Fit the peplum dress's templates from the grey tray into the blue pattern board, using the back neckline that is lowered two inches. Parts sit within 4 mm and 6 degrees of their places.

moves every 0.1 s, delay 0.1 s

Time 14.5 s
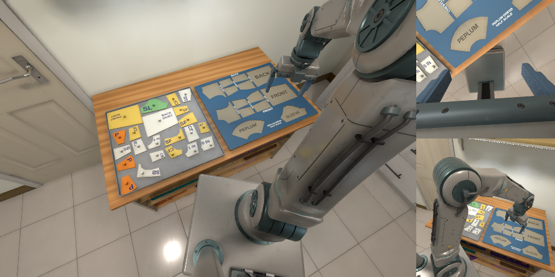C561 R567617362500600500599500485110e547519286

hold
B501500504
B504500514
B507500530
R499500501 B511500546
B515501558
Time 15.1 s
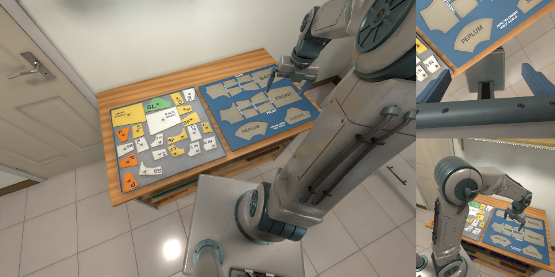C561 R567617362500600500599500485110e547519286

B518501568
R499501501 B519501574
R499500500 B520501578
B520502580
B520502580
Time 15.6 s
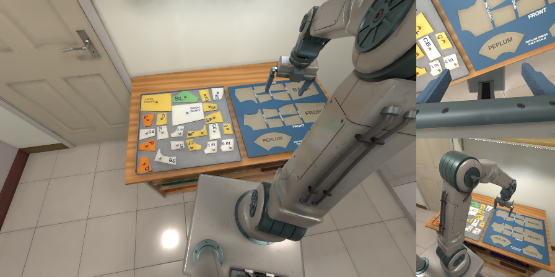C561 R567617362500600500599500485110e547519285

B519502574
B517501564
B514501553
B510501542
B507501528
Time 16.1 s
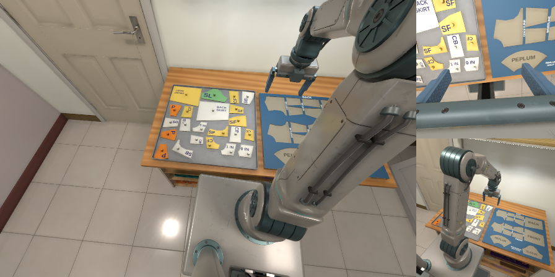C561 R567617362500600500599500485110e546519286

R501500499 B504501513
R502500499 B508500502
B517500498
B524500498
B519500499
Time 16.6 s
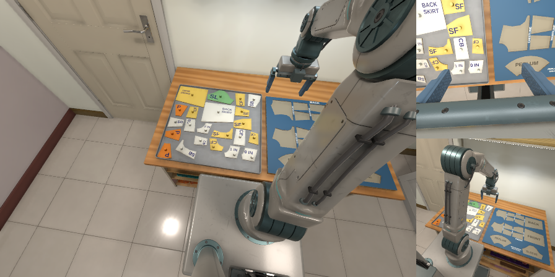C561 R567617362500600500599500485110e546518285

hold
hold
hold
hold
hold
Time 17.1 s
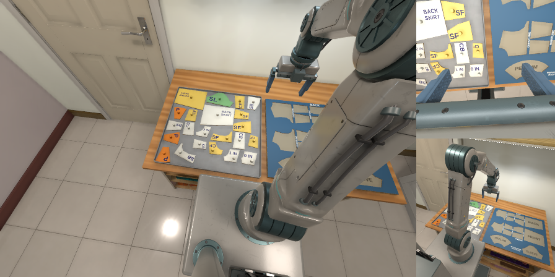C561 R567617362500600500599500485110e547518286

hold
R496503500500499500460 B500500500
R490508500500497500460
R480516500499495500460
R471524499498492500462
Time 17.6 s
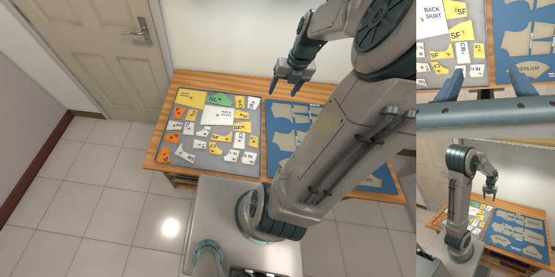C561 R565619362500600500599500486070e546519287

R460534499497489500500
R452540500497487500500
R447544499498486500500
R446545499498485500500
R446544499497485500500
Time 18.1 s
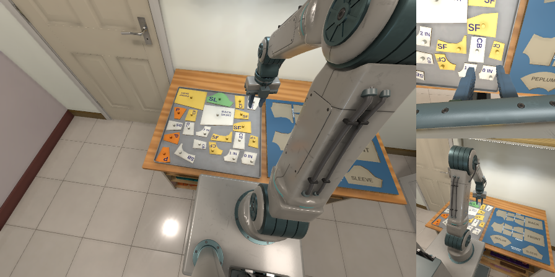C561 R542638361501600495600500508032e543521296

R446544499497485500500
R446544499497485500500
R446544499498485499500
R446544500498485499500
R448543499498486499500
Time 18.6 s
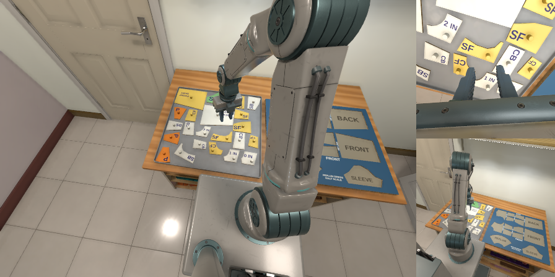C561 R515660361504599490594500534032e533531314

R455536499498488500500
R464528499499490500500
R476519499499493500500
R486513499499496500500
R494506500
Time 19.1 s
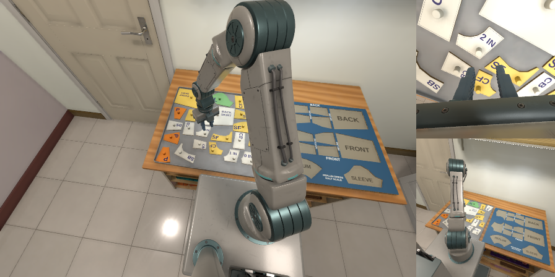C561 R497676360507599488586500550032e520544326

R498502500
hold
hold
R498506499
R496512499
R495518499
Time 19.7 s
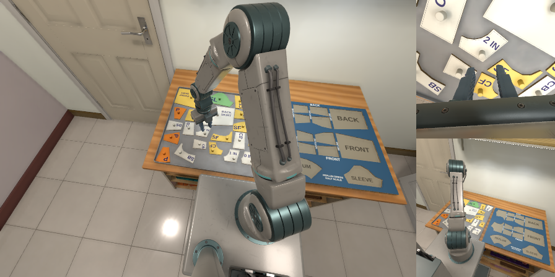C561 R495677360507599488586501551032e518546328

R495519499
R497518499
R499516500
R500512500
R501507500
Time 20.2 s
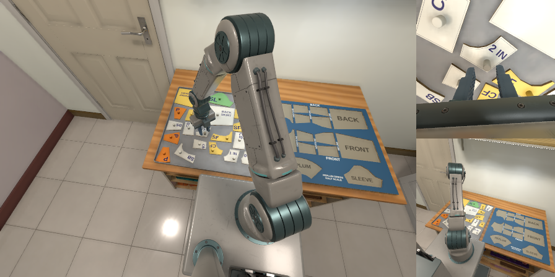C561 R493686360507599488586501551032e515552332

R500503500
hold
hold
R500500500500500499468
hold
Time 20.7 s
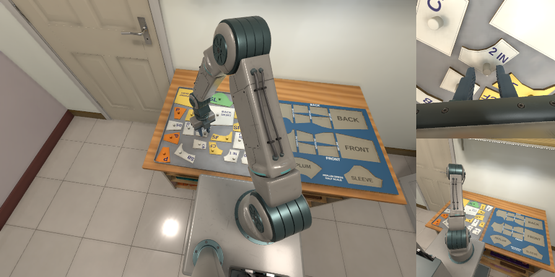C561 R493688360507599488586500551032e514553333

hold
hold
R501500500
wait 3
R500492500
R501484500
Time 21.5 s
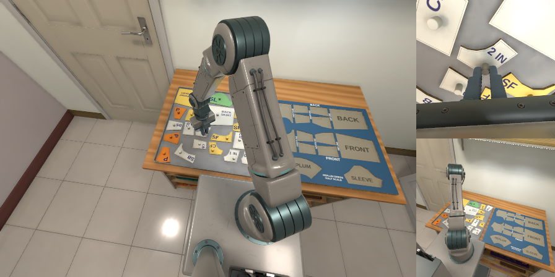C561 R493688360507599488586500551012e514553333

R505479502
R512479504
R524480509500499500500
R537483513
R552489519500499500500
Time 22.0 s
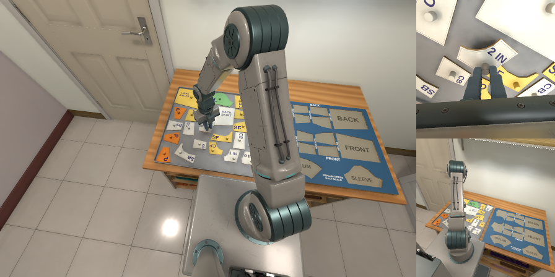C561 R500678362508599488586500552012e519547329

R563496523500499500500
R568499526500498500500
R569500526
R569500526500498500500
R569500525
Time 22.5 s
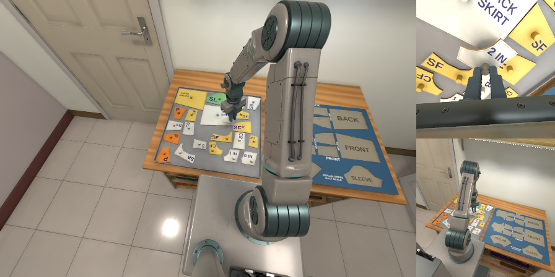C561 R532676374507599488585500553012e538546331

R569500525500499499500
R569500525501499499500
R568500525500498499500
R568500525500498500500
R568500525
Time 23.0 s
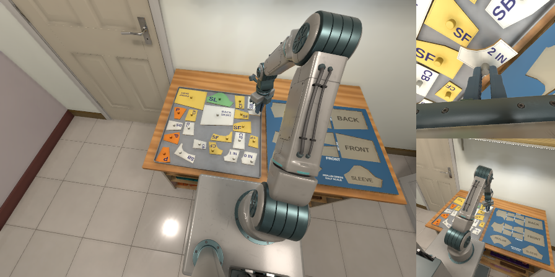C561 R566676387508599488583500556012e557552335

R567501524501499500500
R558506521501498499500
R546512517
R530515512
R518513507
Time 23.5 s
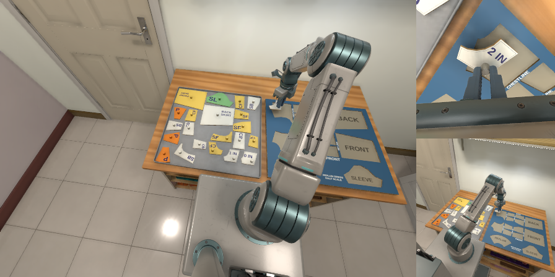C561 R595680398508599489582500558012e573565337

R508508503
hold
hold
hold
R501502501
R501505501500500501500
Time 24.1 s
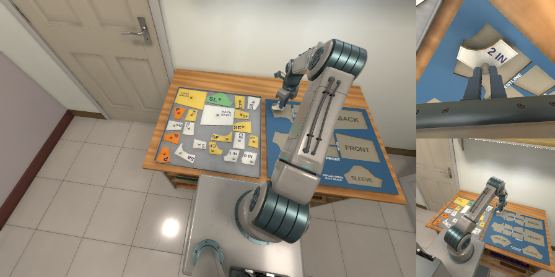C561 R599683399509599489582499558012e576569339

R501507500
R501506500
R500505500
R500505500
hold
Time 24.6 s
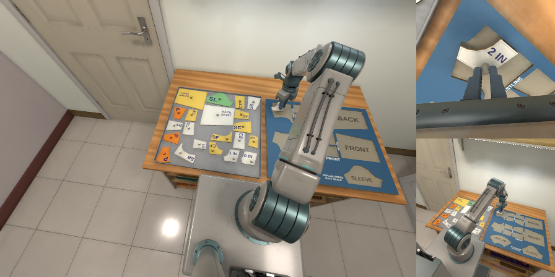C561 R599685399508599489582500558012e577571340

R500502500
hold
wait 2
R500500500500500500520
hold
hold
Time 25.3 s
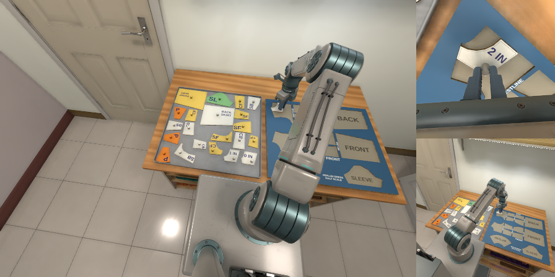C561 R599686399508599489582500558017e577572340

hold
R500496500
R500488500
R497482501
R492479502
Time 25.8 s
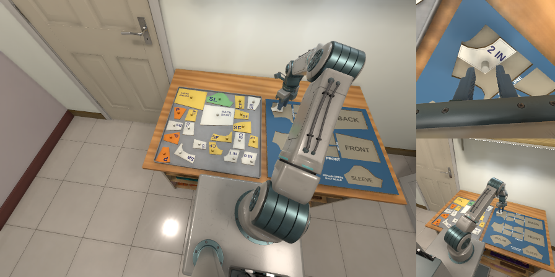C561 R599683399508599489582500558032e576571339

R482482507501500501500
R470487512503500502500
R455494518504500503500
R442498523505501504500
R440505524505501504500
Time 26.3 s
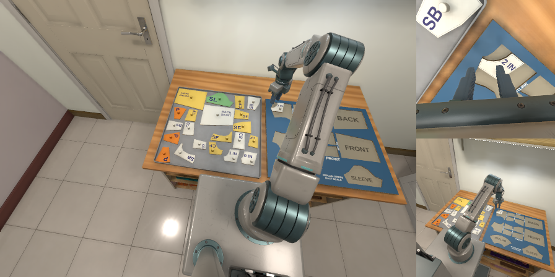C561 R584677405505600493582500558032e571566339

R448511521505501503500
R462514515504500503500
R476514510
R487511506502500501500
hold
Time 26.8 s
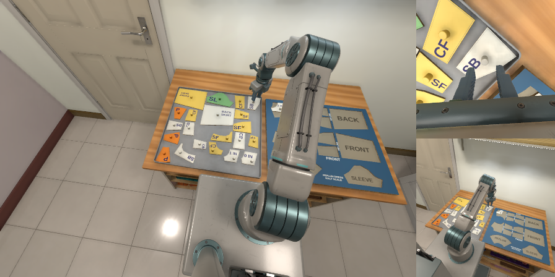C561 R564682413500600499582500557032e562569344

hold
hold
hold
hold
R500505500
R500511501
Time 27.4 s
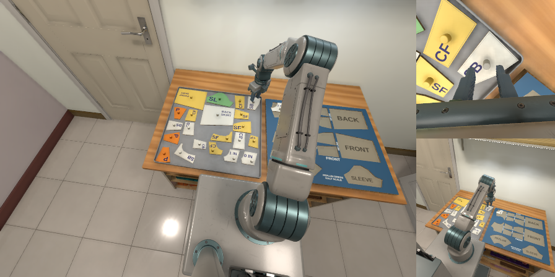C561 R563683414500600500582500557032e561570344

R500516501
R500515500
R501511500
R501506500
R500503500
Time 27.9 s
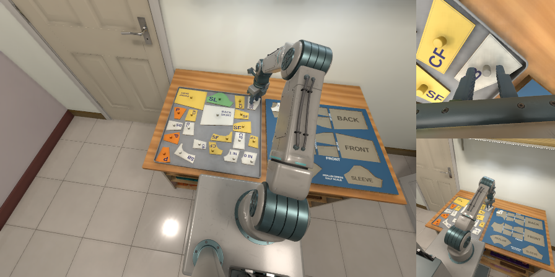C561 R563689414500600500582500557032e562574346

R500501500
hold
R500500500500500500468
hold
hold
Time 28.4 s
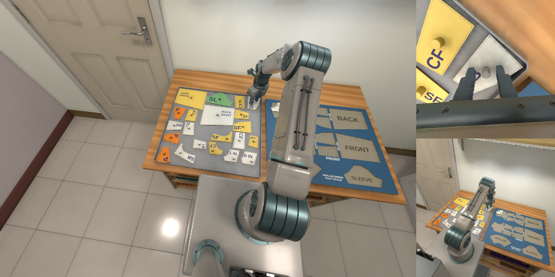C561 R563690414500600500582500557027e562575346

hold
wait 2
R500492500
R501484500
R505479498500502500500
R512479495499506500500
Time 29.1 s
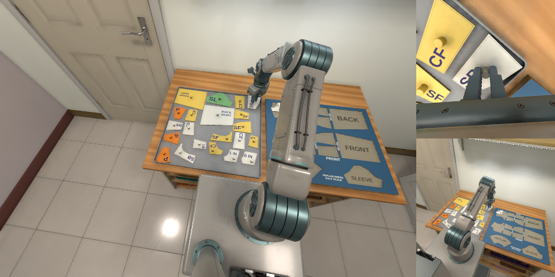C561 R563687414500600501582500557012e562573346

R524480490499512500500
R535482486500517500500
R550487480500523500500
R560491477500528500500
R566496475500531500500
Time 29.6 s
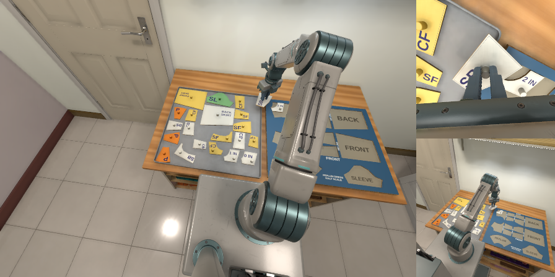C561 R577678408500600500593500536012e567565340

R566498474500532500500
R566500473500532500500
R566500474500531500500
R566500474500531499500
R565501474500532499500
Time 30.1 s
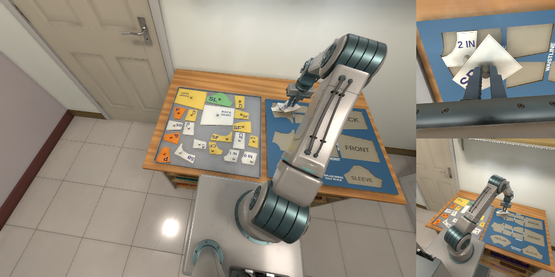C561 R611677395500600500598500481012e580564333

R565502474500532499500
R564505474500530500500
R556510478500526500500
R544514483500521500500
R529515489500514499500
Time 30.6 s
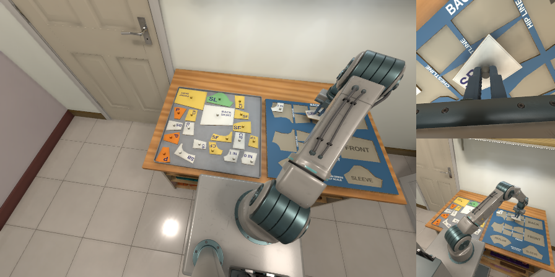C561 R640678383500600499578499437012e593571329

R518513493500509499500
R508508497
hold
hold
R499499500500500500500
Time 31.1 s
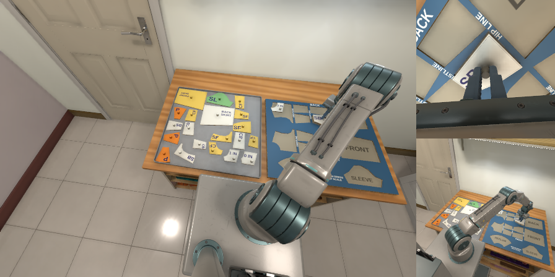C561 R651685379501600499564499423012e598577329

R500500500
R501502500
R501505500501500500500
R501506500
R500506499
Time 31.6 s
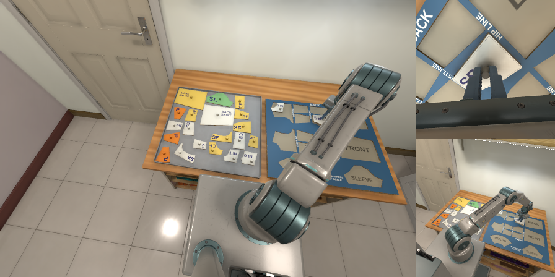C561 R652685379501600499564499423012e598578329

R500505499
R500505500
R500503500
R500502500
hold
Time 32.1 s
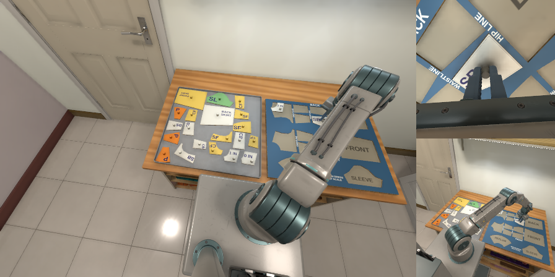C561 R652688379501600500564500423012e599579329

hold
R500501500500500500520
hold
hold
hold
R500495500
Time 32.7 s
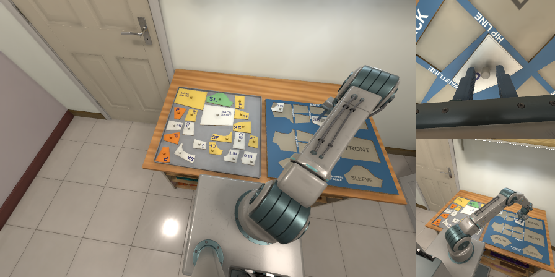C561 R652688379501600500564500423032e599580329

R500488500
R497482500
R491479500
R481479502501499499500
R468481503501498498500
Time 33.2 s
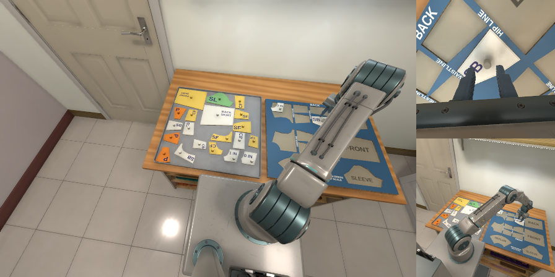C561 R649681379501600500564500423032e597575328

R453486504502497498500
R439492505503496497500
R431497506503496497500
R427499507503495497500
R428500507504496497500
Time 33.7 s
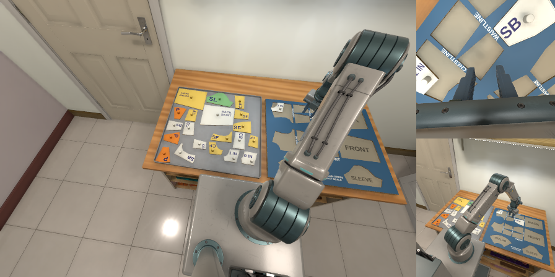C561 R622676382506600505569500427032e582558329

R428500506504496497500
R428500506504496497500
R427500507503495497500
R428500507503495496500
R427500506504496497500
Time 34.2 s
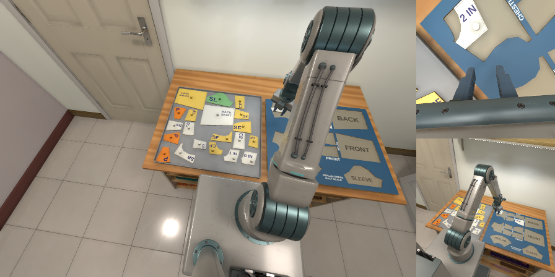C561 R585676385511599512574500433032e558548331

R427500506504496497500
R428500506504496497500
R428500507504495497500
R427500506504495497500
R428500506504496497500
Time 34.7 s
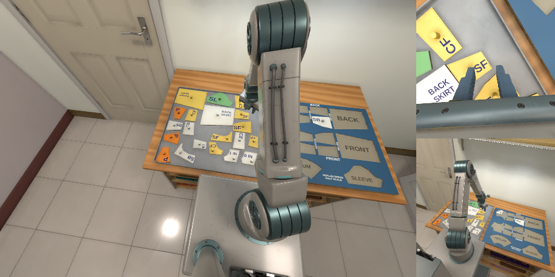C561 R549676388515597520579500439032e529546330

R427500505504496497500
R433504505504496498500
R444509505503496498500
R461514504502497498500
R474515503502498499500
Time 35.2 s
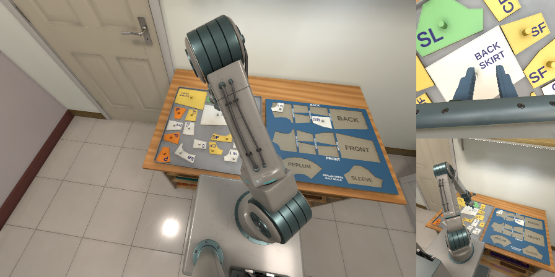C561 R516679391518594527583500444032e501550324

R486511501
R495505500
R499501500
hold
hold
R501506500
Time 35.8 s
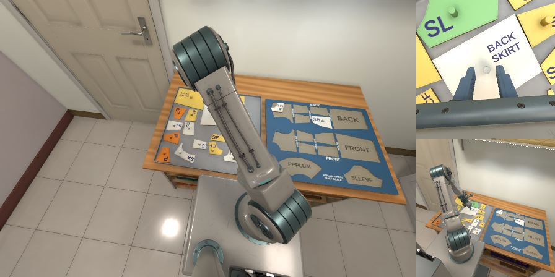C561 R511682391518594529584500445032e494555324

R501512500
R501515500
R500514500
R500511500
R500507500
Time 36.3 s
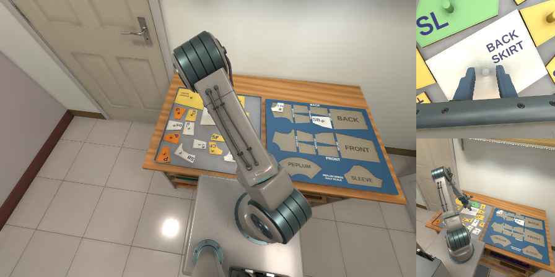C561 R511688391518594529584500445032e494559327

R500503500
hold
hold
R501500500500500500468
hold
hold
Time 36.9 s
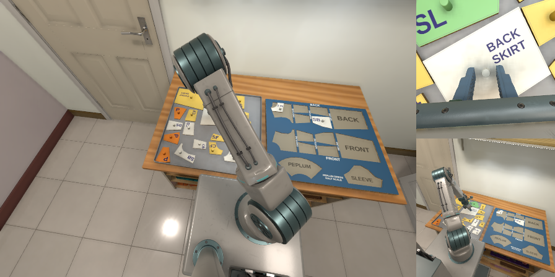C561 R511690391518594529584500445032e493560327

hold
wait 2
R500492500
R501484500
R505479499
R512479499
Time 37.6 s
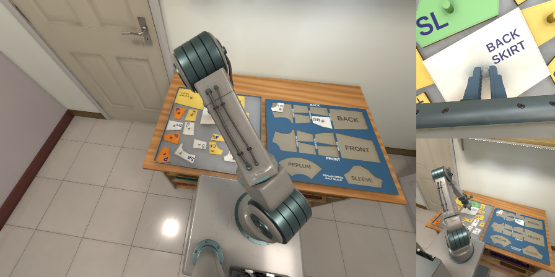C561 R512687391518594529584500445012e494558326

R525480499
R538482499
R553486498
R563491498
R569496497
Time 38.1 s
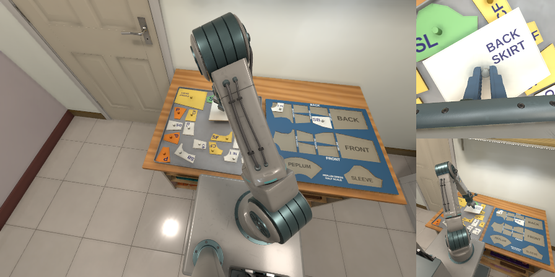C561 R526677391518594529584500445012e506549326

R570499497
R570499497
R570499497
R570500497
R569500497500499500500
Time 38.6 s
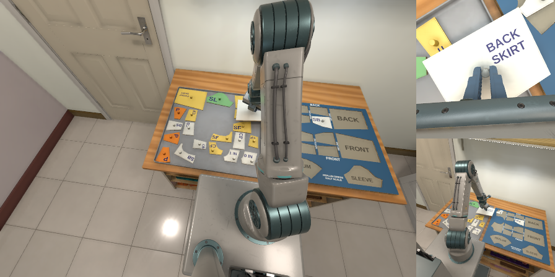C561 R561676389518594529584500445012e534545330

R569500497
R570499497
R570500496
R569500496
R569500497
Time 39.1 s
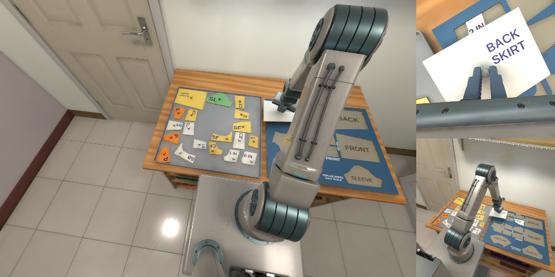C561 R596676388518594529584500446012e564547328

R569499497
R569500496
R569499496e550520480
R569499497500499500500
R570499497
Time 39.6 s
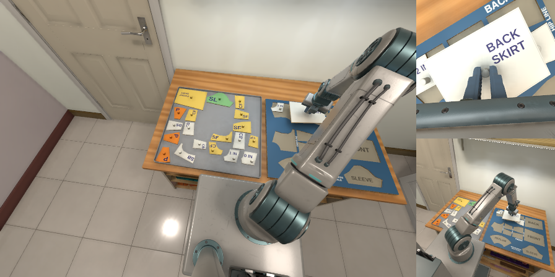C561 R631676386517594529584501446012e590555320

R569500497
R569500497
R568503497
R566506497
R558510497
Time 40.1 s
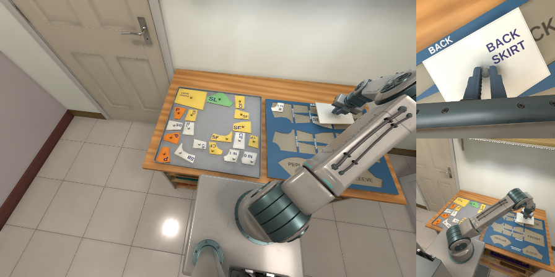C561 R666677385517594529585501447012e610571312

R547512498
R531514499
R519513500
R508508500
hold
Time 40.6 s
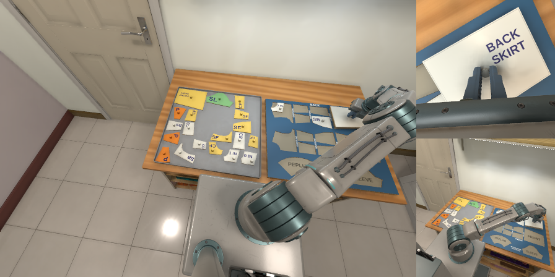C561 R687683383517594529585501447012e618592311

R500499501
hold
hold
R500502500
R501504500
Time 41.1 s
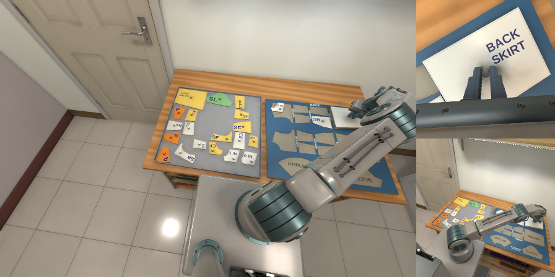C561 R688684384517594529585501447012e619593311

R501506500500499500500
R500506500
R500505500
R500504500
R500503500
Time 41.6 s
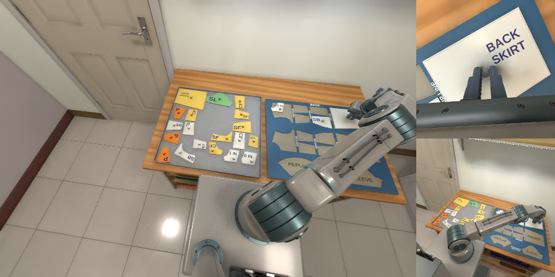C561 R688686384517594529585501448012e619596312

R500502500
hold
hold
R500500500500500500520
hold
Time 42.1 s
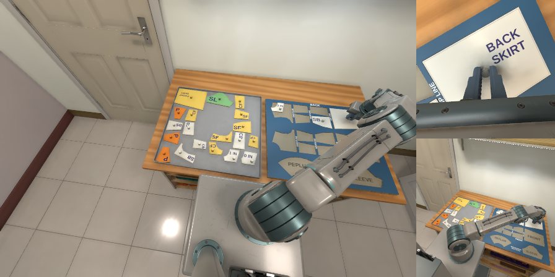C561 R688687384517594529585501448012e619597312

hold
hold
R499499500
R499493500
R499485500
R495479500
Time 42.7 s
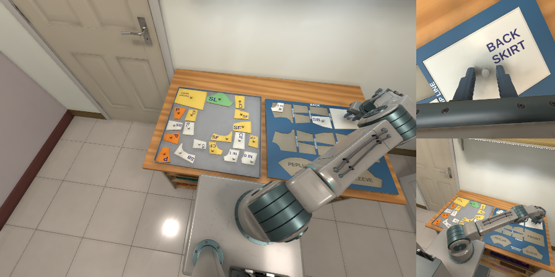C561 R688687384517594529585501448032e619596312

R488479500499500501500
R475482501
R463485502498499502500
R448490502496498502500
R438496503495498502500
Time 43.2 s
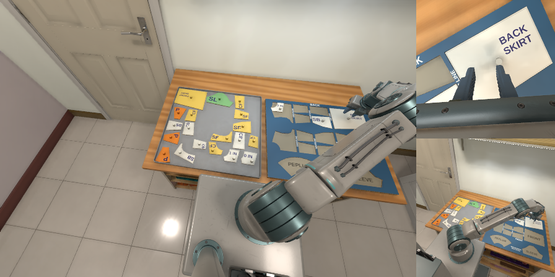C561 R679677384516595528585501448032e615581311

R432500504495497503500
R431500503495497503500
R431500502495498503500
R430500504496498503500e470475512
R431500504495498503500e471479512
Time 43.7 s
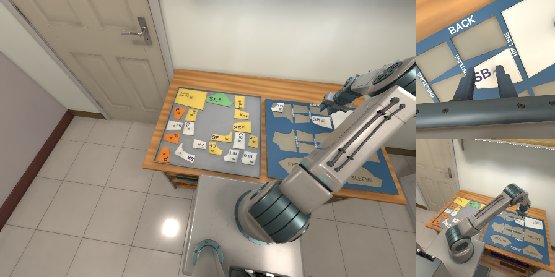C561 R646676386511597521588501452032e601563317

R432500503495497503500
R431500503495497502500
R431501503495498502500
R431500504495498503500
R432500503495498503500
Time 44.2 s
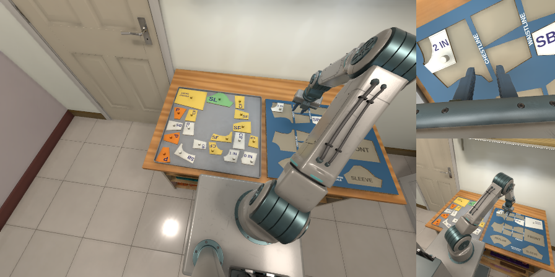C561 R611677387506599513589500455032e584554324

R431500503495497503500
R431500503495497502500
R431500503495497502500
R431500503495498502500
R431500503495498503500
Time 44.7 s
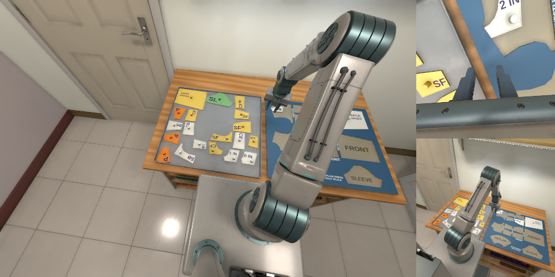C561 R576677389502600505591500459032e566550330

R431500503495498503500
R431500503496498502500
R431500503495497502500
R431500503495497502500e471508509
R432500504495498502500
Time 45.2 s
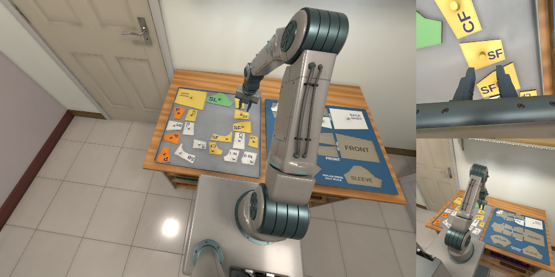C561 R541677390498600496593500463032e548551335

R431500503496498502500
R430500503495498502500
R431500503495497502500
R432500503495497502500
R431500503496498502500
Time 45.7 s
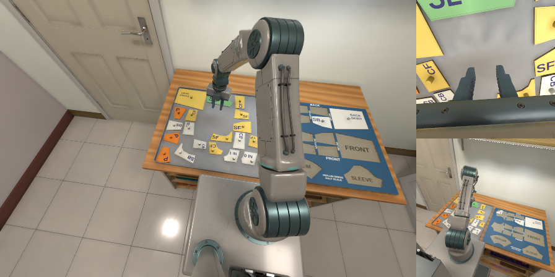C561 R506676392496599487594500467032e532558340

R431500503495498502500
R431501503495498502500
R434502502495498502500
R442507502496498502500
R454512502497498501500
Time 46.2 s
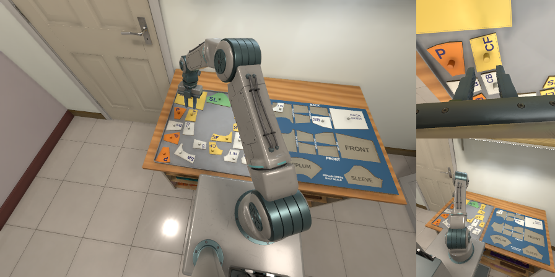C561 R471677393494597478596500471032e514571344

R470515502
R481514501499499501500
R492508500
hold
hold
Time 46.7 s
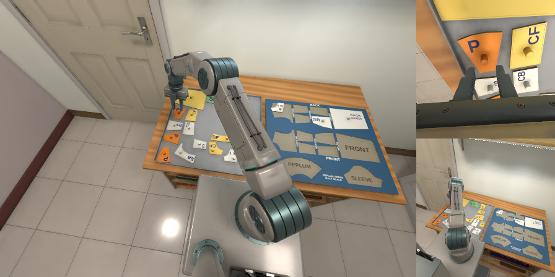C561 R456683394493596474596500473032e505584345

hold
hold
R500500500
R500503500
R499509501
R499513501
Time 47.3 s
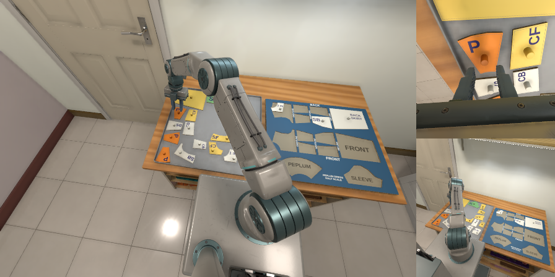C561 R456683394493597475596500473032e505584346

R500515501
R500512500
R500509500
R500505500
hold
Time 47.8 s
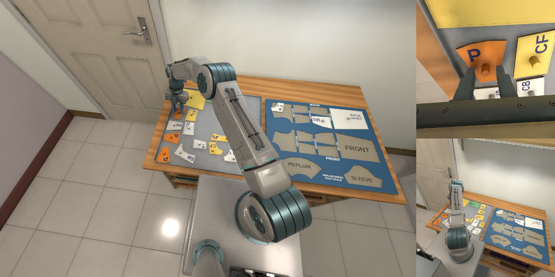C561 R456689394493597475596500473032e504588346

R500500500
R500500500500500500468
hold
hold
hold
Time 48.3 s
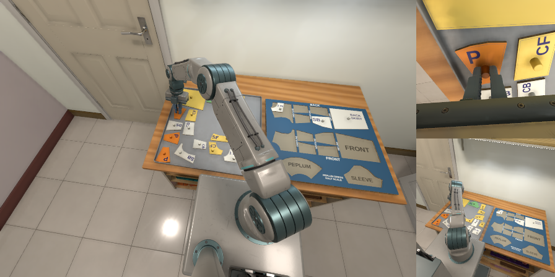C561 R456690394493596475596500473012e504589347

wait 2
R500492499
R501484499
R505479497
R512479494
R523480489e520467496
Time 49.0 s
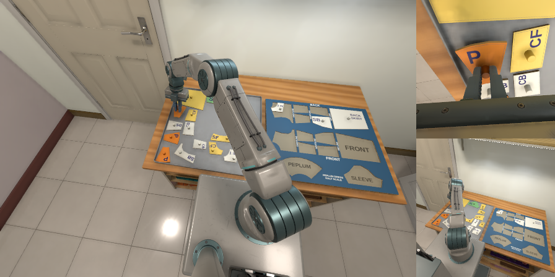C561 R457684394493597475596500473012e505585346

R534482483e527461494
R548486475e534456491
R558490470
R563495467
R564498467
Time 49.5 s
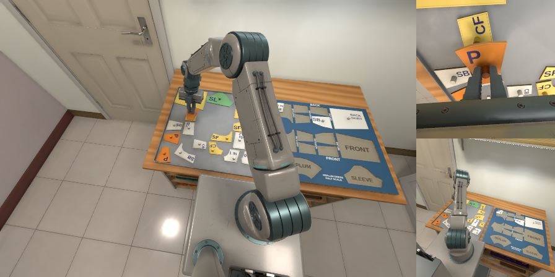C561 R479677382493597475596500473012e518565342

R564500467499499500500
R564500467
R564500466
R563500466500499499500
R564500467
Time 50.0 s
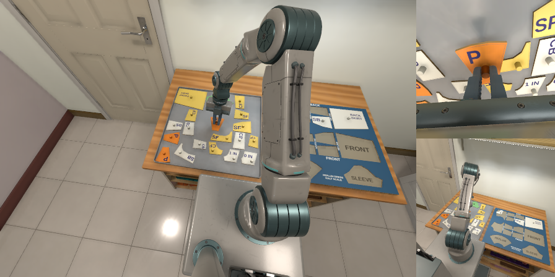C561 R511677365492597475596501473012e537550334

R564500467
R564500467e537487483
R563500467
R564500467499499500500
R564500467
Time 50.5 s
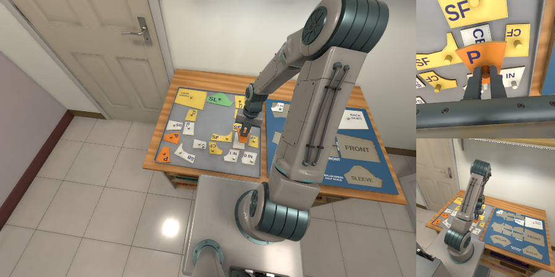C561 R543677348493597475597500474012e554542325

R564500467
R563499467
R563499467
R564500467500499499500
R564503466
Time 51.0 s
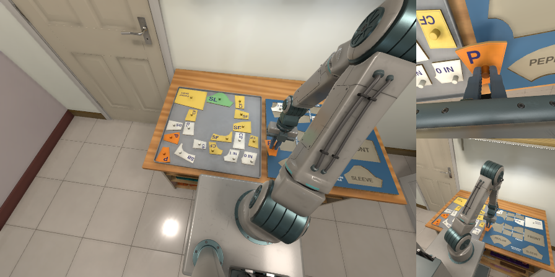C561 R572676333493596475597501475012e571538315

R562507467
R553511472
R543514478
R528515485500499500500
R518513491
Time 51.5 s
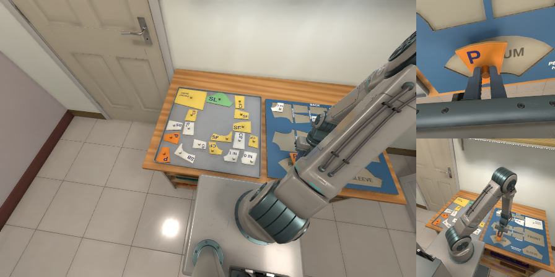C561 R602681317493597475597500476012e587541307

R508508496
hold
hold
hold
R499502500
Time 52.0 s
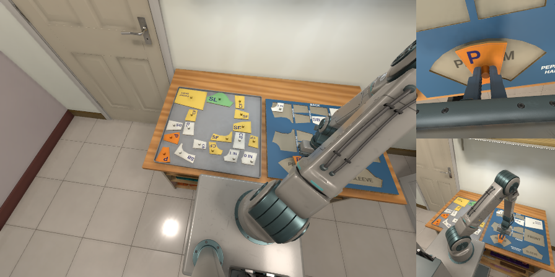C561 R605684316493597475597501477012e591544307

R499504499
R499506499
R500506500
R500505500
R500503500
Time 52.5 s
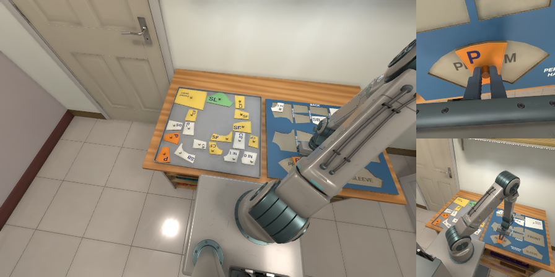C561 R605687316493597475597501476012e591546309

R500502500
R500502500
hold
hold
R500500500500500500520
hold
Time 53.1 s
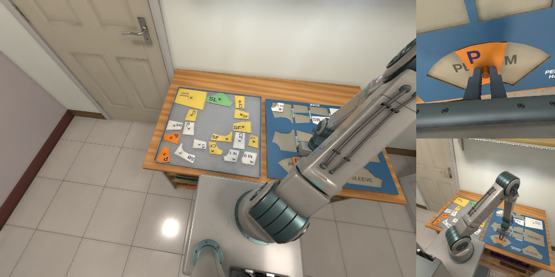C561 R605687316493597475597501476012e592547309

hold
hold
R500499500
R500492500
R499485500
R494480501501498500500
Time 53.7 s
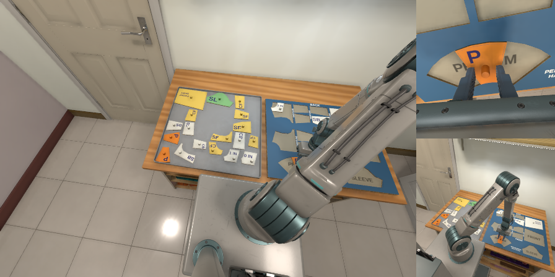C561 R605686316493597475597501476032e591546309

R488480502501495500500e487483489
R477482505500491500500e481483494
R466486509500487500500e475485501
R451492513501481500500e467487510
R440497514502477500500e462490517
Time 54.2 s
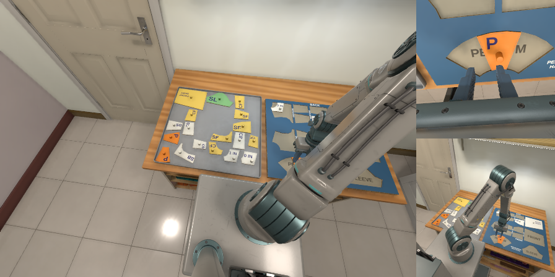C561 R596677318496597475599501488032e583538305

R435499515502474500500e458493519
R434500515501474500500
R435500514501474501500
R435500513501475501500
R435500512502475501500
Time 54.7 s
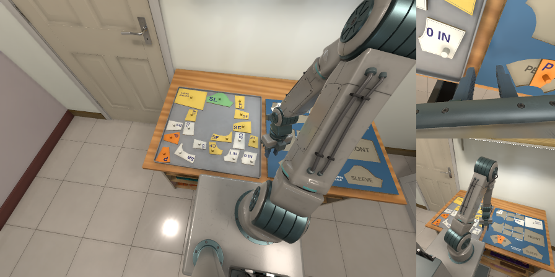C561 R565676325507597478595500531032e562534314

R434500511502474501500
R434500510501474501500
R434500509501475501500
R434501508501475502500
R434500506501474502500
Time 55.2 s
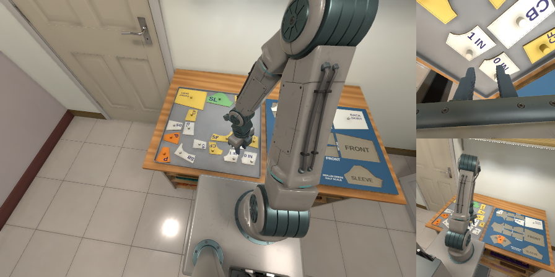C561 R532676330514598486572500570032e539534319

R434500505501474502500
R434500505501474502500
R433500504501475502500
R433500504501475502500e472513506
R434501502500475502500
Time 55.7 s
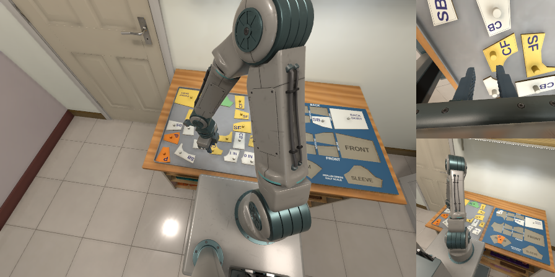C561 R498677333516599494534500594032e521538320

R436502502500475502500
R444507501500478501500
R455512501501483501500
R471515501500489501500
R482513501500493501500
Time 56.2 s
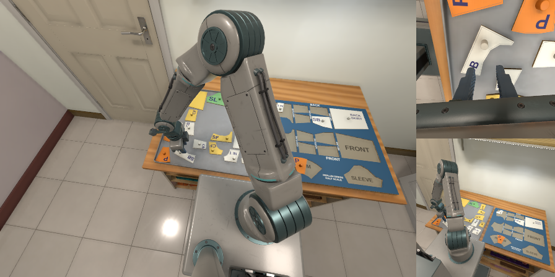C561 R468679334515599500495500600032e507547324

R492508500500496501500
hold
hold
hold
hold
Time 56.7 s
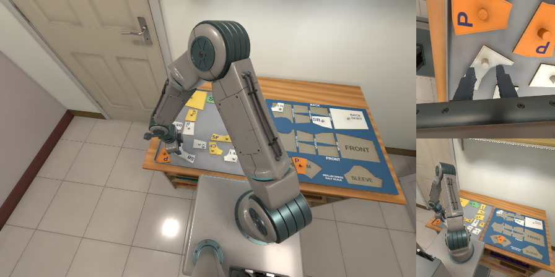C561 R463683334514599501487500599032e503551326

hold
R501506500
R501511499
R500515499
R500514499
R500511499
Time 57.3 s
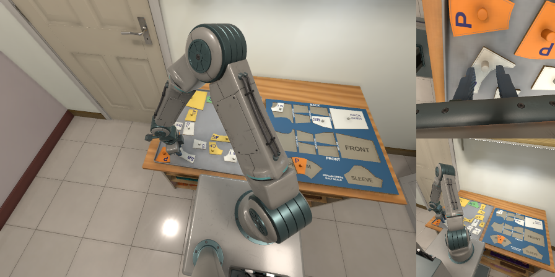C561 R464686334514599501488500599032e501553327

R500507500
hold
hold
hold
R501500500500500500468
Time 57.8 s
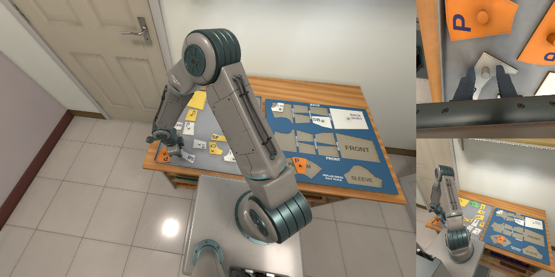C561 R464690334514599501488500599032e499555327

hold
R500500500
hold
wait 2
R500492500
R501484500
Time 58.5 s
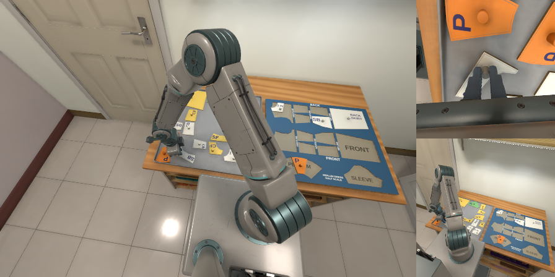C561 R464690334514599501488500599012e499555327

R506479502500503500500
R513479504500507500500
R524480509500513500500
R536482514500519500500
R550487520500528500500
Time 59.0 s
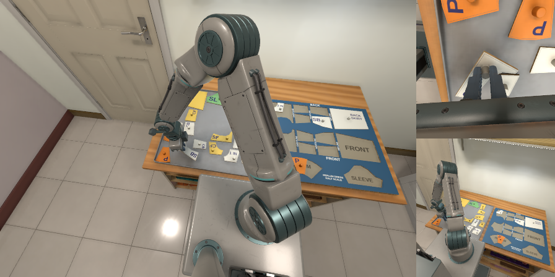C561 R470680336514599500500500600012e507548325

R561492524500534500500
R567496526500537500500
R568498526500537500500
R568500526500537499500
R568500526500537499500e543499506
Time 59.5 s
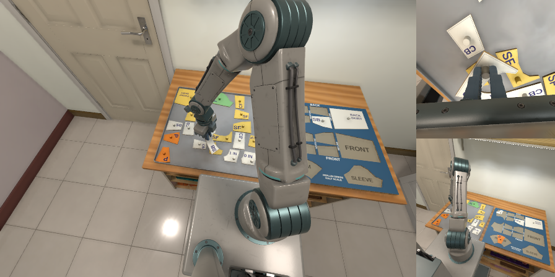C561 R501677348511599492557500582012e526542326

R567500526500537500500
R567500525500536500500
R567500525500536500500
R567500526500537499500
R568500526501537499500
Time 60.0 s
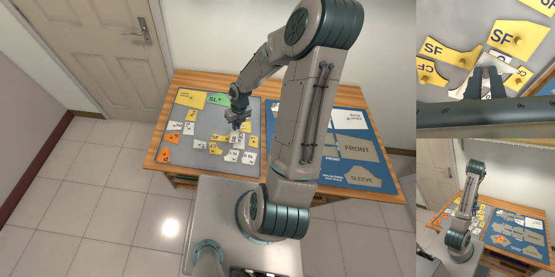C561 R535677361504599486595500531012e547543328

R567500526501537500500
R566499525500537500500
R567499526500537500500
R567500526500536499500
R567501526500536499500
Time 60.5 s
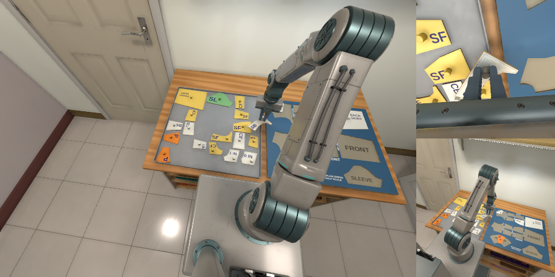C561 R569677375496599486594499466012e565548329

R567503525501537500500
R565506524501536500500
R556510521501531500500
R544514518500524500500
R529515512500516499500
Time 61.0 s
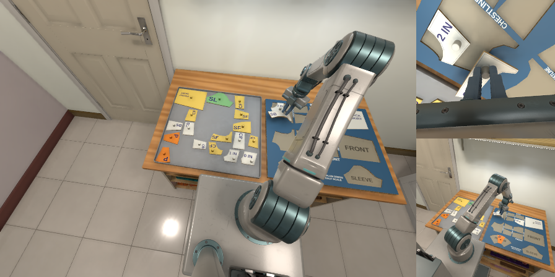C561 R598679386489599491561499421012e579561332

R518514507500510499500
R508508503
R502503501501502500500
R500500500
hold
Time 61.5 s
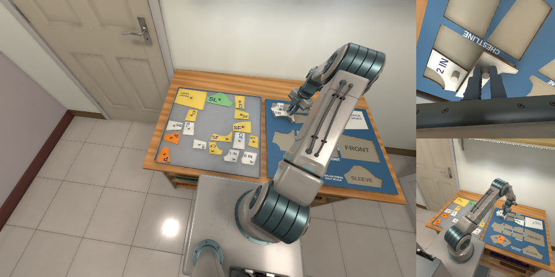C561 R607685389488599493547499412012e583569335

hold
R499502501
R499504501500500501500
R499506500
R500506500
R500505500
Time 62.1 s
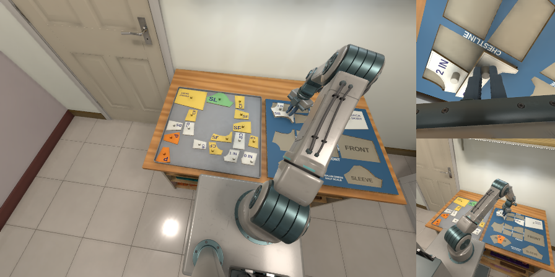C561 R607686389487599493547500412012e584570335

R500504500
R500503500
R500502499
Re503502499
hold
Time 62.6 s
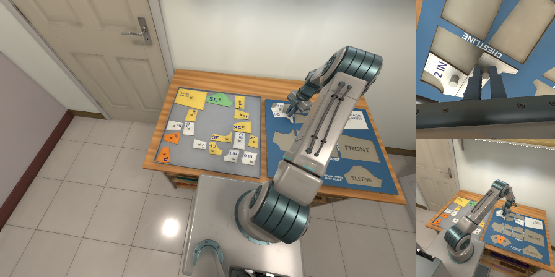C561 R607688389487599493547500412012e584571335

hold
hold
R500500500500500500521
hold
hold
hold
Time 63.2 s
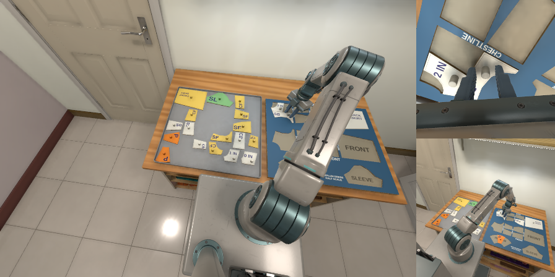C561 R607688389487599493547500412029e585571335

R500499500
R500492500
R499485500
R495480500500498500500
R488479500500496499500
R476481502501493498500
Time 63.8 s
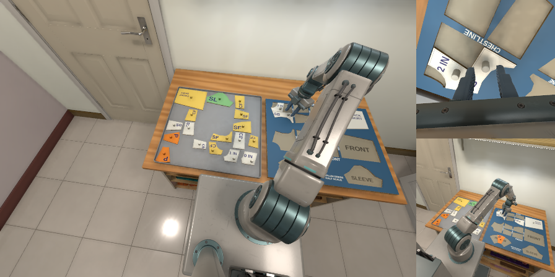C561 R607683389487599493547500412033e584568334

R463484502501491498500
R448491502502487498500
R438497503502484497500
R432500503503482497500
R431500503503481497500
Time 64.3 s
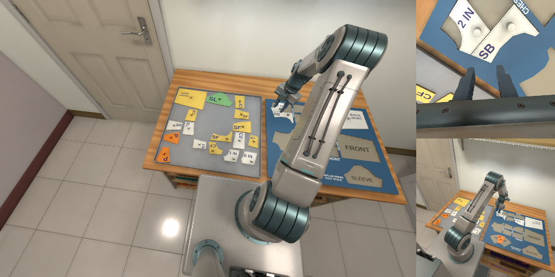C561 R586677390492600494563500422033e571557333

R431501503503482497500
R433502503503482497500
R442508502503485498500
R454512502503488499500
R470515501502492499500e486507508
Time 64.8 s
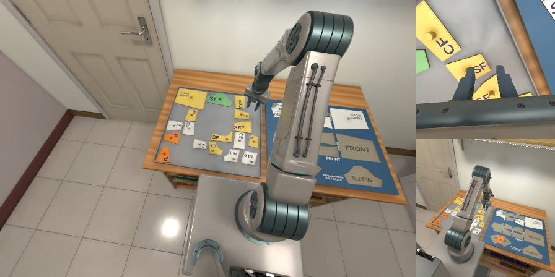C561 R553678392499600498584500446033e553552335

R481513501501495499500
R492509500
hold
hold
hold
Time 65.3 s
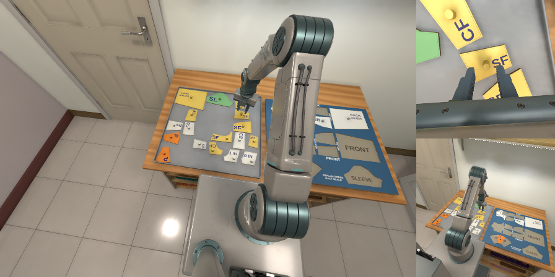C561 R543683392500600500588499453033e548555338

hold
R500505500
R500511500
R500515500
R500515500
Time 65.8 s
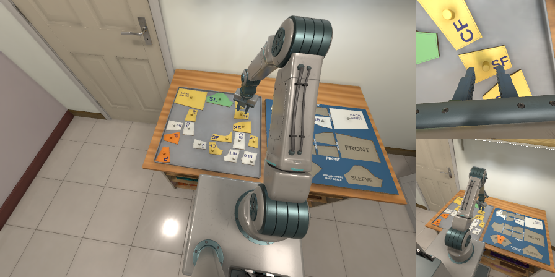C561 R544685392500600500588500452033e548556339

R500511500
R500507500
R500503501
R500501500
hold
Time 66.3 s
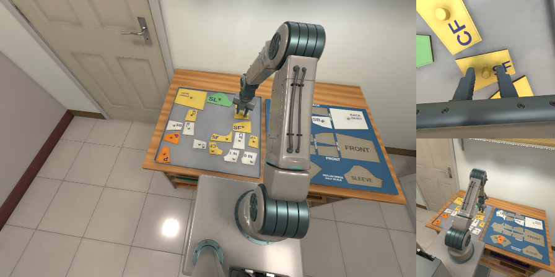C561 R544690392500600500588500452033e547560341

R500500500500499500467
hold
hold
hold
hold
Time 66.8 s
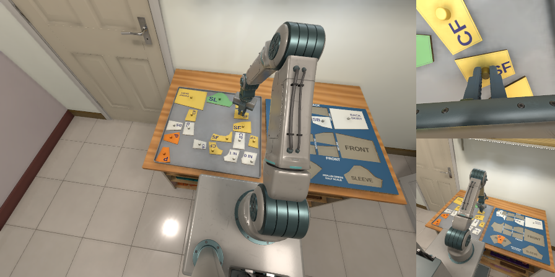C561 R544690392500600500588500453012e547560341

hold
R500492500
R500484499
R504478497
R511479494
R521481491
R531483486
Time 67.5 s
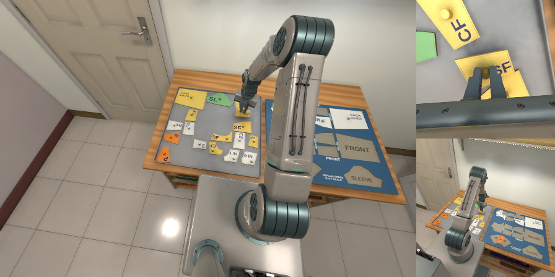C561 R545683391500600500588500453012e549555338

R544486480
R554490476
R559496473500499500500
R559499473
R558500473499499500500
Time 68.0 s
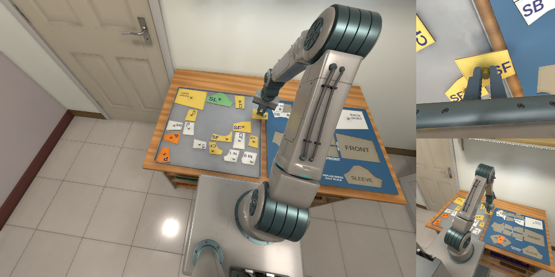C561 R568677381500600500589500454012e562547329

R558499473499499500500
R558500473
R559501473
R559503473500499499500
R557506473
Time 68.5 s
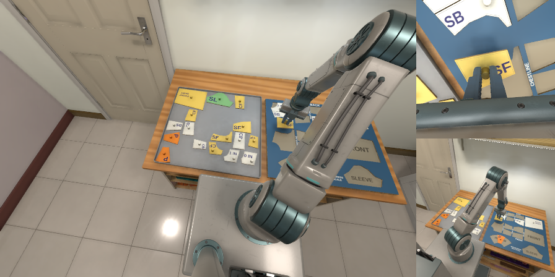C561 R597677368500600499589500455012e579547320

R549510477e532511485
R539514482
R526515488
R516513493500499500500
R507508497
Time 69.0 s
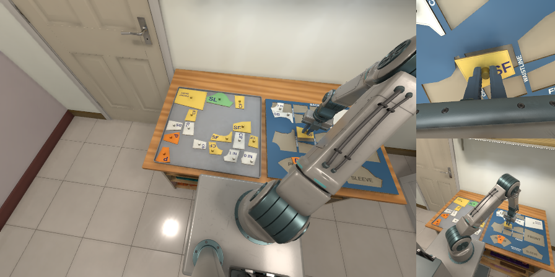C561 R619683357500600500590500456012e594552313

hold
hold
hold
hold
R500502500
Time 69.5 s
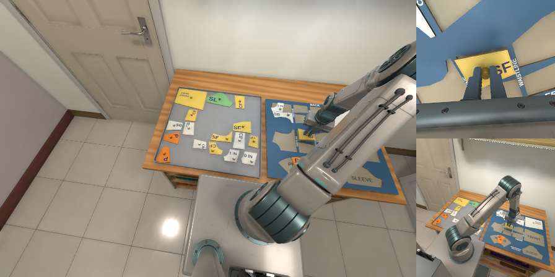C561 R621685356500600500590500456012e595554313

R499504500
R500506500
R500506500
R500505500
R500504500
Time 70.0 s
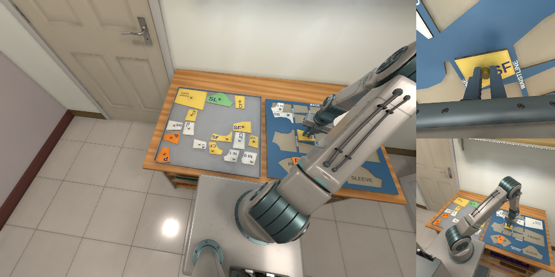C561 R621687356500600499590500456012e596555314

hold
R500502500
hold
hold
hold
R500500500500500501521
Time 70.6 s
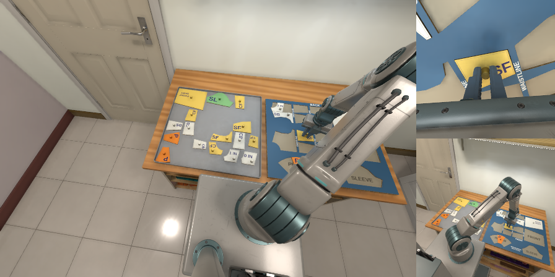C561 R621688356500600500590500456012e596556315

hold
hold
hold
R500496500
R500488500
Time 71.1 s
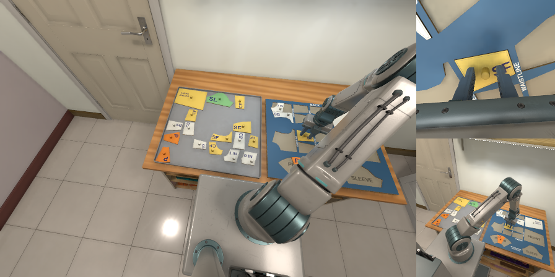C561 R621688356499600500590500456033e597556315

R497481500
R491479501
R482480504
R470483506499500500500
R456488509498499501500
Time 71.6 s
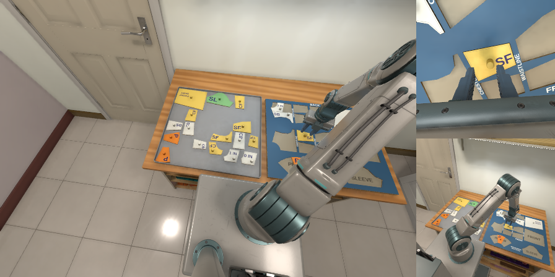C561 R618680357499600500590500456033e593550312

R442494511497499502500
R434498513496499502500
R431500514496499501500
R431500514497499501500
R432500514497499502500
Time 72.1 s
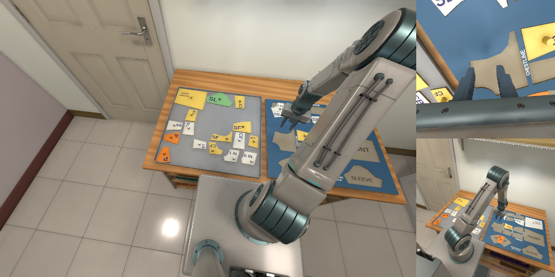C561 R590677362498600494591500458033e577545319

R432500513497499502500
R432501513497499502500
R437504512497499502500
R448510511e478511517
R462514508498499501500
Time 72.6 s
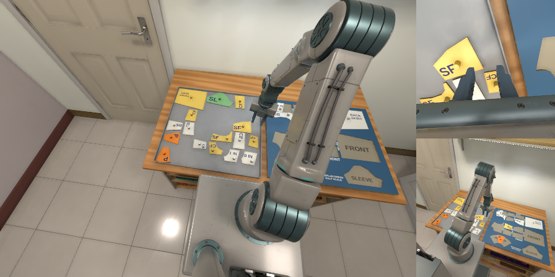C561 R556677369495599489591500459033e559545328

R476515504
R487511503
R495505501
hold
hold
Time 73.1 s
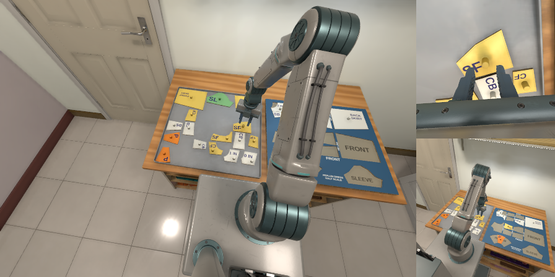C561 R544683371495599487592500460033e554550333

hold
R500506500
R500511500
R500515500
R500514500
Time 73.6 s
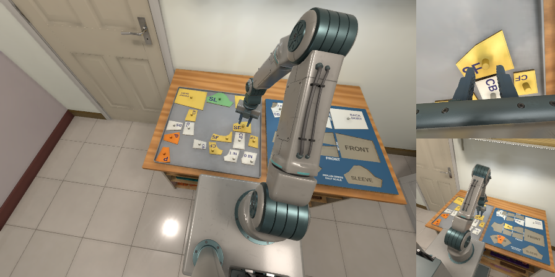C561 R544685371494599487592500460033e554551334

R500511500
R500507500
hold
hold
R500500500500500500467
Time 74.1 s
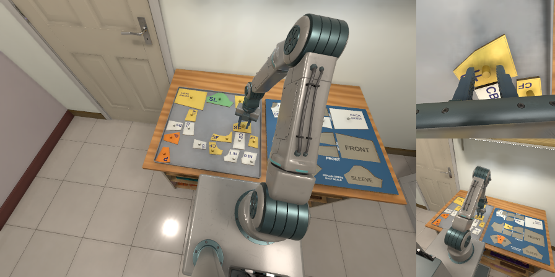C561 R544690371495599487592500460033e554555337

hold
hold
hold
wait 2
R501492500
R501484500
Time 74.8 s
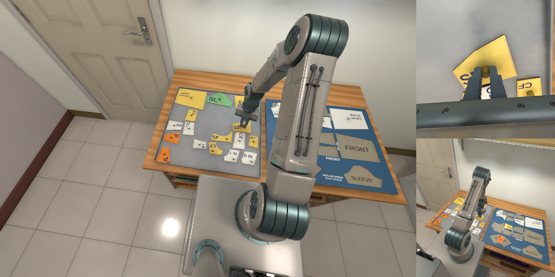C561 R544690371495599487592500460012e554555337

R505479499
R512480497
R524481495
R536482493
R551486491500501500500
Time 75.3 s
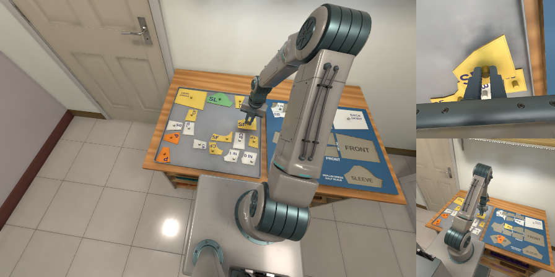C561 R550680370495599487592500460012e556548331

R562491490
R567497488499501500500
R568499488
R568500488500501500500
R568500488e537507485
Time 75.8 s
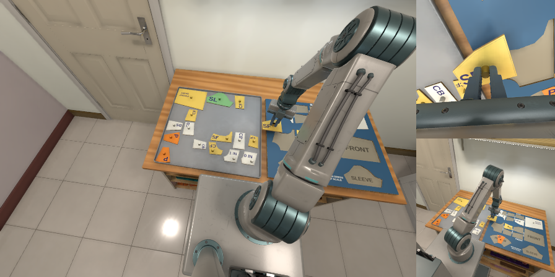C561 R582677365494599487591500459012e572546324

R568500488500501499500e535509485
R567500489
R567500488500501499500
R567500488500501500500
R568502488500501500500
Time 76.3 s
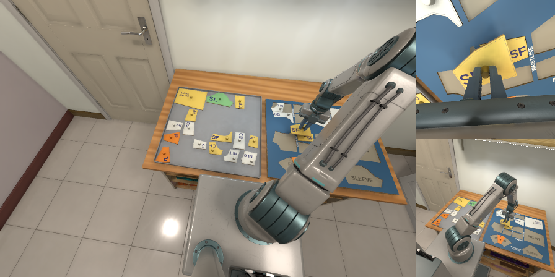C561 R616677359494599487590500457012e590551317

R565505489
R556510490
R545514492500501499500
R531515495
R519513497
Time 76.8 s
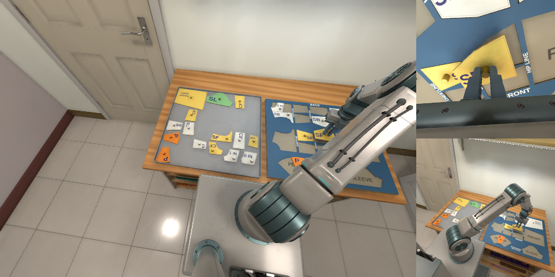C561 R644681354494599487590500456012e604563312

R508508498
hold
hold
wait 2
R500502500
R500505501
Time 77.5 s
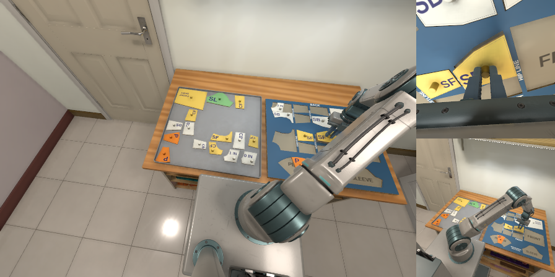C561 R648684353494599487590499456012e607567313

R500506500
R500506500
R500505500
R500504500
R500503500
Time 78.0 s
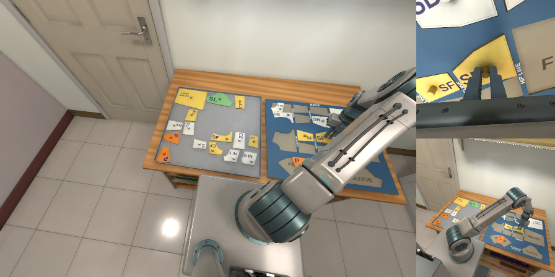C561 R648687353494599487590499456012e607569313

hold
hold
hold
R500500500500500500521
hold
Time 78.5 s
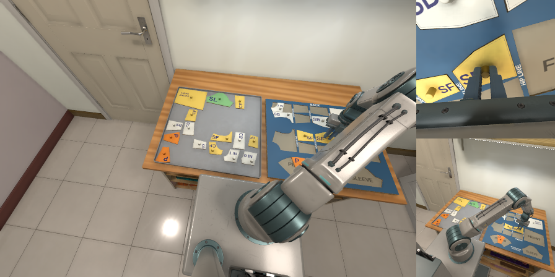C561 R648688353494599487590500456017e608569313

hold
hold
R499496500
R499489500
R497482500
R492479500
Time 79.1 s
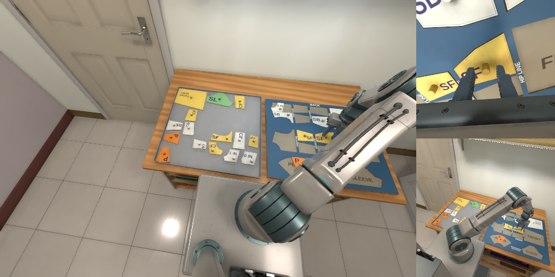C561 R647685353494599487590500456033e607568313

R481480500
R468483500500499500500
R453489501
R439495501500498500500e475474502
R431499500
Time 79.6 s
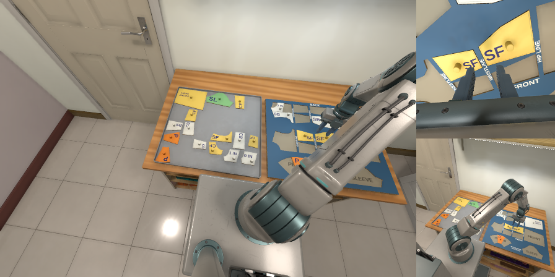C561 R632677353495599487590499457033e600557312

R428500499500498501500
R427500500500498501500
R427500501
R428500501500498500500
R428500500
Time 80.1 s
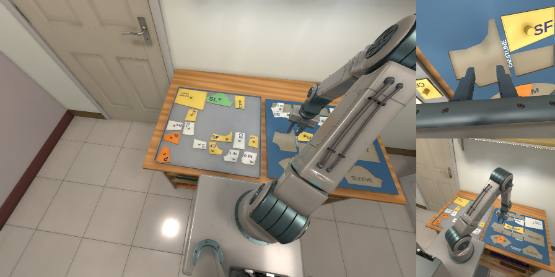C561 R596677353495599487592500460033e583546315

R428500500500498501500
R428500500500498501500
R427500500
R427500500500498500500
R428500500
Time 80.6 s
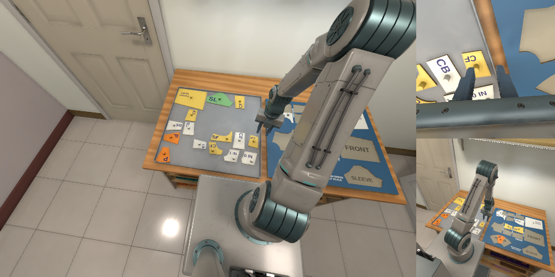C561 R559677353495599487593500463033e564540321

R428500500500498501500
R434503500
R445509500500499501500
R460514500500499500500
R474515500
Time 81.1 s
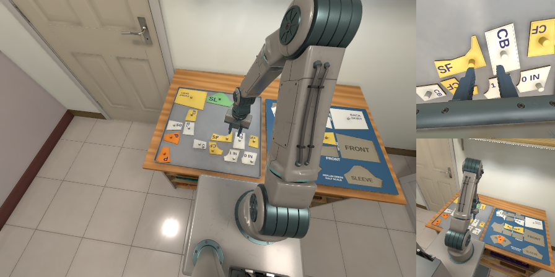C561 R529678353495599487594500465033e544540326

R486511500
R495506500
R499501501
hold
hold
R500506500
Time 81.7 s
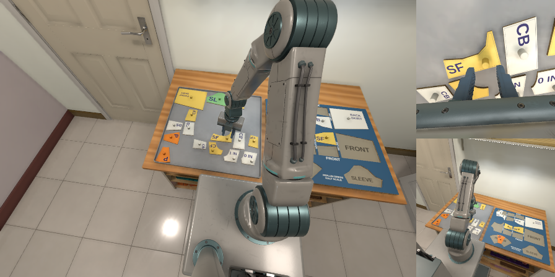C561 R522683353496599487594500466033e538544329

R500511499
R500514499
R500513500
R500511500
R500507500
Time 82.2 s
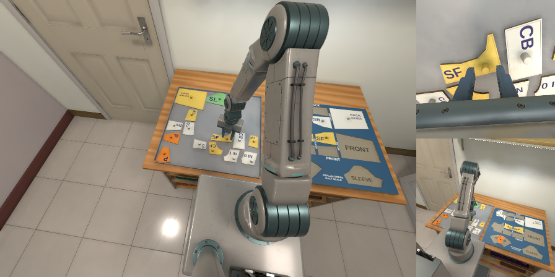C561 R522688353495599487594500466033e537547332

R500503500
hold
hold
R501500500500500500467
hold
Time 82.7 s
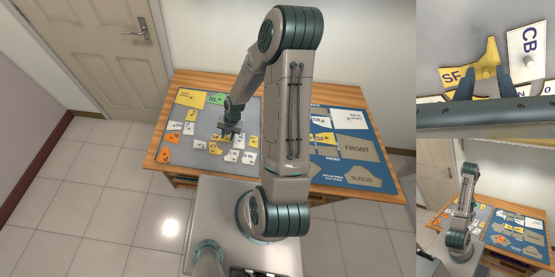C561 R521690353496599487594500466033e537549334

hold
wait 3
R500492500
R501484500
R505479500e512485487
R512479500e516486487
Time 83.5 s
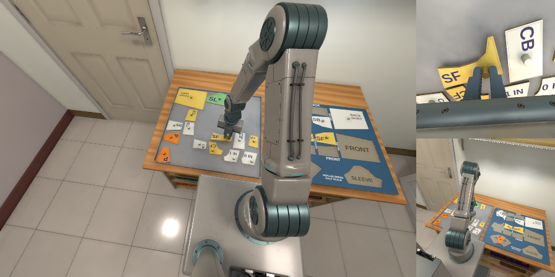C561 R522687353496599487594500466012e538546332

R526481501e521486486
R538483501
R554487501
R566491502
R572496502
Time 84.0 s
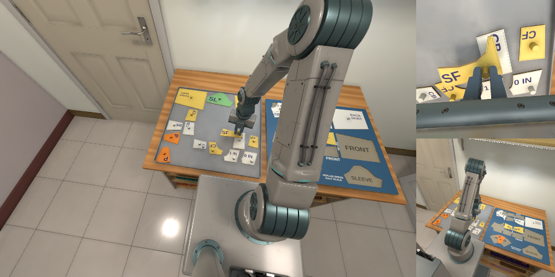C561 R534678354495599487594500466012e549540325

R572499502499500500500
R571500502
R571501502
R572502502
R570505502
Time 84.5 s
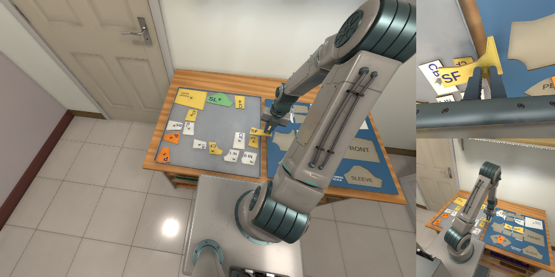C561 R573677355495599486594500466012e570542320

R561510502500501499500
R548514501
R532515501500500499500
R519513501
R509508501
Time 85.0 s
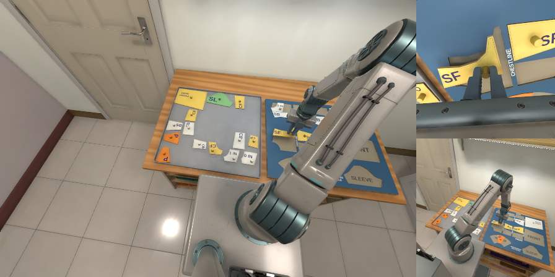C561 R600682355495599486594500465012e585550319

hold
hold
hold
hold
R499502500
R499505499
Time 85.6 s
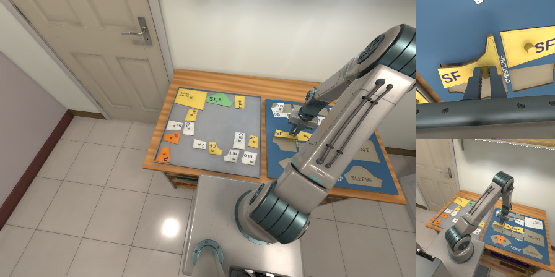C561 R603684356496599486594499465012e586552320

R499506499
R500506500
R500505500
R500504500
R500502500
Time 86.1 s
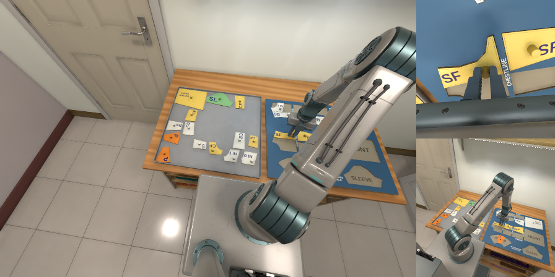C561 R602687356496599486594499465012e587554321

R500502500
hold
hold
R500500500500500500520
hold
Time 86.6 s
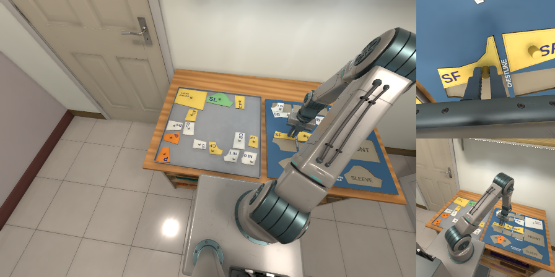C561 R602688356495599486594500465013e587554322

hold
hold
R500499500
R500492500
R499485500
R495480500500499500500
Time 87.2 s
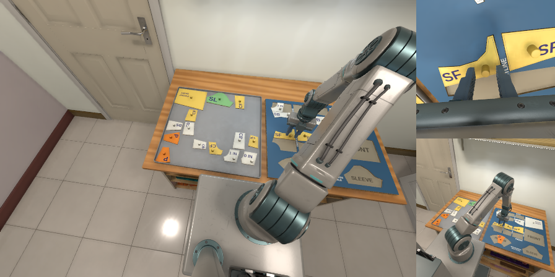C561 R602686356495599486594500465032e587554321

R488480501500497500500
R476482503500495500500e487484493
R464486504501492500500
R450492505502489500500
R438497506502487500500
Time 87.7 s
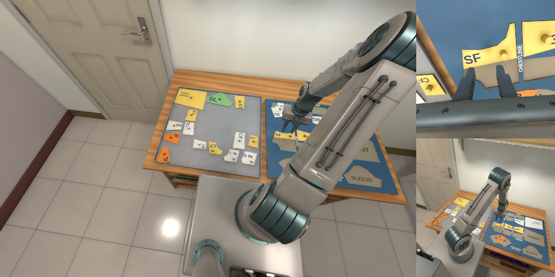C561 R591677357497599487596500474032e581546318

R433500507502486500500
R432501507502486500500
R433500507502486500500
R433500508502486500500
R433500508502486500500
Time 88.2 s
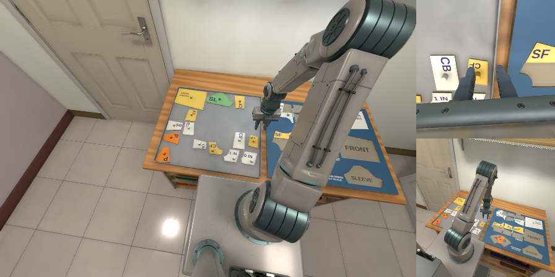C561 R558677360500600490600500498032e563542323

R433500507502486500500
R432500506502486501500
R433500507502486501500
R433500507502486501500
R433500507502486501500
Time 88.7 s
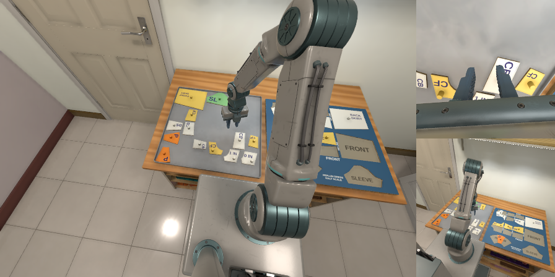C561 R527677363502600494598500520032e544542327

R433500506502486501500
R433499507502486501500e468510506
R433500507502486501500e469512507
R435503507502487501500
R444508506502488502500
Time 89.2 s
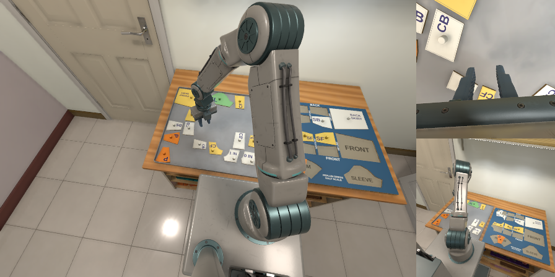C561 R490677367502600498589500546032e526546330

R455513505502490501500
R470514503501494501500
R481513502501497501500
R492508501
R499503500500499500500
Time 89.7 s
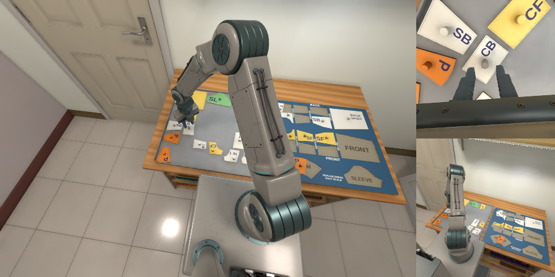C561 R472683369500600500583500556032e514555334

R501500500
hold
R500501500
R500505500
R500511500
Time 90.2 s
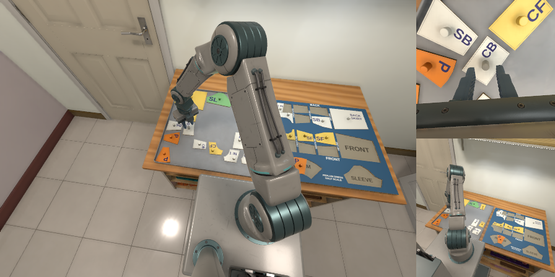C561 R472684369500600499582500557032e513556334

R500514500
R500514500
R500511499
R500507500
R500503500
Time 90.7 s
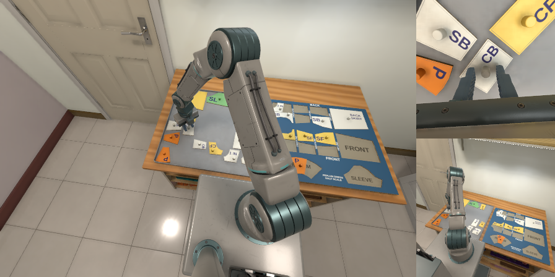C561 R472690369500600499582500557032e511560336

hold
hold
R501500500500500500468
hold
hold
hold
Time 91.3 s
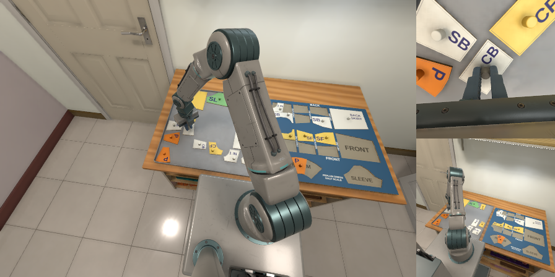C561 R472691369500600499582500557012e511560337

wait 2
R500492500
R501484500
R505479501501501500500
R511479502500503500500
R523480504500507500500
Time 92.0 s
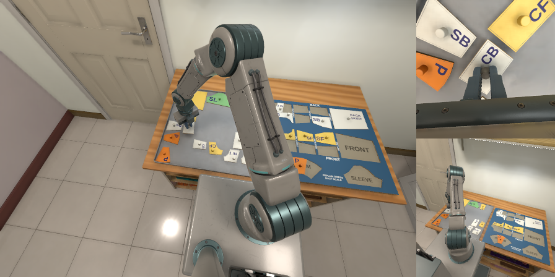C561 R473686369500600500582500557012e513556335

R536482507500510500500
R550486510500515501500
R561491513500518500500
R567496514499519500500
R567498514500519500500
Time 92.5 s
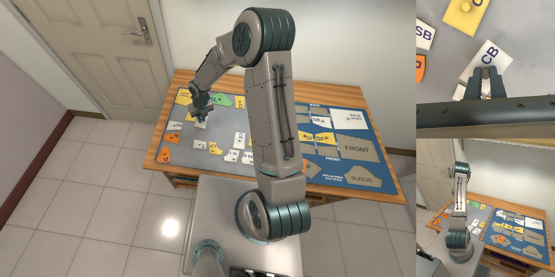C561 R493678373500600500592500538012e525548332

R567500513500519500500
R567500513500519499500e537500500
R567500513500519499500e537502501
R566500514500519500500e535503500
R566500514500520500500
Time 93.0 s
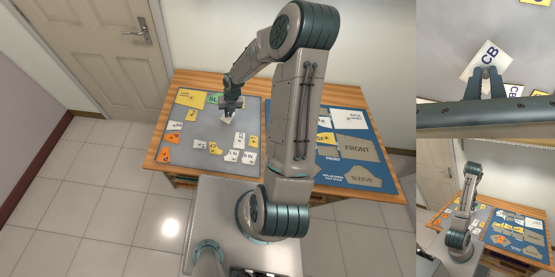C561 R526677380500600500600500506012e544547332

R566500514500520500500
R567500514500519500500
R567500513500519500500
R567500513500519500500
R566499513500519499500
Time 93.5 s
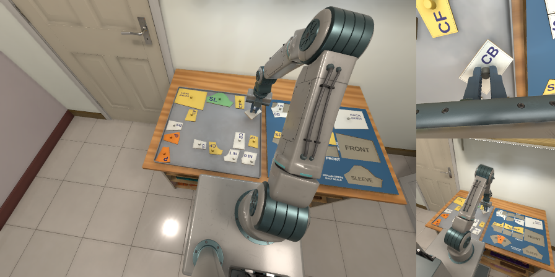C561 R560677387500600499596500472012e561550332

R566500513500519499500
R566500514501520500500
R567500513501520500500
R567500513500519500500
R565502513500519500500
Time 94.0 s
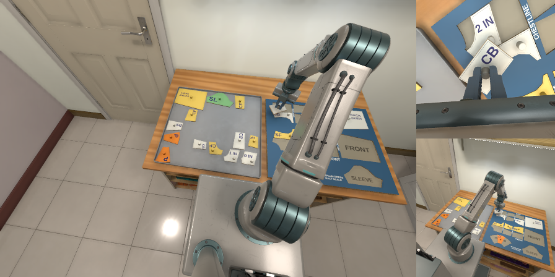C561 R594677394499600500581500441012e575558333

R564506513500518500500
R556511511500516499500
R544514509500513499500
R529515507501509499500
R518513504501505500500
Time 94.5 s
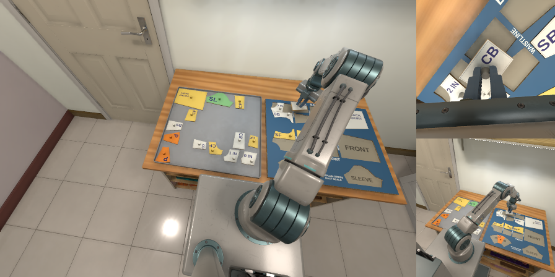C561 R623681400499600499560500420012e587575336

R508508502
R503503501500501500500
hold
hold
R500502500
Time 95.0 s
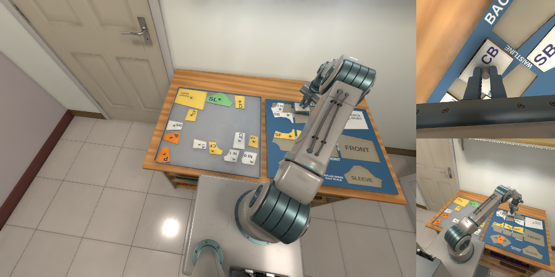C561 R628685401499600500555500417012e590581336

R500504500
R500506501
R500506501
R500506500
R500505499
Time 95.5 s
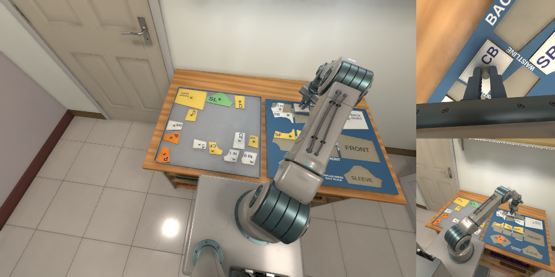C561 R628687401499600500556500417012e590583337

R500503499
R500503500
hold
hold
R500500500500500500520
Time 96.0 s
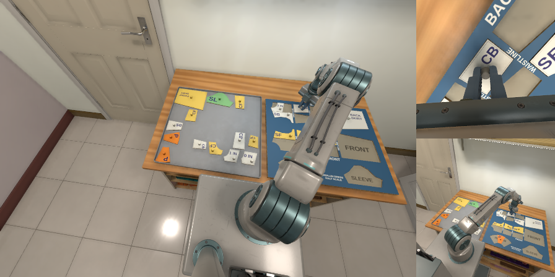C561 R628688401499600499556500417012e590584337

hold
hold
hold
R500499500
R500492500
R499485500e502490495
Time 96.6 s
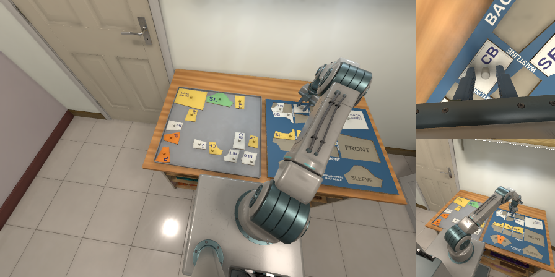C561 R628688401499600499556500417032e590584337

R495480501500499500500e499485494
R488480501
R476481504500498500500
R464484506500497500500
R451490508500495500500
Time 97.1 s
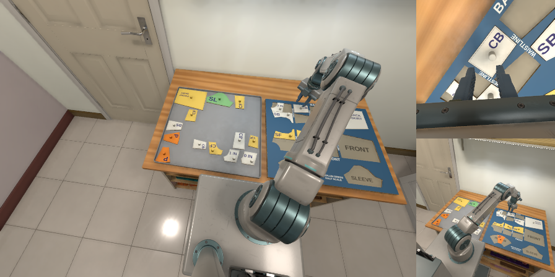C561 R622679402500600500557500418032e588576336

R441496510500494500500
R435500511500493500500
R434500511500493500500
R435500510500494500500
R435500510500494500500
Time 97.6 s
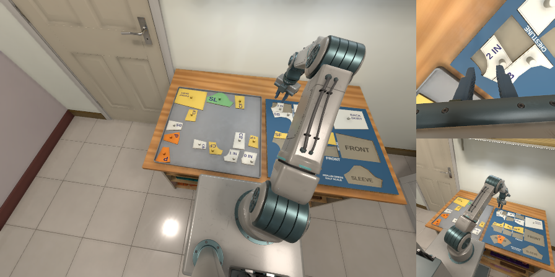C561 R591677407500600500566500425032e573567339

R435500510500494500500
R435500511500493501500
R435500510500493501500
R435500510500494500500
R434500511500494500500
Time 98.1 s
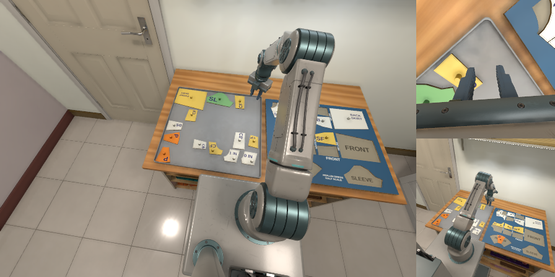C561 R562677412499600500573500432032e556564343

R434500511500494500500
R435500510500493500500
R437501510500493500500e470511506
R445507509500495500500
R456513507500496500500
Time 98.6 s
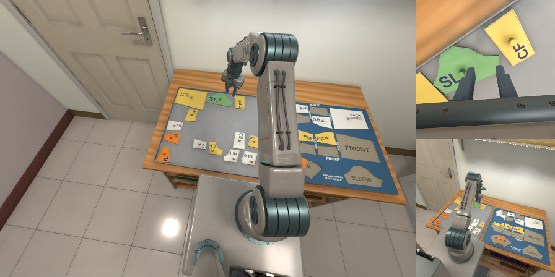C561 R526678418500600499581500442032e538568346

R471515504
R482513503501498501500
R493508502
R498503500
R500500500500500500500
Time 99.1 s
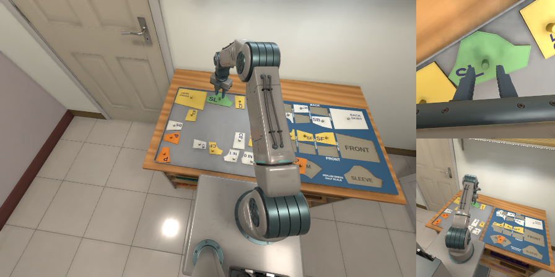C561 R514684420500600500583500444032e531575349

R500499500
hold
R500500500
R500505500
R500511501
R500515501
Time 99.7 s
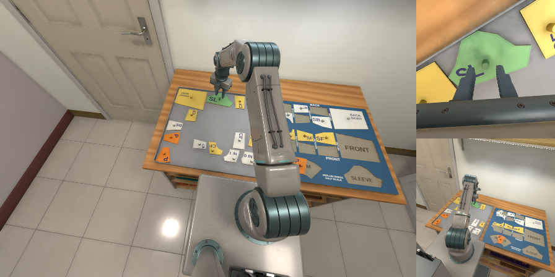C561 R514684420500600500583500444032e531575349

R500515501
R500512500
R500507500
R500503500
hold
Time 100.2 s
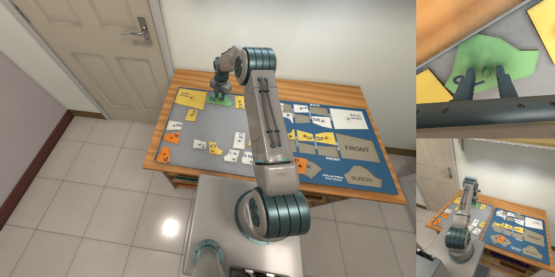C561 R514690420500600500583500444032e530580351

hold
R501500500500500500468
hold
hold
hold
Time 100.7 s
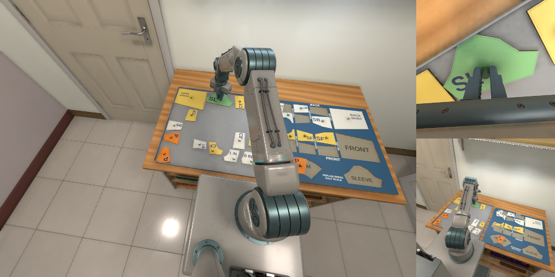C561 R514691420500600500583500444012e530580351

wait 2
R500492499
R500484499
R504479497
R510479492
R521480485500499500500
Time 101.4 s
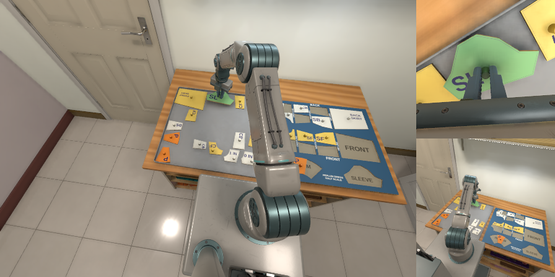C561 R515685419500600500583500444012e531576349

R531482478
R544486469
R553490462499499500500
R558494458
R558498457500498500500
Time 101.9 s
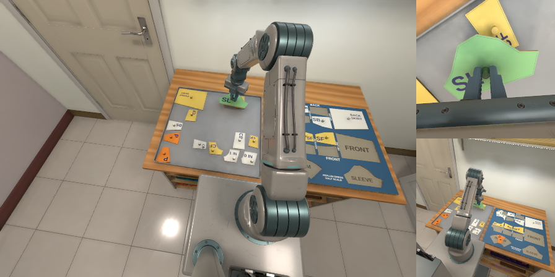C561 R535677405500600500584500446012e541560342

R557500457
R557500457e536482479
R557500458499499500500e537485479
R558500458499498500500e536487479
R558500458e534488478
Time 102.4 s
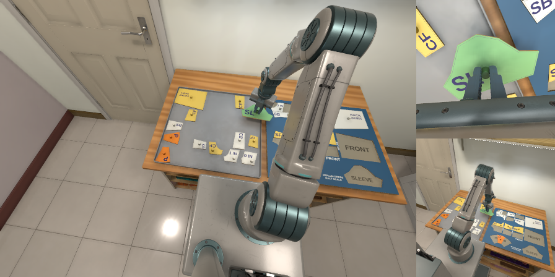C561 R564677383499600500585501448012e559549331

R558500458500499499500e534490476
R557500458500499499500
R557500458499498500500
R557500457
R558500457500499500500
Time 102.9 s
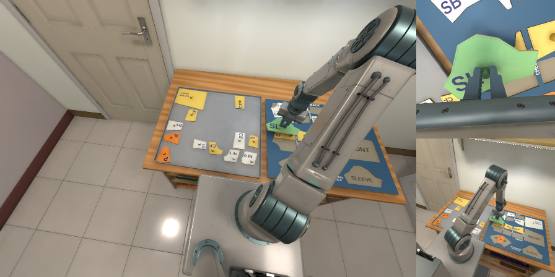C561 R593677362500600500587500450012e577544319

R557500457500499500500
R557500458500498500500
R557500458
R558500458500499499500
R557500457499499499500
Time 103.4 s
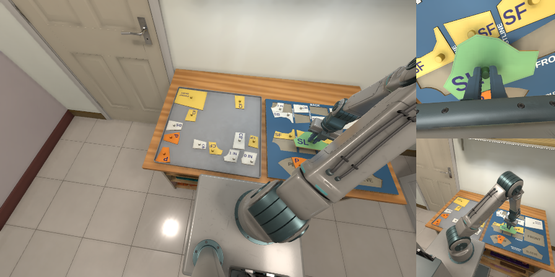C561 R622677340499600500588501452012e594544303

R557500457499498500500
R557499458
R557500458500499500500
R557502458e527516465
R556506459500499499500e527520467
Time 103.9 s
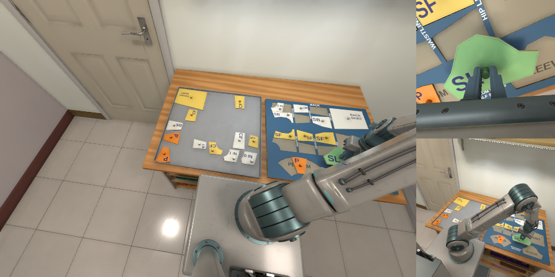C561 R651677319499600500589501454012e608549287

R549510464500499499500e524522474
R538514471500499500500e519522482
R525514481500499500500
R515513489
R507508495
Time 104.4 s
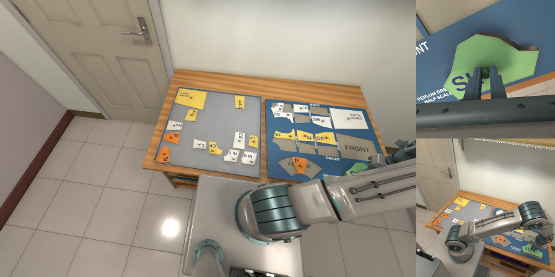C561 R671683304499600500590501456012e619559274

hold
hold
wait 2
R500502500
R500504500
R500506500
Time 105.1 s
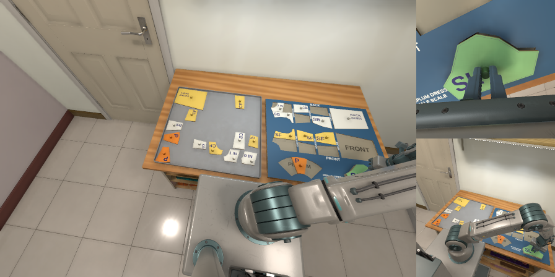C561 R672685303499600500590501456012e620561274

R500506500
R500505500
R500504500
R500503500
R500502500
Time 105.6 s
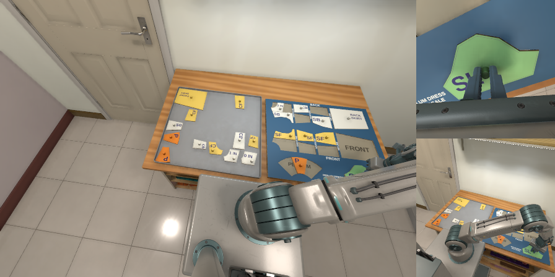C561 R672688303499600500590501456012e621563274

hold
hold
R500500500501500500521
hold
hold
hold
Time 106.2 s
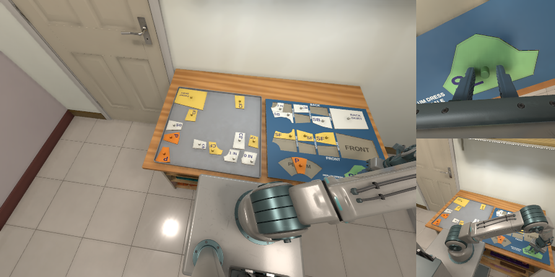C561 R672688303500600501590501456033e622563274

R500496500
R500488500
R497482501499499500500
R492479503499497500500
R482480505499495501500
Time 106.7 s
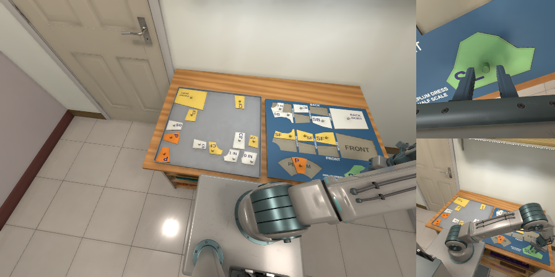C561 R672683304500600500590501457033e620561274

R471481507499492501500
R457486511498488501500
R444492516497484501500
R436497518496481501500
R434499518496481501500
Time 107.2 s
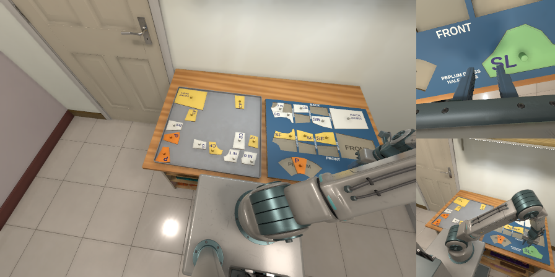C561 R652676309499600497597501476033e611549277

R434500517496481501500
R433500516496481501500
R433500516496481500500
R433500516496481500500e470487527
R433501515496481500500e469489528
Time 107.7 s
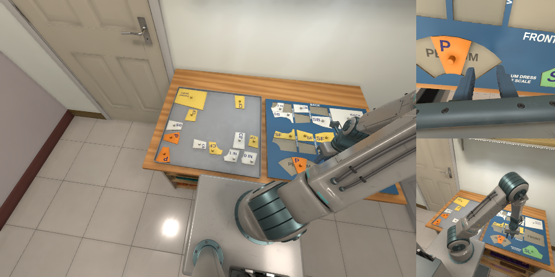C561 R618676317501599490600500509033e596539290

R433500515496481500500e465491529
R433500514496481499500e461492530
R433500514497481499500
R433500512497481499500
R433500511497481499500
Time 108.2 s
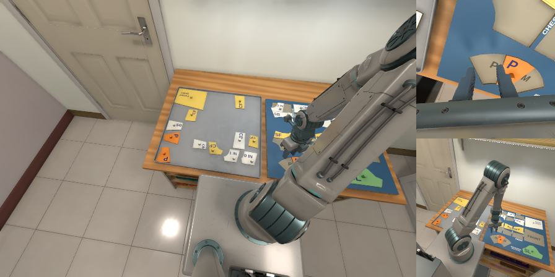C561 R584676324507599484591500542033e578535305

R432500511497481498500
R432501510497481498500
R432501509497481498500
R431500507497481498500
R431500507497481498500
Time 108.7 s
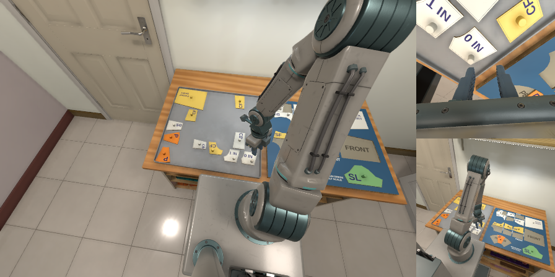C561 R550676329516597483572500570033e554534317

R431500506498481497500
R432500505498481497500e460510512
R431500504498481497500
R432500503498481498500
R432500503499481497500
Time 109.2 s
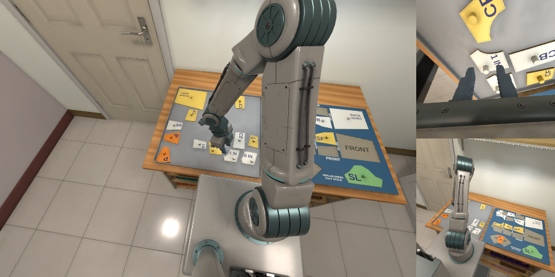C561 R515676332527595486545500589033e532538323

R432500502499481497500
R431500502499481497500
R431500501499481497500
R432500500500481496500
R432500500500481496500
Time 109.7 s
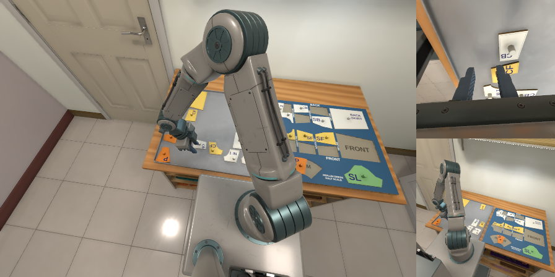C561 R480676333536593495512500599033e510547326

R432501500500481497500e458528499
R437504499500483497500e461529498
R448510499501486498500
R462514500501489498500
R476514500501493499500
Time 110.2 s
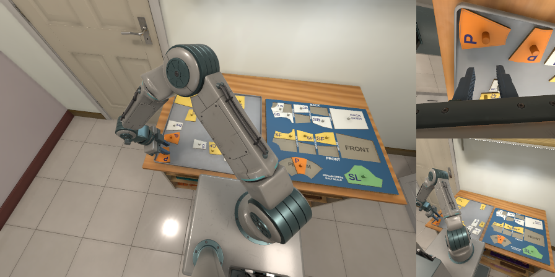C561 R450679332541591507483500599033e489561325

R487511500500496500500
hold
hold
hold
hold
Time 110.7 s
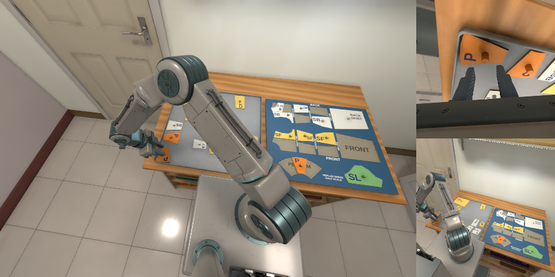C561 R445682332541591509478500598033e483567324

R500506500
R500511500
R500515500
R500513500
R501510500
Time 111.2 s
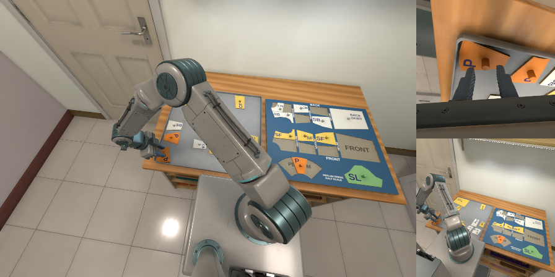C561 R445687332541591509478500598033e482569325

R500507500
R500504500
hold
hold
R500499500500500500467
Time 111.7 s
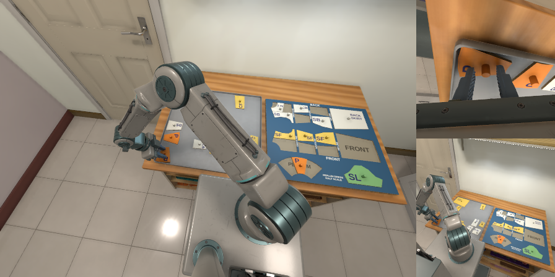C561 R445689332541591509478500598033e481572325

hold
hold
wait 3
R500492500
R501484500
R506479499500503500500
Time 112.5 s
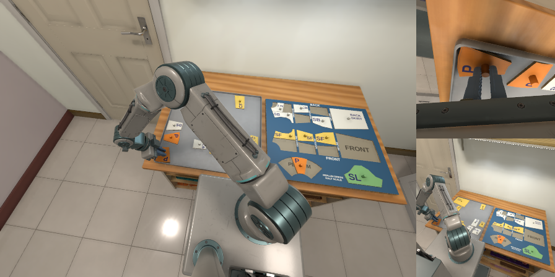C561 R445688332541591509478500598012e481571325

R513480498500506500500
R525481497500513500500
R537482496500519500500
R552486494500527500500e536475508
R562491493500532500500
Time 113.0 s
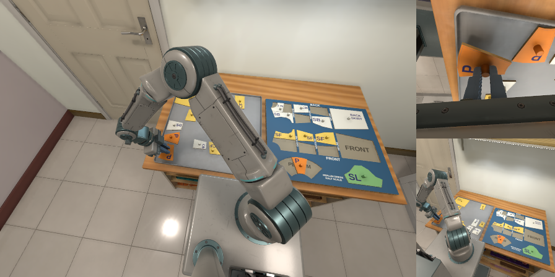C561 R454678331542591503495500600012e489561325

R568496492499535500500
R569499492499536500500
R569500491499536500500
R569500492499536499500
R569499492500535499500
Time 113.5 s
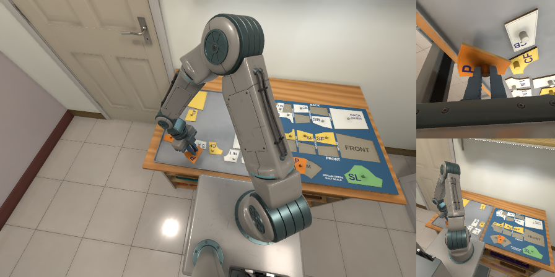C561 R487676327536591478552500586012e512548328

R569500492500535500500
R569500491500535500500
R569500492499535500500
R569500492500535500500e559492492
R569500491500536500500
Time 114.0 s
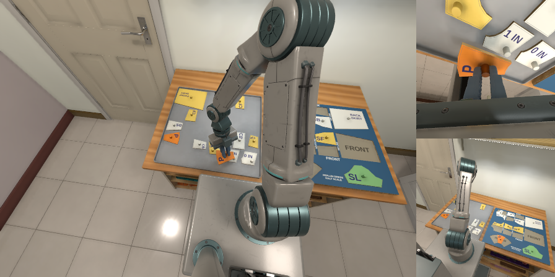C561 R522676323516590461592500539012e537541326

R569499491500536500500
R569499491500535500500
R569500492500535499500
R569501492500535499500
R569503491500535500500
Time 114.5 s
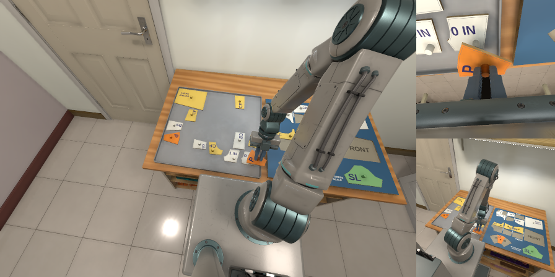C561 R556676319490591459597500477012e567539318

R567505491500534500500
R558510492500530500500
R546514494500524500500
R531515496500516500500
R519513498500510499500
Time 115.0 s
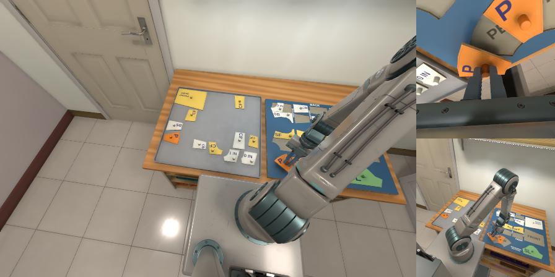C561 R587680315469590470570501429012e590544307

R508508499
hold
R500500500
hold
hold
R499502500500500501500
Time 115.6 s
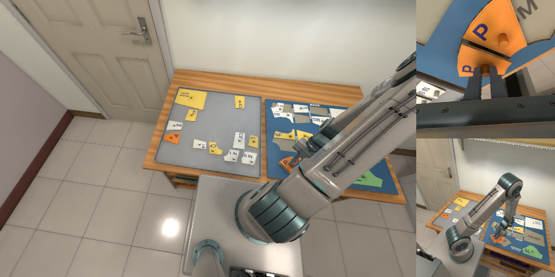C561 R592684314467591473564500423012e595547306

R499505500
R499506500
R500506500
R500505500
R500504500
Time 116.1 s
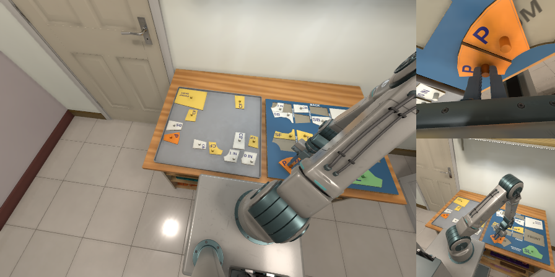C561 R591686314466590473564501423012e596549307

hold
R500501500e503501497
R500501500
hold
hold
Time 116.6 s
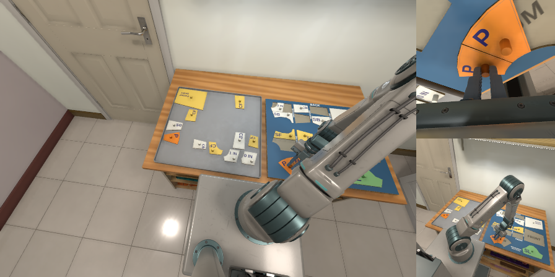C561 R591687314467590473564501423012e597550307

R500500500500500500521
hold
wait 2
R500499500
R500493500
R499485500
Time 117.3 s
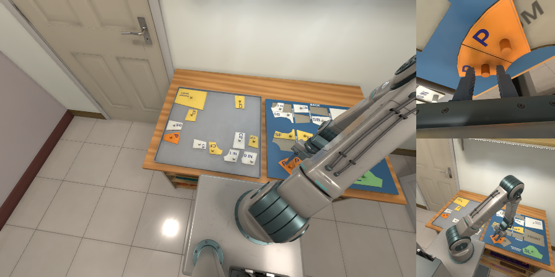C561 R591687314467590473564501423033e597550307

R494480502
R487479503501499500500
R476482507501497499500
R464486511501496498500
R448493516501495498500
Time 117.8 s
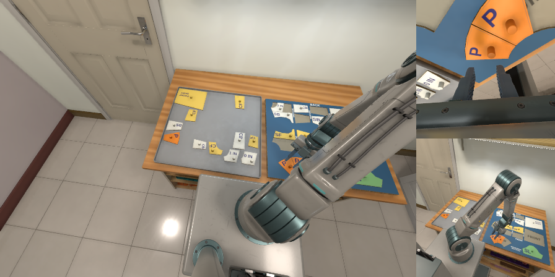C561 R586678316468591473565501424033e590542304

R437497519502494498500
R432500520502494498500
R432500520503494498500
R432500520503493498500
R431500520503493498500
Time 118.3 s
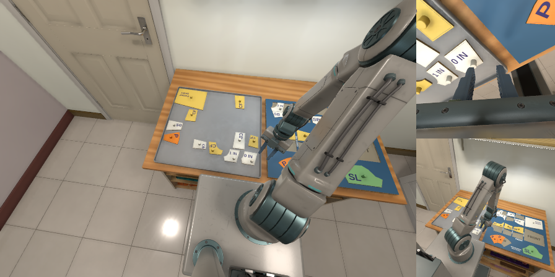C561 R560676323474593473572500430033e573538313

R431500521503494498500
R431500521503494499500
R432499520502494499500
R432500519502493499500
R432501520503493498500e454508512
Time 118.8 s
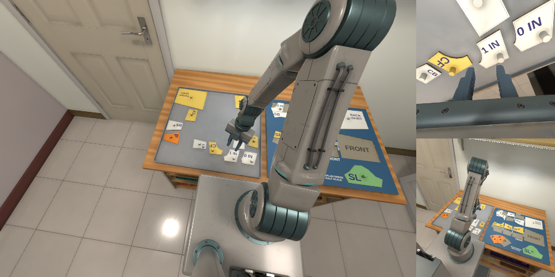C561 R522676335481595475580500440033e549538323

R434503519503494498500
R443507517503495499500
R454512513502496499500
R470515509502497500500
R482513506501498500500
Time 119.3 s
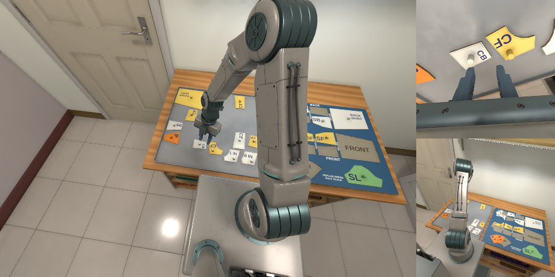C561 R492679344487596477586499448033e527544328

R492508503
hold
hold
hold
hold
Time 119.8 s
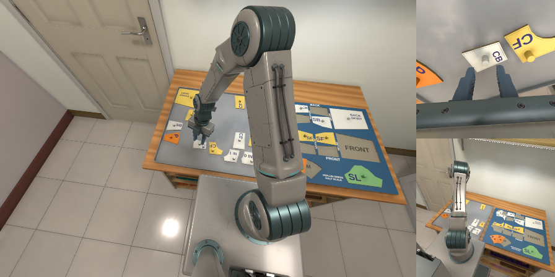C561 R486683345487597477587500450033e523548331

R500505500
R500511500
R500515500
R500514500
R501510500
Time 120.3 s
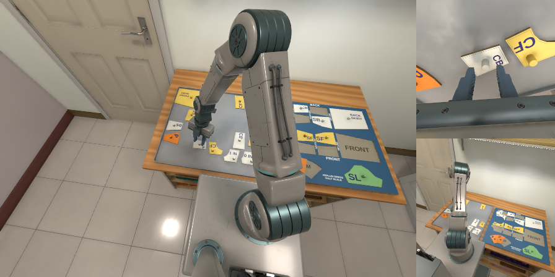C561 R486686345487596477587500450033e522550333

R501506500
R500503501
hold
R500500500
R500500499500500500467
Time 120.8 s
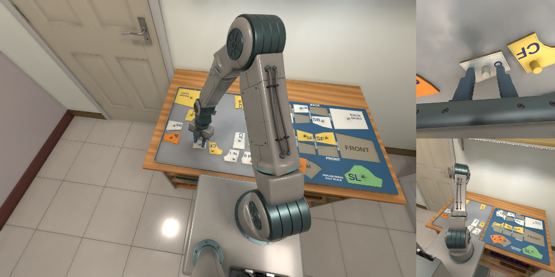C561 R486690345487597477587500450033e522553335

hold
R500500500
hold
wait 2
R500492500
R501484500
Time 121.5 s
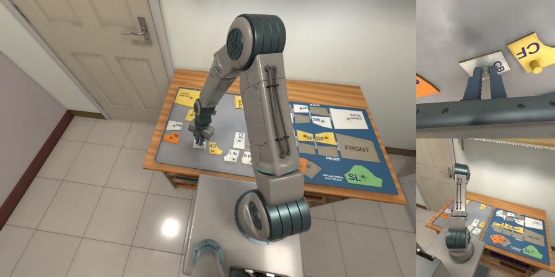C561 R486689345487597477587500450012e522553335

R505479502500498500500
R512479505500496500500
R523480511500492500500
R534483515500488500500
R548487522500483500500
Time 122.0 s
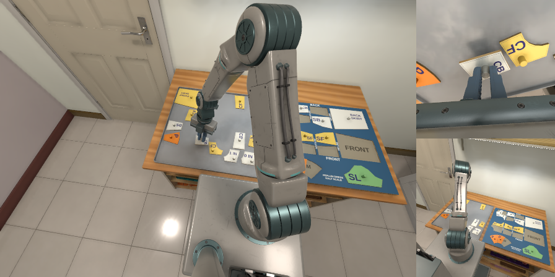C561 R490681346488597477588500453012e526546330

R558492527500479500500
R563496529500478499500
R564499529500478499500
R564500529500477499500
R564500529500477499500
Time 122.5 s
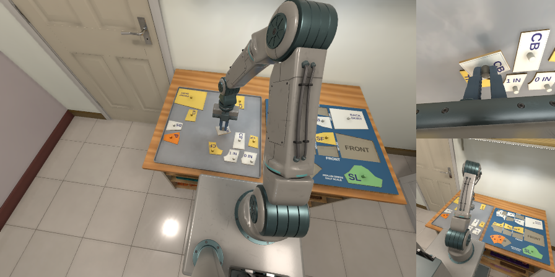C561 R519676360497597474599500488012e542546331

R564500529500477500500e533512506
R563500529500478500500e533513505
R564500529500478499500e531514504
R563500528500477499500e528514504
R563500529500477499500
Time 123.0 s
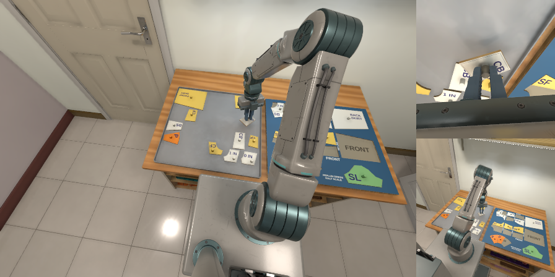C561 R548676373506597474597501524012e558552334

R564500529500478500500
R564500529500478500500
R563500529501477500500
R563503529501477499500
R561506528500478499500
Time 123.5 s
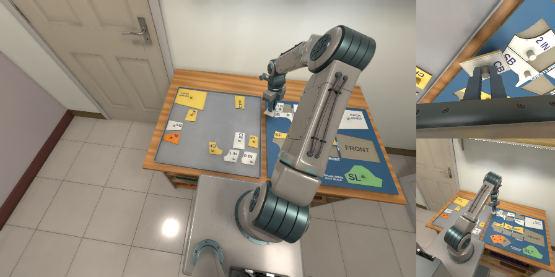C561 R584677390516597479578501563012e572561336

R553511524500481499500
R542514519500485500500
R528514513501489500500
R517513509501493500500
R507508505
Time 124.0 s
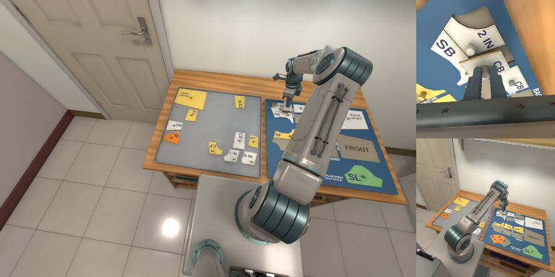C561 R608682400521597485556501583012e583575338

hold
hold
hold
hold
R500503500
R500505500499500501500
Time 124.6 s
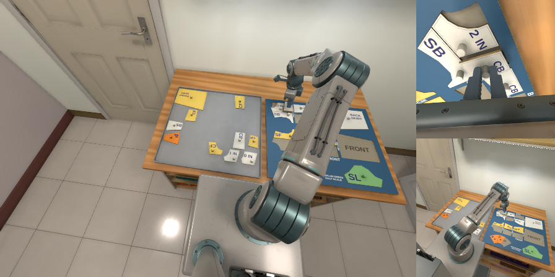C561 R610684402522597486553500585012e584577339

R500507501
R500506501
R500505500
R500504500
R500503500
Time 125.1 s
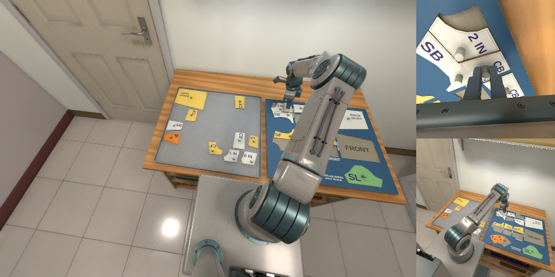C561 R610687402521597485553501585012e584580340

hold
R500501500
hold
hold
R500500500500500500520
hold
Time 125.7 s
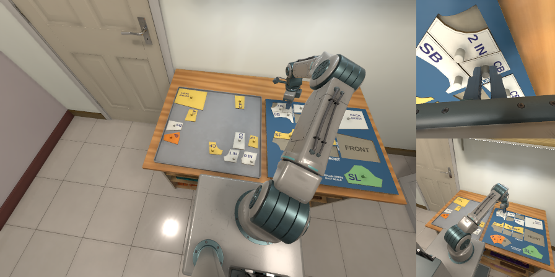C561 R610688402521597485553501585012e584580340

R500500500
hold
R500496500
R500488500
R497482500
R492479501
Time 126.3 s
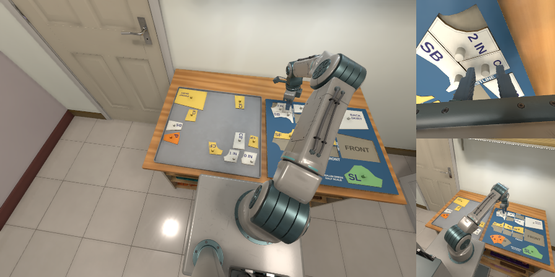C561 R610686402521597485553501585032e584579339

R481480504501501502500
R468483507502501503500
R454488509503501504500
R440495512504502506500e484490503
R432499514505503507500e482493505
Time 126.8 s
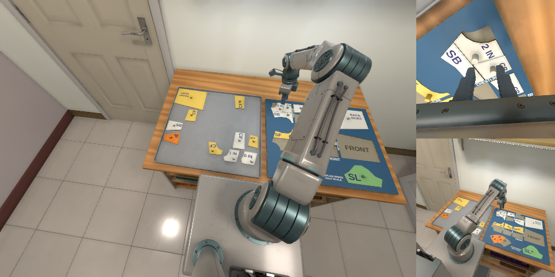C561 R598677404518598488554501584032e579571338

R429501515505503507500e480496507
R428501515505502506500
R428502515505502507500
R435506513504502506500
R447511510503502505500
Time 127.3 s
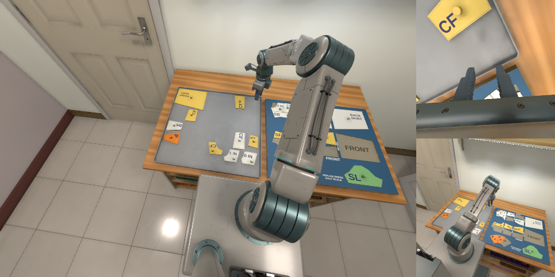C561 R563677412506600496558500582032e568569342

R461514508503502504500
R474515505502501503500
R486511503
hold
R499501500
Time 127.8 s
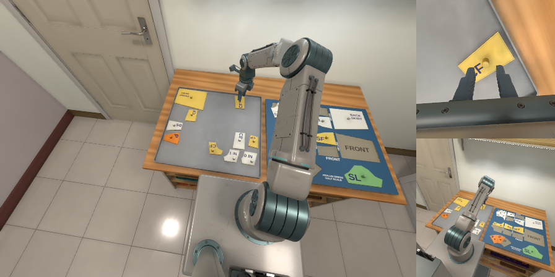C561 R544683415500600499560500580032e561573346

R500500500
hold
R500503500
R500508500
R500513501
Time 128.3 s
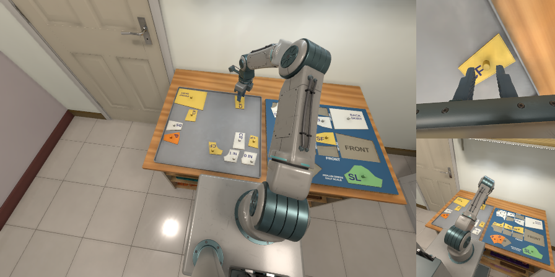C561 R544684416500600500560500580032e561574346

R500514501
R500512500
R501509499
R501505500
hold
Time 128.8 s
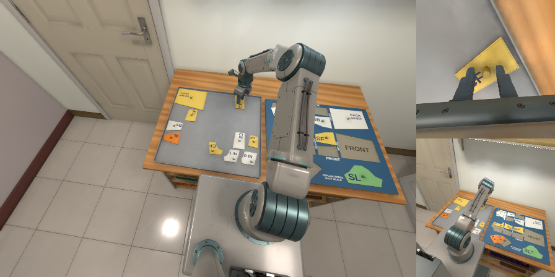C561 R544690416500600499560500580032e560578348

hold
R500500500500500500468
hold
hold
hold
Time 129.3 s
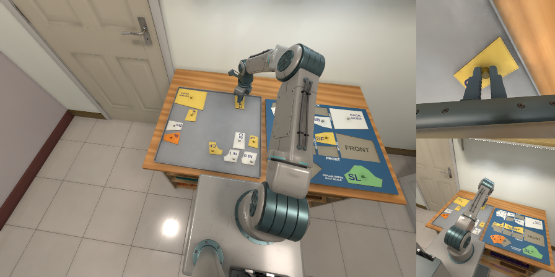C561 R544690416500600500560500580012e560578348

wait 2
R500492500
R501485499
R504479497501502500500
R509479492500504500500
R518480486500508500500
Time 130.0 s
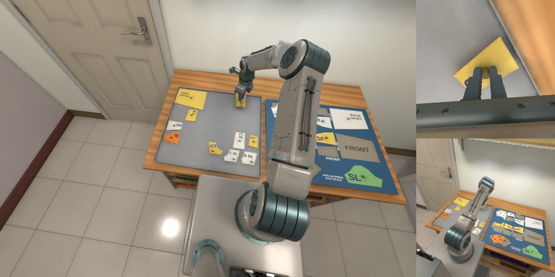C561 R545684415500600500561500579012e561574347

R528482478500513500500
R540487469500518500500
R547491462499521500500e525473475
R551496459499523500500
R553498459500523500500
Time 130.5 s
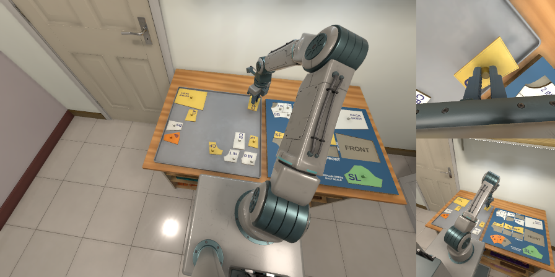C561 R562677401500600500581500559012e569561337

R552499459500523500500
R552500459500523500500
R552500459499524500500
R552500459499524500500
R552500459500523500500
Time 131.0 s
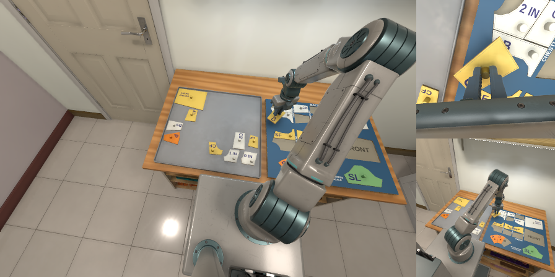C561 R589677380500600499598500521012e579552325

R552500459500523500500
R552500458500523500500
R551499459500523500500
R552500459499523500500
R552501459499524500500
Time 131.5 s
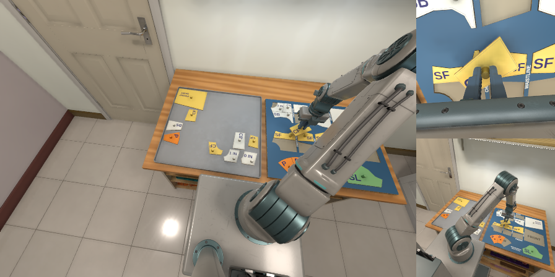C561 R615677359500600500598500481012e590548313

R552503459500524500500
R550505460500523500500
R543509465500519500500
R535513472499515499500
R523515482500510499500
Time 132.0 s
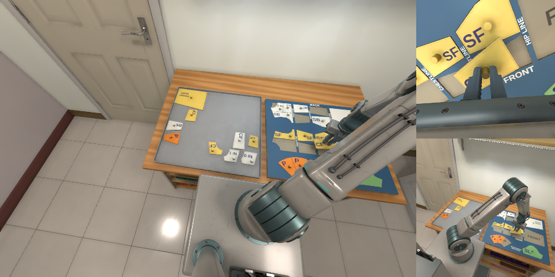C561 R639680340499600499584500445012e601551303

R514514489500507500500
R507508495
hold
hold
hold
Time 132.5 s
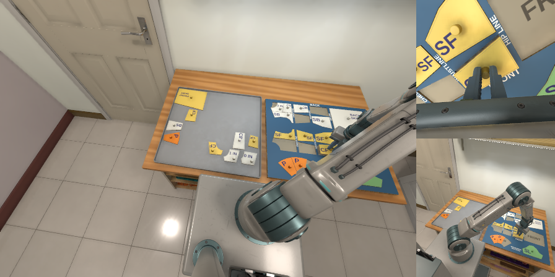C561 R645685336499600499579500438012e606555302

hold
R499502500
R499505500
R499507499
R500506500
R500505500
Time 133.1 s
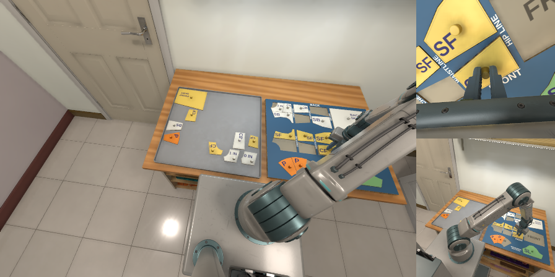C561 R644687335499600499579500438012e606556302

R500504500
R500503500501500500500
hold
hold
R500500500500500500520
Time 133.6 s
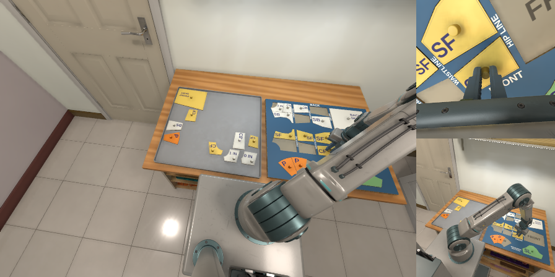C561 R644688336499600500579501438012e607557303

hold
hold
hold
R500499500
R500492500
R499485500
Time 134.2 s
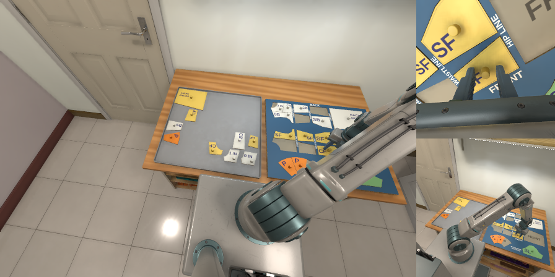C561 R644688335499600500579500438032e607557302

R495480501499498500500
R488480501499494501500e491485493
R476481504498488501500e487483494
R465484505497483502500e483482499
R450490509496476502500
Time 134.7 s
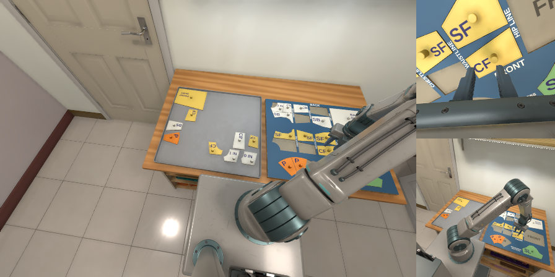C561 R638678337498600498585500448032e602550300

R440496510495471502500
R434500510495468502500
R433500510495468501500
R434500511494468500500
R434500511494468500500
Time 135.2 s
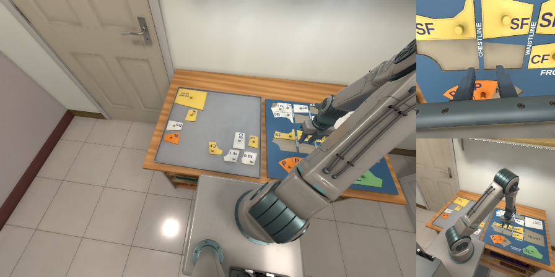C561 R607677341500599489600500497032e589543307

R434500511494468499500
R434500510495468499500
R433500511495468498500
R435502510495469498500
R444507509496473497500e465505520
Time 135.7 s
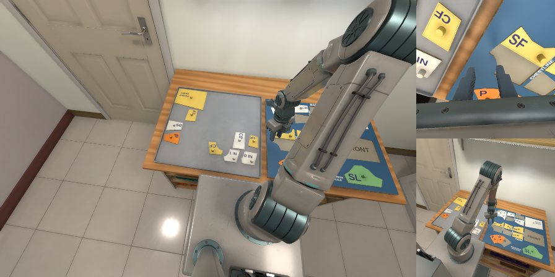C561 R574677347511598482586500552032e569540318

R456512507497478498500e472509520
R471515504498485499500e479511518
R482513503499491499500e486510514
R491508501e493506508
R497503501
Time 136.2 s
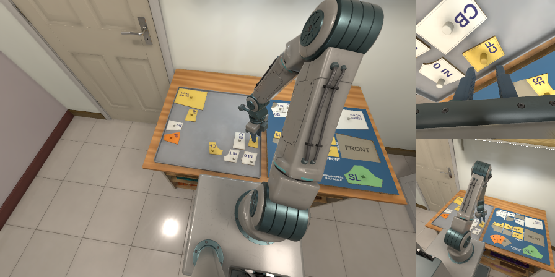C561 R556682349520596482566500575032e556544327

hold
hold
R500505500
R500511499
R500515499
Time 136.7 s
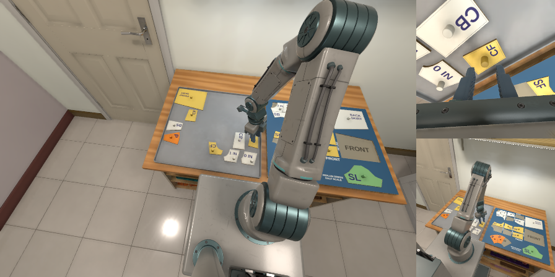C561 R556684349520596482567500574032e555545329

R500514499
R500511500
R500507500
hold
hold
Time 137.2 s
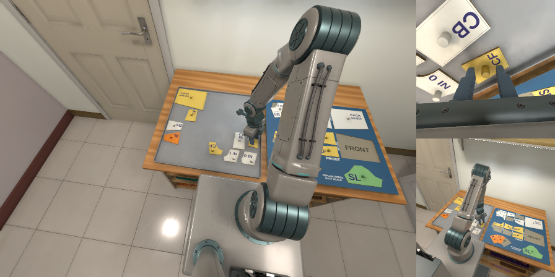C561 R556690349520596482567500574032e554549333

hold
R500500500500500500468
hold
hold
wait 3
R500492500
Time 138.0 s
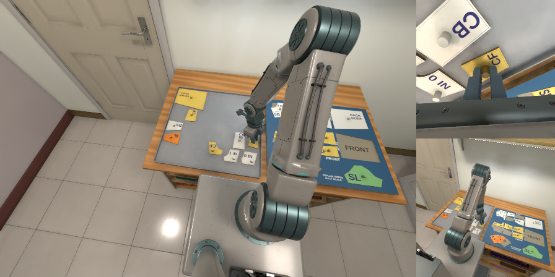C561 R556690349520596482567500574012e554549333

R500484500
R502479499500503500500
R503480499500507500500
R507481499500513500500
R510482499500519501500
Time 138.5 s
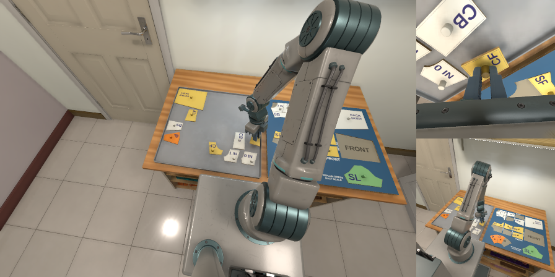C561 R557682349519597482571500570012e555544328

R515487498500527501500
R518492498500533500500
R519496498500535500500
R520498498500536500500
R520500497500536500500
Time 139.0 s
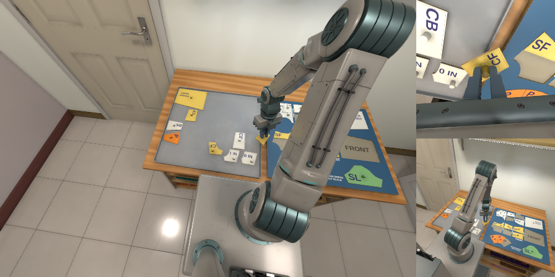C561 R565676348507597475597500526012e563541323

R519500497500536500500
R519500497500536500500
R519500497500536500500
R520500498500536500500
R519500498500536500500
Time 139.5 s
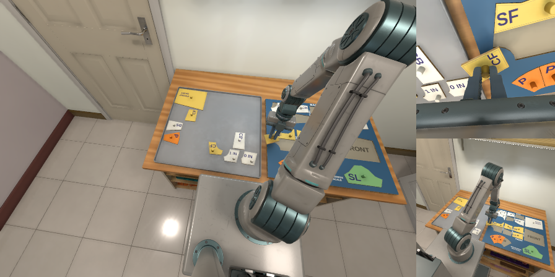C561 R574677347490597476593500462012e571542320

R519500497500536500500
R519500497500536500500
R519500498501536500500
R519500498501536500500e516500488
R520500498500536500500e515500488
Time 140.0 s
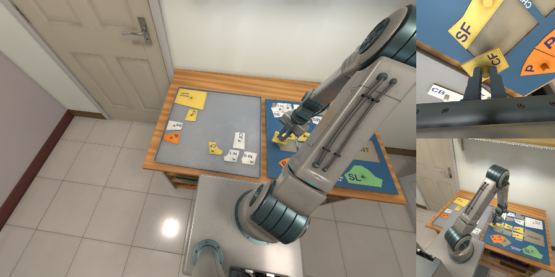C561 R583677346479597485557500418012e578543316

R519500498500536500500
R519500498500536500500
R519500497501536500500
R519502497501536500500
R519506497500535500500
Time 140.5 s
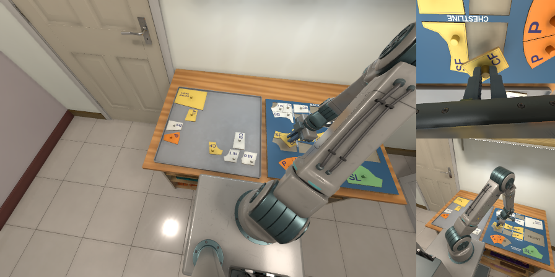C561 R594677344474597503490500400012e585542310

R516511498500530500500
R513514499500524500500
R508514499500516500500
R505513499500510500500
R502508500
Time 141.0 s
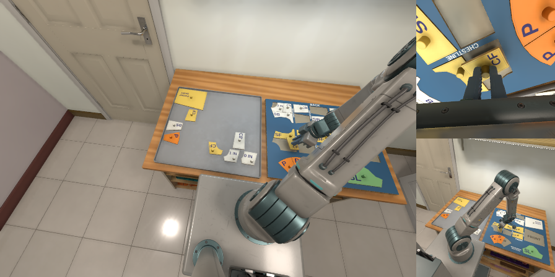C561 R601682343477597513449499414012e590545309

R501503500
R500500500500500500500
hold
hold
R500502500
R500505500
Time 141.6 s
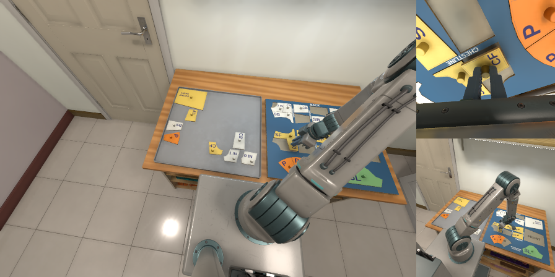C561 R601684344478597514447500415012e592546309

R500506500
R501506500
R500504500
R500504500
hold
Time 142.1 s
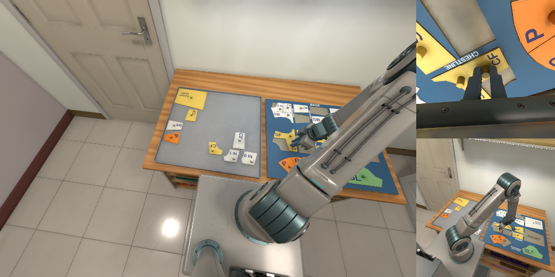C561 R601687344478597514447500415012e593548310

R500502500
hold
hold
hold
R500500500500500500520
hold
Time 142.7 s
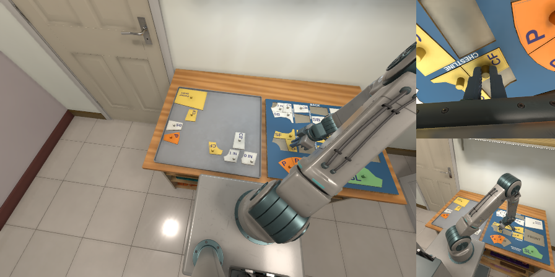C561 R601687343478596513447499415012e594549310

hold
hold
R500496500
R500489500
R496482500
R491479500500498500500
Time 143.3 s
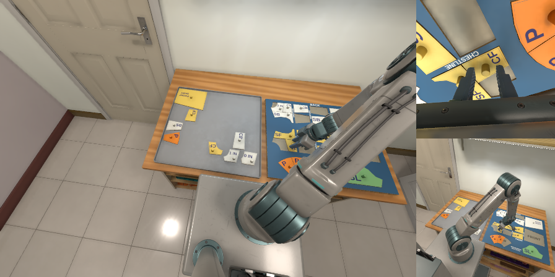C561 R601686343477596513447499415032e593548309

R481480501500495500500
R469483503500491501500
R455488504500486501500
R441495505500482501500
R432499505501480501500
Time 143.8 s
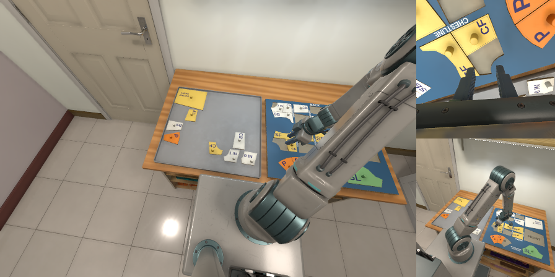C561 R589677344475596511457499410032e583540308

R429500505501480501500
R429500505500480501500
R429500505500479501500
R429500506500479502500
R430500505500479502500
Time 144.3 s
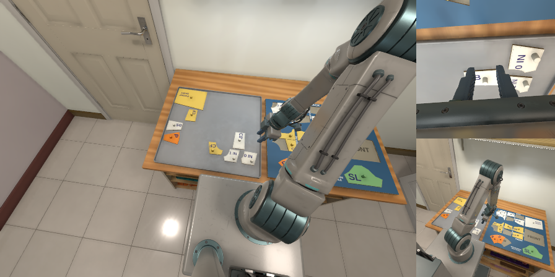C561 R554676347472596502492500400032e568537315

R429500505500479502500e464503517
R429500505500480501500e461504516
R429499505500480501500e459506515
R430499506500480501500
R429500506499479502500
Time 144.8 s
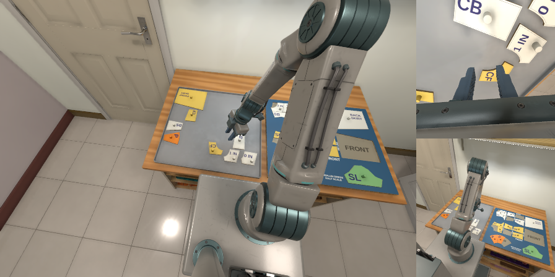C561 R518676350471595491528500404032e549539324

R429500505499479502500
R429500505500479501500
R430499505500480501500
R430500505500480501500
R430500505499480501500
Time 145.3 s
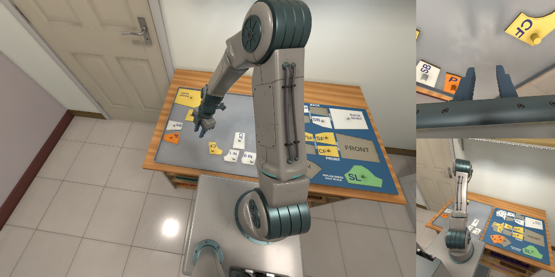C561 R482676352475595480561500421032e525545329

R436504504499481501500
R446509503500484501500
R462514503500489501500
R475514502500493501500
R486511501500496501500
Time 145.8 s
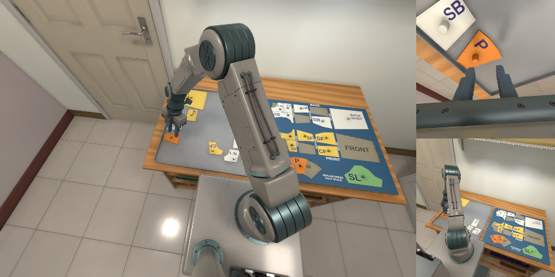C561 R453680354481594472582499442032e506557332

hold
hold
hold
hold
R500506501
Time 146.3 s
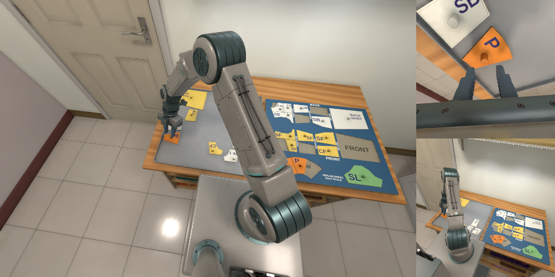C561 R449682355481594471584500445032e503560334

R500512501
R500515501
R500513501
R500510500
R500507500
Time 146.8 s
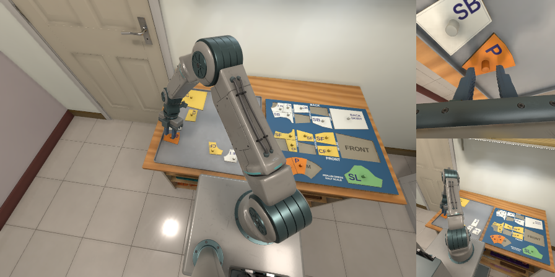C561 R449687355481594471583500445032e502564335

R500504500
hold
hold
R500499500500500500468
hold
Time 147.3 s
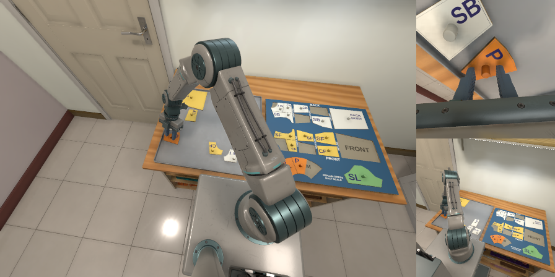C561 R449690355481594471583500445032e502565336

hold
hold
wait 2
R501492500
R501485499
R505479498
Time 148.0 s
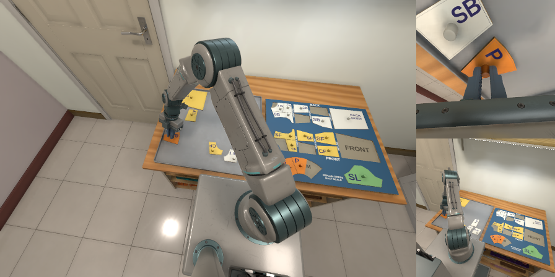C561 R449689355481594471583500445012e502565336

R512479496500498500500
R524480495500496500500
R536483491500494500500
R549487487499492500500
R559491485499490499500
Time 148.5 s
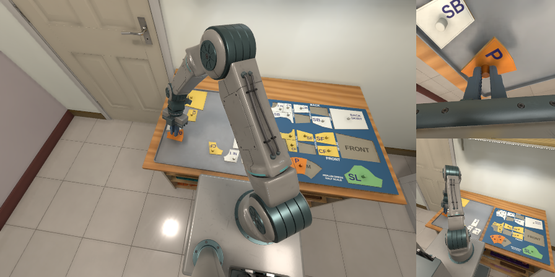C561 R458679353482594471586501449012e509555332

R565495484500489499500e537481496
R567498483500489499500
R567500482499489500500
R566500483499489500500
R565500483500489499500
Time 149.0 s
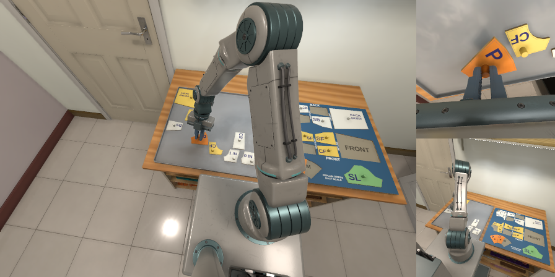C561 R490676344488594468594500465012e527545330

R566500483500489499500
R566500483500489499500
R566500483500489500500
R566500483500489500500
R566500483499489499500
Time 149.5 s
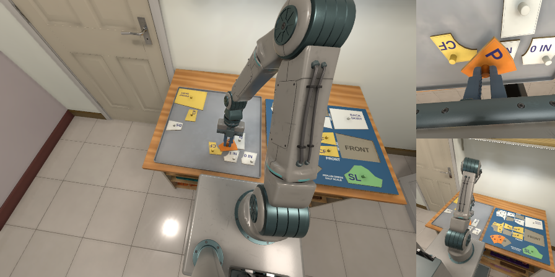C561 R523676336494594467599500484012e543540325

R566500483499489499500
R565500483500489499500
R566500483500489499500
R566500483500489499500
R566499483500489499500
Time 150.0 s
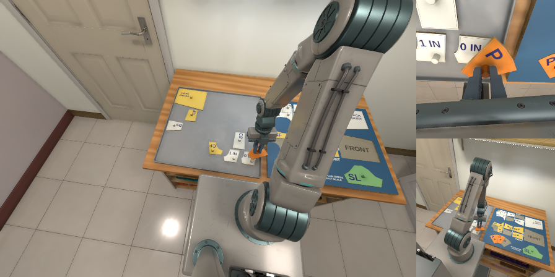C561 R556676327501594466600500504012e558537320

R566499483500489499500
R566499483500489499500
R566500483500489499500e531503486
R566503483500490499500
R564506483500490500500
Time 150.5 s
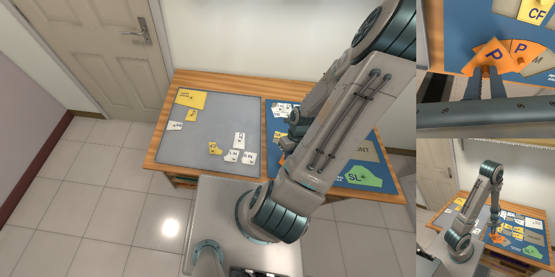C561 R589676318508594467597500523012e572537313

R555510486500491500500
R544513489500492499500
R530515493500495499500
R518513496500497499500
R509508498
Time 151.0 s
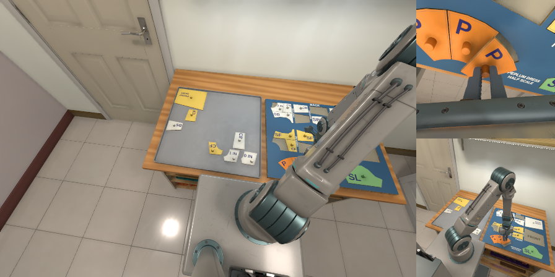C561 R615682311512594468593500536012e586543310

R502503499500499500500
hold
hold
R499502500
R499504500
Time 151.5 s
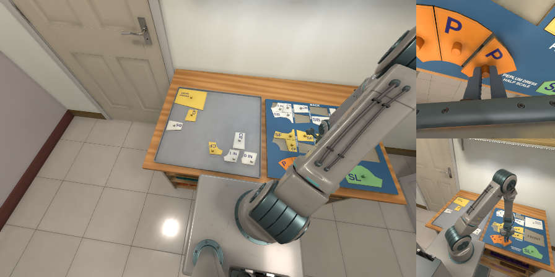C561 R617684311513594468593500538012e588545311

R500506499
R500506500
R500506500
R500504500
R500503500
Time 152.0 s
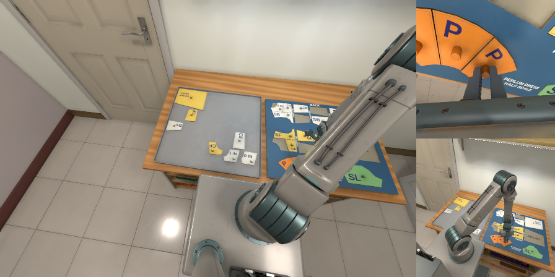C561 R617687311513594469593500538012e588547313

hold
R500501500
hold
hold
R500500500
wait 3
R500500500500500500520
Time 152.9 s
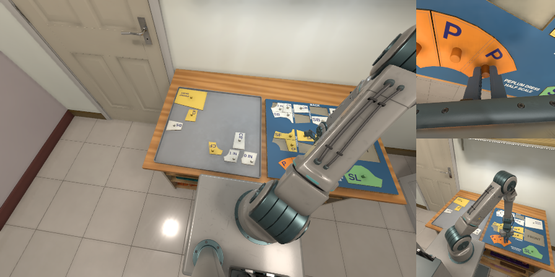C561 R617687311513594468593500538012e588548314

hold
hold
hold
R500497500
R500490500
R498484500
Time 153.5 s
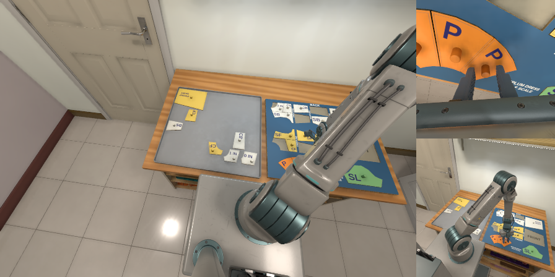C561 R617687311513594468593500538032e588548314

R493480501501499500500
R485481503501497501500
R474483506500495501500
R461487509500492500500
R448493513501490500500
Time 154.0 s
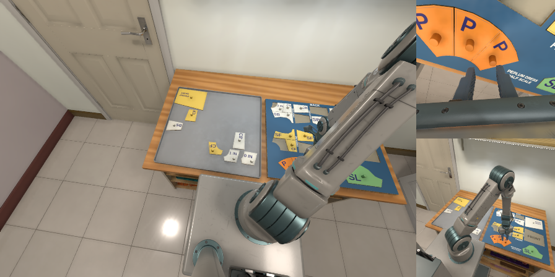C561 R611678312513594470591500541032e582540309

R438498514501488501500
R435501515501488501500
R435501515501488501500
R435500515501488501500
R435500515501487501500
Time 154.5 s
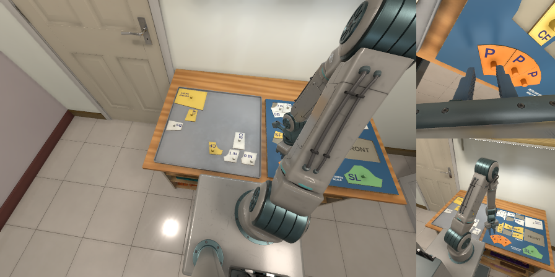C561 R581677319519595475581500558032e562535315

R435500515501487502500
R435500515501488502500
R435500514501488502500
R435500514501488501500
R434500515501488501500
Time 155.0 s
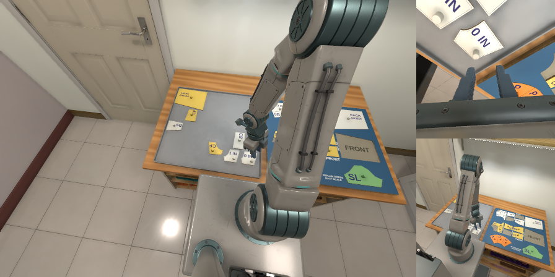C561 R549676326522596481566500575032e542534319

R435501515501488502500
R435501515501488502500e474509507
R439504514501488502500
R448509512500490501500
R461514509500492501500
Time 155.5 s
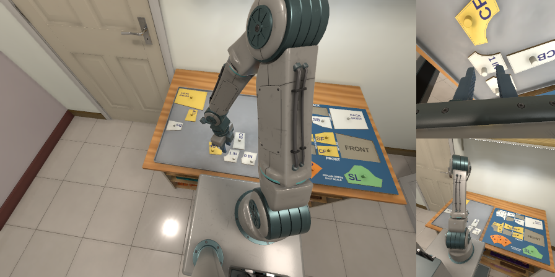C561 R516677334524596487549500587032e526538322

R475515506500495501500
R486512503
R494506501
hold
hold
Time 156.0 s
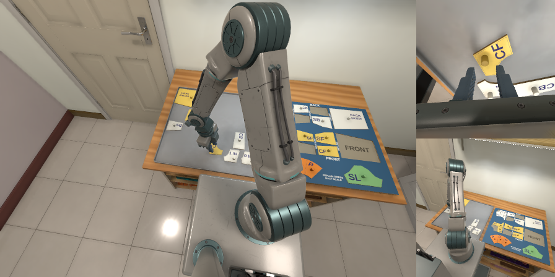C561 R504683336524596489542500591032e518544326

hold
hold
R501506500500499500500
R501511499
R500515499
R499514499
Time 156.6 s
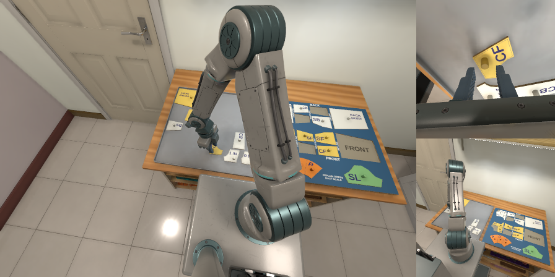C561 R504686336524596489541500591032e517546327

R500511500
R501507500
R500503500
hold
hold
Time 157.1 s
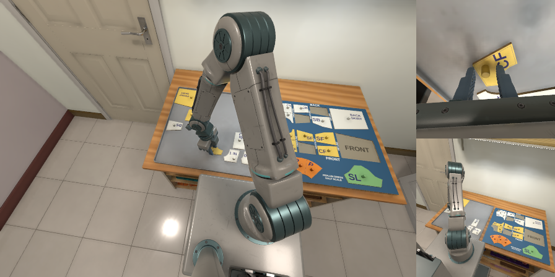C561 R504690336524597489541500591032e514549330

R500500500500500500468
hold
hold
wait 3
R500492500
R501484500
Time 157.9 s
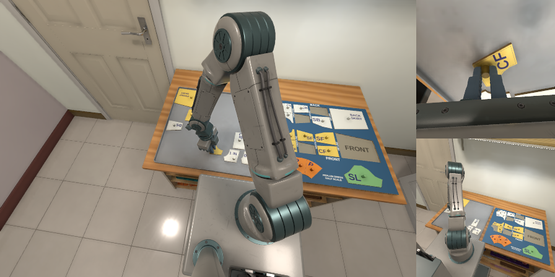C561 R504690336524597489541500591012e514549330

R503479500501503500500
R507479501500507500500
R512481502500513500500
R519483502500518500500
R526487503500526500500
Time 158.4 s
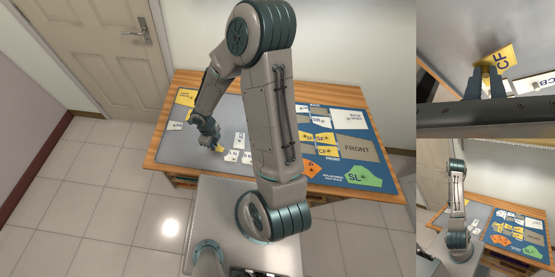C561 R506681337523597487549500587012e521542325

R531491504499532500500
R534496505499535500500
R535499505500536500500
R535500505500536500500
R535500505500536500500
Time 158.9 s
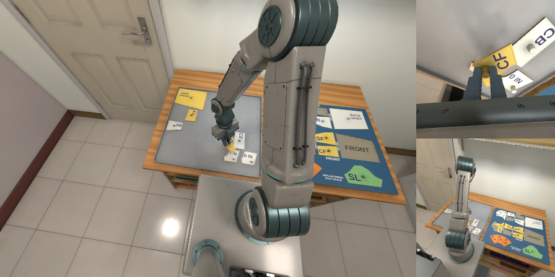C561 R521677338513596477587500549012e535539324

R534500505500535500500
R534499505500535500500
R534499505500535500500
R535500505501535500500
R534500504501535500500
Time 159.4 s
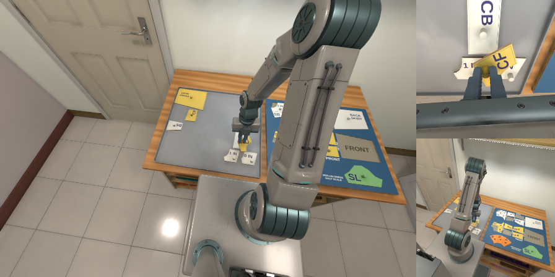C561 R537676341499596474600500494012e550539323

R534500504500535500500
R534500505500536501500
R534500505500536501500
R535500505500535500500
R534500505500535500500e526501490
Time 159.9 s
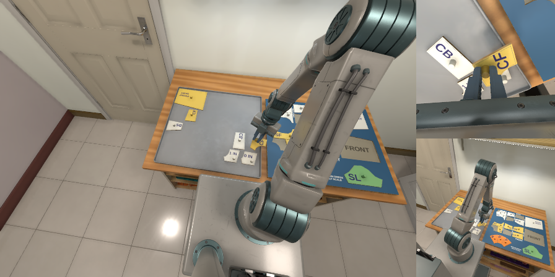C561 R556677344481596481573501432012e564539320

R534500505500535500500
R534500504501535500500
R534500504501535500500
R534501505500536500500
R534503505500536500500
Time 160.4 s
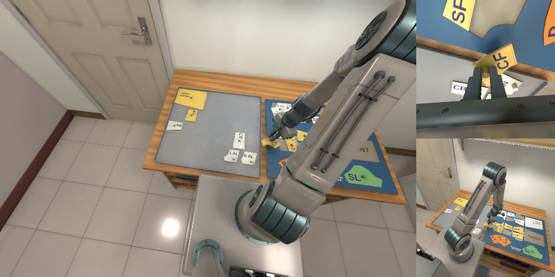C561 R573677346474596496519501402012e575540314

R533506505500534500500
R529510504501529500500
R523513504501524500500
R515515502500516500500
R509513501500510500500
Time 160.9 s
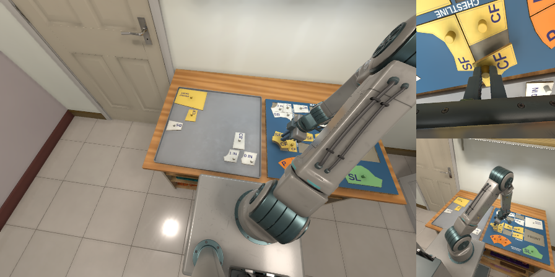C561 R588681348475596510465501406012e584543312

R504508500
R501503500500502499500
hold
hold
R500502500
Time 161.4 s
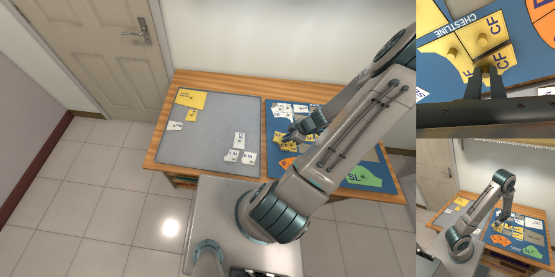C561 R591684349477597512456501410012e587546313

R500504500
R500506500
R500506500
R500505500
R500504500
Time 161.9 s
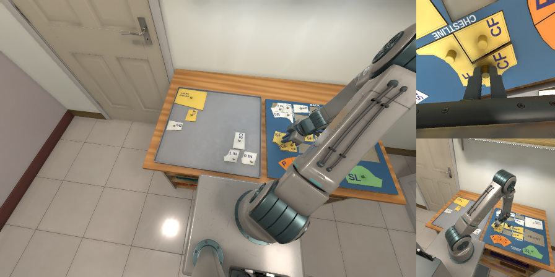C561 R591686348477597512456501410012e588548314

R500503500
R500502500
hold
R500501500500500499500
hold
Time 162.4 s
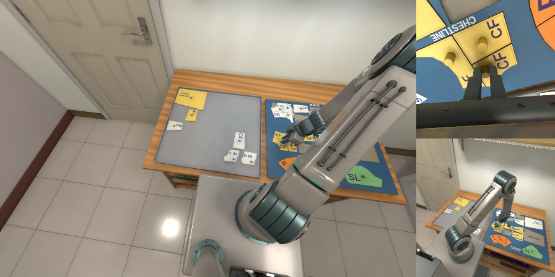C561 R591688349477597512456501410012e589548315

hold
R500501500500500500521
hold
hold
hold
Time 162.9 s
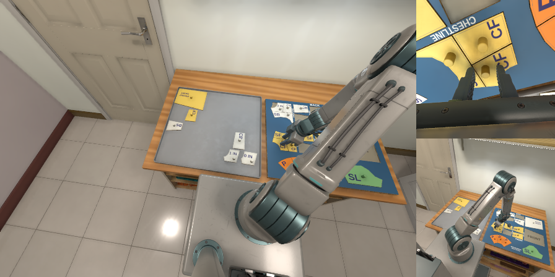C561 R591688349477597512456501410033e588549315

R500498500
R500492500
R499485500
R494480501500497500500
R487479502500494499500
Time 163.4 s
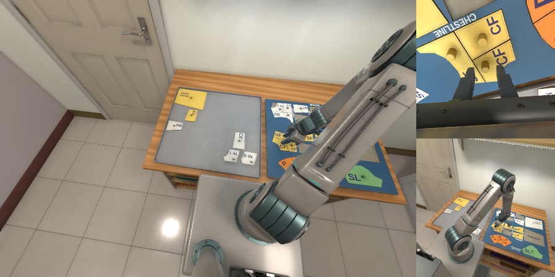C561 R590684349477597512456501410033e586546314

R475482505499489499500
R462486507499484498500
R446492510499477497500
R434496512499472496500
R429499513499470496500
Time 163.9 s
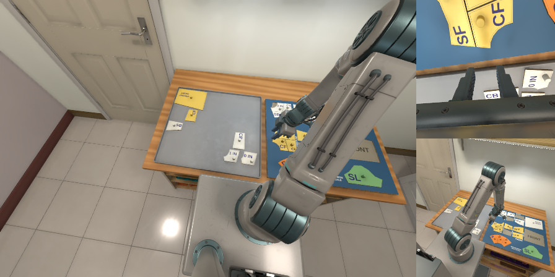C561 R572677352478598505483501402033e573539315

R428500513500470496500
R428500512500470497500
R428500513501469497500
R429500513501469497500
R429500513502470497500
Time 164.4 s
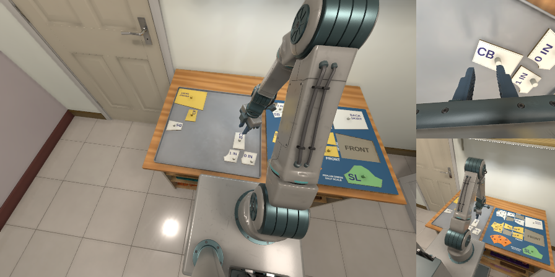C561 R536677359485599495536501407033e548539323

R428500513502470497500
R428500513502470497500e454509504
R428500513502470497500e457511502
R429499512503470497500
R429500512504469498500
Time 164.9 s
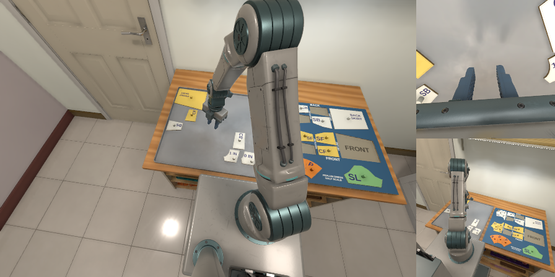C561 R500677365495600493579500438033e523543326

R429500513504469499500
R429501513504470499500
R431503512504471499500
R440509510503474499500
R453513509502479500500
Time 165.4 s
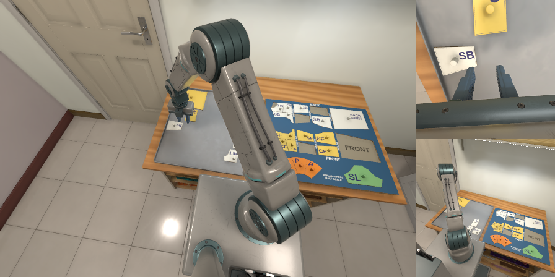C561 R464677371500600498599500487033e503552327

R469515506502487500500
R481513503502492501500
R491508501
hold
R500500500500500500500
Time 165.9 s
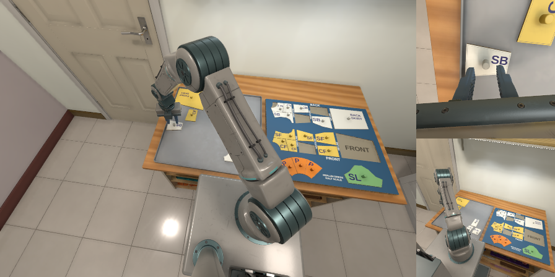C561 R452683374500600500600500505033e494561329

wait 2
R500506501
R500511501
R500515500
R500514500
R501511500
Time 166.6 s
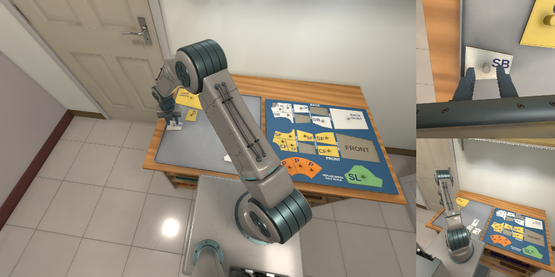C561 R452687374500600500600500505033e493564330

R501507501
R501504500
hold
R500500500
R500499500500500500467
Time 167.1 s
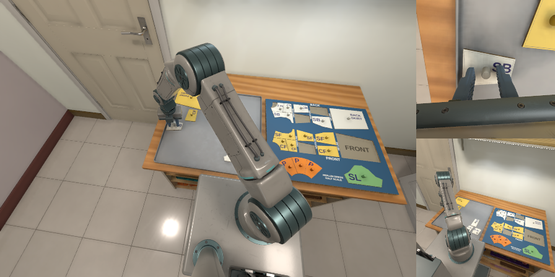C561 R452691374500600500600500505033e493566331

hold
R500500500
hold
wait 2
R500492500
R501484500
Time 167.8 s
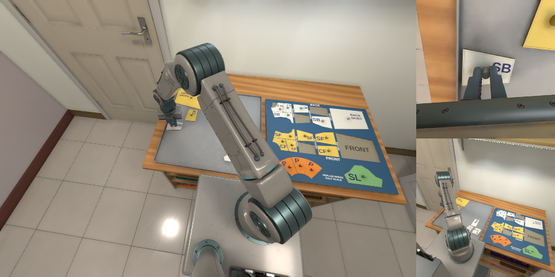C561 R452690374500600500600500505012e493566331

R505479500
R513479500
R525481501
R536482502
R551486504
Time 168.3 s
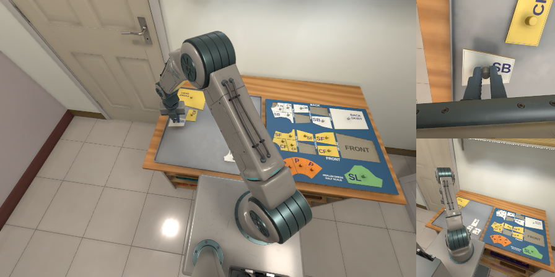C561 R459681374500600500600500505012e497559329

R562490504
R568495504
R568498504
R568500504
R568500504500499499500
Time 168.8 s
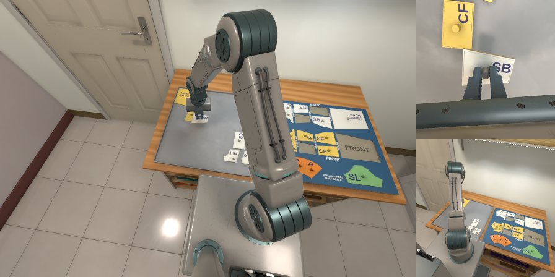C561 R490677376500600500600500505012e515549330

R569500504
R568500504
R568500504
R568500504
R568499505e546500500
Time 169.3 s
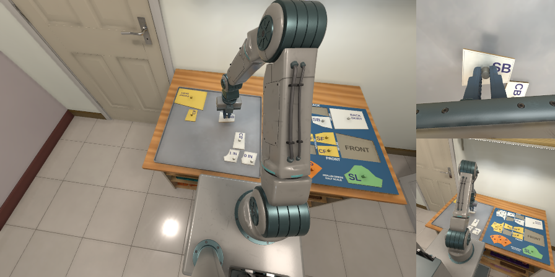C561 R525677378500600500600500506012e535545331

R568500504e546502499
R569500504e544503497
R568500504
R568500504
R568500503
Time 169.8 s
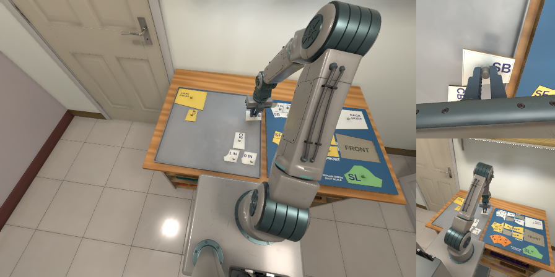C561 R559677380500600500600500506012e558546329

R568500504
R568499504499499499500
R568500504
R568500504
R568503504
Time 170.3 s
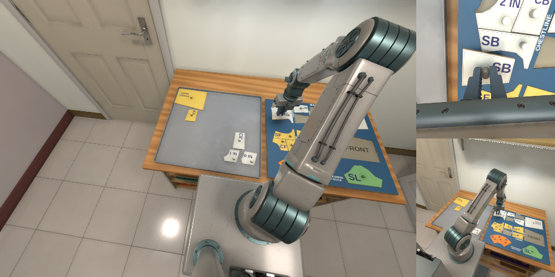C561 R594677382501600499600499507012e577552326

R566506504
R557510503
R545513502
R530514502
R518513502
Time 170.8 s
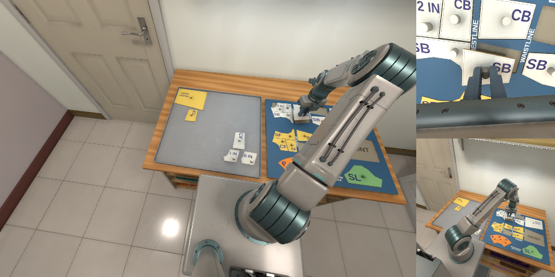C561 R622682384501600499600500507012e593563324

R508508501
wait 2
R500500500
hold
R500503500
R500505500500500501500
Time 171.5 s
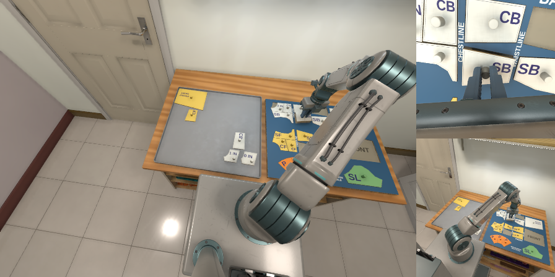C561 R625685384501600500600499507012e596568325

R500506500
R500506500
R500505500
R500504500
R500502500
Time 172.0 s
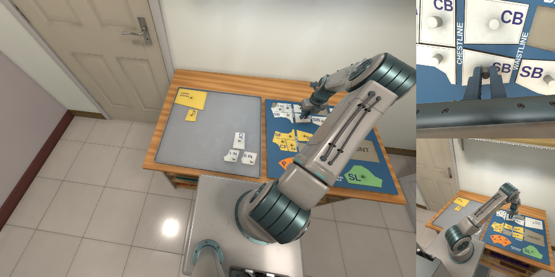C561 R625688384500600500600500507012e597570326

R500501500
hold
hold
R500500500500500500520
hold
hold
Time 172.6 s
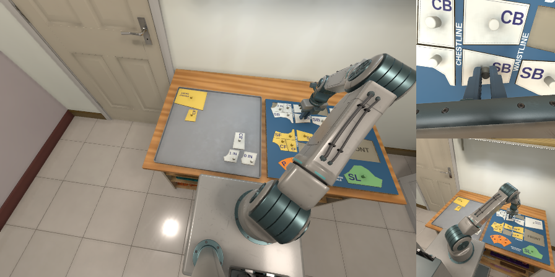C561 R625688384500600500600500507023e597570326

hold
R500496500
R500489500
R497482500
R491479500500499500500
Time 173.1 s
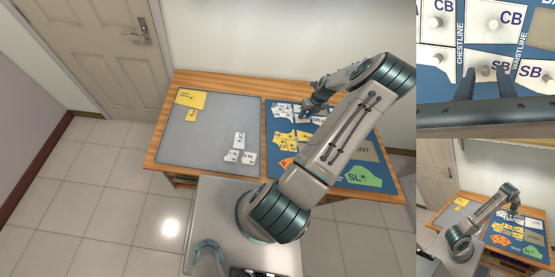C561 R625686384500600500600500507032e596569325

R481480500500498500500
R469482501499497500500
R455487502499495500500
R441494504498494500500
R432499503498493500500
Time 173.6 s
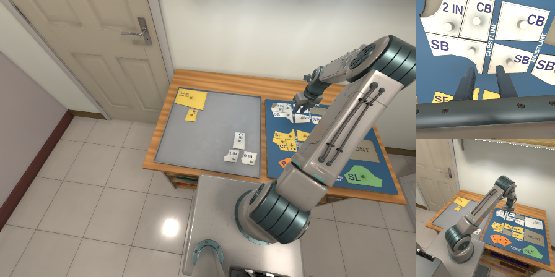C561 R611677385500600499599500512032e589559324

R429500504498493500500
R430500503498493500500e467489510
R430500503498493500500e467492510
R430500503498493500500e465494511
R430500503498493499500e463496511
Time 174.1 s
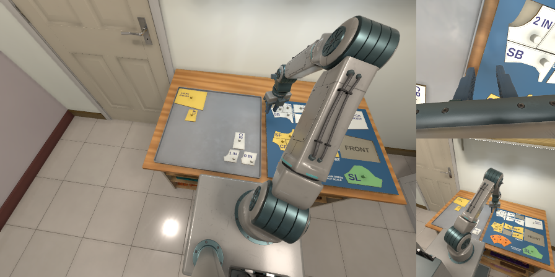C561 R575677386501600496597500525032e572553330

R430500503498493499500
R430500503498493500500
R430499504498493500500
R430500503498493500500
R429500503499493500500
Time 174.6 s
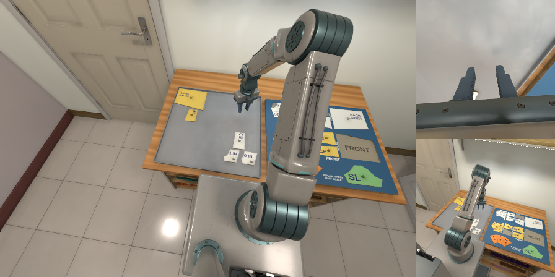C561 R540677388503600492593500536032e553552335

R430500503499493499500
R430500503498494499500
R430500503498494499500
R430500503498493500500
R430500503499493500500
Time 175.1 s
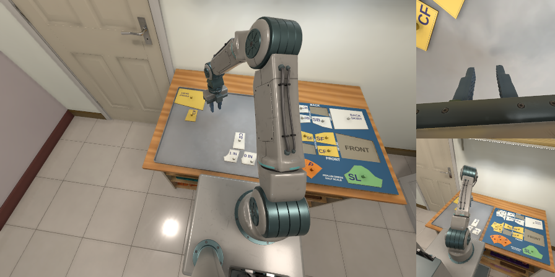C561 R504677390506599490588500547032e533557339

R436505503499493500500
R447510502499495499500
R462514501499496499500
R475514501
R487511501
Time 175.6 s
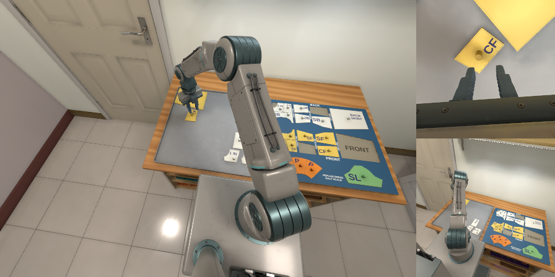C561 R477681391508599488583500555032e515567342

R495506501
hold
hold
hold
R500505500500499500500
R500511500
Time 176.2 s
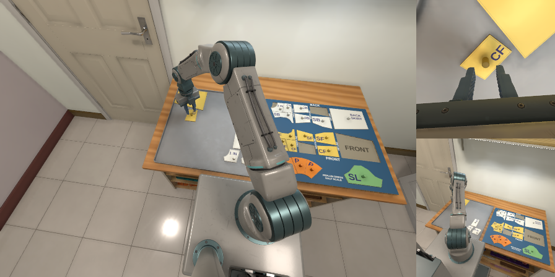C561 R475683391508599488583500555032e512570343

R500515500
R500514501
R500510501
R500507500
R500504500
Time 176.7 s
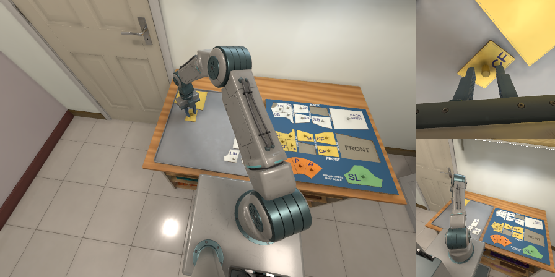C561 R475690391508599488583500556032e511575345

hold
hold
R500499500500500501468
hold
hold
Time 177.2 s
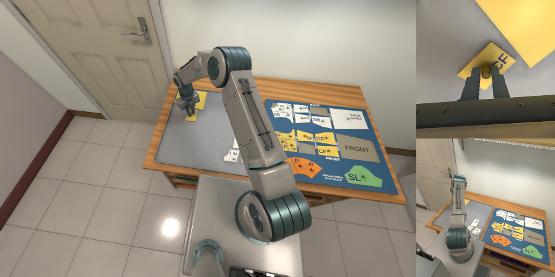C561 R475690391508599488583500556012e511575345

hold
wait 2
R501492500
R501484499
R505479498500502500500
R512480495500504500500
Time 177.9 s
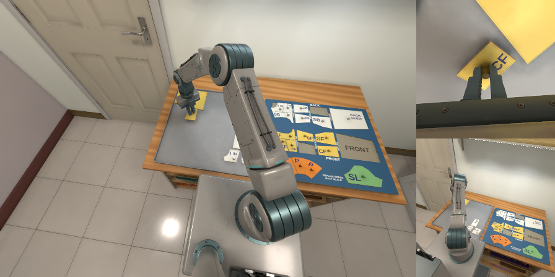C561 R475687391507599488583500556012e512573344

R524480492500507500500
R536482487500511500500
R551486482500516500500e533469490
R562491479500519500500
R568495476499521500500
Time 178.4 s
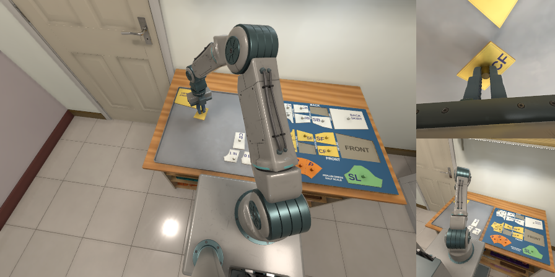C561 R492678385505599488592500539012e522560340

R568498475499521500500
R567500476499521499500
R567500476500521500500
R568500476500521500500
R568500476500521500500
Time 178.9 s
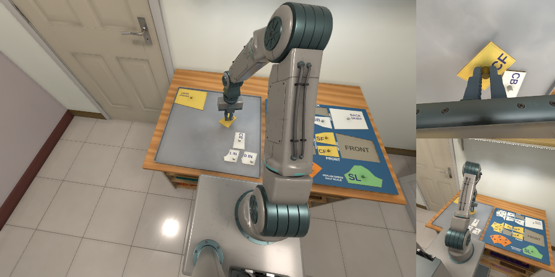C561 R526677372500599486600500503012e540548333

R568500476499521500500
R567500476499520500500
R568500476500520499500
R567499476500521499500
R567499476500521500500
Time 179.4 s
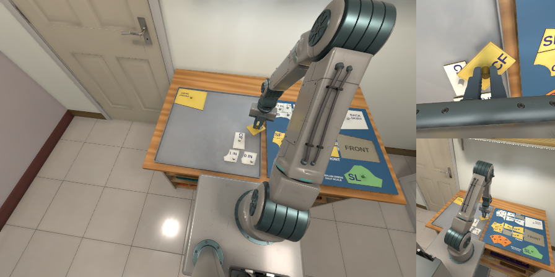C561 R560677360496599487594500467012e558543325

R568500476500521500500
R568500476500521500500
R567500476500521500500
R567503476500521500500
R566506476499520499500
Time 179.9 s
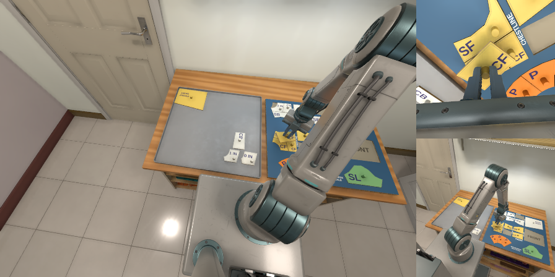C561 R595677348491599490576500435012e577542317

R557510479500517499500e534513488
R545513484500514499500
R531515489500509500500
R519514493500505500500
R508508497500503500500
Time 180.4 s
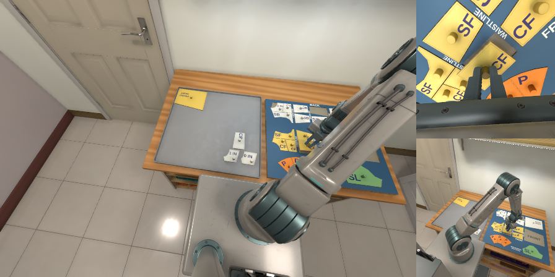C561 R618683340488599492557500418012e592549311

hold
hold
hold
R500503500
R499505500
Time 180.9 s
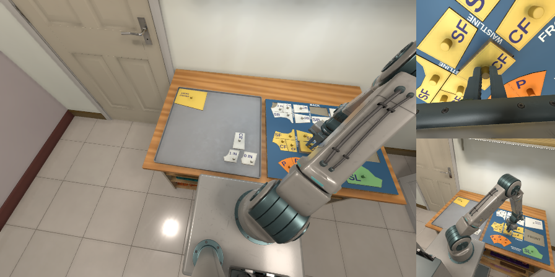C561 R619684339488599492556500417012e594551312

R499507500
R500506500
R500505500
R500504500
hold
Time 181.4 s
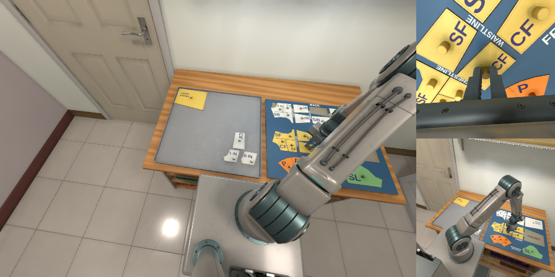C561 R619687339488599492556500417012e595553313

R500502500
hold
hold
hold
R500500500500500500520
hold
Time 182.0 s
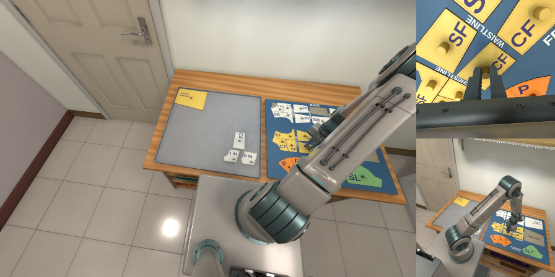C561 R619688339488599492556500417012e596553313

hold
hold
R500496500
R500488500
R497482500500499500500
R491479501500497500500
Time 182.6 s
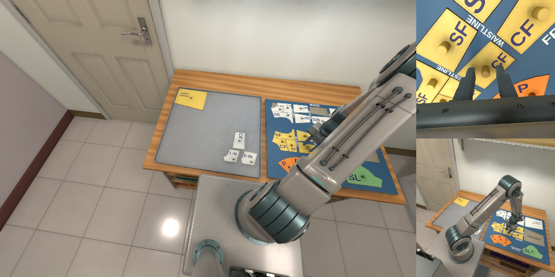C561 R619686339488599492556500417032e595552312

R481480503500493501500
R468482505499489501500
R454487506498485502500
R439494509498480502500
R430499510498477502500
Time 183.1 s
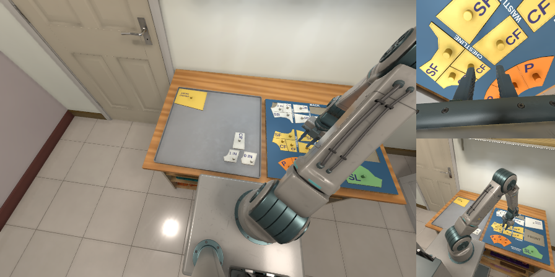C561 R607677341488599489567500426032e586544311

R427500510497476502500
R428500510497476502500
R429500510497476502500
R428500510497477501500
R427501510497477501500
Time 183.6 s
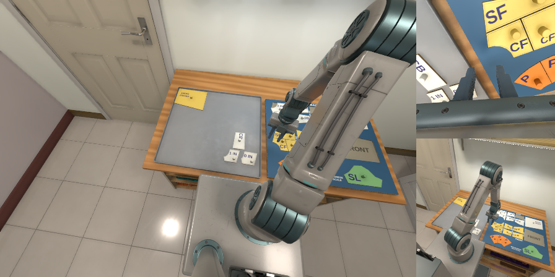C561 R571677346492598481592500460032e568540319

R433504510498478501500
R445510508498482501500
R460514506498487501500
R474515503499491501500
R486511502500495500500
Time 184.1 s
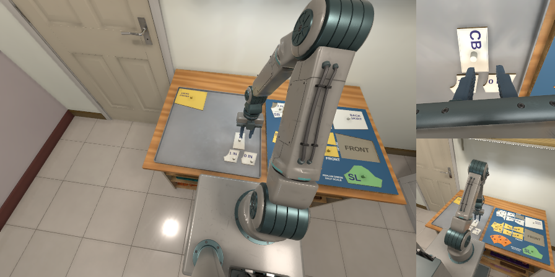C561 R541680350498597475600500493032e550544328

R495505501500498500500
hold
hold
hold
R500505499
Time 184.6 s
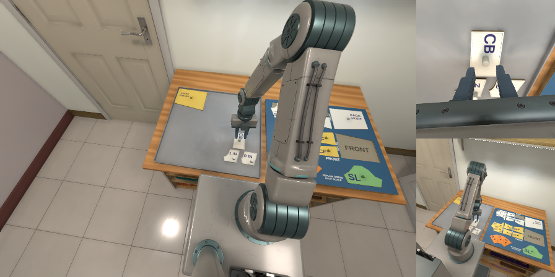C561 R537683351499597474600500498032e548546331

R500511499e504508506
R501515499
R501514500
R500510500
R499507501
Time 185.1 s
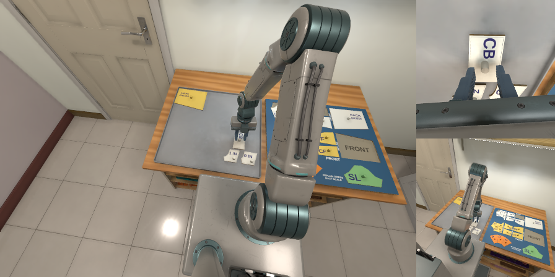C561 R538688350499597474600500497032e549549334

hold
hold
hold
R501500499500500500468
hold
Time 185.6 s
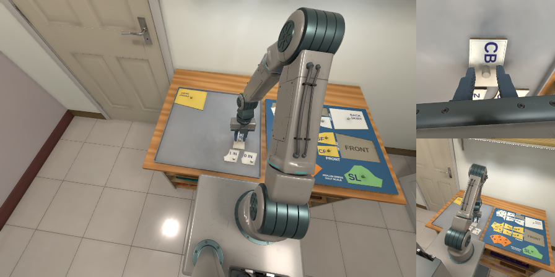C561 R537690350499597474600500497032e548551335

R500500500
hold
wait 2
R500492500
R501484500
R506479502500498500500
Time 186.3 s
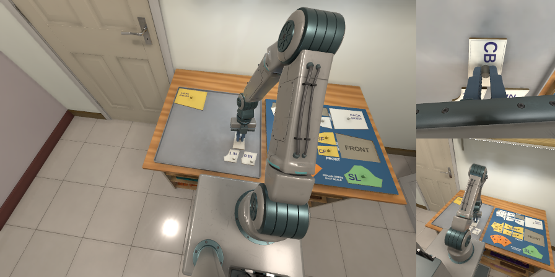C561 R537689350499597474600500497012e548550334

R512479504500496500500
R523480509500491500500
R535483514500486500500
R550487521500481500500
R561492525500477500500
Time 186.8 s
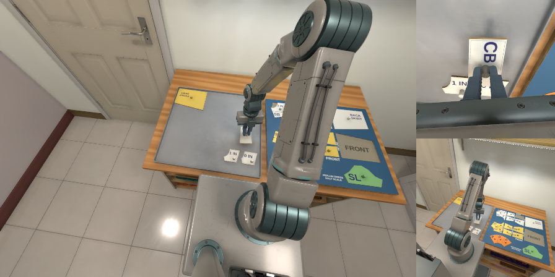C561 R546679354502597475600500509012e553544328

R567496527500475499500
R568499527500474499500
R567500527500474499500
R567500526500474499500
R567500527500474499500
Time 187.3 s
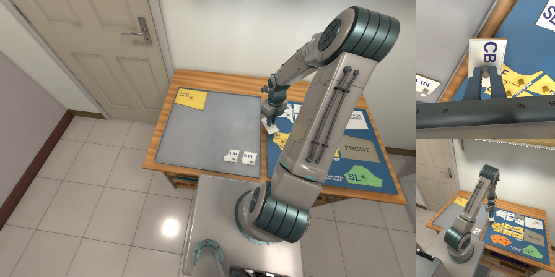C561 R579677367512597477587500550012e568549328

R566500527500474500500
R566500527500474500500
R566500527500474500500
R566500527501474499500
R566500527501474499500
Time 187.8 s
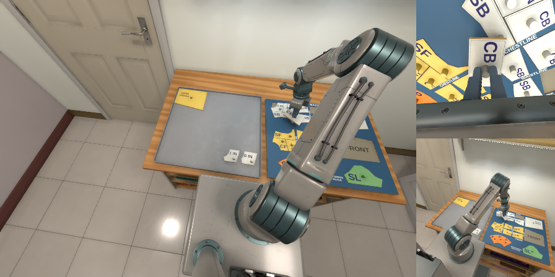C561 R612677381521597485556501583012e584559328

R566502527501474500500
R564506527500475500500
R556511523500478499500
R544514519501482499500
R529515514501488500500
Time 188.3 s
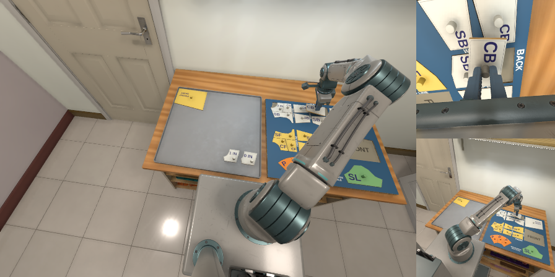C561 R645679393525597495516501599012e599577327

R518514509501493500500
R507509505500496500500
hold
hold
hold
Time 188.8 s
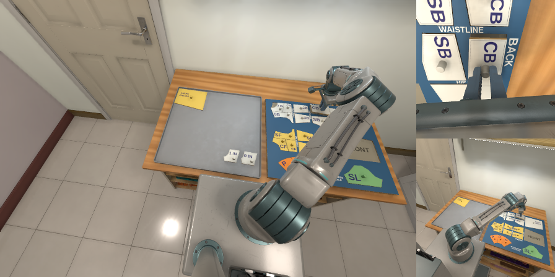C561 R654684397526597499503501600012e603588328

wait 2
R500502500
R501505501501500500500
R501507501
R501506500
R500505500
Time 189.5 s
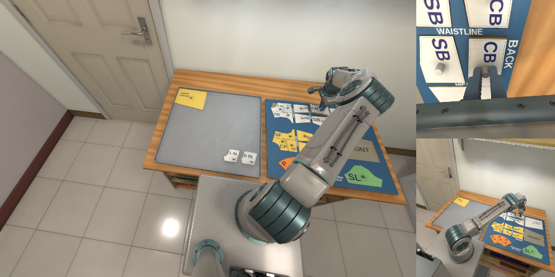C561 R654686398526597499503500600012e603589328

R500504500
R500503500
R500502500
hold
hold
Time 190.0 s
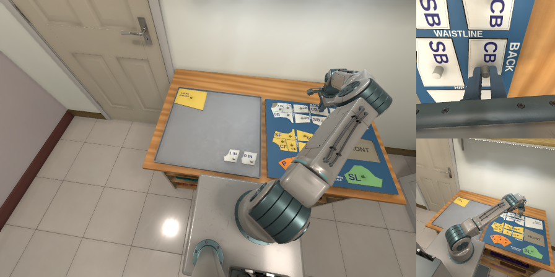C561 R654688398526597500503500600012e604590329

R500501500500500500520
hold
hold
hold
R500495500
R500488500
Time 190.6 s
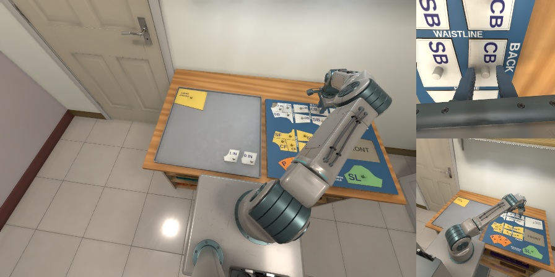C561 R654688398525597500503500600032e604590328

R497481500
R491479501500501501500
R481480503500502501500e496482497
R469483505500503502500
R455488506500504503500
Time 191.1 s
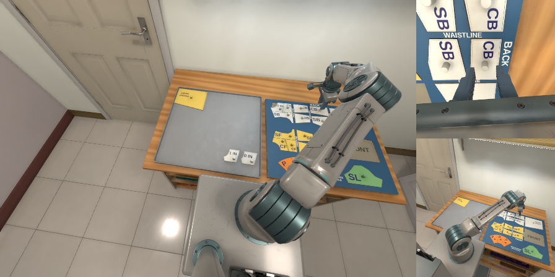C561 R649679398525597499505500600032e602583327

R440494508500505504500
R431499510500506504500
R429500510500507505500
R429500510501507505500
R429500510501506505500
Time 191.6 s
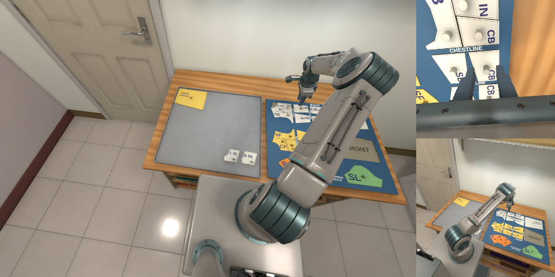C561 R618677403518598497515500599032e592573331

R429500510501506505500
R429500510500506505500
R429500510501506505500
R429500510501506504500
R429500509501507504500e474498511
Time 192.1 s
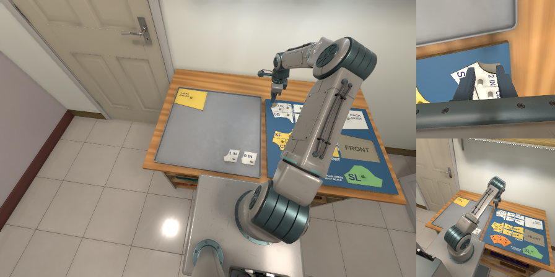C561 R581677408509600498526500597032e578567337

R429500510501507505500e474500511
R429500509502506505500e472501511
R429500510502506505500
R429500510502506504500
R429500510502506504500
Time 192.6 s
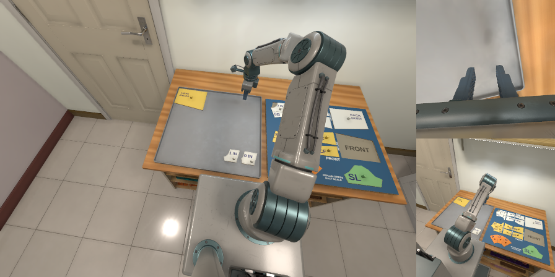C561 R545676413502600500537500593032e564567342

R429500509502506504500
R429500509502507505500
R429500510502507505500
R429500510502506504500
R429500510502506504500
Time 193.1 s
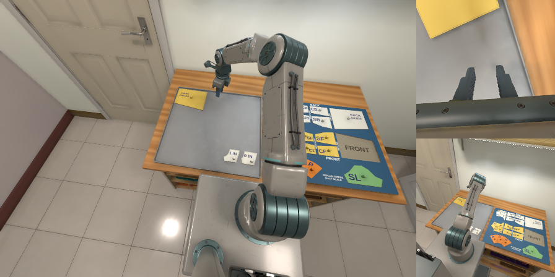C561 R509677418495600503547500588032e545571347

R429501510502506504500
R436505509503506504500
R446511507503505503500
R461514505502503503500
R475514503501502502500
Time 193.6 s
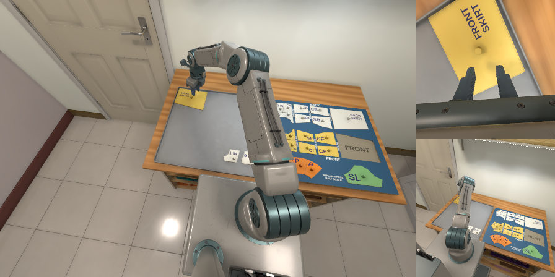C561 R478680422490599507556500583032e525580350

R487510502
R495505501
hold
hold
R500499500
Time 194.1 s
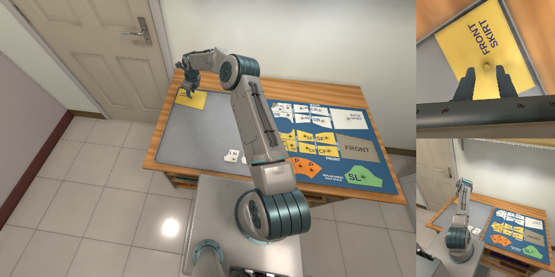C561 R472683423489599508557500582032e520586351

hold
hold
R500499500
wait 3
R500506500
R500511501
R500515501
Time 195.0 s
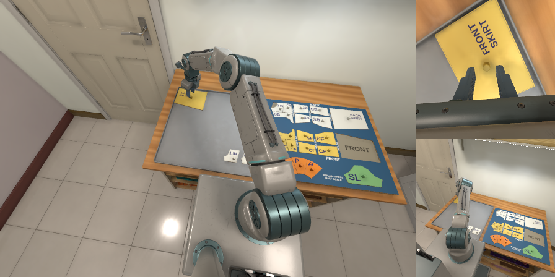C561 R472683423489599508557500582032e520586351

R500514501
R500512499
R500507500
hold
hold
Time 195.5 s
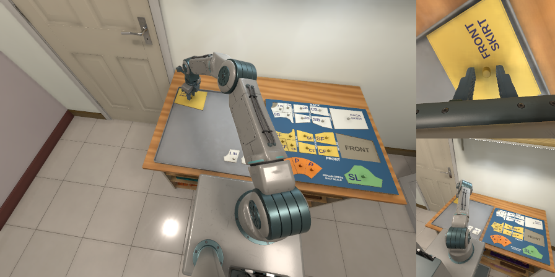C561 R472690423489599508557500582032e519590352

hold
R500500500500500500468
hold
hold
hold
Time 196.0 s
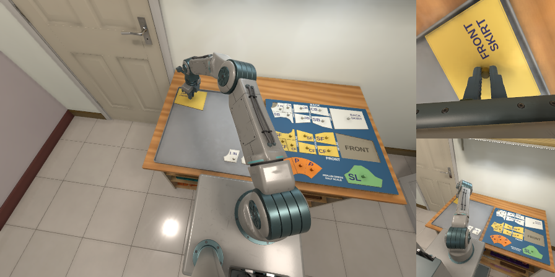C561 R472690423489599508557500582012e519591352

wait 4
R501501500
hold
hold
R501493500
R502485499
R506479498500502500500
R512478495500505500500
R524480491500510500500e520469494
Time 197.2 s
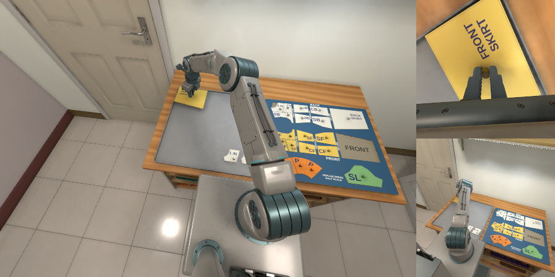C561 R473685423489599508557500582012e520587351

R535482486500515500500
R550486480500521500500
R560490476500525500500
R565494474500528500500
R567498474499528500500
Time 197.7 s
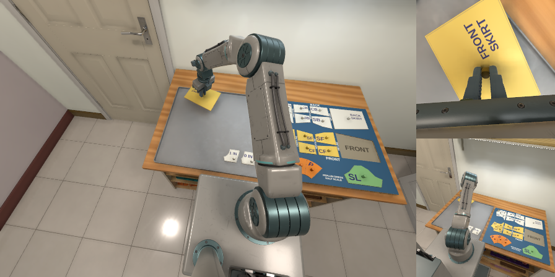C561 R493677415492599512579499562012e532567346

R566500473499528500500
R566500473499528500500
R566499474500528500500
R566500474500528500500
R566500474500528500500
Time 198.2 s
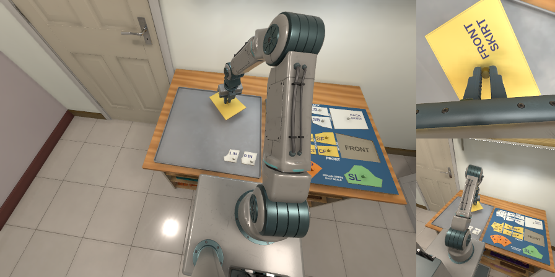C561 R527677402498599514599500516012e543553337

R566500474500528500500
R566499474499528500500
R566500473499527500500
R566500474500527500500
R566500473500528499500
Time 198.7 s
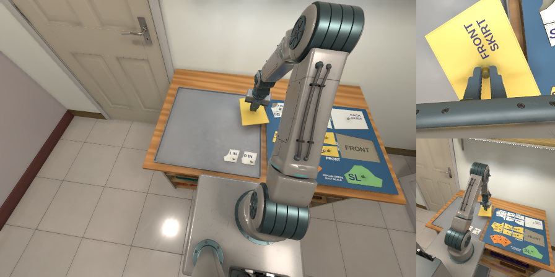C561 R560677388504599513595500467012e553546330

R567500474500528499500
R566499474500528500500
R567500474500528500500
R566499474500528500500
R566500474499528500500
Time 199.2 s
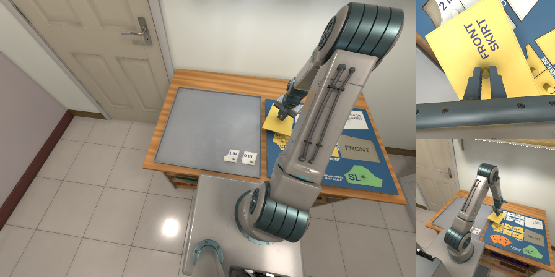C561 R594677375510599509568500426012e566545326

R566500473499528500500
R566500473500527500500
R566499474500527499500e530510492
R566499474500528499500e530513493
R566500474500528500500e529517495
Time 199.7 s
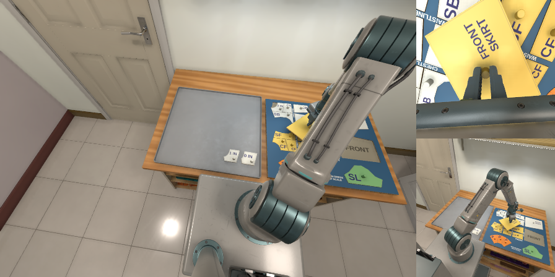C561 R627677361513599503525499403012e580549322

R566500473500528500500e529520496
R566500473500528500500
R566502474500528499500
R564505475500527499500
R555509478500523499500
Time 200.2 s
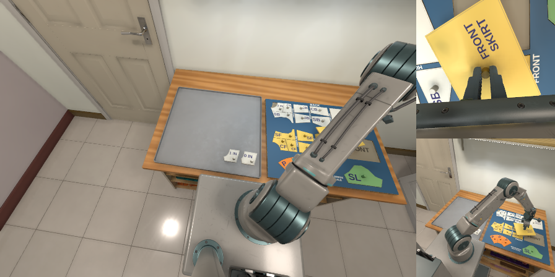C561 R657677349512599496480499402012e596560320

R544513482500518500500
R529515488500512500500
R518513493500508499500
R508508497
hold
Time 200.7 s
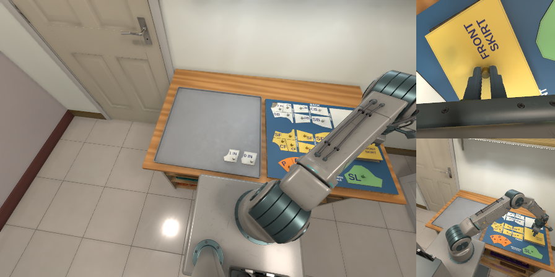C561 R681683340511599492448499415012e607575318

hold
hold
hold
R501502500
R501504500500501501500
R501506500
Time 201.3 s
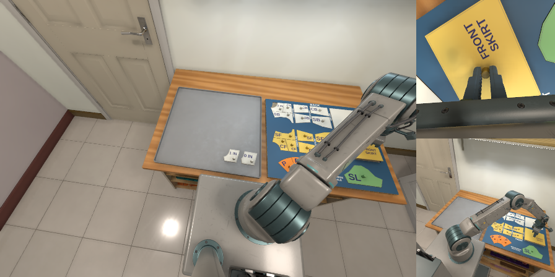C561 R682685339511599492447499415012e608576318

R501506500
R500505500
R500504500
R500503500
R500503500
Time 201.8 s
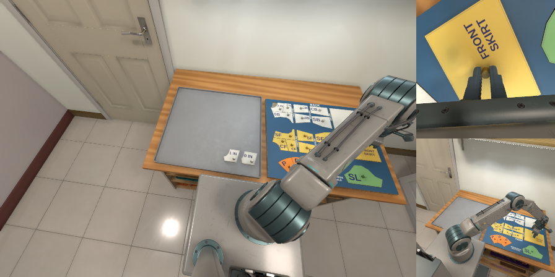C561 R682687339511599492447499415012e609578319

hold
hold
R500500500500500500520
hold
hold
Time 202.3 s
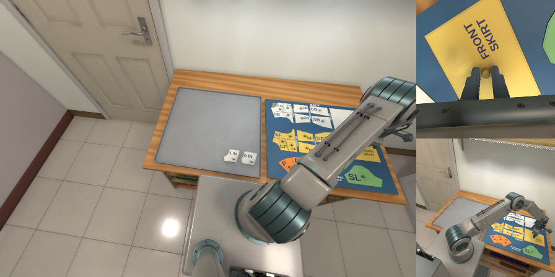C561 R682688339510599492447499415031e609579318

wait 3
R499496500
R499491500
R497482499
R494475497500500500540
R486469493501500500540
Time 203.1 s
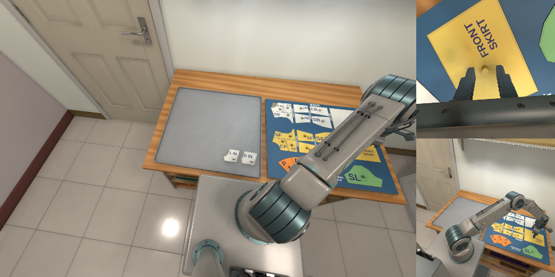C561 R682684339510599492447499415032e608576318

R477467488501500501540
R470465485501500502540
R466465483501500502533
R463465482501500502500
R461466480501500502500
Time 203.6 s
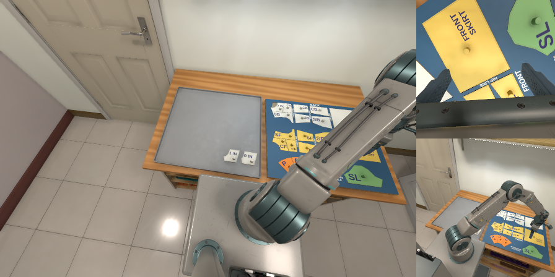C561 R670668334509599494447500415110e598556313

R459466480501500502500
R458466479501500502500
R458467479501500502500
R461471481501500502500
R471479486501500502500
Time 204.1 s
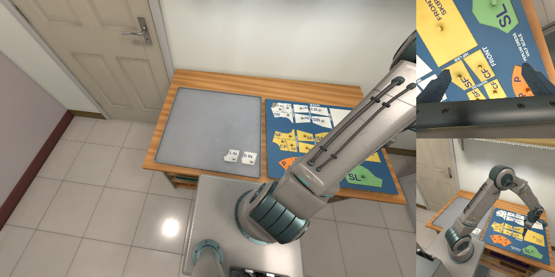C561 R649651323507600496447501415110e582536303

R481487491500500502500
R491494495
hold
R500500500
hold
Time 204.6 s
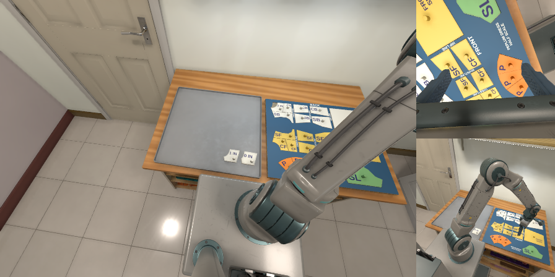C561 R640644319505600497447500415110e574529297

hold
hold
hold
hold
hold
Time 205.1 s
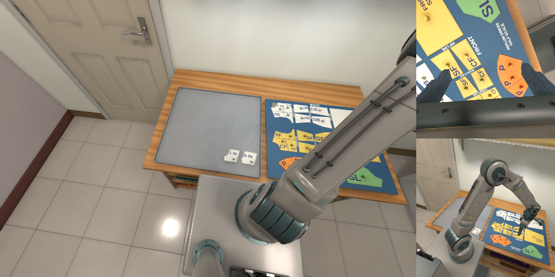C561 R640644319505600497447500415110e575529297

hold
hold
hold
hold
hold
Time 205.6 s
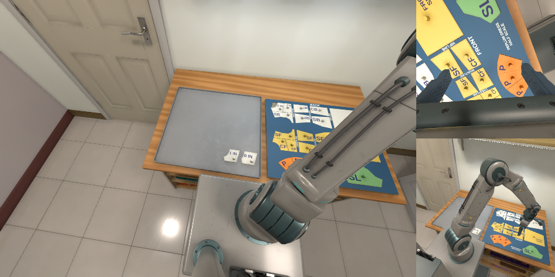C561 R640644319504600497447500415110e575529297

done
